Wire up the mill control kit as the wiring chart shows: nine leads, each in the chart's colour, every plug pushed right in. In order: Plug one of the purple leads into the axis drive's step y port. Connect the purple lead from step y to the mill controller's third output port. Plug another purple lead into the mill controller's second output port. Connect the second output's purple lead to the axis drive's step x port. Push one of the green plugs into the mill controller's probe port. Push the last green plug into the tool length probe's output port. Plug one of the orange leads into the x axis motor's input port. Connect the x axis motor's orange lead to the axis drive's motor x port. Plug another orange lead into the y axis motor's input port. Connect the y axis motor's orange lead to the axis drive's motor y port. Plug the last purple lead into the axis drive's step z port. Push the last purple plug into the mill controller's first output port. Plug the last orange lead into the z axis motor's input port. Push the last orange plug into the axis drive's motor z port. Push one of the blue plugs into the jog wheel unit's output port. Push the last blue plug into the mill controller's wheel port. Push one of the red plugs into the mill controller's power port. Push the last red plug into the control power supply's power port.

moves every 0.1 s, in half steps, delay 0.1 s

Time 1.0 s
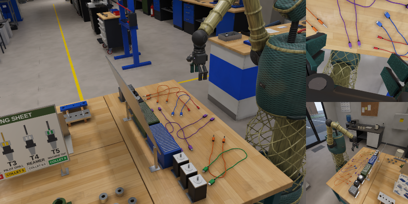C531 R558662586499600499476500597112e638544653

hold
B500500503
B500500510
B500500521
R500500496 B500500532
R502500496 B500500542
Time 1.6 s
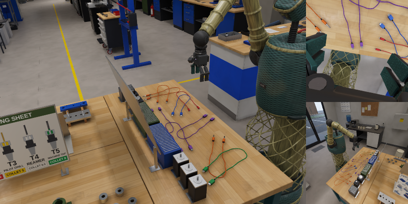C531 R560662577500600499470501595112e636544649

B500500550
R502500498 B500500559
B500500566
B500500572
B500500576
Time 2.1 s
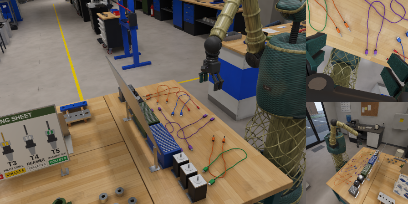C531 R576662539500600499447501585112e632544630

B500500579
B500500581
R502500498 B500500582
B500500580
B500500577
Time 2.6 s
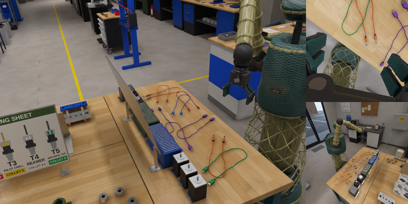C531 R602662504500600499426500568112e632544604

R500498502 B500500573
B500500567
B500500561
B500500553
B500500544
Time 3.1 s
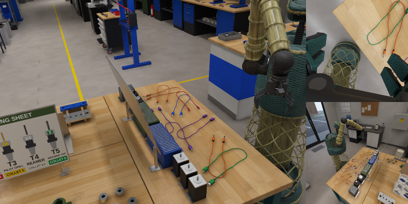C531 R635662479500600499412500547112e637544585

R498500502 B500500534
B500500524
B500500514
R498500502 B503500505
B512500500
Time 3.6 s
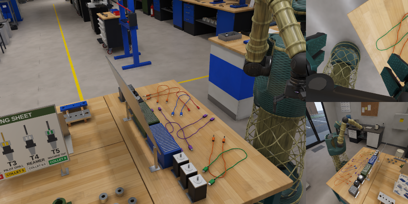C531 R643662475500600499409500541112e640544579

B524500499
B537500499
B548500499
B556500500
B561500500
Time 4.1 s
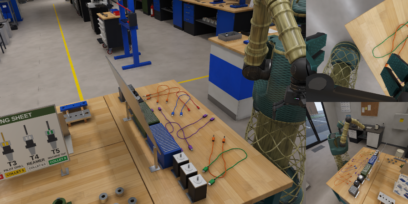C531 R635662455500600499409500541112e631544560

B562500500
B559500500
R500498500 B553500500
B544500500
B531500500
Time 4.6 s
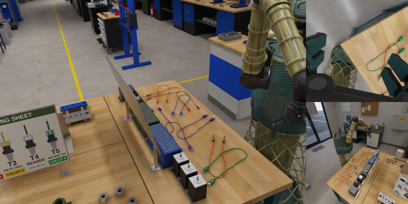C531 R622662428500600499409501541112e619544533

B517500500
B506500498
B501500491
B500500481
B500500472
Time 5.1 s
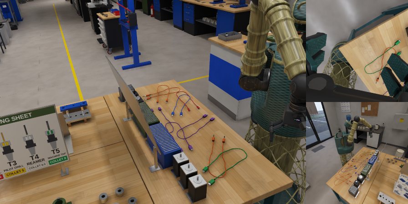C531 R617662426500600499410500543112e617544531

R496502500 B499500463
B499500453
R500498504 B499500445
B500500438
B500500432
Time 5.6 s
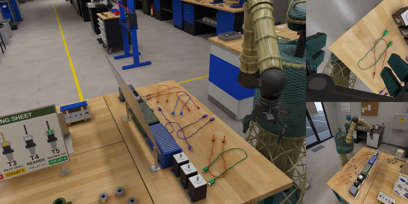C531 R593662443500600499419500559112e611544545

R500500502 B500500427
R500498504 B500500423
B500500420
B500500418
B500500418
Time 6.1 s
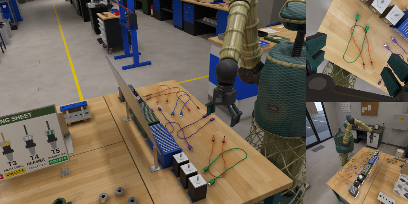C531 R558662481500600499442501581112e608544570

B500500419
B500500420
B500500424
B500500429
B500500435
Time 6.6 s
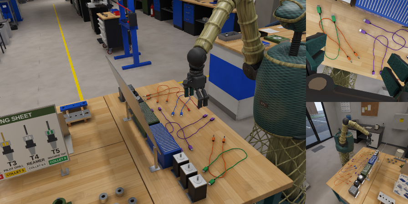C531 R541662518500600499465501594112e612544594

B500500440
B500500448
R500500498 B500500456
R500500496 B500500465
R502500496 B500500475
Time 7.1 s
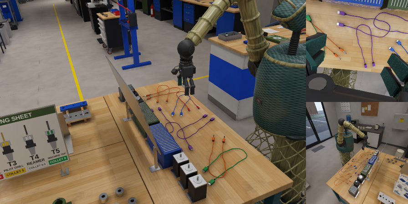C531 R534662547500600499482501598112e619544608

B500500485
R502500496
R500500496
hold
hold
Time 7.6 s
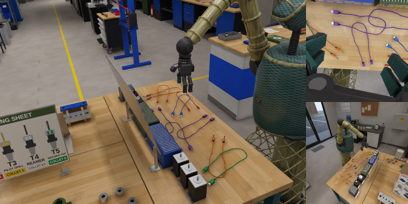C531 R534662550499600499485501599112e620544610

hold
hold
R500492498e500492500
R500480498e500480500
R500468500e500468500
R502458500e502460500
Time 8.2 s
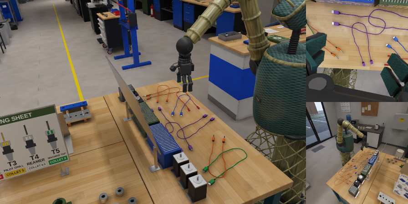C531 R534658550499600499485501599112e620540610

R502450500e504456502
R500446500e504456504
R500452500e502458502
R500462500e498460500
R500462500e498460498
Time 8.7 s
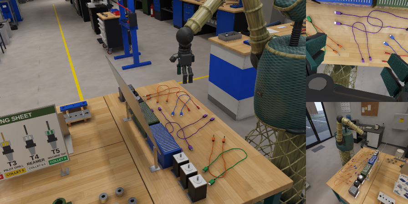C531 R534646550499600499485501599112e620529610

R500460498e500458500
R500458498e500458500
R502458500e500458500
R500458500e500458500
R500458500e500458500
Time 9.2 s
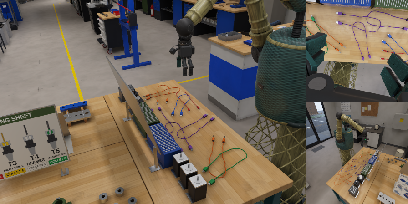C531 R534635550499600499485500599112e620518610

R500460500e500458500
R502460500e500458500
R502458500e500458500
R500460500e498458500
R500468500e494460497
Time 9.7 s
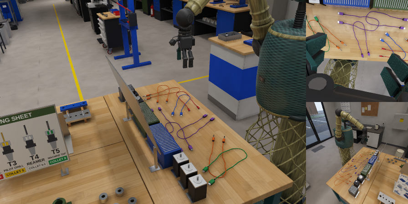C531 R534624550499600499485500599112e620506610

R500482500e496472496
hold
hold
hold
hold
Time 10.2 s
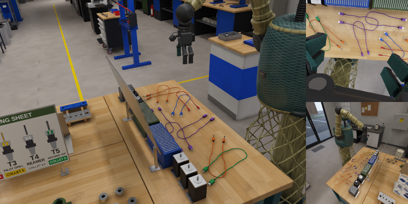C531 R534621550499600499485501599112e620503610

hold
R501518492500498500460
R501542486500496500460
R502570480500488500460
R502586476500476500468
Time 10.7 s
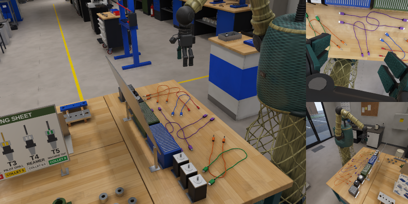C531 R534627548499600499482501598078e615505607

R504598474500462500500
R504600474500452500500
R506600473498446500500
R505598469498444500500
R505600469500444500500e423552486
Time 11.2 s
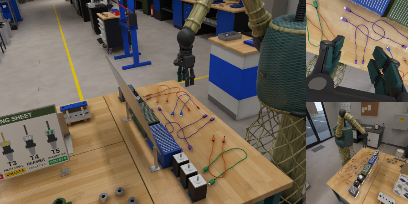C531 R535656540500600499441501581060e596516602

R504600472500444500500
R504600472498444500500
R504600472498444500500
R506598471498444500500
R506600471500444502500
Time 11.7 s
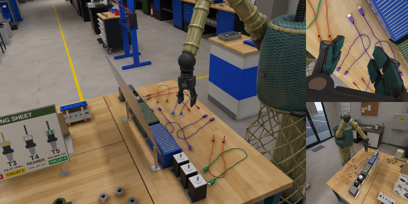C531 R536681533501600500411501545060e577533596

R504600472500444502500
R504600472498444500500
R504600472498446500500
R504600472498452502500e455578462
R506598473500462502500
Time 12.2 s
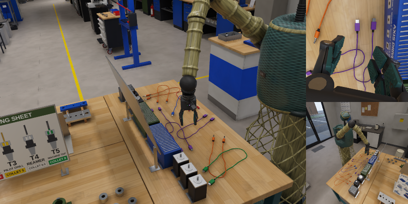C531 R537708526501600500400501495060e562553586

R504592474500474502500
R502572480500486502500
R501546486
R501522494
hold
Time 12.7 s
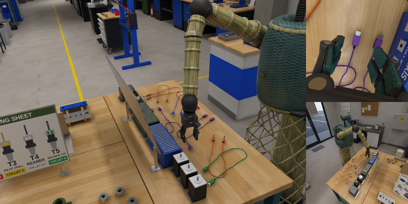C531 R538728520500600501402500478060e558566577

hold
hold
hold
hold
Re490508519
Re477518540
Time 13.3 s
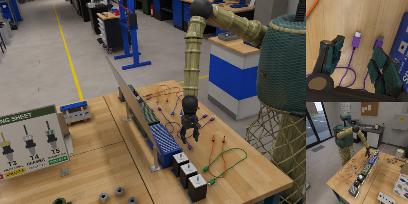C531 R538728520500600500402500478060e557567578

Re468526553
R498498500e467530557
Re467536559
Re467542563
Re467546565
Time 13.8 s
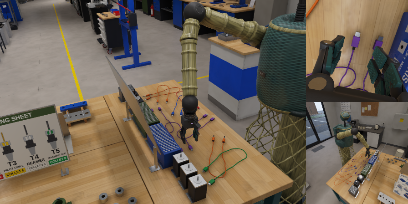C531 R538728520500600501402500479060e549575593

Re468552567
Re470556567
R500500500e473558562
Re475562562
R500500498498500500500e477570564
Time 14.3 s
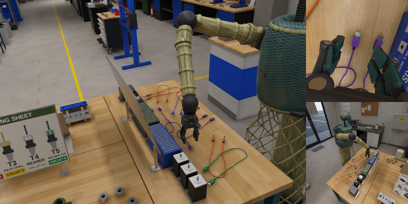C531 R538728521500600501402500478060e541590610

Re481574560
R500500500e485576555
Re488576551
Re490584551
R502500498e494584543
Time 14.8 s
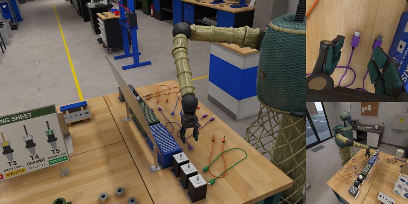C531 R538728520500600500402500478060e537611625

R500500498e497586538
hold
R500500500
hold
R500500500
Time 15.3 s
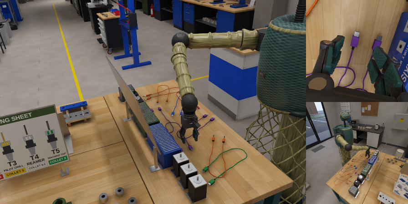C531 R537728520500600500402500479060e537622630

R500500500
hold
hold
R505518508500498500470
R507538515500496500500
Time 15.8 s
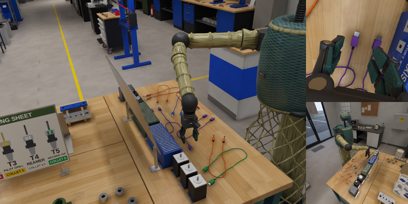C531 R537728521500600500402500478060e537622630

R507554515
R505556510500498500500
R504548502e500534500
R502532500e500528504
Re502516502
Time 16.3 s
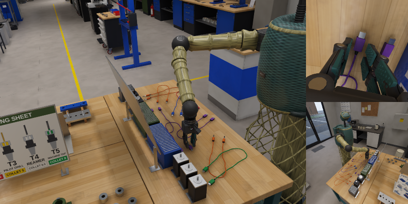C531 R539742523500600500403500476030e537629630

R500502500
hold
hold
hold
R500500502500500500470
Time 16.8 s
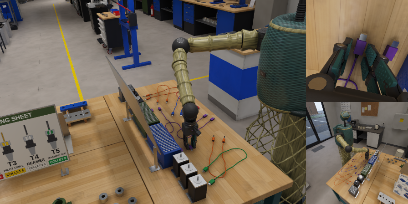C531 R539742523500600500403500476030e537630630

hold
hold
R500498498
hold
hold
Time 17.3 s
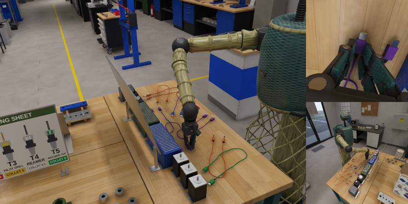C531 R539742523500600500403500476017e537630630

hold
R500484500
R500466502
R499442506500508500500
R497428512500522500500e503464532
R490436525500548500500
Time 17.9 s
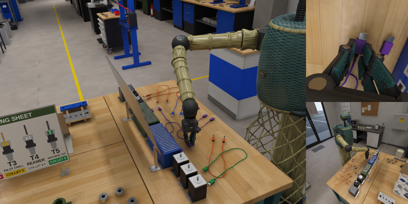C531 R538731525500600500401500483017e537623634

R487458537500572500500e508480547
R484476546500584500500e506490552
R484486550498586498500e511498553
R482494550498586500500e510498551
R484506550500586500500e510506547
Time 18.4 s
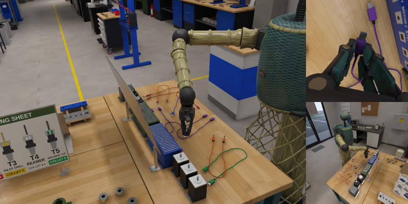C531 R535725535499600499412500548017e540620648

R474504546500584500500e510506547
R472518545500580500500e512514541
R462528527500558502500e504518520
R458538508500532500500
R457528490500514500500
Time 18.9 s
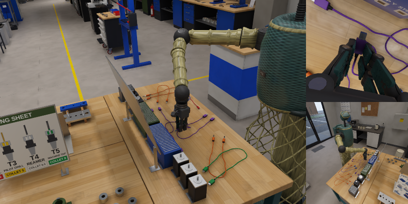C531 R525730545499600499461500592017e541624655

R467522487
R481506492
hold
hold
R502500498
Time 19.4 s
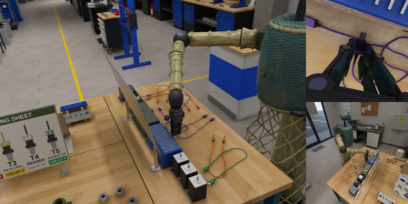C531 R521733544498600499463500593017e541625652

hold
hold
hold
R494500497
R488500495
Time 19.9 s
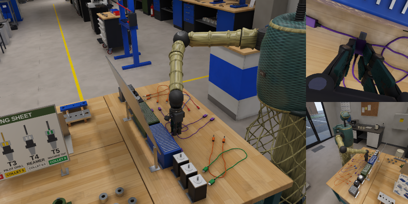C531 R521733544498600499463500593017e541625651

R492500495
Re500504500
hold
hold
hold
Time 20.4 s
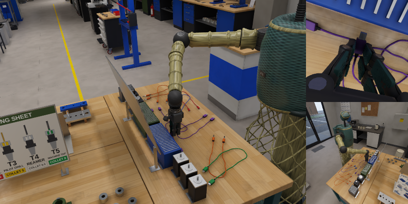C531 R519733543498600499463500593017e540626651

hold
R490498495
R481498492500502498500
R479500492
R484500495e500510496
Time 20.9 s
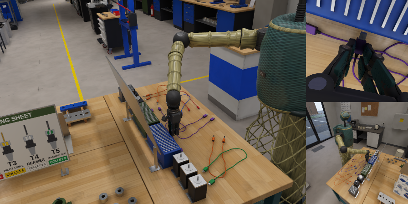C531 R516733542499600499464500593017e540626649

R488500495e498506494
R488500495
R485498493
R481498492
R481498494500500502500
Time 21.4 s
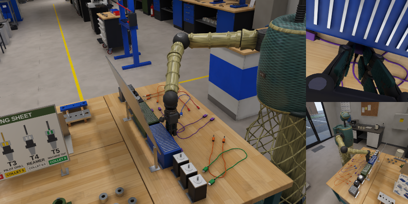C531 R513733541500600500464500593017e540626647

R481500492
hold
hold
R494498499
R500498500e503506510
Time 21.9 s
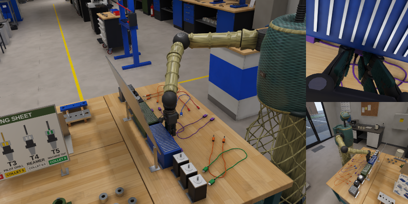C531 R512733540500600500464500593017e539626646

Re501504506
R500498500
R500498500
hold
R500498500500500500514
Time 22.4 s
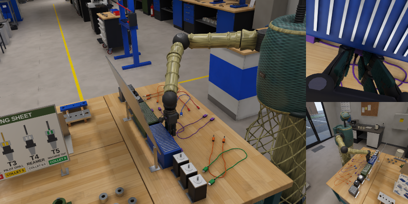C531 R512733540499600499464500593017e540627647

hold
hold
hold
R502496500
R504476500
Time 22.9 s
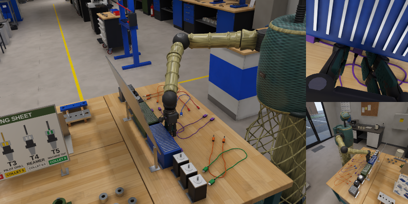C531 R512732540500600499464500593031e540627647

R510452501
R532430501e506460520
R556422499500496500500e506458522
R568428494502480500500e505462514
R567440484502456500500e502466498
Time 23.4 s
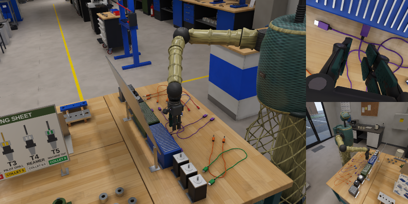C531 R524714540499600500454500589031e541616652

R550464472502426498500e499478486
R523472460500404498500e493486466
R504486453502396498500e490498459
R494494450502396500500e490502455
R488500451500398500500e492506453
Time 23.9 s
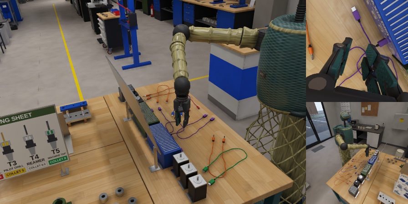C531 R528709530500600500405500530031e539614643

R482498451500400500529e492506455
R484498451500422500500e492510453
R484498451500452500500e494506454
R489500469500478502500e495508470
R497500488e499502490
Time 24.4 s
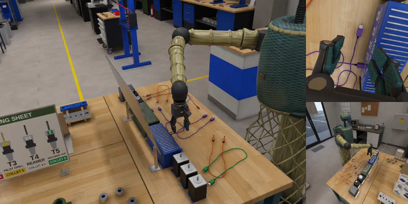C531 R524709518500600501404500471060e538616632

hold
hold
R500516500498500500470
R504544500498502502500
R506566501499502506500
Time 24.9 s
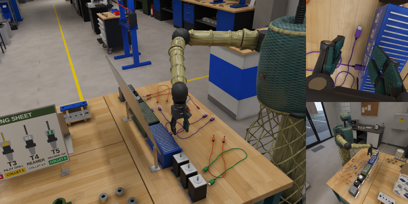C531 R524715518498600499404498472031e537617631

R506576501497502510500e496534494
R506584503497504510500e498544496
R504584504497504510500
R502578502
R498560500498502504500e501538494
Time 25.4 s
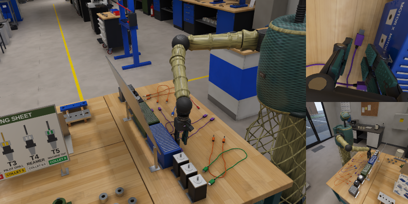C531 R525734519491600498404491474030e537626629

R498546500
R498532500
R500516498
hold
hold
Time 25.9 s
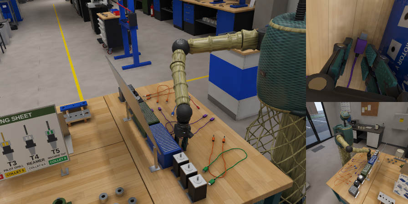C531 R525742519490600498404490475030e537631628

R502500500500498500470
R500500500
hold
hold
hold
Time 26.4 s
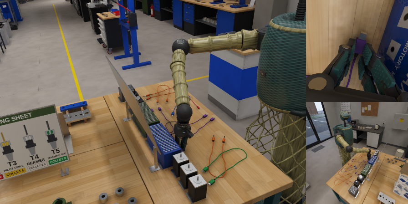C531 R525742519491600498404490474017e537631628

hold
R500482500
R502460500
R507432507e500458522
R514420519e501456534
R526434542
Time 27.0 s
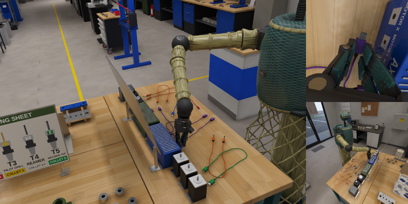C531 R526729521490599497404490474017e537623632

R536462565500502500500
R530486588500514498500e513484583
R512494597502528498500e518496591
R491502601502548496500e522504590
R474504601501564494500e523504584
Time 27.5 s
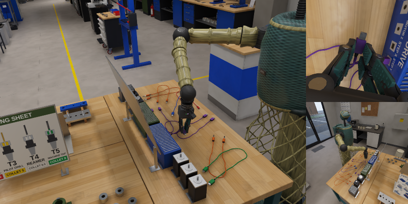C531 R531725543491600499401490494017e541619653

R462496600501574492500e525496582
R462498602501576494500e529502582
R464506601500576496500e533512582
R462502600498576496500e537508583
R460496598498574494500e537500577
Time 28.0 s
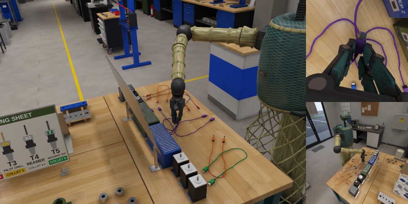C531 R521724570497600502420496560017e550620676

R462500598498574494500e540504573
R460504592498566498500e538504565
R457512584500554498500e533512553
R450520554500532498500e514510525
R452534522500514500500e498522494
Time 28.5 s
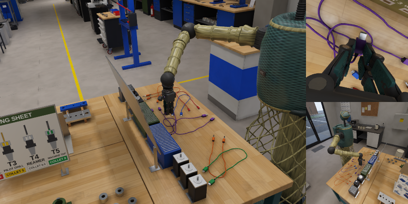C531 R510727593501600500461500592017e558622691

R453528496
R463520487
R479508490500500502500
hold
hold
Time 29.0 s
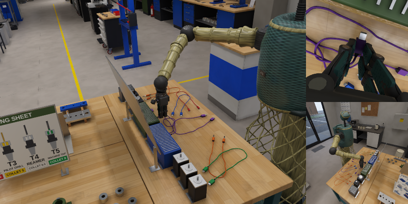C531 R502732592501600500463500593017e555625687

R500500498
R498500496
R494500495
R490498495
hold
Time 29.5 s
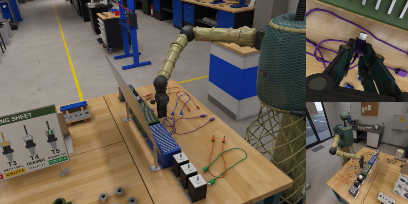C531 R500732591501600500463500593017e555625686

hold
R500500498
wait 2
R491498493500500498500
R481498488502498496500
R479498488
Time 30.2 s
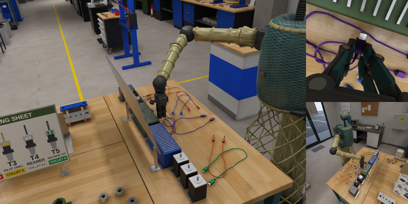C531 R499732590502600500463500593017e553625683

R483500493
R488500497
R490498495
R485498491e495510490
R481498490
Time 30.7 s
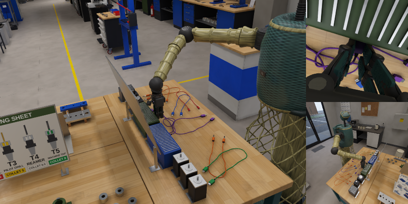C531 R496732589503600501462500593017e552626680

R475498488
R473500488
R473500488
R485500493
R494498497
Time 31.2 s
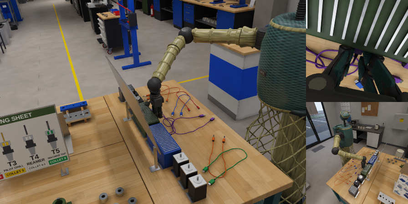C531 R493732587503600502462500593017e551626678

R502498500
R504498500
hold
R504498500
R504498502500500500500
R504498502500500500514
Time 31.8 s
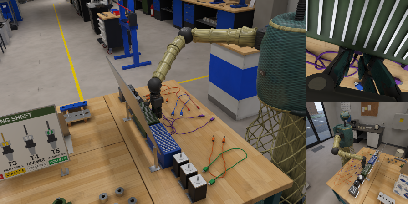C531 R493732587502600501463500593017e551626679

hold
hold
R502498500
R500496498
R502480500
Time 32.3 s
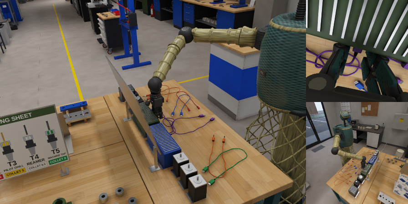C531 R493731588502600501463500593031e551625680

R508458503e506482518
R524436520e521472536
R537426539500502500500e535462559
R545430558500512500500e546462572
R542442567500528498500e550476574
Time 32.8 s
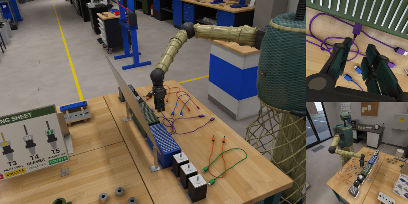C531 R501716595502600501466500594031e558618691

R519456563500558498500e545482562
R495474555500586500500e532490541
R476486546500600500500e522496528
R464490543500602500500e513496517
R459498542502602500500e507498507
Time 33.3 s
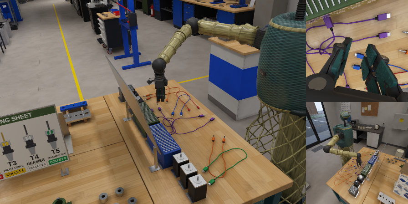C531 R499709610501600499539500592031e567615702

R457498538502600502500e502496502
R453500536502600502500e500502500
R451498536502592502529e498502498
R457500534500564500500
R466500525500532502500
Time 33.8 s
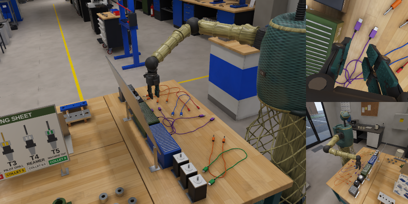C531 R486709620501600499594500533054e567615702

R481500514
hold
R502498498500500500500
hold
R500502498500500500470e500512500
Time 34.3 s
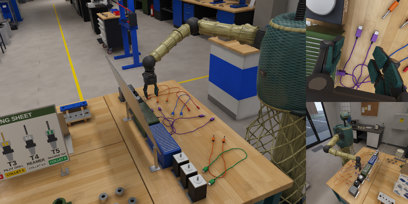C531 R484709622500600499596500529060e566615702

R500520500
R504540500500500502500
R504560500499502506500
R506578499497502510500
R506584499497502512500e502540506
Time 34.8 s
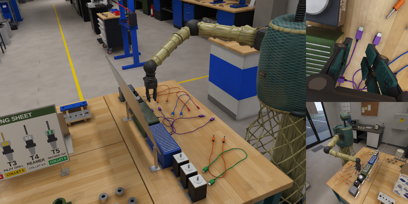C531 R485724622495600498596505528030e566620702

R504584500497502510500e504542506
R500576500497502508500
R498564498
R498546498
R498530498
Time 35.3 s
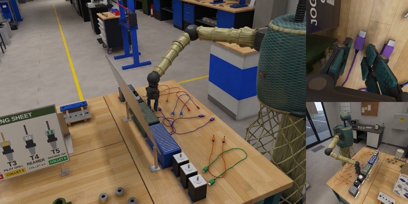C531 R484740622491600497596510527030e565628700

R500514500
hold
hold
R500498498500500500470
hold
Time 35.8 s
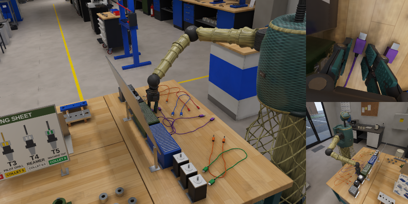C531 R484742622491600497596510526022e565629700

hold
hold
hold
hold
R502480498e504498506
R504458498e507488509
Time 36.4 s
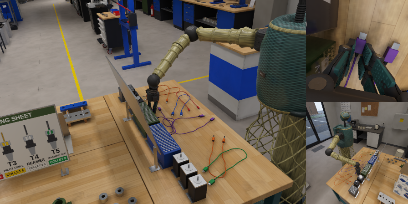C531 R484742622491600497596510527017e565629700

R510432497e516472521
R524420496e520468524
R551434488e524472528
R574462478502494500500e522480524
R577488461502468498500e513490515
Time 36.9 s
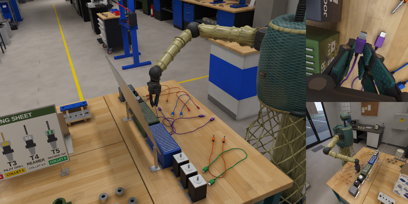C531 R492726620490599497596510527017e571622707

R566496448502440496500e500496500
R551498441501422494500e487496485
R539502440503414494500e476496472
R531498441503412494500e471494466
R529500439504412496500e469498463
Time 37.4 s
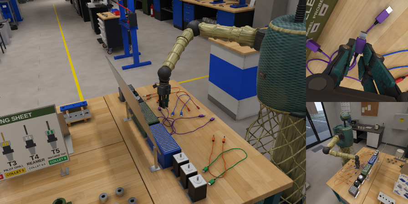C531 R506724607496600495562507578017e567621703

R527502440504412498500e469498461
R523500440506412498500e464496451
R521504436506412499500e461496445
R515508435506416499500e461496443
R499520442504440500500e463504443
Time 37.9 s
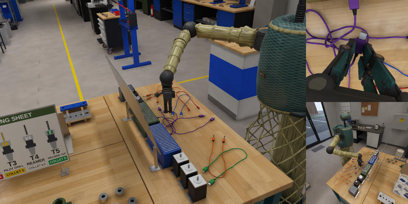C531 R513725590501600499486501599017e557620689

R480534454502466500500e470518450
R467532469500486500500
R464520481
R479508490
R496502496
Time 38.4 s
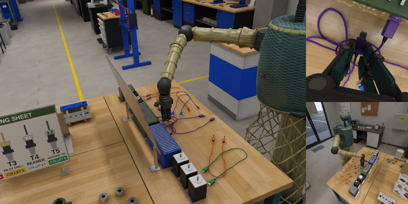C531 R506732581502600501464500593017e551623679

hold
hold
R486500495500500498500
R475500490
R473498488502498498500e490506481
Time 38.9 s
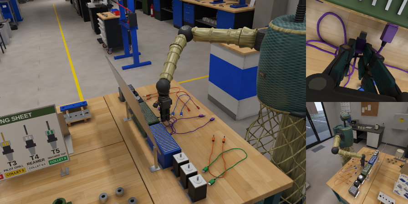C531 R504732580503600500464501593017e550623677

R479498492
R483498493
R487500493
R485500493
R481498494
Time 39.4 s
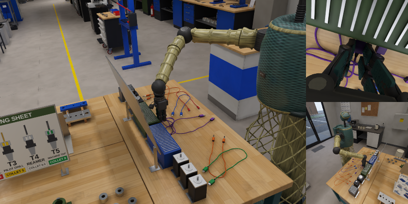C531 R500732579504600501463500593017e549624674

R475498490
R473500488
R473500488
hold
R492500497
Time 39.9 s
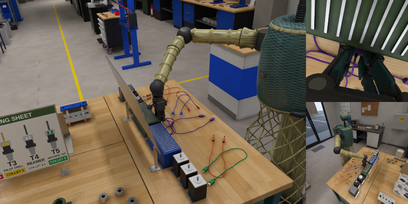C531 R497732578505600502463500593017e548624672

R500498500
R502498500
Re500506504
R502498500
R502498502
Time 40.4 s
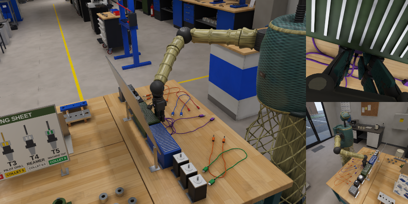C531 R497732578503600501463500593017e548624673

R502498502500500500514
hold
hold
R500500500
R500496498
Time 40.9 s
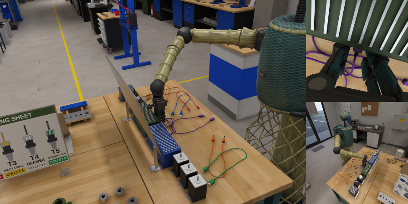C531 R498732578503600501463500593031e548624673

R504478500
R510458505
R526452524e519474539
R542460545500502500529e531478560
R548480572500510498500e543486577
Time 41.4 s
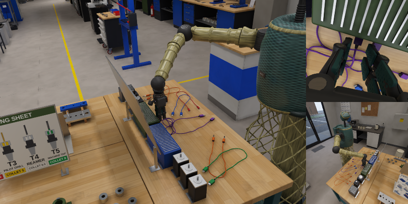C531 R501724581503600501463500593031e552619681

R545496586500522498500e549496582
R525508584500554500500e546502572
R502510574500586502500e539506557
R487512563500600502500e532508545
R481514562500604500500e529510540
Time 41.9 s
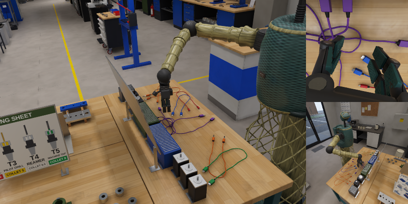C531 R507724603502600499520500598060e563619698

R477512562500604502500e527508534
R477514562502604502500e525508530
R475510562502602502500e522504526
R475512562502596500500e522504526
R478512554502566500500e518508521
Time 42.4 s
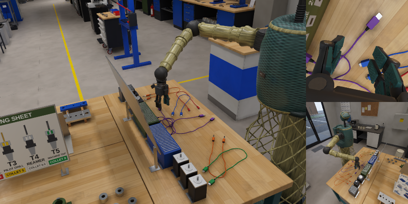C531 R501728621500600499591500541060e570621706

R481508542502532500500
R490504523500510500500
R497500506500502502500
hold
R502498498
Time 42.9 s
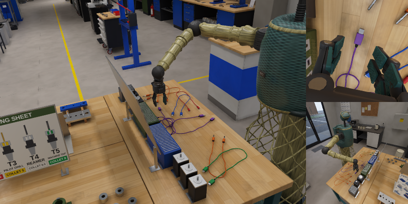C531 R498729627500600499596500527060e572622708

hold
hold
R500518498500502500470
R500536498
R500550498
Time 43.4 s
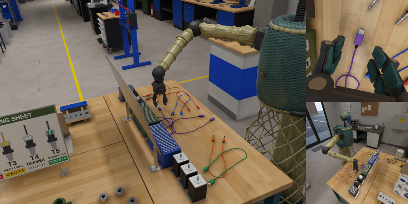C531 R498733627500600500596500526039e571623707

R500550498500502500500
R500542500
R500528500e496518494
R502512498e500512500
R502502498e500504500
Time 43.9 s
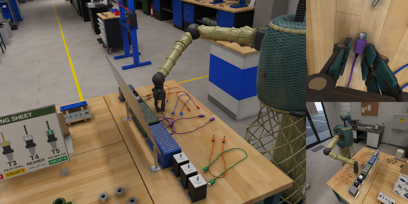C531 R498743627500600500597500526030e569627705

Re500500500
hold
hold
R502500500500500500470
hold
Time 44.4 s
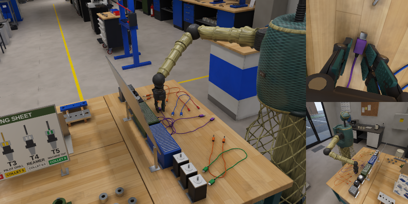C531 R498743627500600500597500526017e569627705

hold
R500498498
hold
hold
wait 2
R500480500
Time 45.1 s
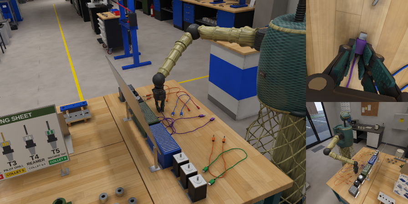C531 R498742627500600500597500526017e569627705

R502458498
R505432488500496500500e507476507
R512422475502492500500e507474507
R522434448502482500500
R533460421500468498500
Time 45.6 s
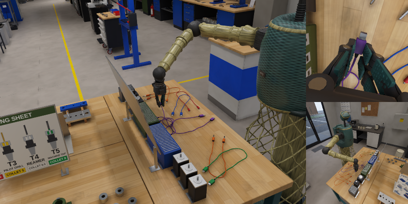C531 R502726619499600500594501535017e570621706

R540484406500454498500e469492463
R540494402500444500500e464500455
R542500402500440500500e462502451
R540496400500438498500e457498441
R542500398498438498500e459498441
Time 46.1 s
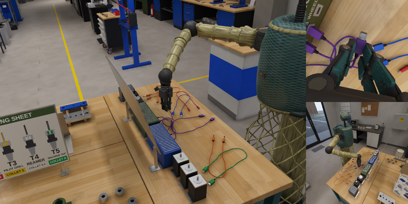C531 R512725593500600500562500578017e560619694

R541502396498438500500e458498435
R542500398500438500500e458500429
R542500400500438500500e460504427
R542500402498438498500e464502429
R542498402498438498500e466500425
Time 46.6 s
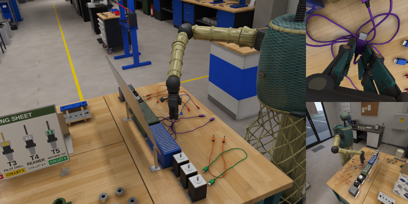C531 R523725566501600500509500600017e549619675

R542498402500438500500e465502419
R540498400500442500500e469502414
R536504401500452500500e468504410
R530514405500464498500e474516412
R504520423498480500500e480516427
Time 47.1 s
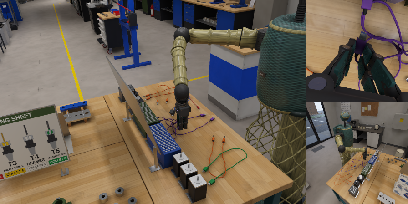C531 R531725542501600501467500594017e541620651

R484538449498492500500e487532447
R465528469498498500500e493520466
R466526483e496522480
R475508490
hold
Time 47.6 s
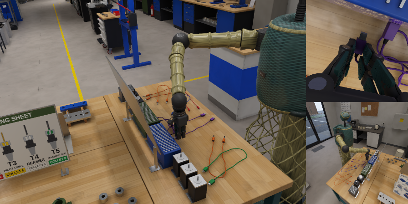C531 R525733534502600501463500593017e538626642

hold
hold
hold
R500500500
R494500499
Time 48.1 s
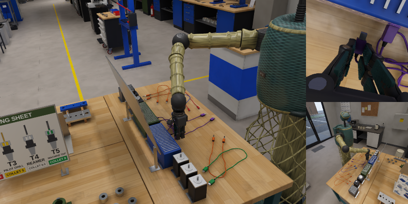C531 R525733534501600500463500593017e538626642

R481500494
R475502490500498500500
R475502490
R481500492
R485498493e500508496
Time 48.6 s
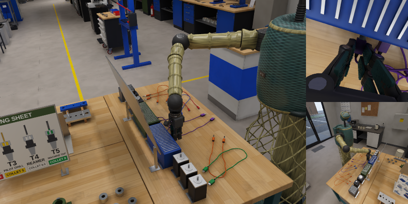C531 R519733532502600501462500593017e538626639

R487500493
R483500491
R481500494
R481500494
R481500492
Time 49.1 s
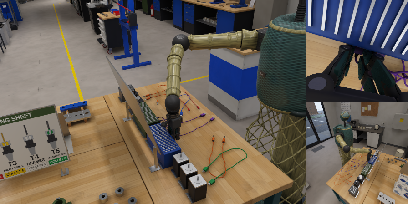C531 R516733530503600501462500593017e538627637

hold
R492500497
R498500498
R500500500
R500500500
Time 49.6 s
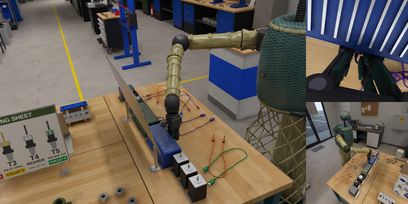C531 R516733530502600501463500593017e538626637

hold
hold
R500500500500500500514
hold
hold
hold
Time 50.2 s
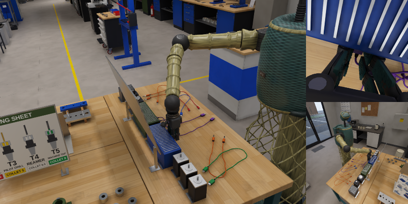C531 R516733530501600501463500593031e538626637

R502488502
R504466502e501484510
R518452500e502478518
R544450498
R569464488500498500529
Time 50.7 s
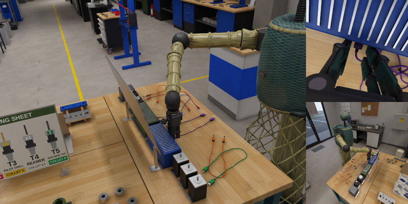C531 R519726531501600500463500593031e538621640

R592486474e499486484
R592500454500492500500e495502462
R578510431500480500500e492512430
R558510409500472500500e490512410
R548516398500466500500e495520398
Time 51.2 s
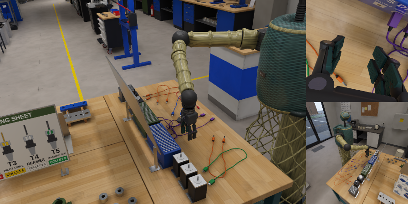C531 R540724519500600500453500588060e537621627

R539512394500464500500e497518398
R541518396500464500500e501522398
R539510394498466500500
R541514396498468500500
R533510411498476502500e513522421
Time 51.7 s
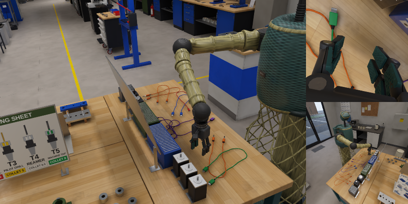C531 R551727490501600501428500569060e538625598

R525508436498488502500e511526445
R515506463
hold
hold
hold
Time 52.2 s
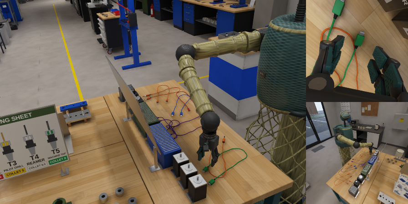C531 R556729478500600500422500563060e540628589

hold
hold
hold
R498500502
hold
hold
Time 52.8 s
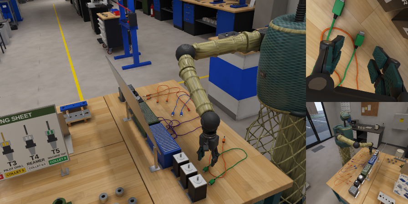C531 R555729479500600500422500563060e540628590

hold
R504516500500504500470
R504534502500508500500
R504548502500508500500e503534494
R502550500500508500500e504538496
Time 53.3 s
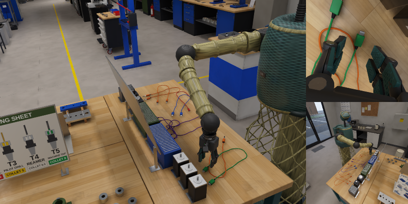C531 R556734479500600500425500566032e540632589

R502542500
R500526500
R500512500
hold
hold
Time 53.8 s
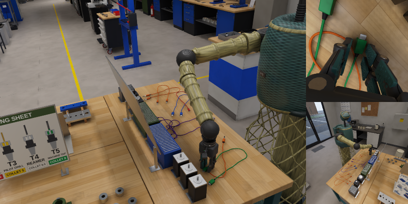C531 R556742479500600500427500568030e541636588

R500498500500500500470
hold
hold
hold
hold
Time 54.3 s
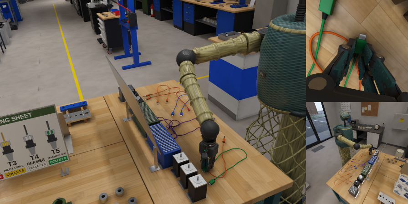C531 R556742479500600500426500568018e541636588

hold
R494494495
R487488491
R479490486
R477498484e503508490
R479506484
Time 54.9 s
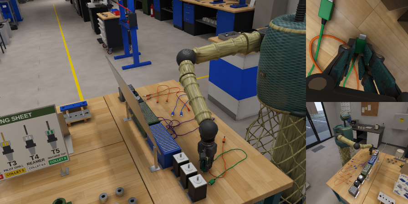C531 R553740477500600500426500568018e541636586

R485512489500500500510
R492508495500500502508
hold
hold
hold
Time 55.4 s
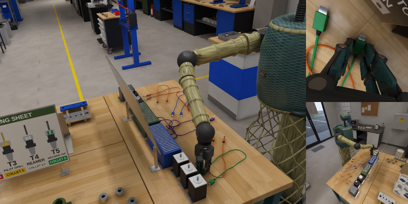C531 R550742475500600500426499568026e542637585

hold
hold
R502502502
R502502502500500500474
hold
hold
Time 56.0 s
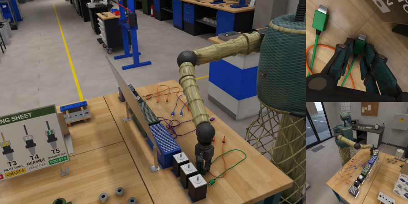C531 R550742475500600500427499568017e542637585

R500502500
hold
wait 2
R500484500
R500462502e497480506
R502428502e493462515
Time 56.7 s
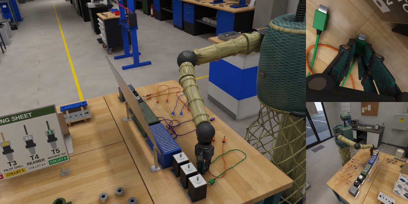C531 R550740475499600500427499568017e541635586

R506404503e493446515
R514382505e492430521
R521372508e494422525
R529368512500504498500e496422526
R531364511500510498500e500418524
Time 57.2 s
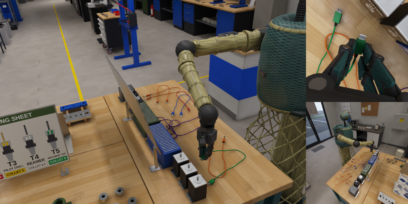C531 R554707477499600499427500569017e540616592

R531366513502520498500e504418522
R533368513502530498500e507420517
R533368511502538498500e511418515
R531368513502544500500e515418513
R529366512502546500500e517416517
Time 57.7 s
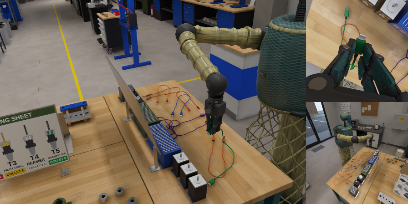C531 R562675480500600499446500584017e542594597

R527364512500546498500e521416516
R525366510500546498500e525416514
R523366508502546498500e529416512
R521364506502546500500e533416509
R517362507502546500500e535418511
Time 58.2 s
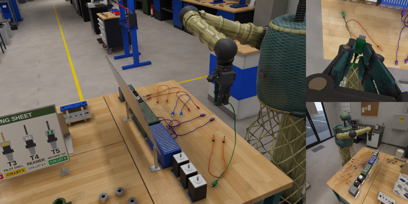C531 R569639483500600500486500599017e549571601

R514364505500546500500e539418511
R512364505500546498500e543420508
R510378503500546498500e543426506
R506390501500546500500e542434502
R504400502502544500500e542440500
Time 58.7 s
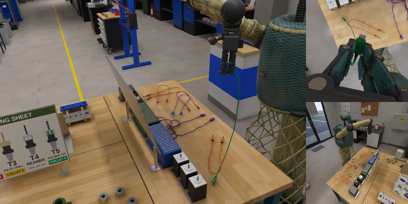C531 R572604484500600499528501596017e560551604

R504406500500544500500e542444500
R502408500500546500500e542444498
R502408500500546500500e544446496
R502408500500544500500e546448496
R500412502500544502500e546454494
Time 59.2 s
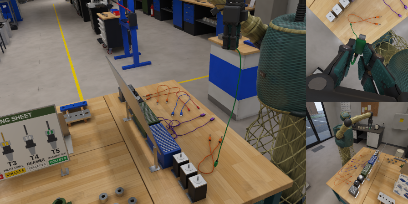C531 R573576484500600500568500573017e572536603

R495424510500540502500e547452504
R490442523500534500500e554444520
R482466544500524500500
R473488564500516500500
R466500575e492502569
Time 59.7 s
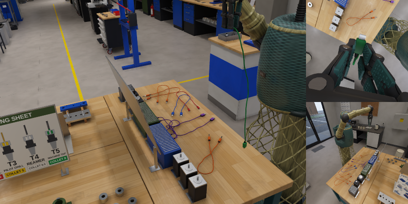C531 R569563493500600500586501552017e582526611

R462500577e486510569
R464500575e488510569
R468498573e492510567
R470498573e494512567
R468504575e494514567
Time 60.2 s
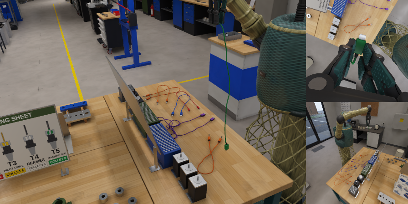C531 R560563513500600499586500551017e579529630

R464524577e490520571
R464546577e486530575
R466570575e483538578
R468586573e480544576
R470594569e482546572
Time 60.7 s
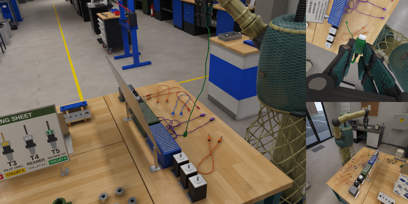C531 R552575532500600500586500551017e575537651

R471594565e484546568
R473590557e485546557
R474586550e486544551
R472580547e488542547
R470578551e490542549
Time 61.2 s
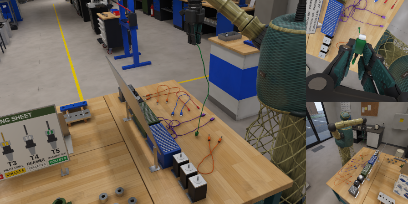C531 R543602550500600500586500551017e571549666

R465586557e490550553
R463596563e491556555
R461606565500492500500e491562557
R461610564500482502500e491568555
R461614562500466502500e490574553
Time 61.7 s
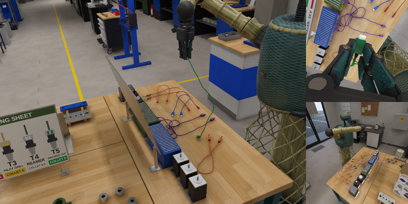C531 R534626565500600500584500555017e568565681

R463616559500450500500e492576549
R463618559500436500500e494576547
R463616559500428500500e496578547
R465616561500426502500e500578544
R467618561500426502500e501576538
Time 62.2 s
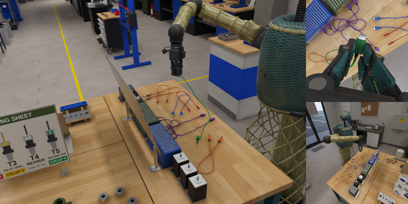C531 R524658581501600500544500590017e567586693

R465618559500424502500e503572534
R465618557500426500500e505566532
R465618557500432500500e507564530
R463616557500442502500e506558524
R463616559500458502500e506554520
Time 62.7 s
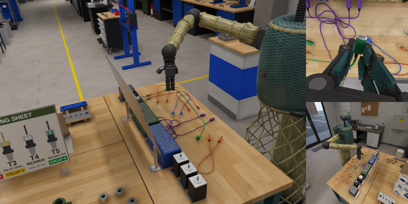C531 R515690597501600500479500598017e568604701

R463616557500474502500e506552518
R463618557e501554510
R458616550500498502500e496550502
R452604530e483542483
R449586510e473536470
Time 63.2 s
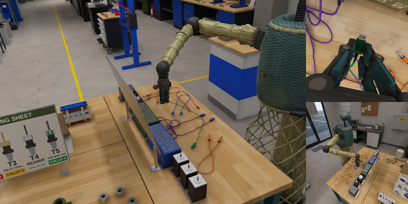C531 R504722613501600500463501593017e566618702

R449554492e471526464
R459528485e475518468
R475506486
R491498493
hold
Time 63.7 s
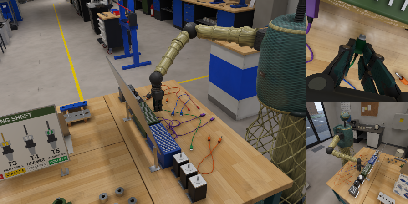C531 R494733612500600500463500593017e561622696

hold
hold
hold
R502498496
hold
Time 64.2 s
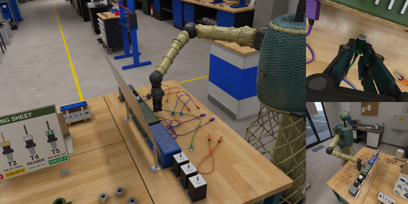C531 R494732611500600500463500593017e561622696

hold
R502500500
hold
hold
R500498500
R496498498
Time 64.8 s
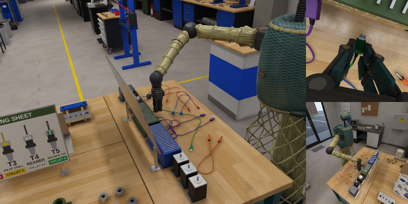C531 R494732611500600500463500593017e561622696

R491498493
R491500493
hold
hold
R500498500
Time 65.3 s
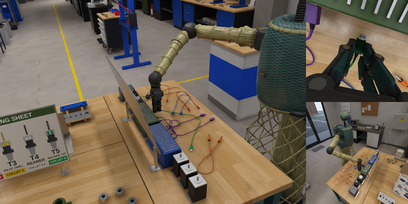C531 R493732610500600500463500593017e560622694

hold
R494498497
R483496491502500498500
R479496490
R479498492502500498500
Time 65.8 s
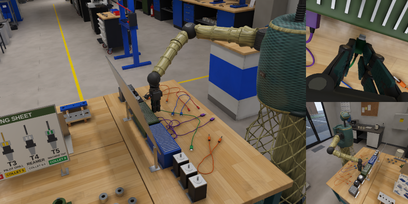C531 R489732609501600501463500593017e559622692

R483498493
R485498493e493508491
R487498491
R487498491
R483498491
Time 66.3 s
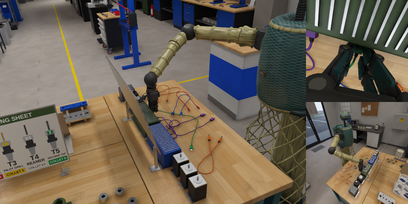C531 R486732608502600501463500593017e557623689

R481498492
R481498492
hold
R492498497
R498498498
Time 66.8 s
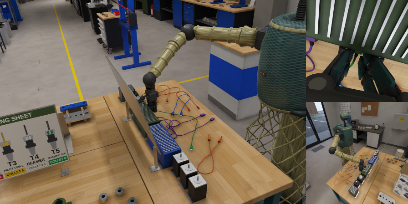C531 R485732607503600501463500593017e556623687

R500498500
hold
R500498498
R500498500
hold
R500498500500500500514
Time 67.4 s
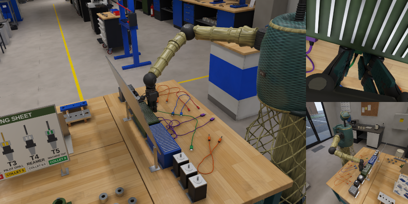C531 R485732608502600501463500593017e556622688

hold
hold
hold
R504488500
R506466499e509486513
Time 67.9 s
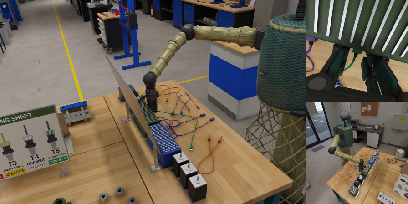C531 R486730608502600501463500593031e556622689

R522452498e514482521
R548454494
R573468486500498500529
R594488474e518488525
R595500456500494498500e507496507
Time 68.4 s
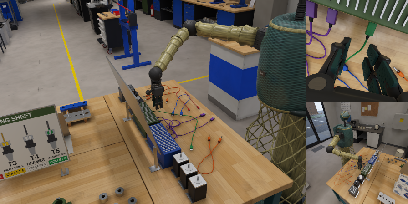C531 R500722605501600501462500593057e561617695

R578504429500484500500e486500479
R563506410500472500500e470502456
R552508399500462498500e461504441
R547510396500458498500e458506433
R545508396498456500500e460504429
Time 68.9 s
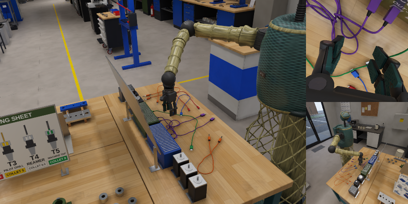C531 R517724582501600501439500579060e554617684

R545508396498456500500e459502421
R545508396498454500500e461508417
R543506394498454500500e463506413
R545510396500456500500e467514415
R544506398498456502500e470508412
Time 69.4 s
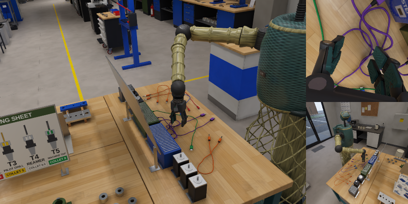C531 R530727551500600501410500544060e544618661

R546510398498456500500e472510410
R543504396498460500500e478508406
R546510398500470500500e480514407
R541510414500480500500e485518419
R527500436
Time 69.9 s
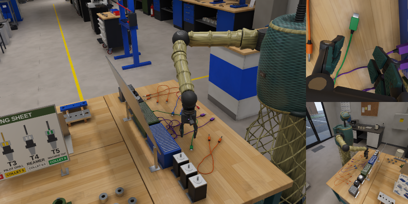C531 R540728527500600501401500517060e538622637

R517502462498498500500
R509504485
hold
hold
hold
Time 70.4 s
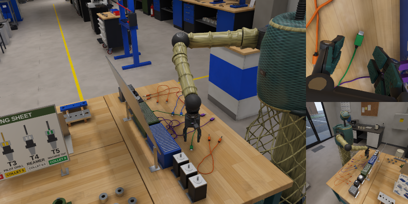C531 R542729523500600500401500516060e537622632

R500516502500500500470e500518504
R500536504500502500500e500528502
R501552506
R498550502
R500542500e502528496
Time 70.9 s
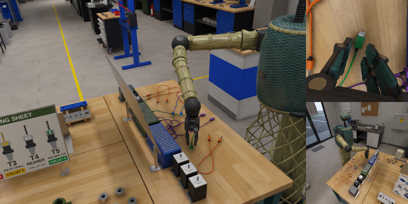C531 R542738523500600500401500517030e537628631

R500528498
R500514500
R502508502
R500498500
hold
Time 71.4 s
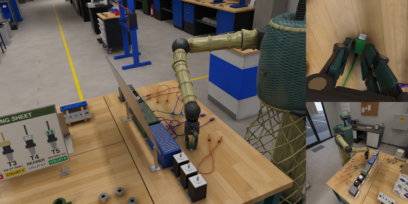C531 R542742523500600500401500517030e537631631

R502498498500500500470
hold
hold
R500500500
hold
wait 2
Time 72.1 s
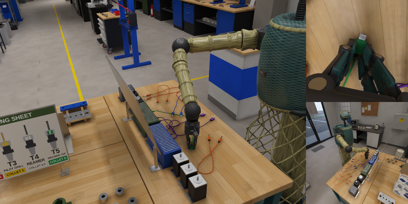C531 R542742523500600500401500517017e537631630

hold
R500500500
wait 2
R500484500e499496508
R498462502e499480516
R497436510
R490418523500502500500
R482436550500504500500e509464559
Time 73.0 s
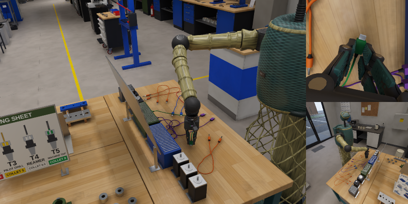C531 R541730526499600500402499518017e537623635

R470458575500506500500e513480583
R462482594500510498500e520488591
R458492596500516498500e522486590
R464506595502518498500e523500586
R460498594502520500500e527494586
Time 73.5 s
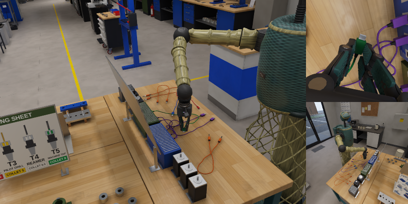C531 R530724551500600500405500530017e543619659

R462506596502522500500e529496580
R460500600502524502500e533496580
R458496598500524502500e537494581
R462502596500522500500e536498573
R460498596502522500500e538498571
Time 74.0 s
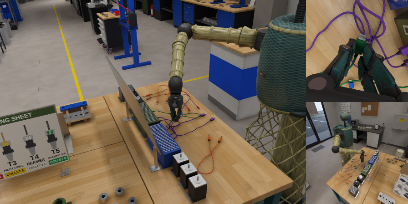C531 R521725575500600499412500548017e552618680

R460500596502522500500e538498565
R462502596500522500500e539500563
R460496596500524500500e541496563
R462500596502524500500e541502559
R460498594502522500500e538502551
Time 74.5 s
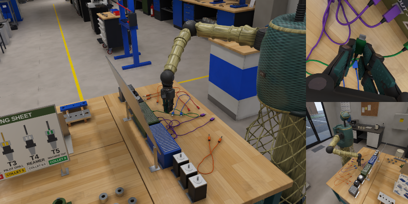C531 R510725601500600500425500566017e563618698

R460500594502522500500e536502545
R460498594500522500500e538500545
R460498594500522502500e538500543
R462500596500522500500e535504539
R462500596502522500500e529502530
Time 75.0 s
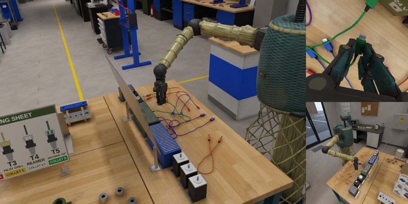C531 R498725630501600499441501581017e573619709

R460502596502524500500e529504530
R460500594502522500500e526506526
R460496596500522502500e526498524
R462500596500518502500e522504520
R460496596502516500500e515506515
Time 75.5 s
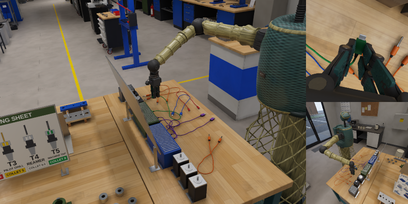C531 R489725653500600499457501590017e580620716

R455504590502512500500e509506507
R454516578502508502500e500512500
R452524550
R452534520
R455532496502500500500
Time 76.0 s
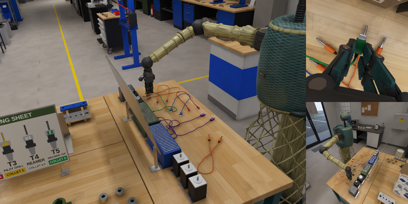C531 R476730671500600500463500593017e577623714

R465520485
R479508486500500502500
hold
R500498498
hold
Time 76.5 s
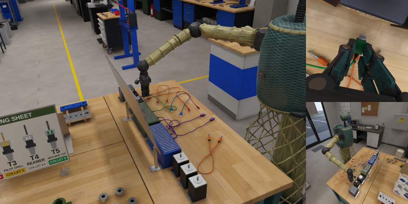C531 R471733669500600500463500593017e573625709

hold
hold
R502498496
hold
R502498498
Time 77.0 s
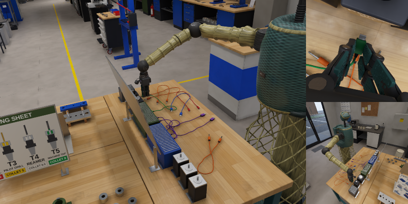C531 R471733668500600500463500593017e572624709

R502498500
hold
R502498500
hold
hold
R500498496
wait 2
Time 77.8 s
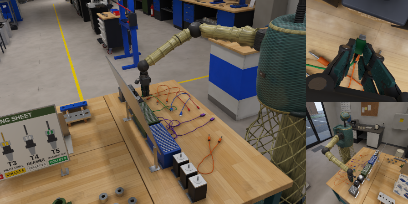C531 R471733668500600500463500593017e572624709

hold
hold
R496498496
R490498495
R492498495
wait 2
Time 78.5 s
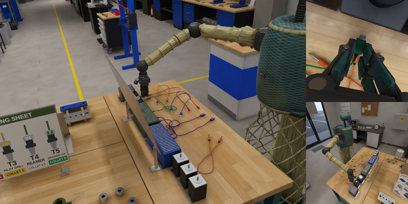C531 R470733668500600500463500593017e571624708

hold
hold
hold
hold
hold
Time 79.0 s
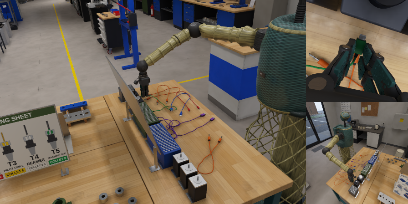C531 R470732668500600500463500593017e571624708

hold
R489498493
R481498488
R479498488
R483498493500500502500
R488498495
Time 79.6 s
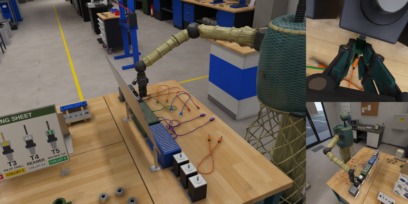C531 R465732666500600500463500593017e568625704

R490498495
R487498491
R485498489
R483498491
R481498492e493514491
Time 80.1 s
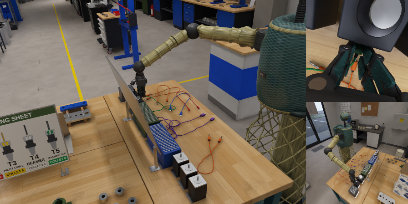C531 R463732665500600500463500593017e566625702

hold
hold
R496498498
R502498500
hold
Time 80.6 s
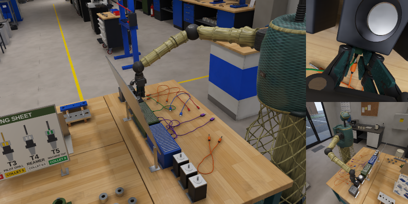C531 R463732665500600500463500593017e566626702

R502498498
R502498500
hold
R502498500500500500514
hold
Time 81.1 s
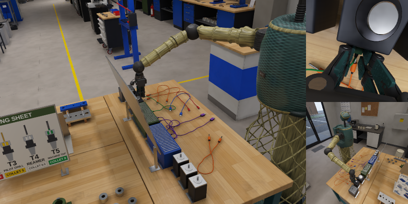C531 R463732665499600500463500593018e567626702

hold
hold
R502496498
R502480500
R504464502
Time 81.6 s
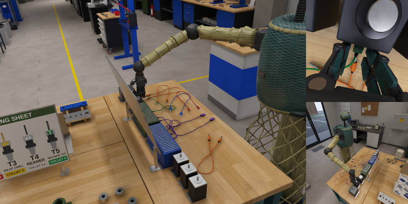C531 R463731665499600500463500593031e567625703

R513456511
R522460524
R532482547e538494541
R542506565500500500529e544504546
R546520574500502498500e546508546
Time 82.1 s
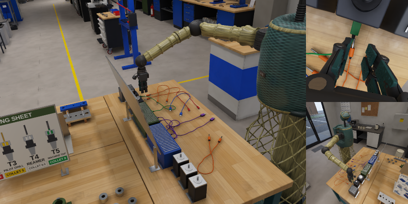C531 R470725675499600500463500593031e575622712

R544520571500504498500e546510542
R535514555
R525510536
R511502515
R504500504
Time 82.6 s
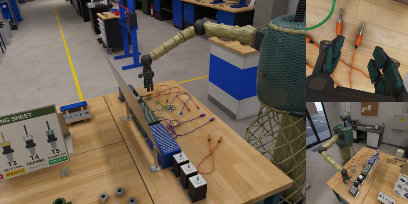C531 R478729688500600500465500594060e584624719

hold
hold
R502518498500502500467
R502538496
R501550494
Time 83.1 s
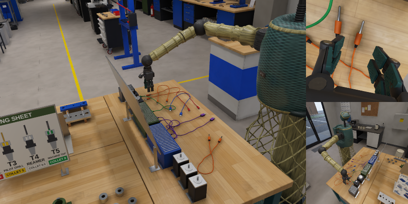C531 R478733687500600500466500594046e583625719

R499552494
R500542498
R502528498
R502510498
hold
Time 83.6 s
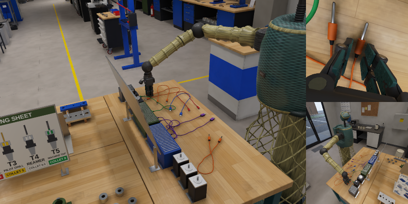C531 R478742687500600500466500594027e580628716

hold
R502498500500498500473
hold
hold
R500498498
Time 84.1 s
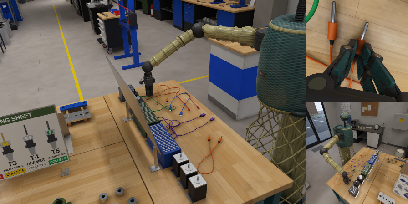C531 R478742687500600500465500594013e580628716

hold
hold
hold
hold
R502500500e502506502
R500496498e502506502
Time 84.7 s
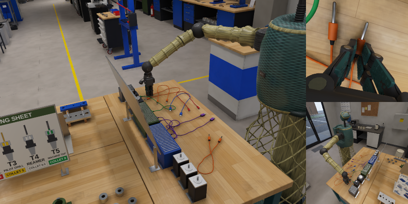C531 R478742687500600500465500594013e580628716

R500480498e506496505
R502458498
R504426500
R508398499
R516374501e539460531
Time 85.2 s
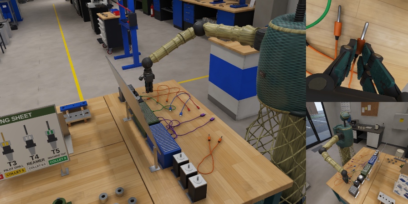C531 R479725687499600500465500594013e584622720

R522364498e547462534
R530360499e547460532
R532360499e545460528
R534362499502500498500e544468526
R534360501e540472523
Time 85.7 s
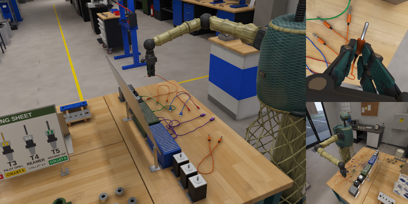C531 R486692687499600500465500594013e597613729

R534360501e536476519
R532362499
R530362497
R530360497
R528358498e514472503
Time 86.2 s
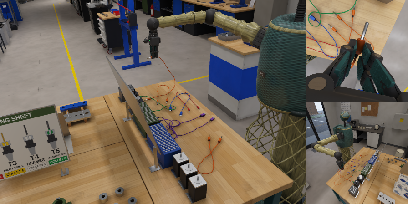C531 R494655687499600500465500594013e606605733

R526358498e506472498
R522360498e501466494
R518358498e495460488
R516358499e491456485
R514358497e488454481
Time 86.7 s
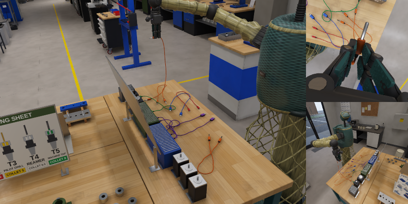C531 R500614688500600499465500594013e606596731

R510368495
R507380493
R506392496e494436474
R504400496e504420472
R504402496e511408467
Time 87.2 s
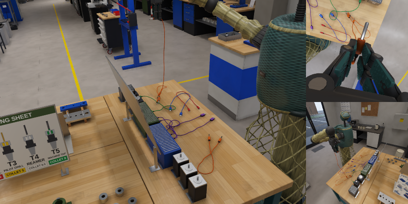C531 R501587687500600499465501594013e604580724

R504402496e513404461
R504402496e518402456
R503406494e516406452
R510418471e511428459
R517438442
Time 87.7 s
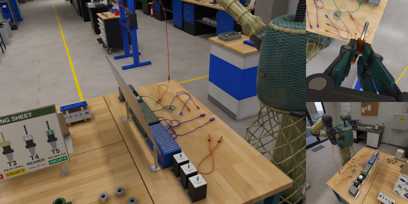C531 R503561683500600499465500594013e607556713

R518466426
R518488424
R518498424500498500500
R520500424e497492490
R523500414e495490488
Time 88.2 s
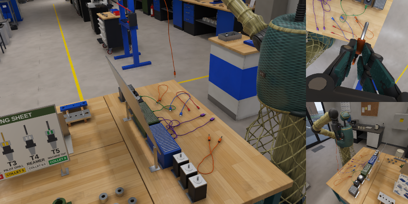C531 R507558665499600501464499593013e608550709

R526500399e494484482
R532498379e494474472
R537498362e491468463
R538498354e488464455
R538498354e486462451
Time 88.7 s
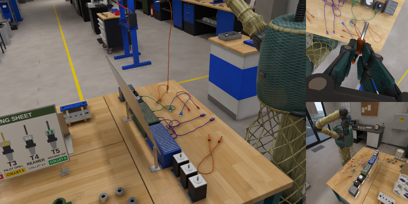C531 R515558633500600501464499593013e605543700

R538500356e483462445
R538500356e483460439
R538500352e480460431
R537498350e482458425
R538500352e481460419
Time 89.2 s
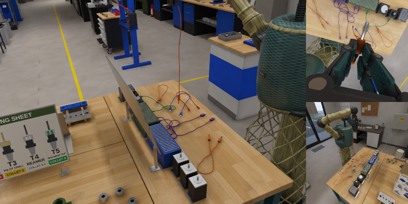C531 R525558595500600501464499593013e601531682

R536504356e481464417
R532524377e482476431
R526546399e482486449
R521570418e477498464
R518588426e473504468
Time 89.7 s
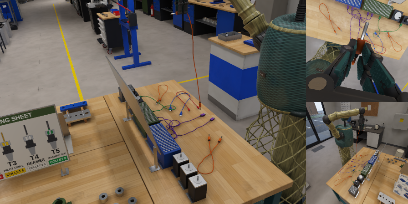C531 R533567564500600501464499593013e595525665

R518598426e471506466
R519596420498500500500e470506456
R523592412e469504444
R524588408e466504435
R521584418e469504440
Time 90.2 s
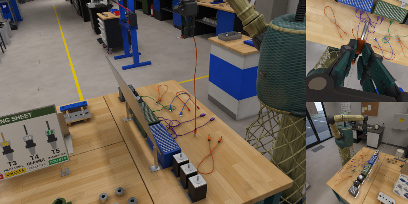C531 R539592542500600501464499593013e587526651

R516580432e471508446
R517586434e469512444
R518596428e466516435
R521604422e466518425
R525610418e465522419
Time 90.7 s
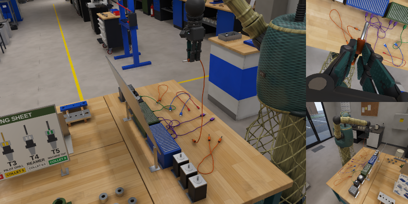C531 R544619520500600501464499593013e579529633

R527612421e467524417
R530612425e469528414
R530612429e468532412
R530614427e472536408
R530614425e476542404
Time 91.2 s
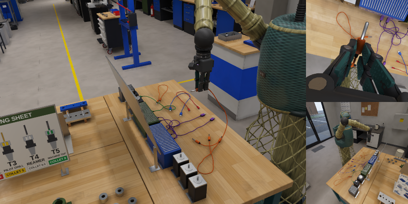C531 R552649501500600501464499593013e571536609

R530614423e478546402
R530612425498498500500e481550399
R530614427e485554399
R530614427e476572408
R530614425e478578408
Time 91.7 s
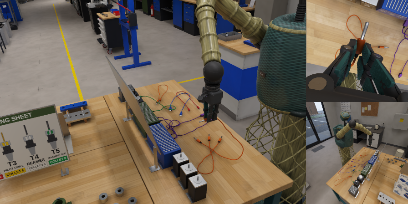C531 R559677483500600501464499593013e565551582

R530614425e490578403
R528606429e500570408
R520566454e503544444
R507524483
hold
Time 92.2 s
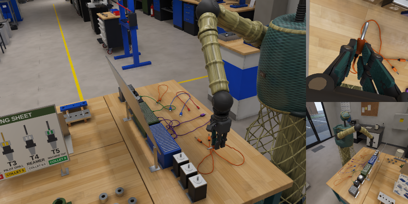C531 R565698469500600501464499593013e565566564

R498498504
hold
hold
hold
R500500500
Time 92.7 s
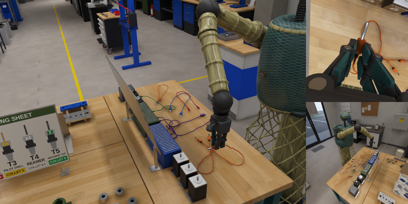C531 R565698469500600500463500593013e564566564

R498502500
R498502500
hold
hold
hold
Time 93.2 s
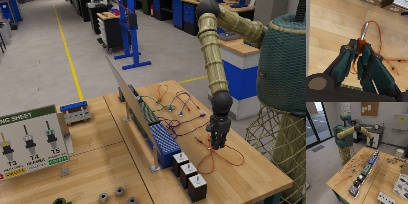C531 R564698469500600500463500593013e564566564

R513546469
R525592440e508570423
R528610427e507592417
R520600432e489608447
R505592445e468634477
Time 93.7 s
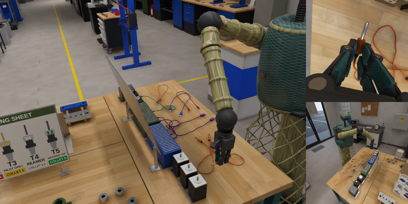C531 R569721454500600501463499593013e564585549

R482584455496500502500e458648500
R467568465e463630513
R462544475e475596514
R473518484e485554515
R488504495e495520506
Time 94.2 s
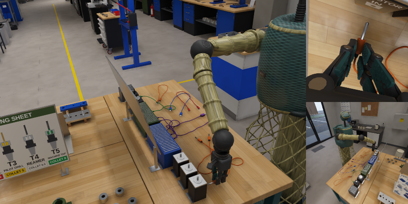C531 R562733448500600500463500593013e556614551

hold
hold
R498500500
R490498497
R481496494
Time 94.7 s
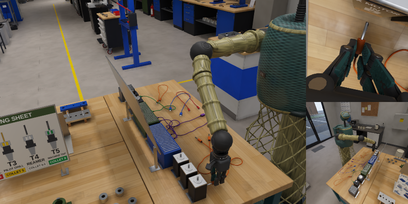C531 R561733448499600500463500593013e556614551

R481498494500500498500
R484500495
R485500493
R485498493
R483498491
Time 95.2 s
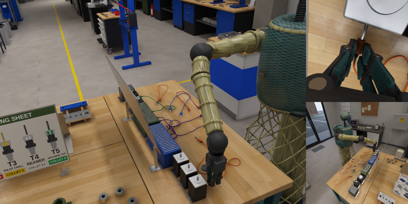C531 R556733446500600500463500593013e556616551

R479500492e498518500
R477500490e500516498
R475500490e502510496
R475500490500500500500
R471500490
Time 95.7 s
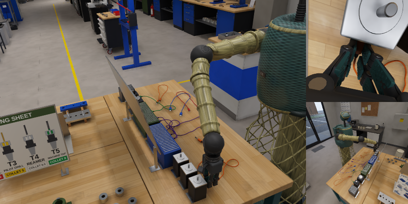C531 R552733444501600501463500593013e557620550

R477500492
hold
R494500499
R500500500
R500500502
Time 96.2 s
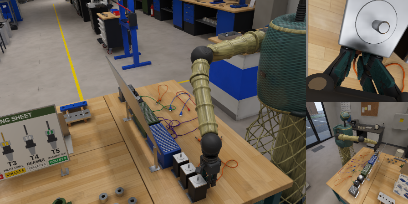C531 R551733444501600500463500593013e557619550

hold
hold
R502498500500500500514
hold
hold
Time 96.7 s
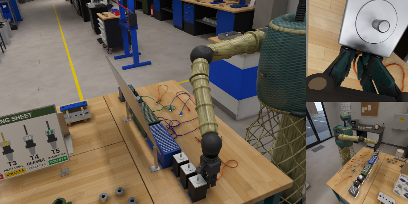C531 R551733444501600500463500593027e557619550

hold
R502490500
R504470502
R513454511e493466513
R526450528e488452525
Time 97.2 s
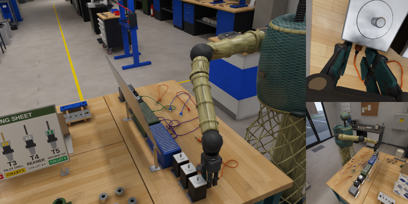C531 R552727444501600500463500593027e556614551

R540464549500502500533e483448540
R550482570e480450548
R548500588502510500500e479454556
R533504600502526500500e479454558
R515508607502544498500e479454564
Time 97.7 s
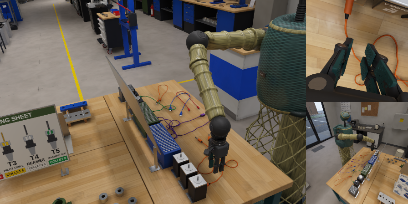C531 R563723467499600500476500597039e551601564

R499508606500562498500e481454566
R491512607500570498500e484456568
R489512607502574498500e487458563
R489510607502574498500e491458561
R489510607502574500500e495456559
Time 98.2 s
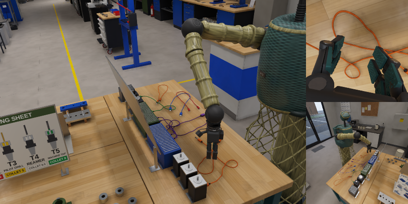C531 R562726492500600499534501594060e547588581

R489510607502572500500e497458556
R489510607502572500500e500458552
R489510605502566500500e500462552
R491510603502554500500e500470552
R491506587500536500500e500476550
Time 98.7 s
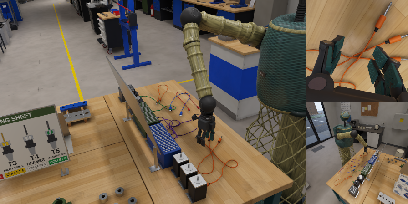C531 R559729523499600500584501554060e547577596

R495506563500516500500
R497502536502504500500
R499502516
hold
hold
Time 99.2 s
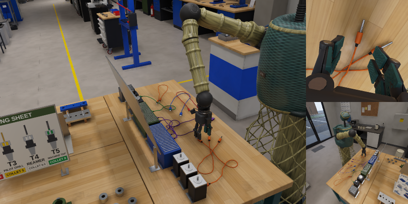C531 R558729530500600500586500551060e547575601

hold
hold
hold
R502498498
hold
hold
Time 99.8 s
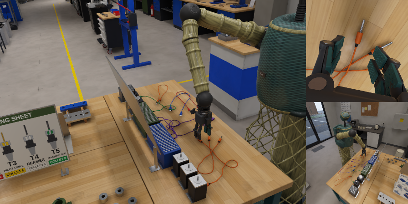C531 R558729530500600500586500551060e548575601

hold
R496518502500500500466
R494538504e488532495
R496550502e485540491
R498550502500498500500e489536485
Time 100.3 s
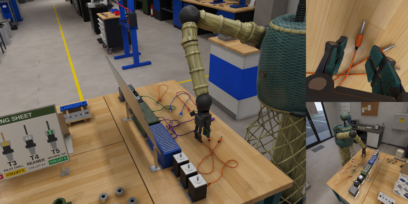C531 R557736531500600500586500551027e546580600

R500540500e493528485
R500528500e495518488
Re499508492
R500504500
hold
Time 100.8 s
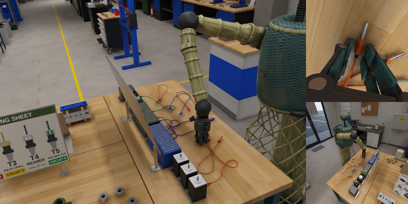C531 R557742531500600500586500552026e545585597

R502498500500500500473
hold
R500500500
hold
hold
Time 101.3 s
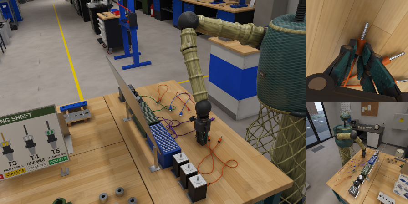C531 R557742531500600500586500552013e545585597

hold
hold
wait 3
R500480502
R500458500500498500500
R497434490500482500500e510458525
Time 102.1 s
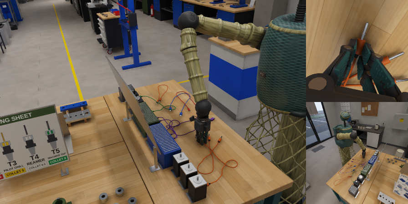C531 R557739531500600500586500552013e546581598

R494426478500462500500e509462529
R487440465502438500500e504482520
R484464453502418500500e497508506
R479484446502408502500e492524495
R479494444500406502500e491532485
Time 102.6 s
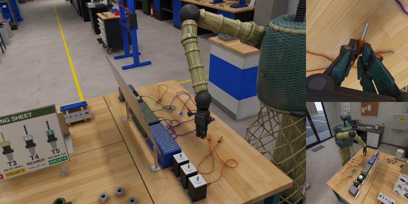C531 R553725521499600501541500591013e546579602

R477504444500406502500e489538485
R473510446498408502500e489542485
R464526451498422502500e487552483
R454538456498442502500e486558481
R455536468498468502500e491548483
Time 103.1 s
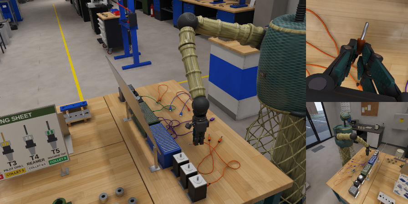C531 R546729509498600500472500596013e542592597

R462526479e495530488
R479512492e498516494
R492502499
hold
R500500500
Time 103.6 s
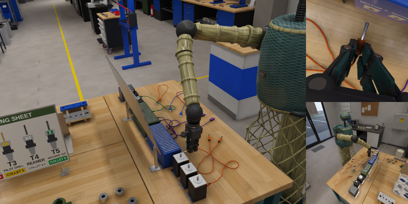C531 R539733505497600499463500593013e542596596

R500500498
R490500495
R481498490
R479498490
R483500493
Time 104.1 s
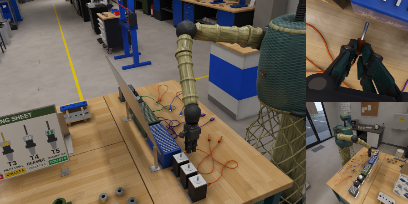C531 R536733503497600499463500593013e542597595

R484500495500498500500
R484500495
R481500494e498512498
R477500492e498512498
R477500490e498512498
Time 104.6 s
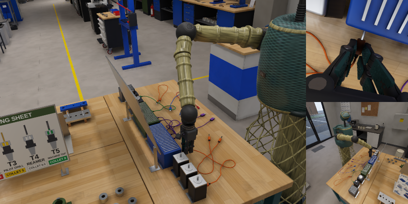C531 R532733502497600499462500593013e541599595

R475500490e498512498
R473500490e499508494
R471500488e500508496
R479500492e500504498
R488500495e500502498
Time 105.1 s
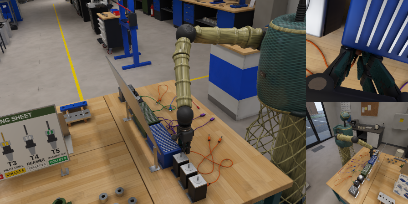C531 R528733500498600499463500593013e541602594

R494500497e500498500
R498500500
R500500500
hold
hold
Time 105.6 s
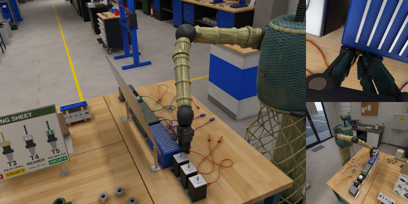C531 R528733500498600499462500593013e541601595

R500500500500500500515
hold
hold
hold
R502488500
R504468500
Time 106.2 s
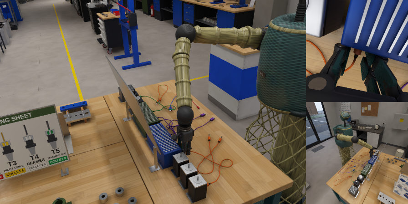C531 R528733500498600499463500593028e541601595

R515454507
R531452515e506456522
R553464528500498500532e506458524
R574488540e506464522
R578506544502476500500e504478518
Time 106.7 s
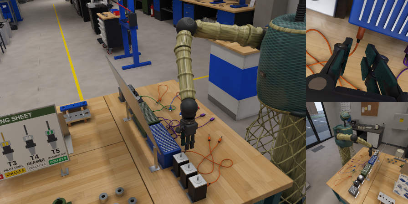C531 R537723504497600499462500592045e543590600

R565508537502440500500e498494524
R550506526500414498500e494508527
R538506521502404498500e494512523
R532506517502400498500e494514521
R529504516502400498500e495512516
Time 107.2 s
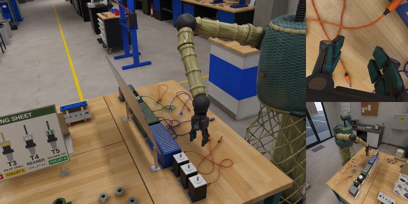C531 R551725513498600498413499550060e542590605

R529502516500400500500e496510518
R527502514500400500500e495512516
R529504514500400500500e497508510
R529504514502400500500e499504506
R529504516502400500500e499504506
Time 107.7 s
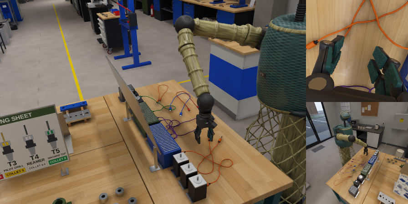C531 R560726517500600498413500451060e541592609

R529504516500400500500e499502506
R530504518500400500500e500500502
R529504516500400500500e500500502
R529502516500400500500e502500498
R529502516500400502500e502496498
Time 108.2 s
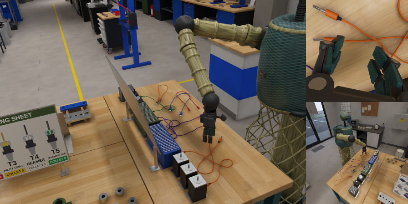C531 R568727521501600500487500401060e541592610

R529504516500400502500e502496496
R529504516500400500500e502492496
R532504517500402500500e502492496
R536504519500400500500e503490492
R540504521500418500500e503490492
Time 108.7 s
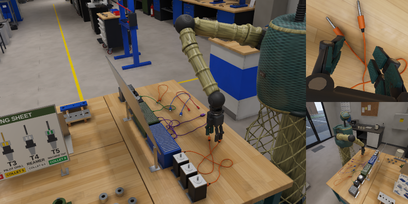C531 R575728525500600500565500424060e541590608

R540504521500452500500e503494492
R532504517500478500500e502498496
Re500500498
R504500502
hold
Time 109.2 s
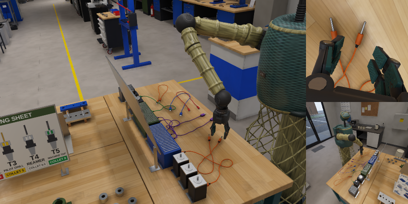C531 R582729529500600500586500450060e542589607

hold
R500518500500502500467
R500538500500504500500e493532491
R500550500500504500500e491544489
R500550498e493542485
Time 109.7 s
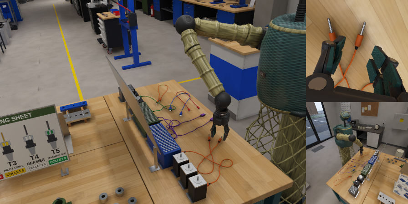C531 R582736529500600500585500448027e541595605

R500540498e495534486
R502528500e496524494
hold
R500504500
hold
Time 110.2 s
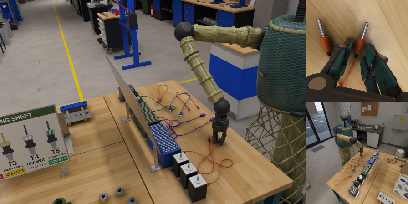C531 R582742529500600500585500447027e540600604

R500500500500502500473
hold
R500498500500500500500
hold
hold
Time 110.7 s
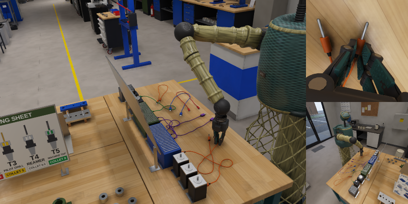C531 R582742529500600500585500447013e540600604

hold
R502482500
R500460498500502500500
R497434488500512500500e509452513
R494422476502528500500e509452515
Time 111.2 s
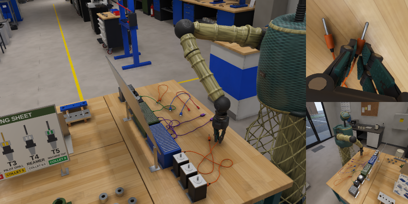C531 R582734528500600500583500444013e541594605

R486436459502556500500e508470499
R484464449500582500500e503494488
R481486447500594500500e500508478
R484496451500594500500e500512474
R486498453500594500500e500514474
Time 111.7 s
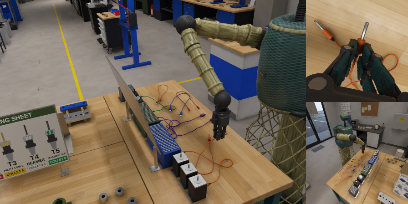C531 R578725516500600501526500403013e542592602

R486500455500596502500e502512472
R486500455500594502500e503508470
R488500453498594500500e503510470
R486500453498594500500e505504467
R486500453500596500500e505502467
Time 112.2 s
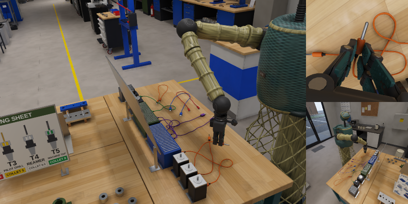C531 R574725504500600500442500419013e543594594

R486500453500596502500e507504463
R486500453500594502500e507504465
R486500455500594500500e509500465
R486498455500594500500e511502461
R486498455500594502500e511498463
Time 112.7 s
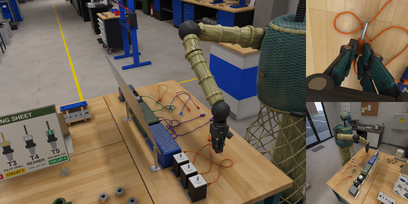C531 R570725491500600501400500494013e545595584

R486500453498594502500e513498461
R486502453498596500500e515494461
R484502453500596500500e515500459
R480504452500594500500e516502456
R475508446500590500500e518506452
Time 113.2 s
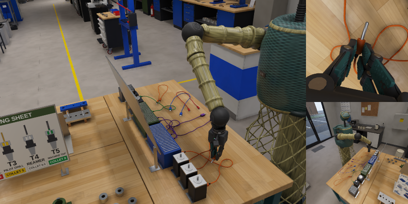C531 R566725479500600501432500573013e549595573

R463522447500570500500e514522455
R456536452498544502500e507540463
R455536466498520502500
R460524481
R477510492
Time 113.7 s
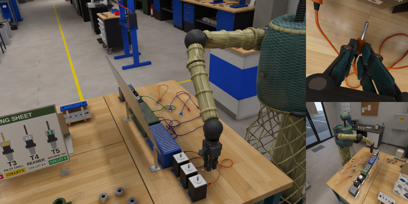C531 R554733468500600500463500593013e550603564

hold
hold
R500500500500500500500
R498500498
R490500495
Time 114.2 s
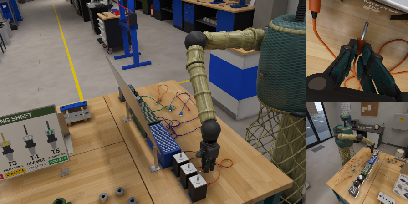C531 R554733467500600500463500593013e550604564

R483498491
R481498492500502498500
R483500493
R484500495
R486500495e498510500
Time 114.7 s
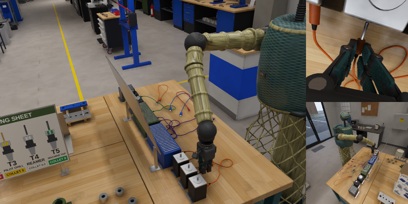C531 R549733465501600500464500593013e550606564

R481500494e498514498
R477498492e498514498
R477498492
R473500490
R473500490
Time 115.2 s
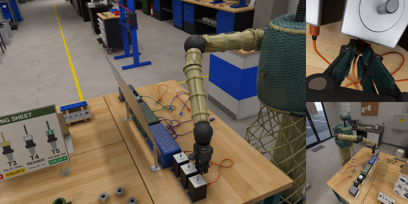C531 R545733464502600500464500593013e550609564

R469500491
R473500492500500502500
R486498497
R494500501
R500500502
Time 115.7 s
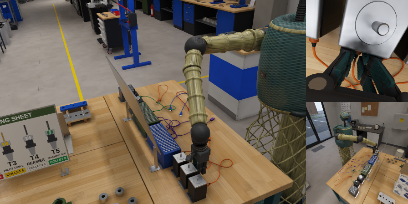C531 R543733463502600501463500593013e550610563

hold
R500498502
R502498502
hold
R502498502500500500515
hold
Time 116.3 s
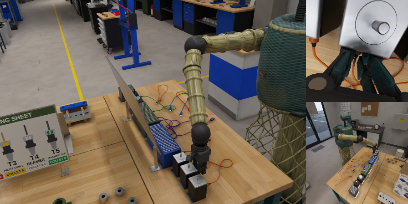C531 R543733463502600501463500593020e550610563

hold
hold
R500498500
R502478502
R506458505e497472514
R514452525e492460529
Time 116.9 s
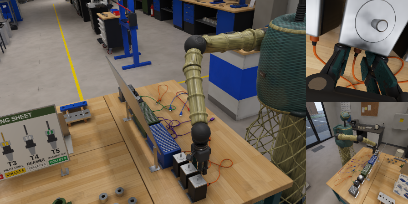C531 R544728463501600501464500593028e550606564

R522460548e489454541
R528480574e487452555
R534500593500496500532e485458561
R534508597500476500500e483470564
R532508588500450500500e481484566
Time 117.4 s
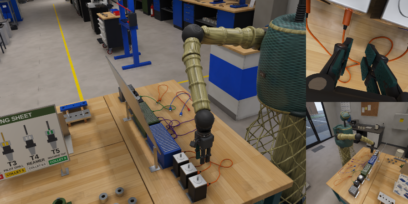C531 R550724480501600500461500592032e547594579

R524506566502424498500e483500556
R516506549502404498500e486510543
R513504539502396500500e487512539
R511504535500396500500e489512535
R513502533500396500500e489510537
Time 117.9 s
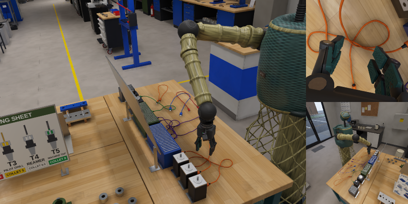C531 R556725497500600501404500527060e543596591

R513502533500396500500e491510533
R513504533500396500500e493508531
R513504533500396500500e493508533
R513504533500396500500e494506529
R513502535500396500500e496502526
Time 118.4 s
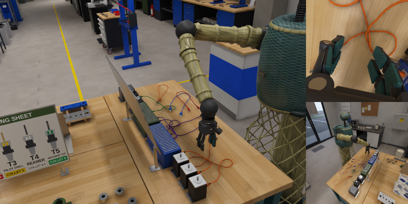C531 R559726505499600500417500444060e541598600

R513502533500396500500e496500528
R511502533500396500500e496502528
R511504533502396500500e496500528
R513504535502396500500e498498524
R513502535500396500500e498498528
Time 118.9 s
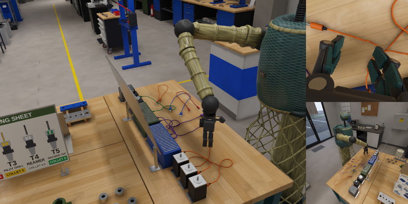C531 R563727515499600500510500400060e540597608

R513502533500396498500e498494528
R513504535502396498500e500494522
R513504535502396500500e500492522
R516504541500396500500e500492528
R518504547500404500500e502488528
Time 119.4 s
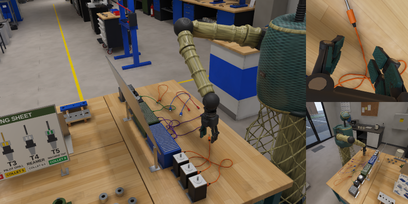C531 R566728523500600500583500444060e540596615

R518504549500432500500e502488528
R516502543500466500500e502492526
R508502525502488500500
hold
hold
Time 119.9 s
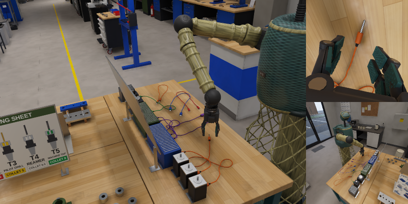C531 R570729533500600500599500484060e540593620

hold
hold
hold
R500518500500500500467
R500538500
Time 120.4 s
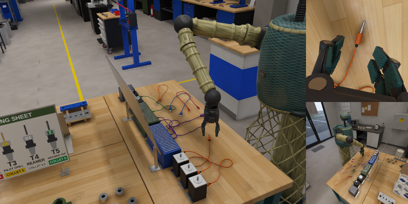C531 R570729533500600500599500483060e540594619

R500550500e491540491
R500550502
R500542502
R500526500
R502512500
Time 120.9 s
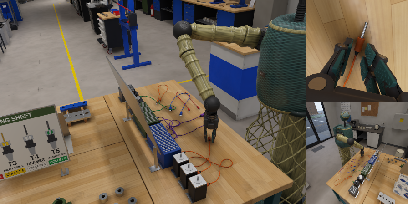C531 R569742534500600501599500483027e538603616

R502504500
hold
hold
R500500500500500500473
hold
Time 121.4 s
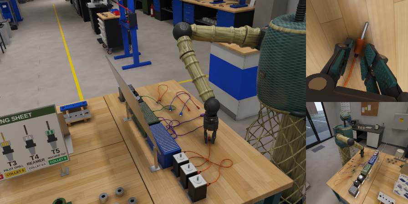C531 R570742534500600500599500483027e538603616

hold
hold
hold
hold
R500480500e501490512
R500460500500504500500
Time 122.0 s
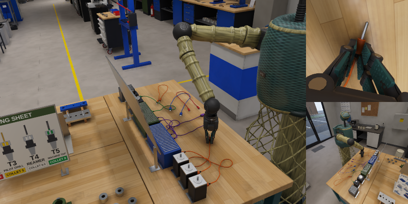C531 R570742534500600500599500483013e538602617

R496442496500516500500
R491436493500534500500e508462521
R485448491500560500500e506476522
R483468491500582498500e502490520
R483480489500592498500e501498510
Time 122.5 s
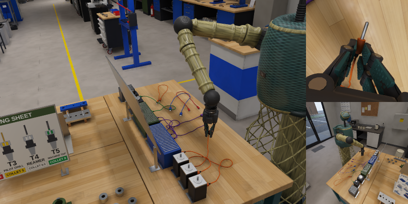C531 R567727532500600500583500444013e540595622

R483486487500592500500e500502504
R483490487500592502500e499504506
R481492488500594502500e498506504
R479496490500594500500e500504498
R479496488500592500500e500502498
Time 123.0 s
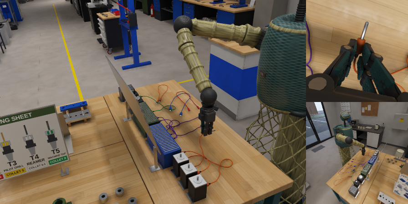C531 R562725529500600500519500402013e540596623

R481498486500592500500e498504500
R483498485500592500500e499506492
R481500486500594500500e499502492
R481500488500594500500e499504494
R481500488500592500500e499504492
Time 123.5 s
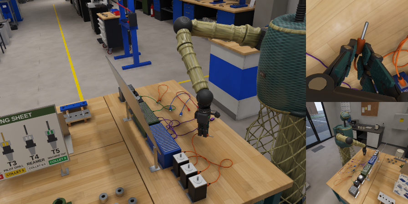C531 R557725526500600500438500422013e539597621

R481500488500592502500e499504490
R481502488500592502500e499504490
R481502488500594500500e499504492
R479502488500594500500e499502492
R481502488500594500500e499500492
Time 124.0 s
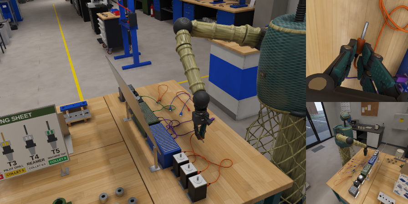C531 R551725522500600500400500505013e539598619

R481502488500592500500e501498486
R481504488500592500500e501498486
R479506486500594502500e499502490
R475508486500590502500e499506486
R466520483500576500500e498514480
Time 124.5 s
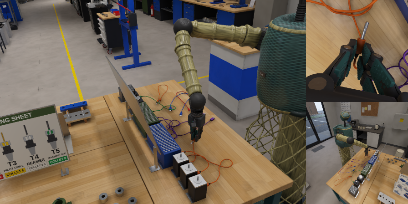C531 R546726519500600500433500574013e539598616

R458532479498560500500e496526478
R456532480498534500500e495532484
R463522485e497524486
R479510492e499510490
R494502497500500502500e500504496
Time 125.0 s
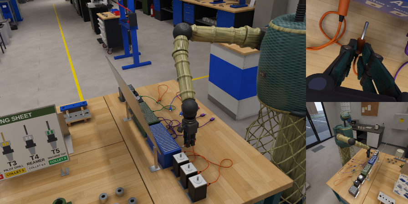C531 R536733515500600500463500593013e538604612

hold
hold
R490500495
R479500492
R479500492
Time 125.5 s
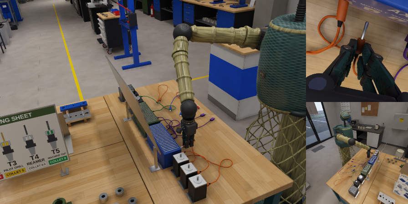C531 R533733514500600500463500593013e538605611

R485500493
R487500493
R485500493
R481500492
R475500490498500502500e498512500
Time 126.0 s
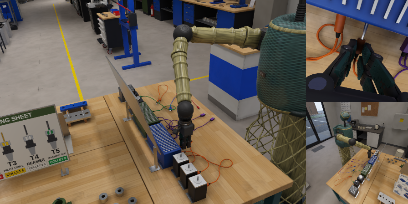C531 R530733512500600500463500593013e538606609

R477500490
R475500490
R475500490
R471500488
R479500492
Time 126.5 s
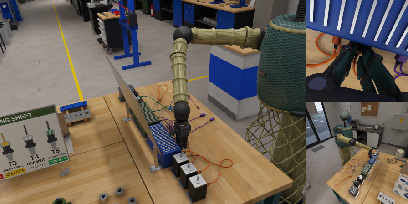C531 R525733510500600500463500593013e538608608

hold
R494500499
R500500500
hold
hold
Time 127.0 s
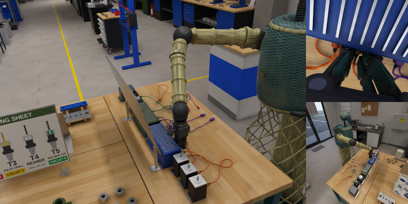C531 R524733510499600500463500593013e538607608

R500500502500500500515
hold
hold
hold
R502494500
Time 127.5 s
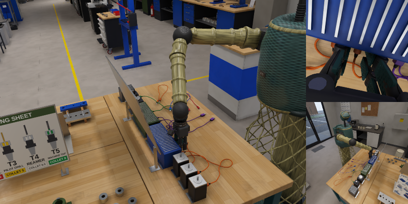C531 R524733510499600500463500593028e538607609

R502476500e501488510
R506456505e503472516
R520450520e504462528
R535456539500500500532e505458540
R552478564e506460552
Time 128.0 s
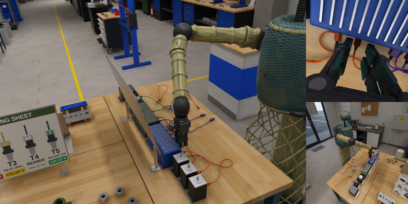C531 R527725513499600499463500593028e539599615

R561498583500492500500e506472566
R564508587500464500500e506482570
R561508581502432500500e506488566
R554508572502408498500e507492556
R545504558502398498500e506494550
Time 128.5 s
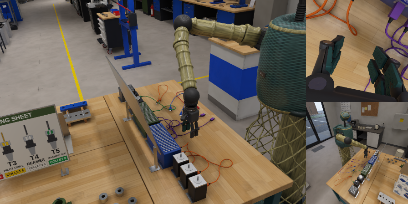C531 R544724536499600499427500569060e541594632

R541504555502394500500e506496546
R539506555502394500500e507494540
R539506553502394500500e507490538
R538504551502394500500e509488533
R538504551502392500500e509484531
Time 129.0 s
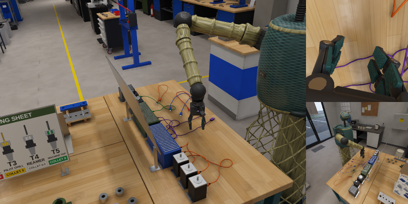C531 R555726550499600499403499477060e543592643

R540506551502392498500e510484525
R538504551502394498500e510480523
R538504551500394500500e512478521
R538504551500394500500e511474517
R541504553502394500500e511472513
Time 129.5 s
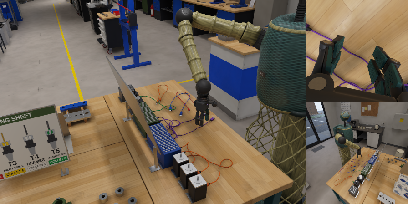C531 R564727563500600499458499409060e546586649

R539502553502394500500e513468507
R541506555500394500500e512468503
R545506560500400500500e513468507
R552506568502412500500e513472511
R545504560502444500500
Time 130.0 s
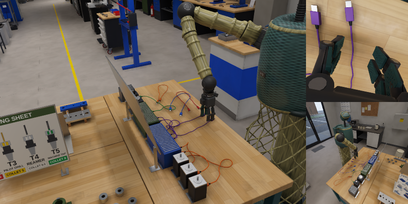C531 R576728578500600500550500413060e549578652

R534502543500476500500
R516500521
R505502508
hold
hold
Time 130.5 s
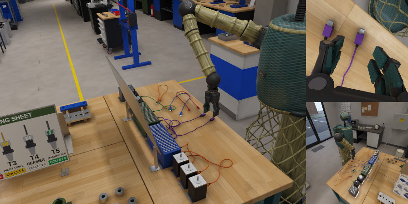C531 R582729586500600500565500424060e550578656

hold
hold
Re499512514
Re502534542
Re503550562
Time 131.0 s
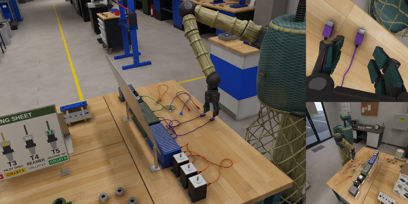C531 R582729586500600500565500424060e551581659

R500500500e506558566
Re508560566
Re509562561
Re511562559
Re513562557
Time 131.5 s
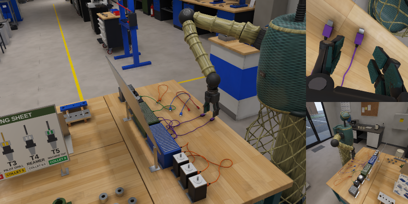C531 R582729586500600500565500424060e553597676

R500500502e517564555
Re518566551
Re518564547
Re518560543
R500500498e519564540
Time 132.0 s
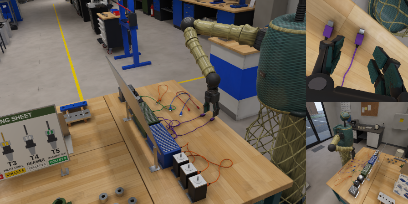C531 R582729586500600500565500424060e557613689

Re519560537
Re519558531
Re521558530
Re522560528
Re522558526
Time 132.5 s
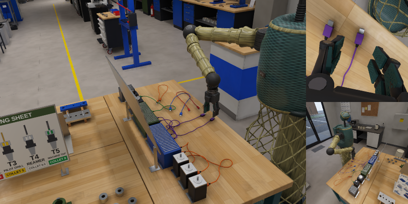C531 R582729586500600500565500424060e563629697

Re522556522
Re520548518
hold
hold
hold
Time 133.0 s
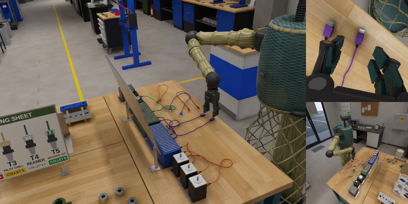C531 R582729586500600500565500424060e566639701

R500518500500498500470
R500538498e500524496
R500550498e502534496
R500550498e499530492
R502542498e499524494
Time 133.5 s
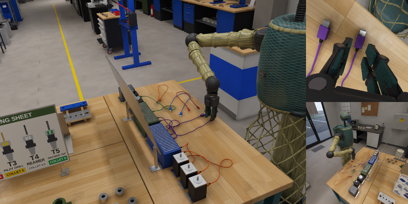C531 R582740586500600500565500424030e566644699

R502528498
R500514500
R502504500
hold
hold
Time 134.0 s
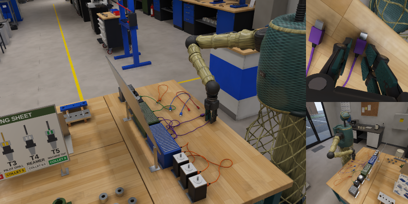C531 R582742586500600500565500424030e566646699

R500500498500498500470
hold
hold
R500498500
hold
hold
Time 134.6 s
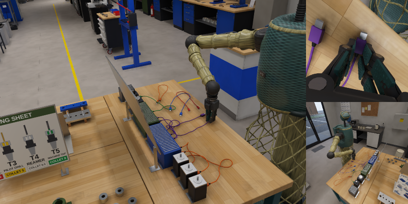C531 R582742586500600500566500425017e566646699

hold
R500480500
R498458498500502500500
R489432493500512500500e499468506
R477422488500528500500e498468502
R460436479500556500500e494480497
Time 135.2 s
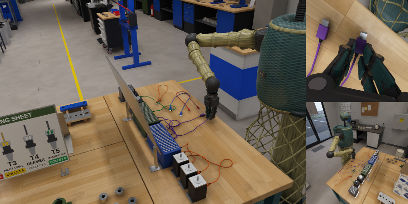C531 R580732585500600500561500421017e566640700

R449464472500582500500e486496481
R447486472500594500500e486510477
R447494472500596500500e488518481
R450498474500596500500e490524481
R452500474500596500500e488520479
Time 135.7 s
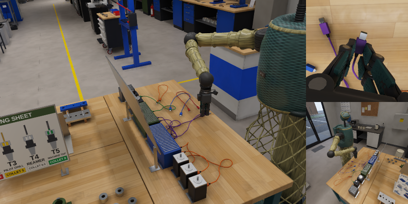C531 R567724578500600500488500401017e563642695

R452500474500596502500e488520477
R452500474500596502500e488520475
R452500474500596502500e488520475
R452500474500596502500e488520475
R452500474500596500500e490524477
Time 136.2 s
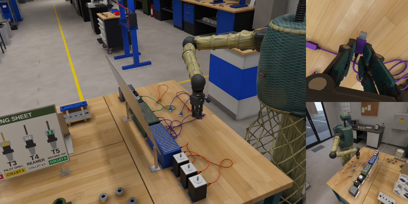C531 R554724572500600501415500448017e559647689

R454500474500596500500e490524475
R452500474500596502500e488518471
R452500474500596502500e490520475
R452500474500596500500e490520473
R452500474500596500500e490520473
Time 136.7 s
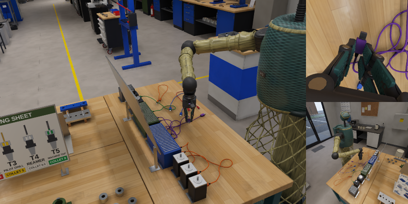C531 R541725565501600501406500534017e556653682

R447504472500596502500e489522469
R443508471500592502500e489524467
R435522465500572500500e486524459
R431536466500550500500e486526455
R439534471500526502500e489520463
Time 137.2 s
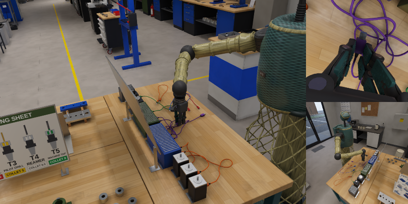C531 R525728557502600501457500590017e553660671

R454524482
R477510490
R494502497
hold
hold
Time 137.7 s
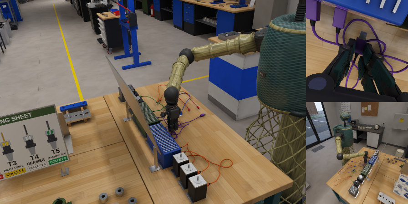C531 R517733554501600501463500593017e551661667

hold
R494500497
R490500495
R492500495
R496500498
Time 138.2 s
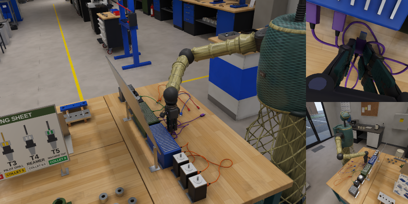C531 R515733553501600501463500593017e551660666

R500498502
hold
hold
R500500496
R496500494
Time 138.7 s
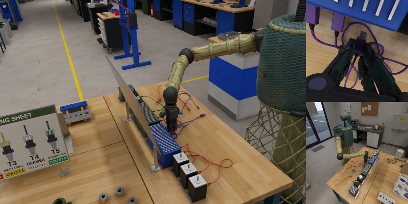C531 R515733553501600501463500593017e551660666

R487502489
R483502489
R483500491e497506488
R486498495500502500500
R487500493
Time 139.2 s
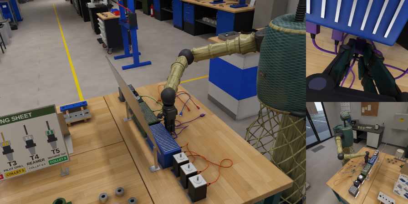C531 R511733551502600501464500593017e550661663

R487500493500500500500
R485500493
R483500491
R481500492
R481500492
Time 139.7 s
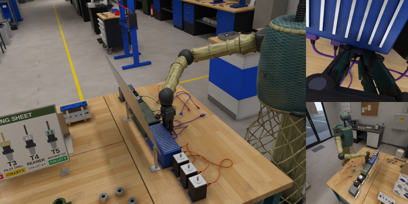C531 R509733550503600501464500593017e549660661

hold
R492500497
R498500498
R500500500
Re504508504
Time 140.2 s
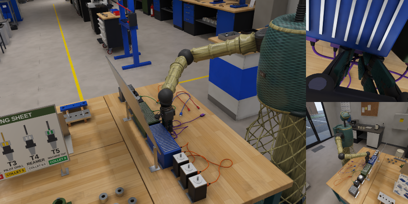C531 R509733550502600501464500593017e549660661

R500500498
R500500500
hold
R500500500500500500514
hold
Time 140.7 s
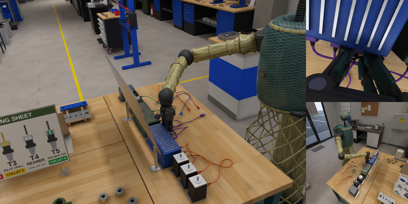C531 R509733550502600501464500593023e549661661

hold
hold
R502488500
R504468502
R513454509
R528452520e507482532
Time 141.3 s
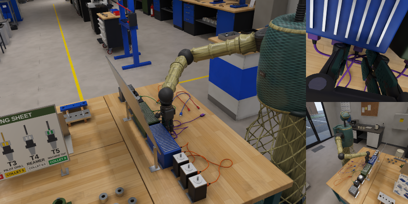C531 R509728550502600501464500593031e549657663

R547466536500500500529e518494551
R565488555500498500500e528496568
R574506564500480500500e532494574
R572510562500446498500e532492568
R561508553502420498500e527488556
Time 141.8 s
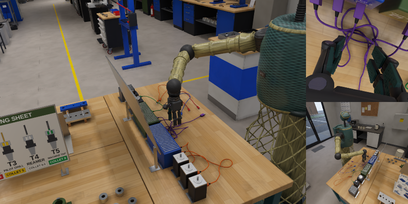C531 R526724565501600501448500585060e556655680

R550506540502406500500e520480544
R543506534500400500500e517478537
R539504535500400498500e519482539
R539506535500400498500e519482535
R539506535502400500500e517478533
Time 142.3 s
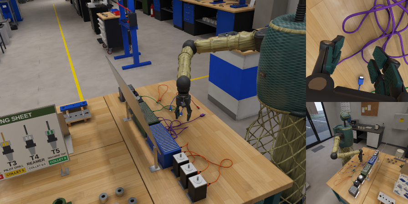C531 R537725574500600501402500520060e561650691

R539504533502400500500e517478533
R539504531500400500500e519480531
R539504533500398498500e521480532
R539504533500398498500e523484534
R537504533500400500500e523482532
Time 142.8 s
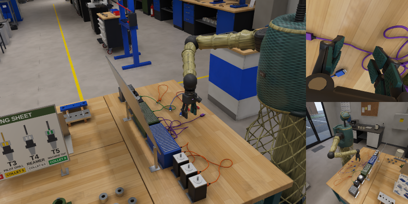C531 R547727583499600500426500433060e567645700

R539504533500400500500e523480530
R539504533502400498500e523482532
R539504533502400498500e523482530
R543504536500402500500e529482534
R550506544500406500500e535482537
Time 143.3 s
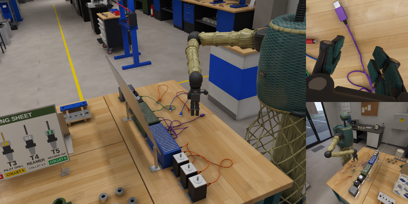C531 R558728592499600500510500400060e573640709

R550504544502426500500e535484539
R541504535502460500500e531492534
R528504522500486498500e524500520
R513502509
hold
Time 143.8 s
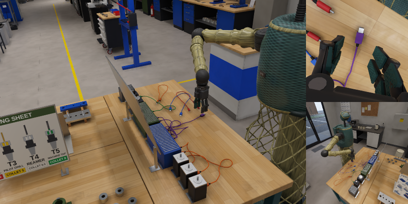C531 R568729601500600500552500415060e581638716

hold
hold
R500498500
hold
R500498498
hold
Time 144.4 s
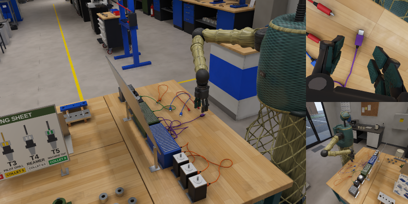C531 R568729601500600500552500414060e581638716

hold
hold
R500518498500496500470
R500538496500490500500
R500552496500490500500
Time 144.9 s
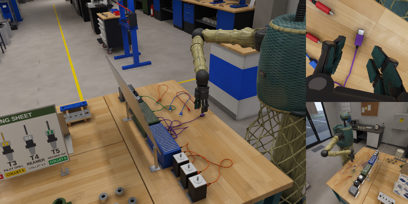C531 R568734601500600500556500417029e580639715

R500552496500494500500e493526489
R500542498500496500500e497526492
R500528498
R502512500
R502504500
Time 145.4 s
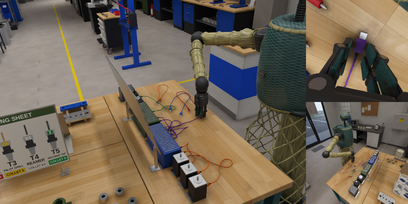C531 R568742600500600500558500418030e578644713

hold
R500498498500500500470
hold
hold
R500500500
hold
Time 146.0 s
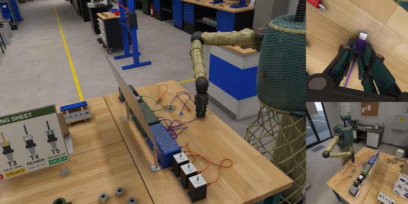C531 R568742600500600500558499418017e578644713

hold
hold
R500482498
R500460498500502502500
R492434495500512500500e502474506
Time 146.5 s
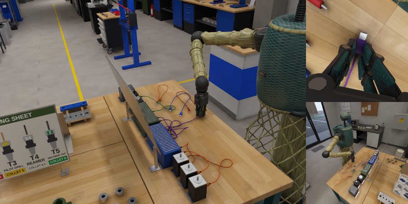C531 R568738600500600500557500418017e579642714

R481420490502528500500e498476504
R468436481502554500500
R458462473500578500500
R454482474500592500500e478508478
R454492476500594500500e482518481
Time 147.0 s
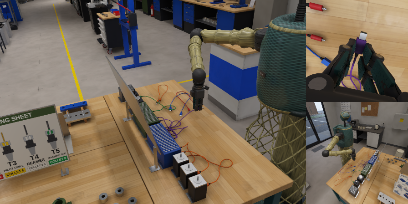C531 R559725596500600500505500400017e575638711

R456498478498594500500e482514477
R458498475500592502500e480512480
R458500473500592502500e480518476
R458500473500592502500e480518474
R456500476500594502500e480514474
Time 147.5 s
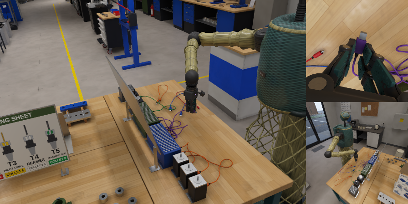C531 R547725589500600501427500431017e570643704

R458500477500594500500e480512472
R458500477500592500500e482516473
R458498475500592502500e484520475
R458500475500594502500e484518475
R458500475500592500500e484516475
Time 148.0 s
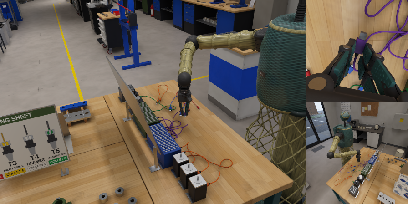C531 R535724583500600501401500511017e565647697

R458500477500592500500e484516471
R456500476500594500500e484518471
R454504474500594500500e483520469
R449510472500588500500e483522467
R441524471500570502500e481522460
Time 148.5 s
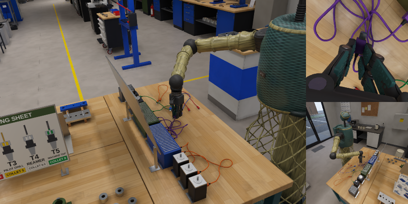C531 R521726576502600501449500586017e560652689

R435536469500548502500e478524454
R443532473500526502500e480520458
R458522481
R479510492
hold
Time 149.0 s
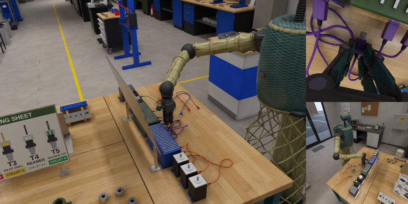C531 R510732571502600501464500593017e556656680

R500500498
hold
hold
R494498499
R490498497
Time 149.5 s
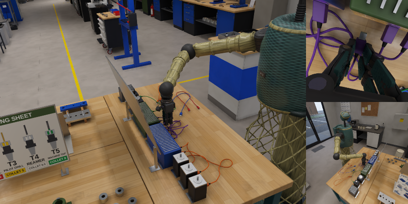C531 R510733571501600501463500593017e556656679

hold
R498500498
hold
hold
R492500495
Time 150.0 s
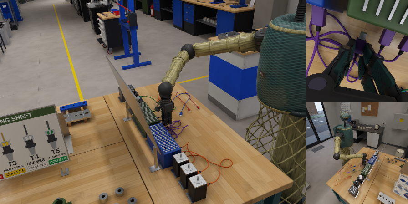C531 R509732571501600501463500593017e555656679

R481502488
R481500488e493506483
R485500491
R488500497
R488500495
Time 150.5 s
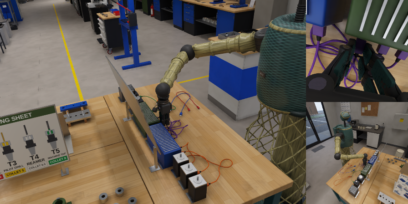C531 R504733569501600501463500593017e554656675

R485500493
R483500491
R483500491
R481500492
R485500493
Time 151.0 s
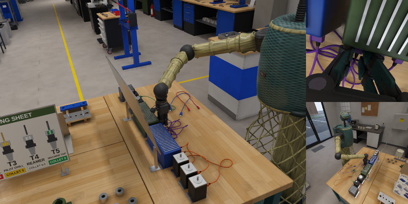C531 R502733567502600501463500593017e552656673

hold
R494500497
R500500500
hold
hold
R500500498500500500514
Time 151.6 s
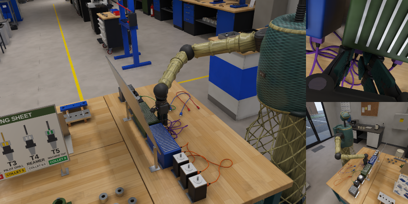C531 R502733567501600501463500593017e553655674

R500500500e502506500
Re504510502
hold
R502496500
R504478500
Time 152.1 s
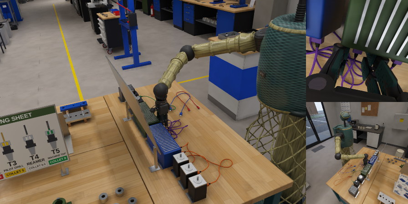C531 R502732568501600501463500593031e553657674

R508458503
R522448520
R535454539500500500529e520480548
R548474564e536490569
R551492584500498498500e547492580
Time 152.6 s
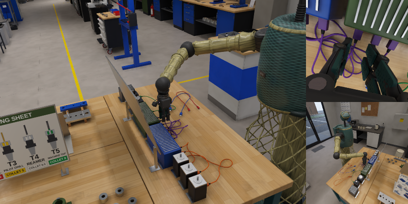C531 R507722573501600500464500593041e557651684

R537504599500490498500e553486586
R515508605500480500500e555484582
R495508609500468500500e554484574
R485508608502460500500e552484566
R481508610502458500500e551480562
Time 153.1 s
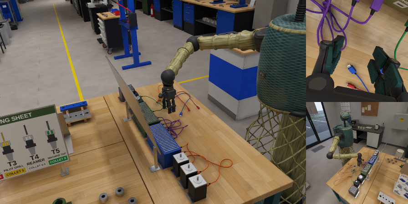C531 R512723601500600500447500585060e572647705

R481508610500458500500e551482556
R481508610500458500500e553484554
R481508606500458500500e550488548
R479508606500458500500e548486544
R479508606500456500500e546484540
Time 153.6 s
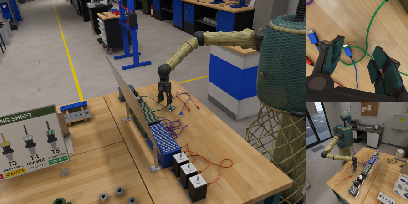C531 R507726633500600500416500555060e586643719

R479508608500456500500e543482536
R481506606500460502500e543490532
R481506604500468502500
R482508598502476500500
R485504578502486500500
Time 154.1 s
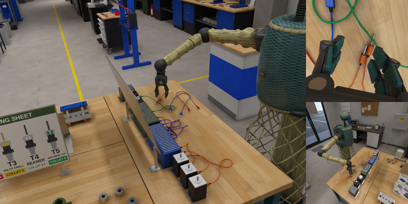C531 R502728659500600500403500526060e596639728

R490504551500494502500
R496502526
R501498508
R502498500502500500500
hold
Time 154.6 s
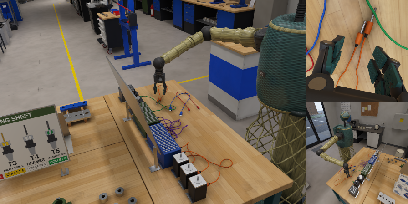C531 R500729669500600500402500522060e599638729

R500502498500500500469
R496516496500504500500e494512495
R494532497500506500500e489518491
R496546496500506500500e487520489
R498548498e493518493
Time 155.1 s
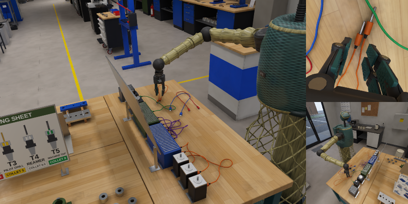C531 R499735669500600500403500525029e597641728

R502540500
R502526500
R502512498
R502502496500500500471
R504498496
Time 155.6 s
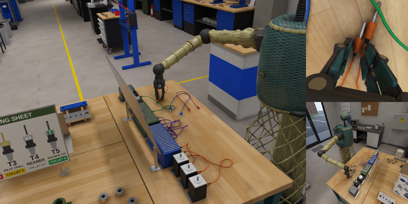C531 R499742669500600500403500525026e596643727

R508500497
hold
R502498498
hold
hold
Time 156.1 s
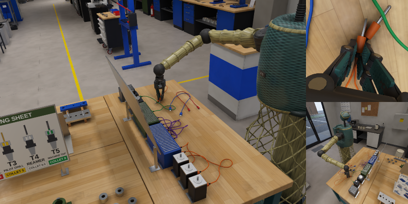C531 R500742668500600500403500525013e596643727

hold
hold
hold
hold
R500496500
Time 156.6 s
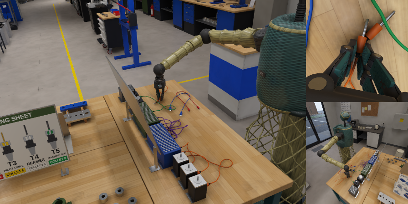C531 R500742668500600500403500525013e596643727

R500480500
R500458498
R500422498
R498390500e513468513
R494368499502502500500e511468511
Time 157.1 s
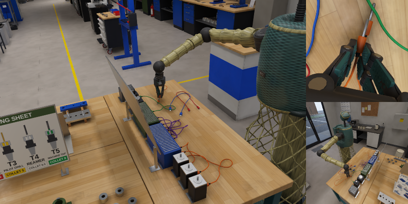C531 R500726668499600500403499525013e599638730

R490362497502504500500e507468507
R486358499500506498500e498464502
R484356501500510498500e496464500
R484356499500512498500e492468497
R486356497500514498500e483468491
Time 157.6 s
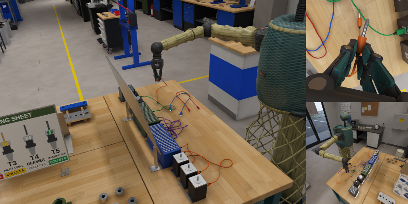C531 R496693669499600500405499531013e599629731

R486356497502514500500e483468489
R486356497502514500500e479468486
R488356497500514500500e472464482
R488356495500514498500e472462480
R490356495502514498500e466458475
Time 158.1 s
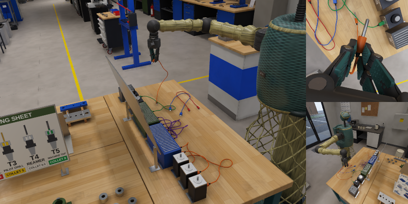C531 R493655669499600499410500543013e594619727

R492356497502514500500e468458475
R494356497500514500500e468456473
R498360498500514500500e467454471
R498380496502512500500e474448472
R498402496502510500500e490436481
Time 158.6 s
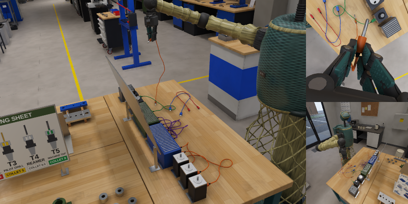C531 R491617668499600499416500554013e587607721

R500412498502508500500e501424484
R500410498500510500500e502420482
R502408498500512500500e506414479
R508406481500512500500e510410477
R522404456502510502500e516408475
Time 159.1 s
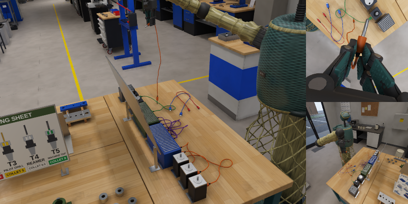C531 R491593668500600500421501562013e588586715

R535410439502508502500e514416473
R538424433500506500500e514430475
R536450431e516438479
R534478433500502500500e521444484
R538496429e527444486
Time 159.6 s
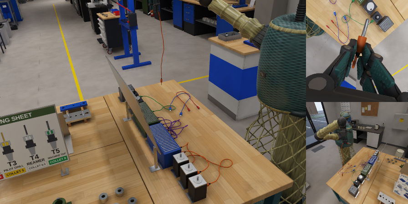C531 R499574652499600500425499566013e592566709

R543500416e530436479
R553498397e526438474
R564496378e510452471
R569498368e497462468
R569500370e493462462
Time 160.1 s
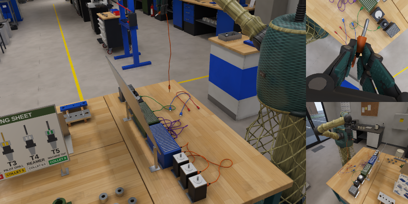C531 R515574622499600501425498567013e597552702

R569502372e490462457
R571500368e488460449
R571498364e485458441
R571498364e484458435
R562500382e487462439
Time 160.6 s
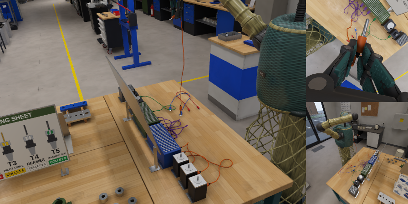C531 R531574590499600501425499567013e594540687

R549500410e490472451
R538500429
R535500435
R534510433
R534530429e485490461
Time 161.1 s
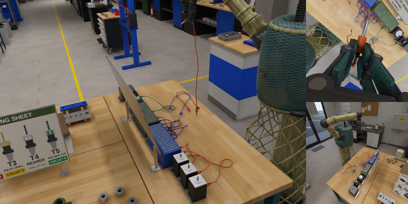C531 R543575568499600500425499567013e592533675

R530554433
R523576442
R514584447e469508468
R506580449
R501576446
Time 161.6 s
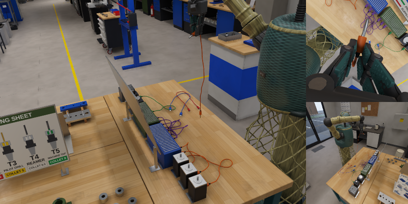C531 R550594550499600501425499567013e585533664

R499576442
R501584436e459514445
R500596430498502500500e453520438
R500610432498508500500e456520431
R503616438498512500500e460520431
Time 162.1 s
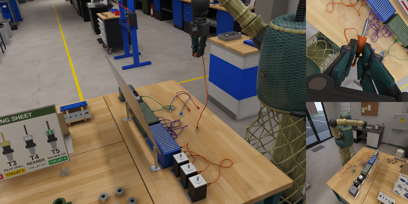C531 R550615535500600501426499568013e575536647

R507616443498516500500e462522431
R510618447498518500500e466522427
R510622449498520502500e468526424
R508622449498520502500e467528420
R508622451498520500500e469532416
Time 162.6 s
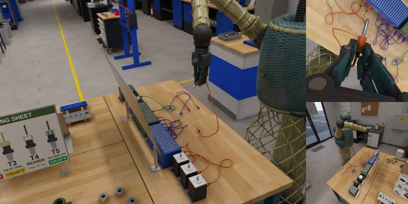C531 R551647520500600501438499579013e566542627

R508620451498522500500e471536414
R510622451498522502500e472540410
R508622451498520502500e474544408
R508622451498520500500e478550406
R508622451498518500500e480558405
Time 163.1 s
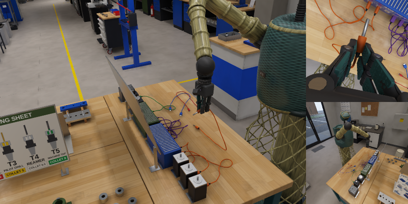C531 R553680507500600500454500589013e558554602

R508622451498514502500e482562407
R508622451498510502500e484570409
R506622449e486576411
R502622450e487584417
R490610455e481594441
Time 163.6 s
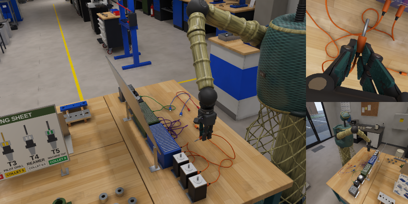C531 R555713494500600500463500593013e554574578

R473594462e477594466
R459568471
R458538479
R471516486
hold
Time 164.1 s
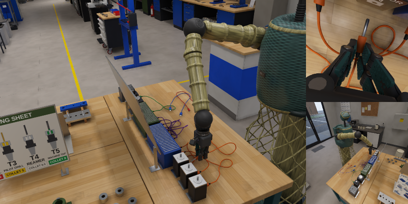C531 R547732486500600500463500593013e550591572

R496500500
hold
hold
hold
Re495508508
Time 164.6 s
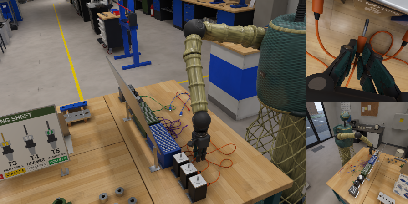C531 R547732486499600500463500593013e550591572

Re484526523
Re475544538
R498500500e472556545
R500500498e472564547
Re476562544
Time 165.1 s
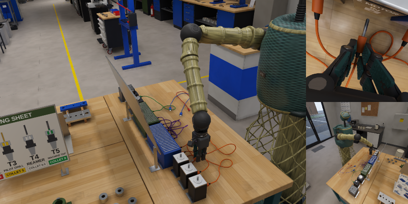C531 R546732486499600500463500593013e544602582

Re478568546
R500500500e481568542
R498500502e484572544
Re487572541
hold
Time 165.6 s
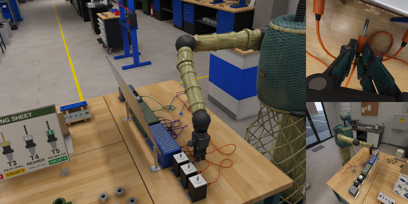C531 R546732486500600500463500593013e539621593

hold
R500496498
hold
hold
R500500500
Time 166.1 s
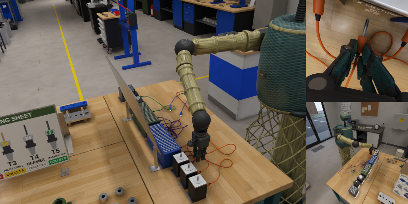C531 R546732486499600500463500593013e539622594

hold
hold
hold
hold
hold
hold
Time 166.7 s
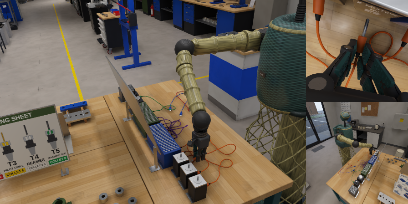C531 R546732486499600500463500593013e539622594

R494502497498502504500
R486504495495502508500
R483504493495500512500
R485504493493500517500
R483506491492500521500
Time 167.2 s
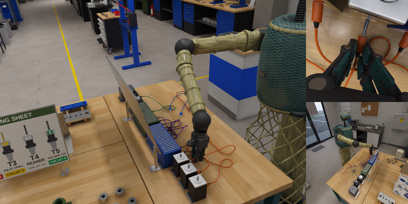C531 R543733485489599496464500593013e539620592

R475504490490500523500e501490494
R473506488493500517500
R463506487495500510500
R456508484
R452510482
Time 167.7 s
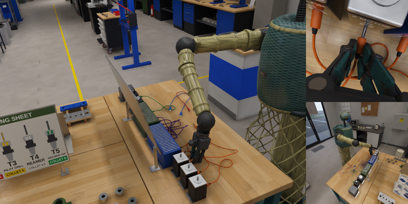C531 R541735484480598493465500594014e540619591

hold
R477504492
R494502501
R504502504
R506502503
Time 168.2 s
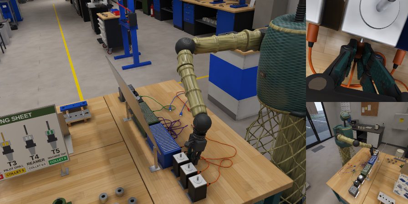C531 R536735482478597491464500593013e540619591

hold
hold
R506500503502500498511
hold
hold
R502500500
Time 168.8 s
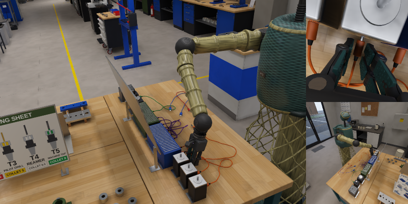C531 R537735483479597492463500593024e540619591

R502498498502500496500
R502496498505500490500e499514506
R500492500507500483500
R498494502508500479500
R498492500508500479500
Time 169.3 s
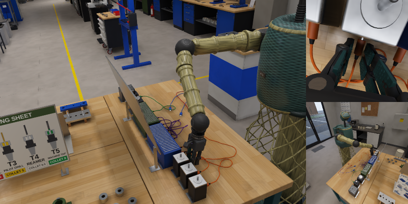C531 R537734483490599496463500593024e540622592

R500492500506500481500
R500494498505500488500
R500498500503500494500
R502500500
R502500502
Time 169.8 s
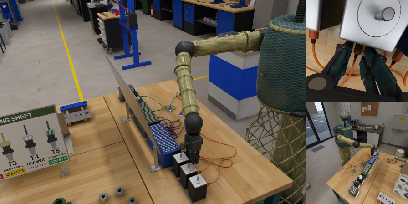C531 R537733483500600500463500593024e540624591

R502500500500500500476
R500500500
hold
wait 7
R496500496
R492500495
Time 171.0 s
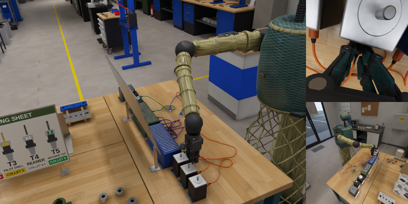C531 R537733483500600500463500593013e540624591

R487500493
R483500491
R483500491
R485500491e500508500
R485500493
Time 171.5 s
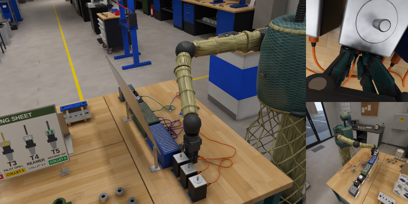C531 R536733482501600501464500593013e540625590

hold
R492500495
R498500498
hold
hold
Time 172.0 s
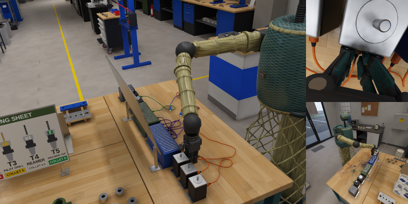C531 R536733482500600500464500593013e540625590

R498500498498500502515
hold
R498500500500500500500
hold
R502496500
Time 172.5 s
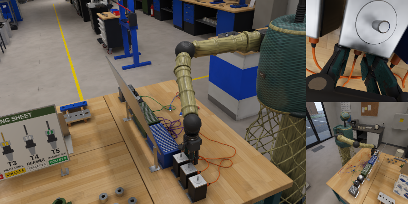C531 R535733482500600500464500593028e540624590

R504478500
R506456505e497474514
R510448523e494466529
R516456545e492464549
R518478575e490472569
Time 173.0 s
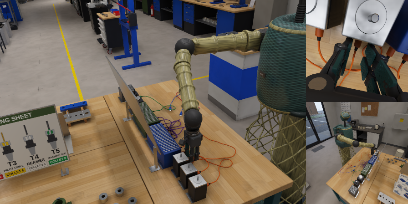C531 R537725485500600500464500593028e539617597

R520498597500500500532e490478589
R523508608500504500500e492482595
R525510610500516498500e496488593
R523510610502548498500e500484592
R521510609502580498500e504488592
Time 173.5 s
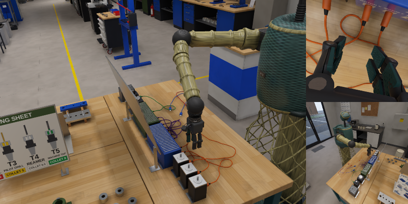C531 R543724511499600499472501596060e537612621

R523510608500596498500e506494598
R523508606500600498500e510496595
R523508604502600498500e514498593
R523510602502600498500e518508595
R521508603500594500500e523506600
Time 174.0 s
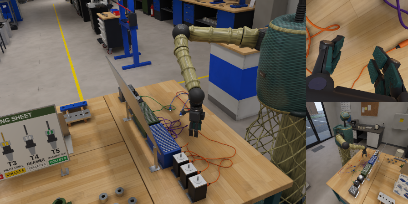C531 R549727540500600499557501582060e540612648

R521510603500584500500e527508600
R519508585502556498500e525508578
R515506559502526498500e519502557
R507502530502508500500e511500529
R503500510e503496510
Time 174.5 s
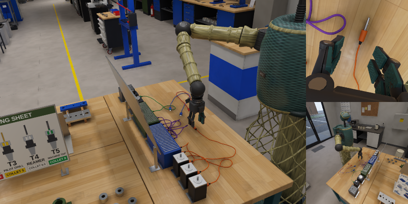C531 R554729562500600499591500541060e546613667

hold
hold
R500500498500500500500
hold
R500506498500500500467
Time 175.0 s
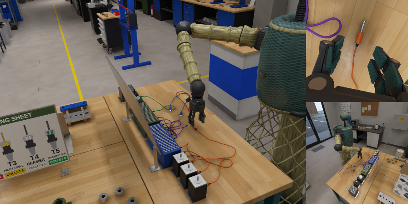C531 R554729562500600500591500541060e546612667

R498524500
R498542502
R498552502e495538492
R500550502
R500536500
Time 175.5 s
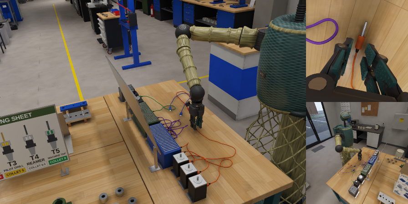C531 R554740563500600500591500541027e545619665

R502522500
R502510498
hold
hold
R500500500500498500473
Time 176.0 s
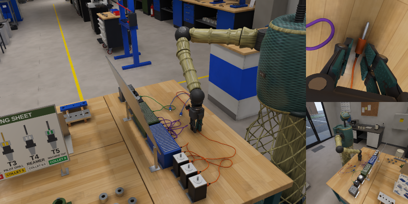C531 R554742562500600500591500541027e544621664

hold
R500500500500500500500
hold
hold
hold
R502482500
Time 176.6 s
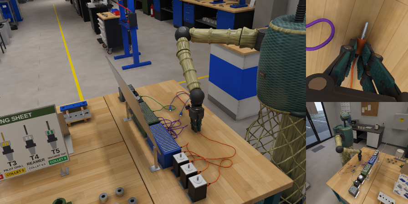C531 R554743563500600500591500542013e544621664

R500460498
R497436490500492500500e504462506
R494424480500478500500e504456498
R484434459500450500500e494452472
R479458442502424500500e485464443
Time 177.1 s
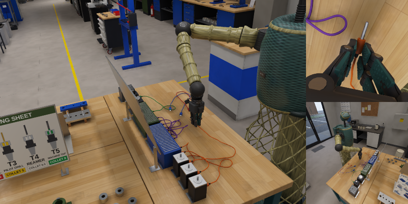C531 R552726557500600499577501564013e545611663

R476480430502412500500e480478431
R474494428500410500500e482494429
R472496430498410500500e484496429
R474502432500410500500e484504431
R472504430500410500500e486506431
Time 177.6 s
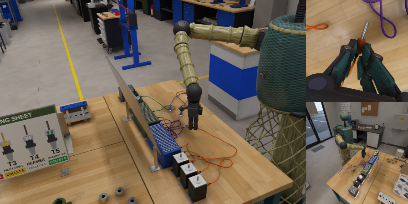C531 R544725538501600500504500600013e540608644

R466512429500414500500e486516435
R459528439498438500500e489530445
R452538454498462502500e492532451
R455534470e495528464
R462520481e496520482
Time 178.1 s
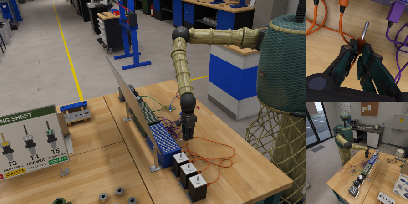C531 R533732525501600500463500593013e537614629

R479510492
hold
R502502502500498500500
hold
R500498500500500500500
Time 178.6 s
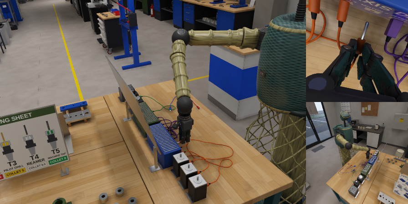C531 R531733524500600500463500593013e537616629

R498498500
R490500499
R482502496
R481502494
R483500493
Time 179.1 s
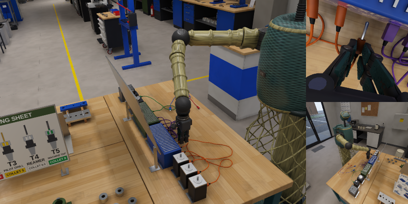C531 R528733524500600500463500593013e537616628

R485498493
R485498493
R481500494e499508494
R477500492e500510496
R477500492
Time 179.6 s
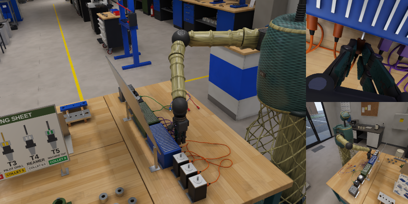C531 R524733522500600500463500593013e537617626

R473500490
R473500490
R471500488
R479500492
hold
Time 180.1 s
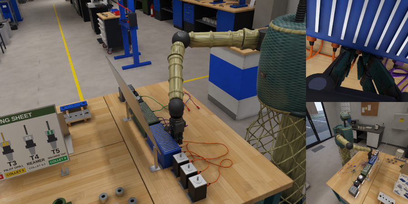C531 R520733520501600500463500593013e537618624

R494498499
R500498500
hold
R500498500
R500498502
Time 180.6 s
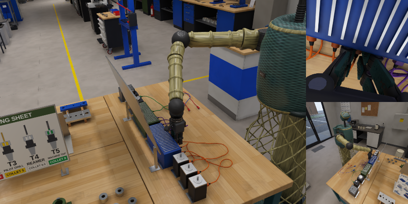C531 R520733520500600500463500593013e537618624

hold
R500498502500500500515
hold
hold
hold
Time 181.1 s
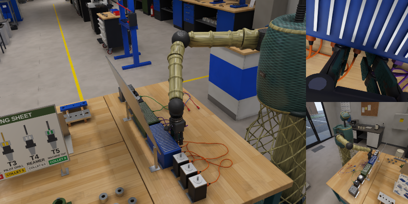C531 R520733521501600500463500593028e537617625

R502496498
R504478500e501492506
R506458503e501482516
R508450523
R512458547
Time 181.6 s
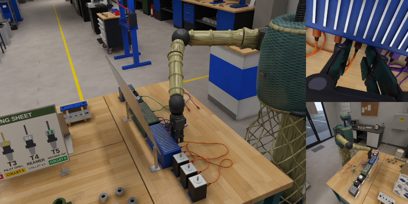C531 R522725524500600500463500593028e537613628

R514478575e510478573
R514498599500500500532e514490589
R515508611e518492597
R515506609500496500500e522492594
R517508609502480500500e526496594
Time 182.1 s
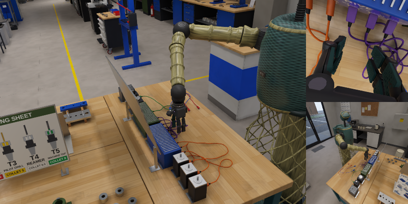C531 R526724548500600499462500592060e542609652

R517508609502466500500e532492598
R515508611502454500500e536494597
R515508611502444498500e540494597
R515508611502440498500e544494595
R517508607500442500500e548496590
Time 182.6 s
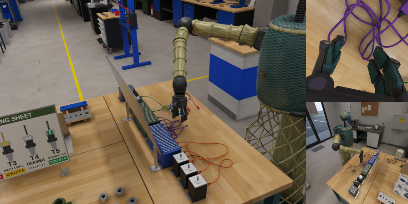C531 R530726577500600500426500567060e552607678

R515508607500442500500e554496594
R515508609502442500500e558498589
R517508607502448500500e562500587
R514506599502458500500e561500579
R513506579502476500500
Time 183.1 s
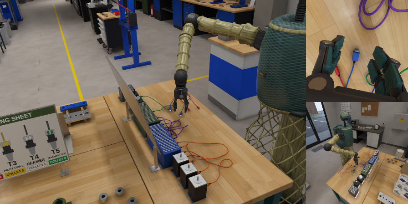C531 R534728606500600499403500525060e568607702

R507504554500490500500
R504502526
R503500508502500500500
hold
hold
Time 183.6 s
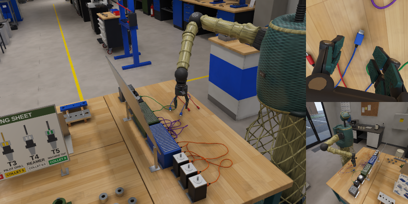C531 R536729614500600500402500520060e573607708

hold
hold
R500500496
hold
R500498496
hold
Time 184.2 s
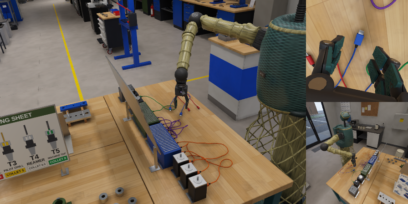C531 R535729613500600500402500520060e573607708

hold
hold
R500518500500502500470
R502538500500504500500
R502550500500504500500e487528491
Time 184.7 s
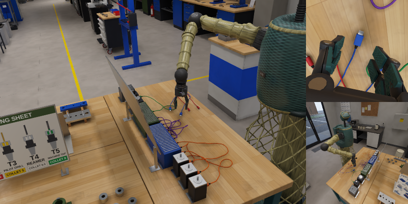C531 R536734613500600500402500522033e571609707

R500552500e487530491
R500542502500502500500e489522491
R502528500e494512497
R502512500
hold
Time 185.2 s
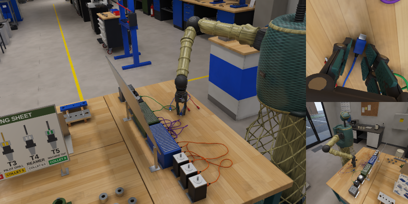C531 R536742614500600500403500523030e569614705

hold
R500500498500500500470
hold
hold
hold
hold
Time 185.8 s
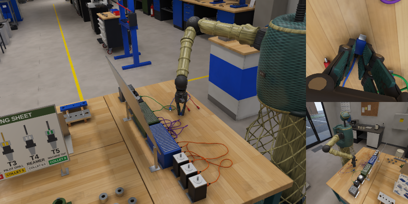C531 R536742613500600500403500523017e569614704

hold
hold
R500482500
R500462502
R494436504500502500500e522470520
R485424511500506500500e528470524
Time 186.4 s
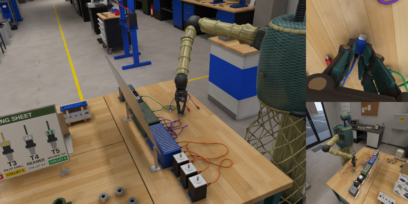C531 R535737614500600500403500523017e571610707

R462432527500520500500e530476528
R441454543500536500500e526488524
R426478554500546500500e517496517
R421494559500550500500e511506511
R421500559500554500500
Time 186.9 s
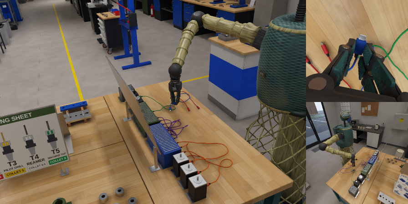C531 R522725624500600499413500550018e578607713

R421500561502554500500
R421498561502554502500
R421500559500552502500e496506496
R418504555500548502500e489512491
R418512547500542500500e478518482
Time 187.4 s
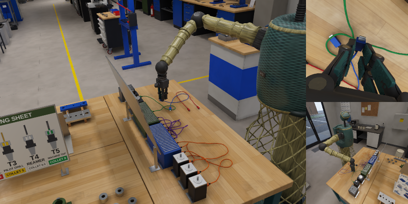C531 R500725641500600499447501585017e577609712

R424526523502528500500
R436538503502514502500
R451532490
R465518487
R481508490
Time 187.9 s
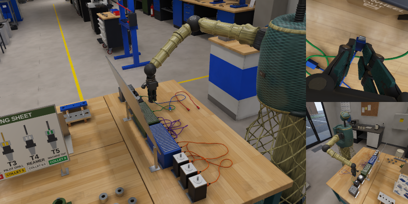C531 R482732645500600500464500593017e567613703

hold
hold
R502498498
hold
hold
R501510494
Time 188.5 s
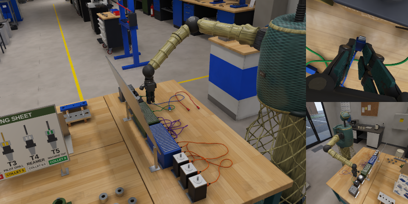C531 R481733644500600500463500593017e566613702

R503520492e494516495
R505526490
R505524494500500500510
R504514496
R502506498
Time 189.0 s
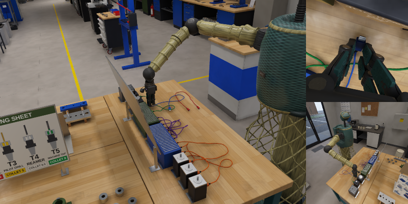C531 R482738642500600500463500593027e565616700

R502504498
R502508496
R500510496500500500492
R500512498
R500512498
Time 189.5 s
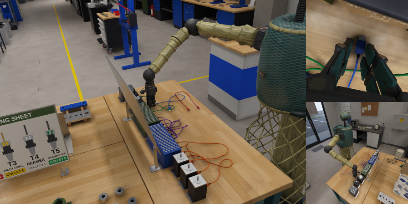C531 R482740642500600500463500593020e564617699

R502514500
R500514500500500500500
R500514500500500500490
R500514500500500498490
R500512500502500498491
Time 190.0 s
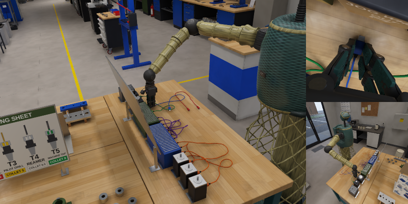C531 R482741642498600499463500593017e565617700

R500512500502500498491
R500512500502500498491
hold
hold
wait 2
R502506500502500496510
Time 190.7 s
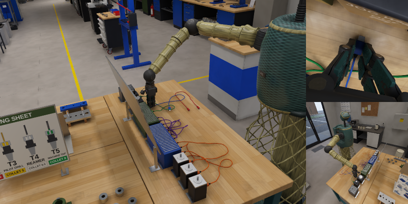C531 R482741642499600500463500593017e564617699

R502502500
R500498500
R502496502
R506506503
R508516503e502512504
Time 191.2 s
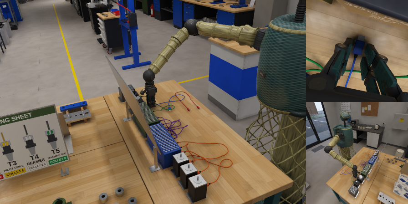C531 R482741642500600500463500593027e564617699

R504516502e500514502
R502510500
hold
hold
R502510500500500498490
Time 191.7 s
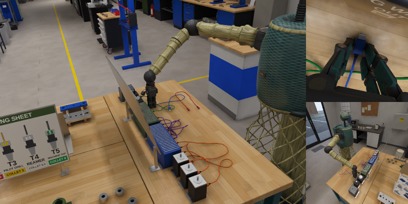C531 R483743643500600500463500593027e564618700

R500510498500500498490
R502510496500500498490
R502508496500500498491
R502508496500500498491
R502508496500500498491
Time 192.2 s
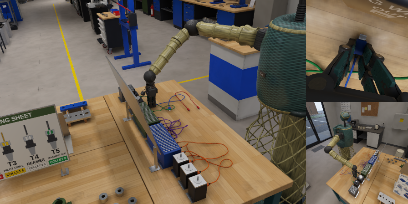C531 R483743643500600500464500593017e564618700

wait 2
R502496496
R502482496
R498466498498498502500
R498458502498498504500
R499468508498500504500
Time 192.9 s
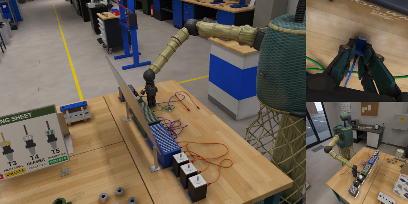C531 R483738642500600499463500593017e566615701

R493482511e511500513
R493492507
hold
R500498498500500502500
hold
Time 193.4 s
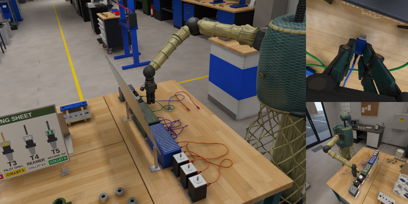C531 R481735644498600499463501593017e567615703

hold
hold
R494500497
R489498493
R491498493
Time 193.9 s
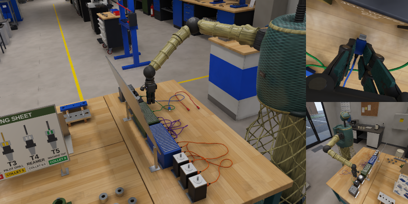C531 R480735644498600499463500593017e567615702

hold
hold
hold
hold
hold
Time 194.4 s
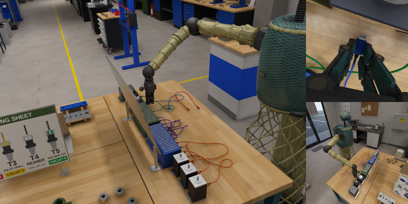C531 R480735643498600499463500593017e566615702

R489494493
R481490490
R477490488
R481494492
R485496493500500502500
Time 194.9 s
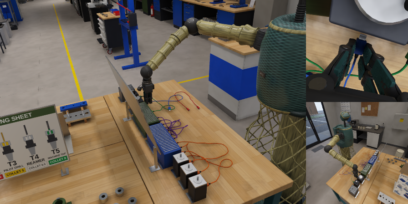C531 R476733641498600499463500593017e564615698

R488498495
R487500493
R485498491
R483498489
R481498490
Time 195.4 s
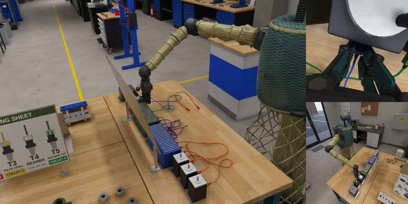C531 R473733641498600499463500593017e562615696

hold
hold
R496498496
R500498500e507502509
Re507504509
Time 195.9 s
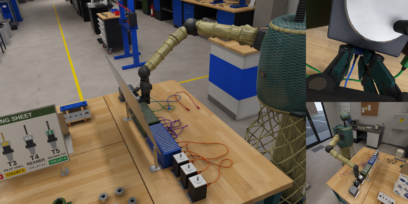C531 R473733640497600499463500593017e562615696

R500498498
R500498498
hold
R500498500500500500514
hold
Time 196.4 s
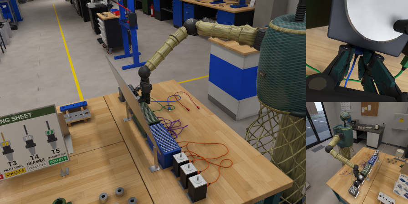C531 R473733640497600499463500593018e562615696

hold
R502500498
R502496498
R504478498
R508458499
R526450498
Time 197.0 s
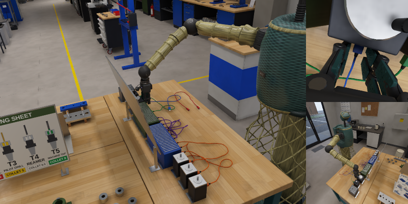C531 R473731641497600499463500593031e563613698

R545456492500500500529e529474532
R573478486e533482537
R591502482500494500500e535490539
R591514482502466498500e533498537
R583514483502434496500e527504530
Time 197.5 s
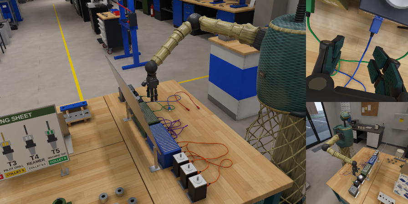C531 R492725637497600499454499589060e572609707

R573510484502412496500e522506524
R569510488502404498500
R567510488502400498500
R565510486502406498500e515502515
R557508487502434498500e513506513
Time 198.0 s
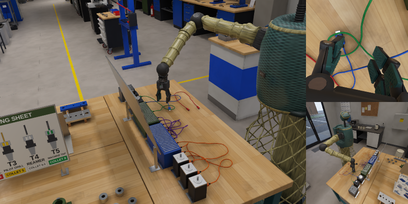C531 R509728634499600499405499530060e578609713

R547506490502468498500e511504511
R526504494500488498500
R510502495
hold
hold
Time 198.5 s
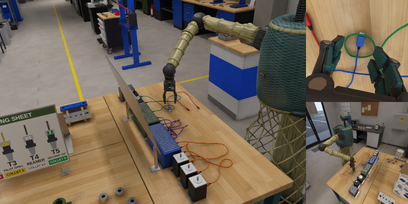C531 R517729632500600500400500507060e579609714

R494516502500494500470
R491534507502486500500
R491546507502486500500
R494548502500490502500
R500540500e492520495
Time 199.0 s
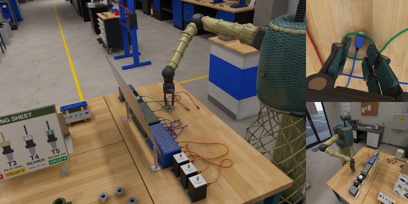C531 R515737633500600500400500499030e576612711

R502526500500498500500
R500512498
hold
R500502500
R500502500500500502490
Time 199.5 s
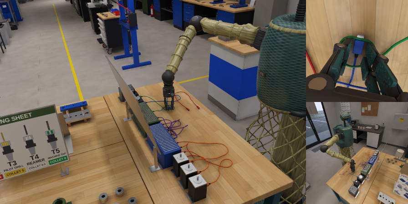C531 R515741633500600500400500497029e575614711

R500502500500500502490
R500502500500500500490
R500500500500500500490
R500500500500500500491
R500500500502500500491
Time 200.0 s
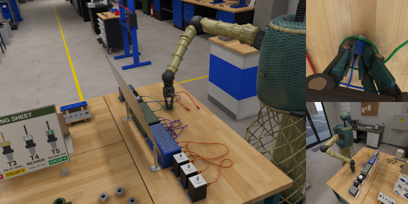C531 R515742633500600500400500497017e575614711

R500500500502500500491
R502500500
hold
hold
R500500500
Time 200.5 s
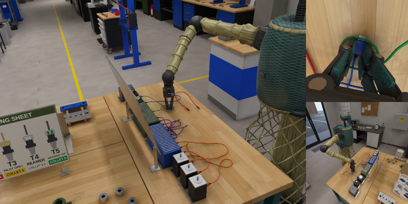C531 R515742633500600500400500497017e575614711

hold
R500500502
R499494512
R500486522
R500470518
R501454506500502500500e519486516
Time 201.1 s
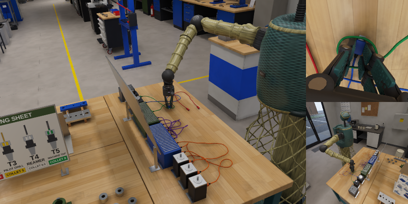C531 R515737637500600500400500497017e578613713

R497436488500510500500e515480511
R495430470500524500500e504476500
R489446447500552500500e480476478
R486472429500578500500e456484454
R481490417502590500500e445490442
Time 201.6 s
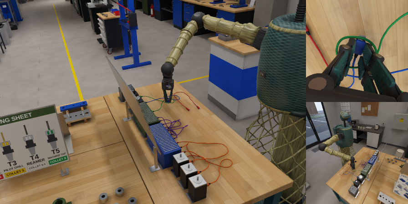C531 R513725627500600500406500533017e575607710

R481498415500592500500e445494438
R481504417498592500500e446498436
R477510420498588500500e448504436
R464522429498564500500e450512436
R455534444498538500500e455518438
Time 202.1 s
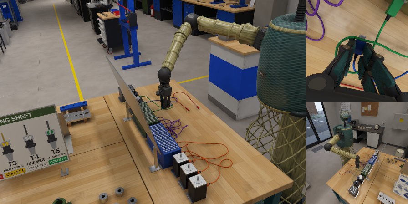C531 R505728605501600500459500591017e561608693

R457532466500518502500e466518451
R464520481e480520472
R479506492e491510487
R494500497
hold
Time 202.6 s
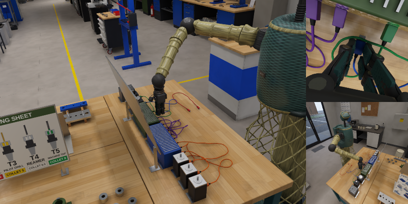C531 R498732601500600500463500593017e555611685

hold
hold
hold
R502500502
hold
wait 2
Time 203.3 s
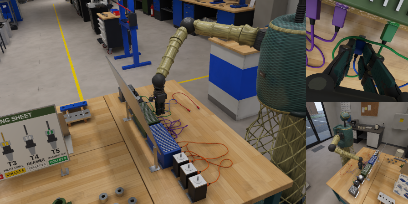C531 R498732601500600500463500593017e555611686

R494500497
R490500495
R492498495
hold
hold
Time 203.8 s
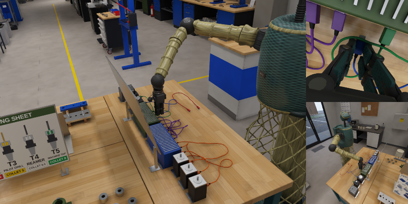C531 R497732601500600500463500593017e555611684

R502500498
R498500496
R489500493
R479498490498500502500
R477498488498500504500
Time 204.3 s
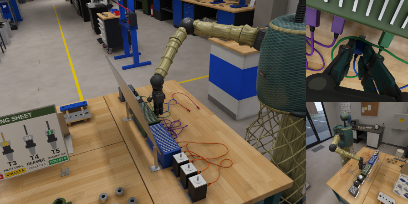C531 R494732600499600500463500593017e554611683

R479498488
R485498489
R487498493e496510494
R488500495
R485500493
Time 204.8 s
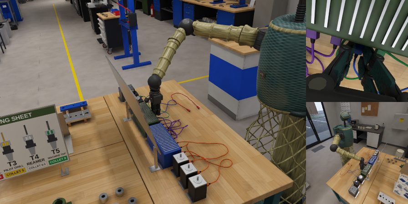C531 R490732598498600500463500593017e552612680

R483500491
R481500490
R481500492
hold
R492500495
R496500496
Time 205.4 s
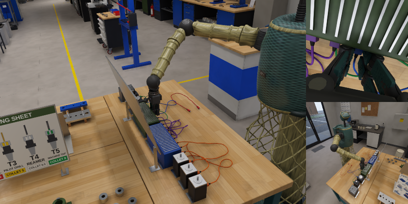C531 R489732598499600500463499593017e552612679

R498500496
hold
hold
R494500497
R490500497
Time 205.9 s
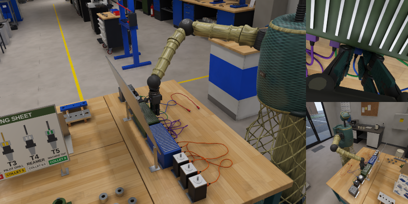C531 R489732598498600500463500593017e552612680

R486500495
R483500493
R483500493
hold
R490500495
R494500497
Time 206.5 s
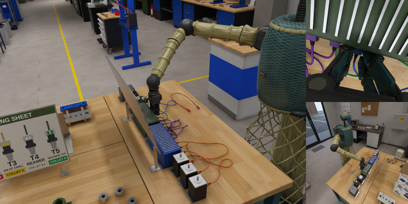C531 R489732598499600500463500593017e552612679

R496500496
hold
hold
R494500497
R490500497
R486500495
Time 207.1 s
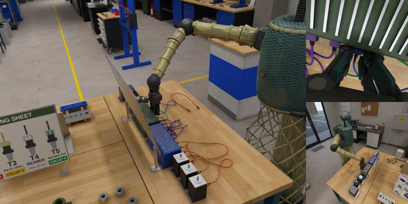C531 R489732598499600500463500593017e552612679

R483500493
R481500494
R483500491
R490500495e502506506
R494500497e505504510
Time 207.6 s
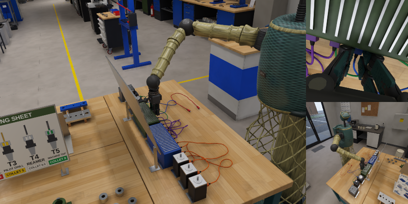C531 R489732598499600500463499593017e552612679

R496500498
hold
hold
R494500497
R490500497
R486498495
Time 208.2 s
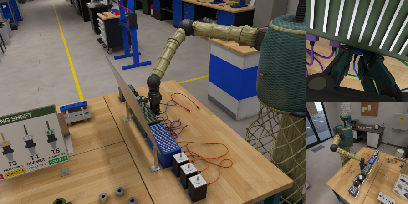C531 R489732598498600500463500593017e552612680

R483500493
R481500494
R483500491
R490500495
R494500497
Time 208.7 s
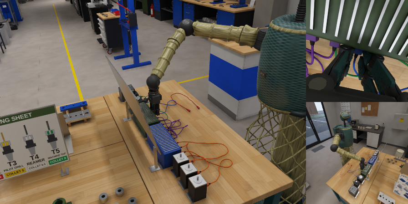C531 R489732598499600500463500593017e552612679

R496500498
hold
hold
R504498502
R515498507
R527498512
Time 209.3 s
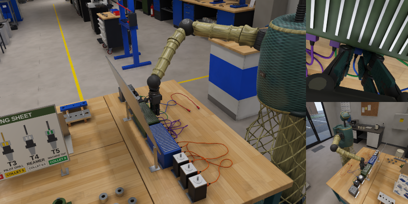C531 R490732598498600499463500593017e553611681

R535498513e514498525
R535498513e514500525
R531500511e514496523
R525500510e512496519
R523500506
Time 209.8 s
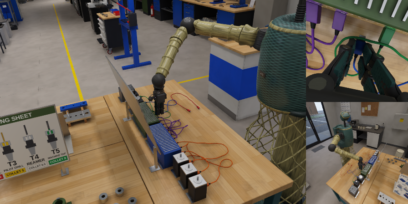C531 R499732602498600499463500593017e556610687

R514498503
hold
hold
hold
hold
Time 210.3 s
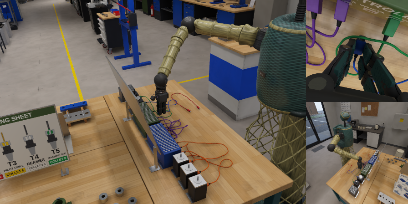C531 R500732602498600499463500593017e557610688

hold
R500500496
hold
hold
hold
R502508500
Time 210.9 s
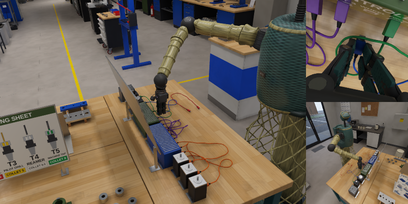C531 R500732602498600499463500593017e557610687

R504518500
R504528500
R504530500
R512522503
R519512506e507510513
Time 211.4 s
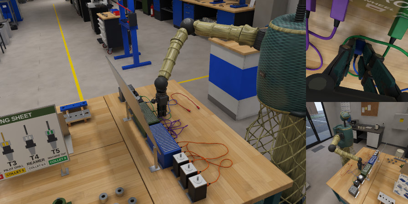C531 R502739602498600500463500593017e556613686

R521504508
R521502506
hold
R504498500
hold
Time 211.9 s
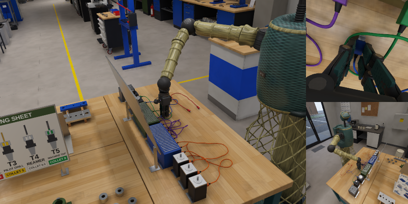C531 R505739604498600500463500593017e557613689

R502498502
R502498502
R500484500
R500468498
R502456498
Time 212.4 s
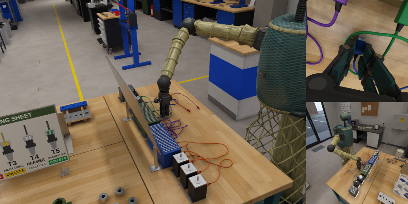C531 R505736604498600499463500593017e558611690

R502454498e509480509
R487458493e504486504
R475470488
R465490485
R460508483
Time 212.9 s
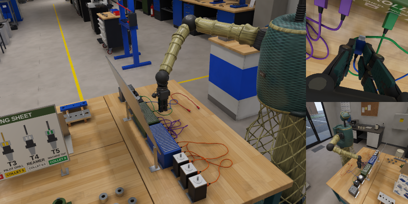C531 R501727602498600499463500593017e558607689

R471522488
R485526493
R496516496e496516496
R498504498e498508498
Re500502500
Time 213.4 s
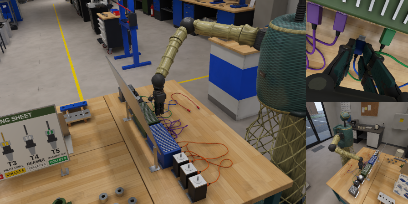C531 R496732600498600499463500593017e555610685

hold
hold
R496498496
R492500495
hold
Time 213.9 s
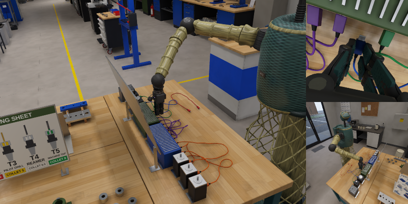C531 R495732600498600499463500593017e555611684

hold
R500498500
R500498500
hold
hold
R492500495
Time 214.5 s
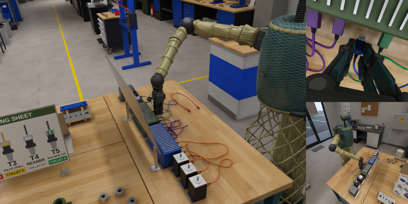C531 R495732600498600499463500593017e554611684

R483500491502500498500
R481500490
R483500493
R490498497
R490498495
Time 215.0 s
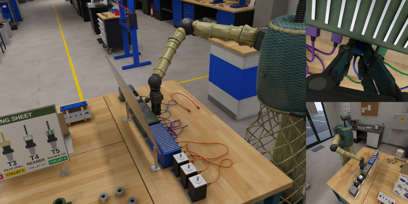C531 R491732598499600500463499593017e552611680

R487500493
R485498491e496510494
R483498491e496510494
R481500492e495506492
Re498498494
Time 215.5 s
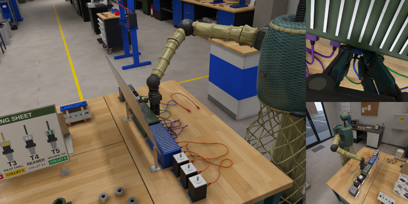C531 R489732597500600501463499593017e551613678

hold
R496500496
R500500498
R502498500
hold
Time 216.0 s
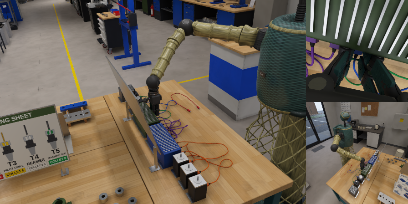C531 R489732597499600500463499593017e552612679

hold
R502498500500500500514
hold
hold
hold
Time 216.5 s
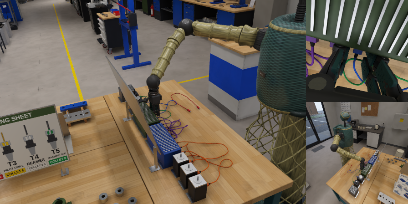C531 R489732597499600500463499593031e552612679

R502488500
R504468502
R519456506e516478525
R544458518e525478540
R567474530500498500529e535480553
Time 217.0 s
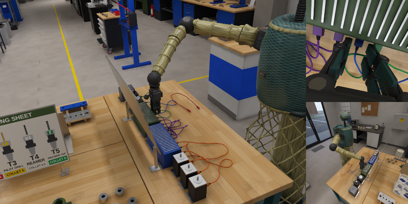C531 R494724599499600500463499593031e555607684

R586494539500496500500e541488563
R594508544500476498500e546494566
R594510544500442498500e548500566
R592512542500414498500e547502562
R588510541502402498500e545502554
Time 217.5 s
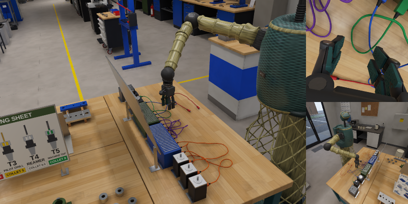C531 R517725611498600499431499572060e567606701

R588510541502398498500e547502554
R586510541502396498500e549502554
R586510541502400498500e548500550
R588510541502404498500e550504548
R577508534502426498500e546506542
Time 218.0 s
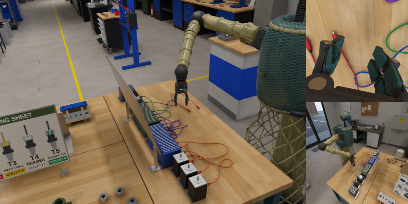C531 R543728623500600500402500480060e581606716

R558506525502462500500
R535504515500488500500
R515500507500498498500
hold
hold
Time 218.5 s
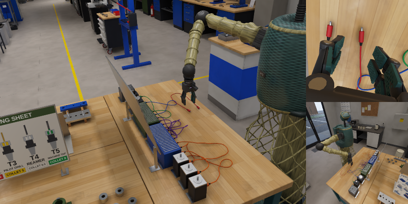C531 R549729626500600500405500470060e587607721

R500500498
hold
R500502498500496500465
R495518490500482500500
R493536483500468500500
R493548485500466500500e463514469
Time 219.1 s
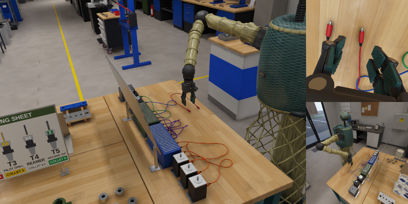C531 R549733624500600500409500458025e583608717

R495550490500472502500e472520478
R500542496500484502500e481518486
R500528500
R500514500
R500504498500500500475
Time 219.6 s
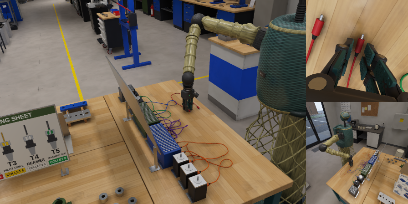C531 R548742623500600500415500447025e578611713

hold
hold
hold
hold
hold
R502480498
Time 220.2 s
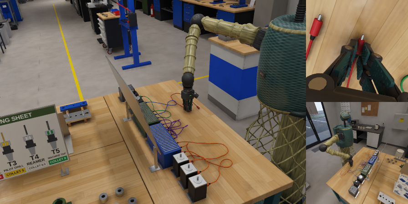C531 R548743623500600500416500447011e577611713

R500460498500502500500
R492438499500506500500e524474520
R480424502500516500500e528476520
R456434502500542500500
R436458501502568500500
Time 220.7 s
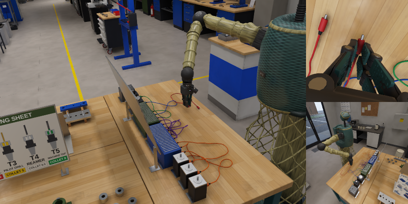C531 R543727623499600500408499460011e583605717

R420478501502582498500e478492480
R418494501500588500500e476502478
R420500503500590502500e474504476
R422500503500588502500e472504472
R422498501500588500500e469498468
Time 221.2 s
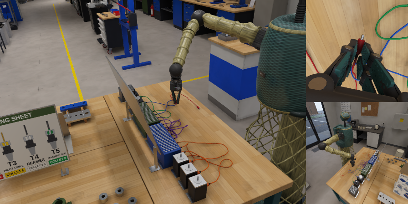C531 R522725624501600501408500539011e576605711

R420500501502588500500e469502468
R415502497502586500500e467508467
R417510495500582502500
R421526491500560502500
R429538486500532502500
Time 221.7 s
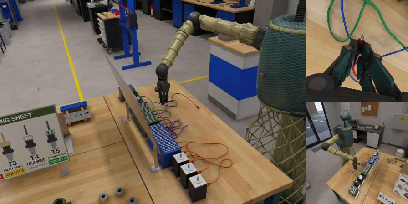C531 R502726624502600500454500589011e566606700

R442534483500514502500e464522457
R461520485e475520470
R481506492e489512487
R496500496
hold
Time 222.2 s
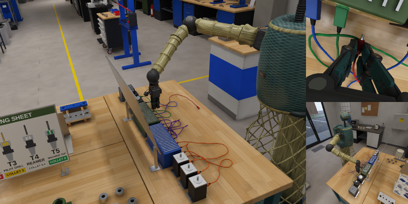C531 R490732621501600500464500593011e560610693

hold
R487500493502500498500
R477500490
R473502486
R475500490
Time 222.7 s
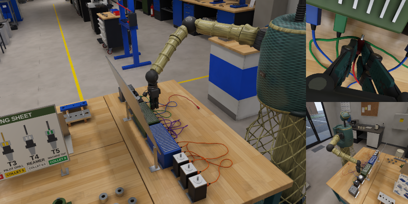C531 R487733620502600501463500593011e558611689

R481498494500498500500
R485498493
R487500491
R485500491
R483500489
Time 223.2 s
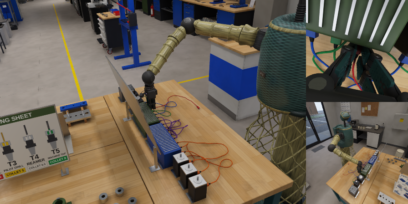C531 R483733618503600501463500593011e556611686

R481500490e493510491
hold
hold
R496500496
R502500498
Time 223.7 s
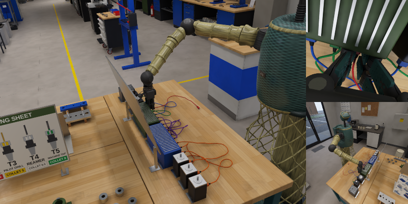C531 R481733618503600502463500593011e555612685

hold
hold
R502500496500500500514
R502500498
hold
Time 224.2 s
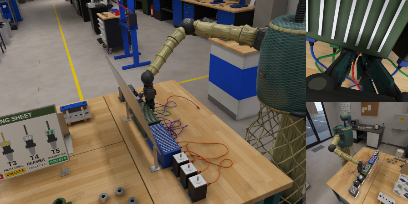C531 R481733617502600502463499593025e555612686

R500498500
R502494500
R504474500
R510454501
R532450503e523474530
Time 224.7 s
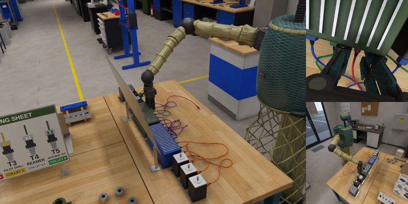C531 R482729618502600501463500593025e557609687

R559460509500500500534e532476543
R586482515500498498500e541482555
R602498517500492500500e543486555
R612510519500470500500e547494558
R614508518500448500500e549498558
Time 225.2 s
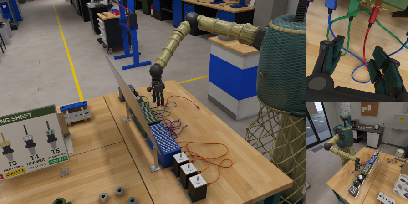C531 R502724621501600501458499591059e568604702

R616508518500430498500e551502558
R616508518500418498500e553504556
R614510518500414500500e555506556
R612510519498412500500e557508553
R614510518500412498500e554508550
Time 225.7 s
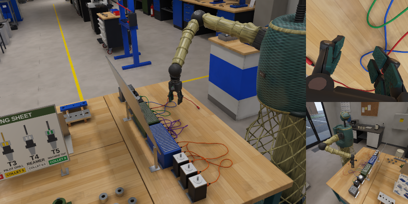C531 R533726626499600501410499543059e583605717

R614508518500416498500e556512547
R612508517500424498500e556516543
R608510517500438498500
R585508513500464498500
R557504509500486498500
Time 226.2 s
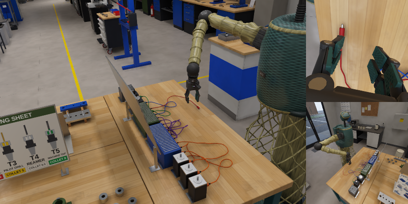C531 R564729631499600500403499475059e598609729

R528502504
hold
hold
hold
R500518500500498500465
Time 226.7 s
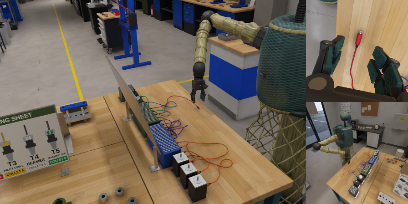C531 R567729632500600500404500473059e600610730

R500538500500496500500
R500550498500496500500e473514484
R500552498500496500500e473518484
R500542500e481518490
R500526500
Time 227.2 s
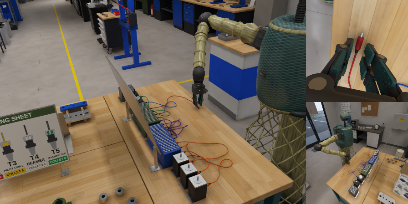C531 R567740632500600500405500470024e593613726

R500512498
hold
hold
R500498500500500500475
hold
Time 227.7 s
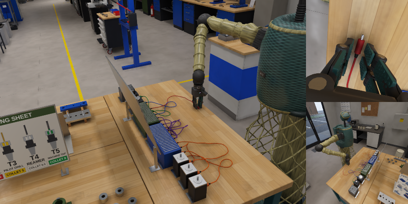C531 R567743632500600500405500470024e592614725

hold
hold
hold
hold
R502482498
R500460500
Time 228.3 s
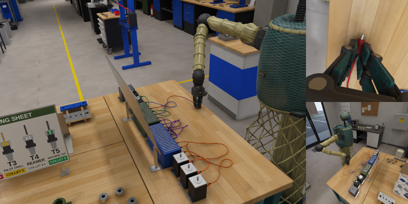C531 R567741632500600500405500470011e593614726

R492434505500502500500
R481422514500504500500e551480530
R456434530502510500500e546488526
R433458544502518500500e538496523
R418480553500528500500
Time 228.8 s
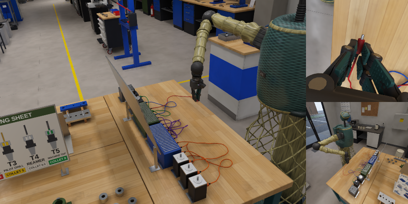C531 R558725638500600500403500478011e604610733

R415496557502536500500
R413500560502542500500
R415498559502544500500
R415498557502546502500
R415498557502546502500e487500493
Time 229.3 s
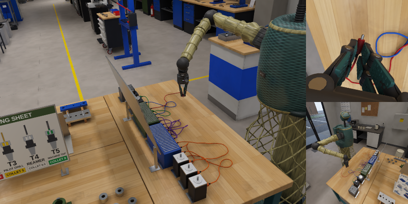C531 R538725652501600500401501511011e605609733

R413500558502544502500
R415500557500544502500
R412498556500544502500
R414498555502544500500
R412498556502544500500e464498477
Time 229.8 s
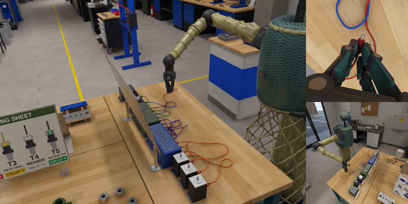C531 R514725668501600500414501551011e597607728

R412498556502544502500e464504477
R417500559502546502500
R417500557502544502500
R415500557502542502500
R414500555502540502500
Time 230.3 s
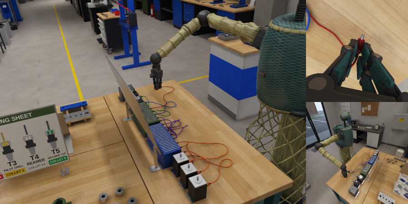C531 R491725684502600500442501581011e586608720

R412502554500534502500e448518460
R414510547500524500500e444530455
R420524529502514500500e443534449
R430536506502506502500
R447534492
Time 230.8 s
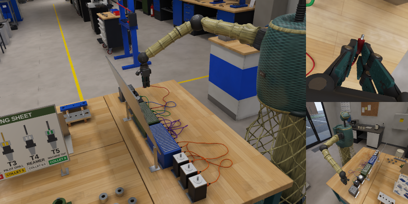C531 R468728696503600500463501593011e571615707

R463522487
R479506488
R493500491
hold
hold
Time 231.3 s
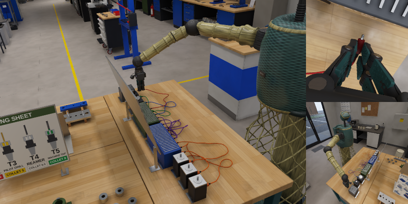C531 R461732694502600501463500593011e566618702

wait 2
R502498500
hold
R502496502
hold
R502498500
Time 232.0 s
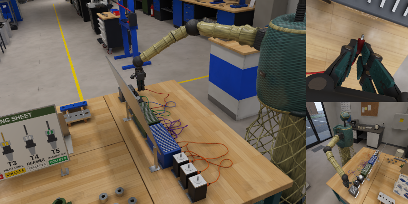C531 R461732694502600501463500593011e567618702

hold
R494498495
R483498489
R475498486
R473500486
R477500486
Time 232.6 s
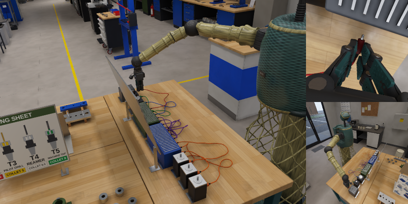C531 R457732693502600500463500593011e563620698

R483498491
R487498491
R487498491
R483498491
R481500490
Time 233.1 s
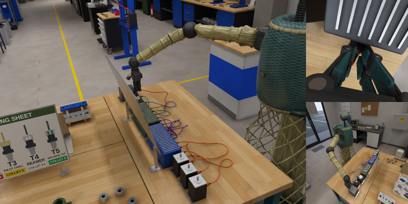C531 R454732691503600501463500593011e560622693

R481500492
R487500493
R494500497
R500498498
R502498500
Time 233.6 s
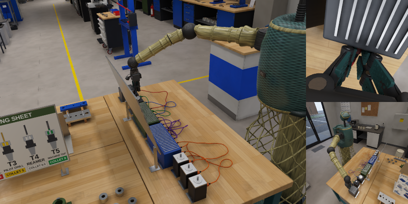C531 R452732690502600501463500593011e559622693

R502498498e505502508
Re504506506
R502498498
hold
R502498500500500500514
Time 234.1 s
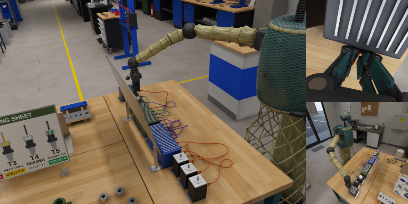C531 R453732690501600501463500593011e560622694

hold
hold
hold
R502488498
R502470498
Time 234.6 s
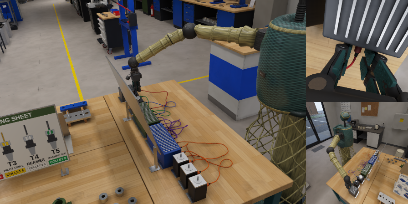C531 R453732691502600501463500593026e560622694

R512448503
R529432508
R552432518
R575448528e571454574
R589464535e581466581
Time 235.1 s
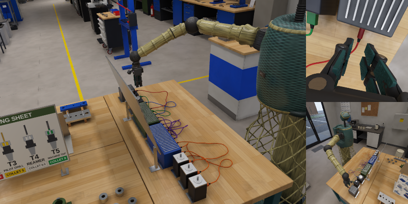C531 R463717694501600501463499593026e571610707

R591470536e585478579
R591470536500500498540
R589472535500500498540
R577474528500500498540
R558482521500500498540
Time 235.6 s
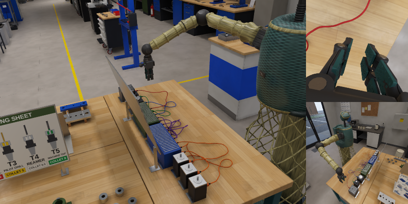C531 R484711703501600501463499593049e593605725

R535490513500500498518
hold
R502498500
hold
hold
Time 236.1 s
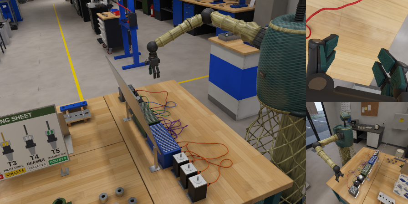C531 R490709705501600501463500593080e598605728

hold
hold
R500498496
hold
hold
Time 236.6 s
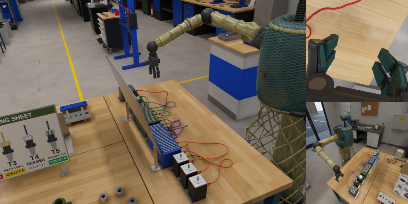C531 R490709705502600501463500593080e598605728

hold
hold
hold
hold
hold
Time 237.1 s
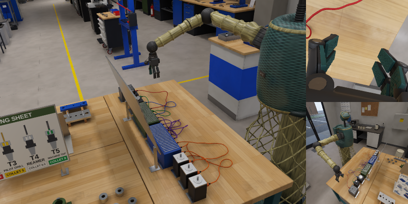C531 R490709705502600501463500593080e598605728

hold
hold
hold
hold
hold
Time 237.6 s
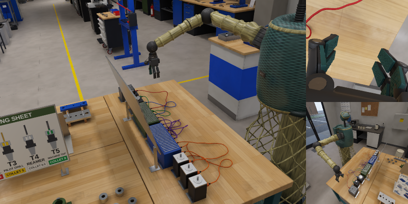C531 R490709705502600501463500593080e598605728

done
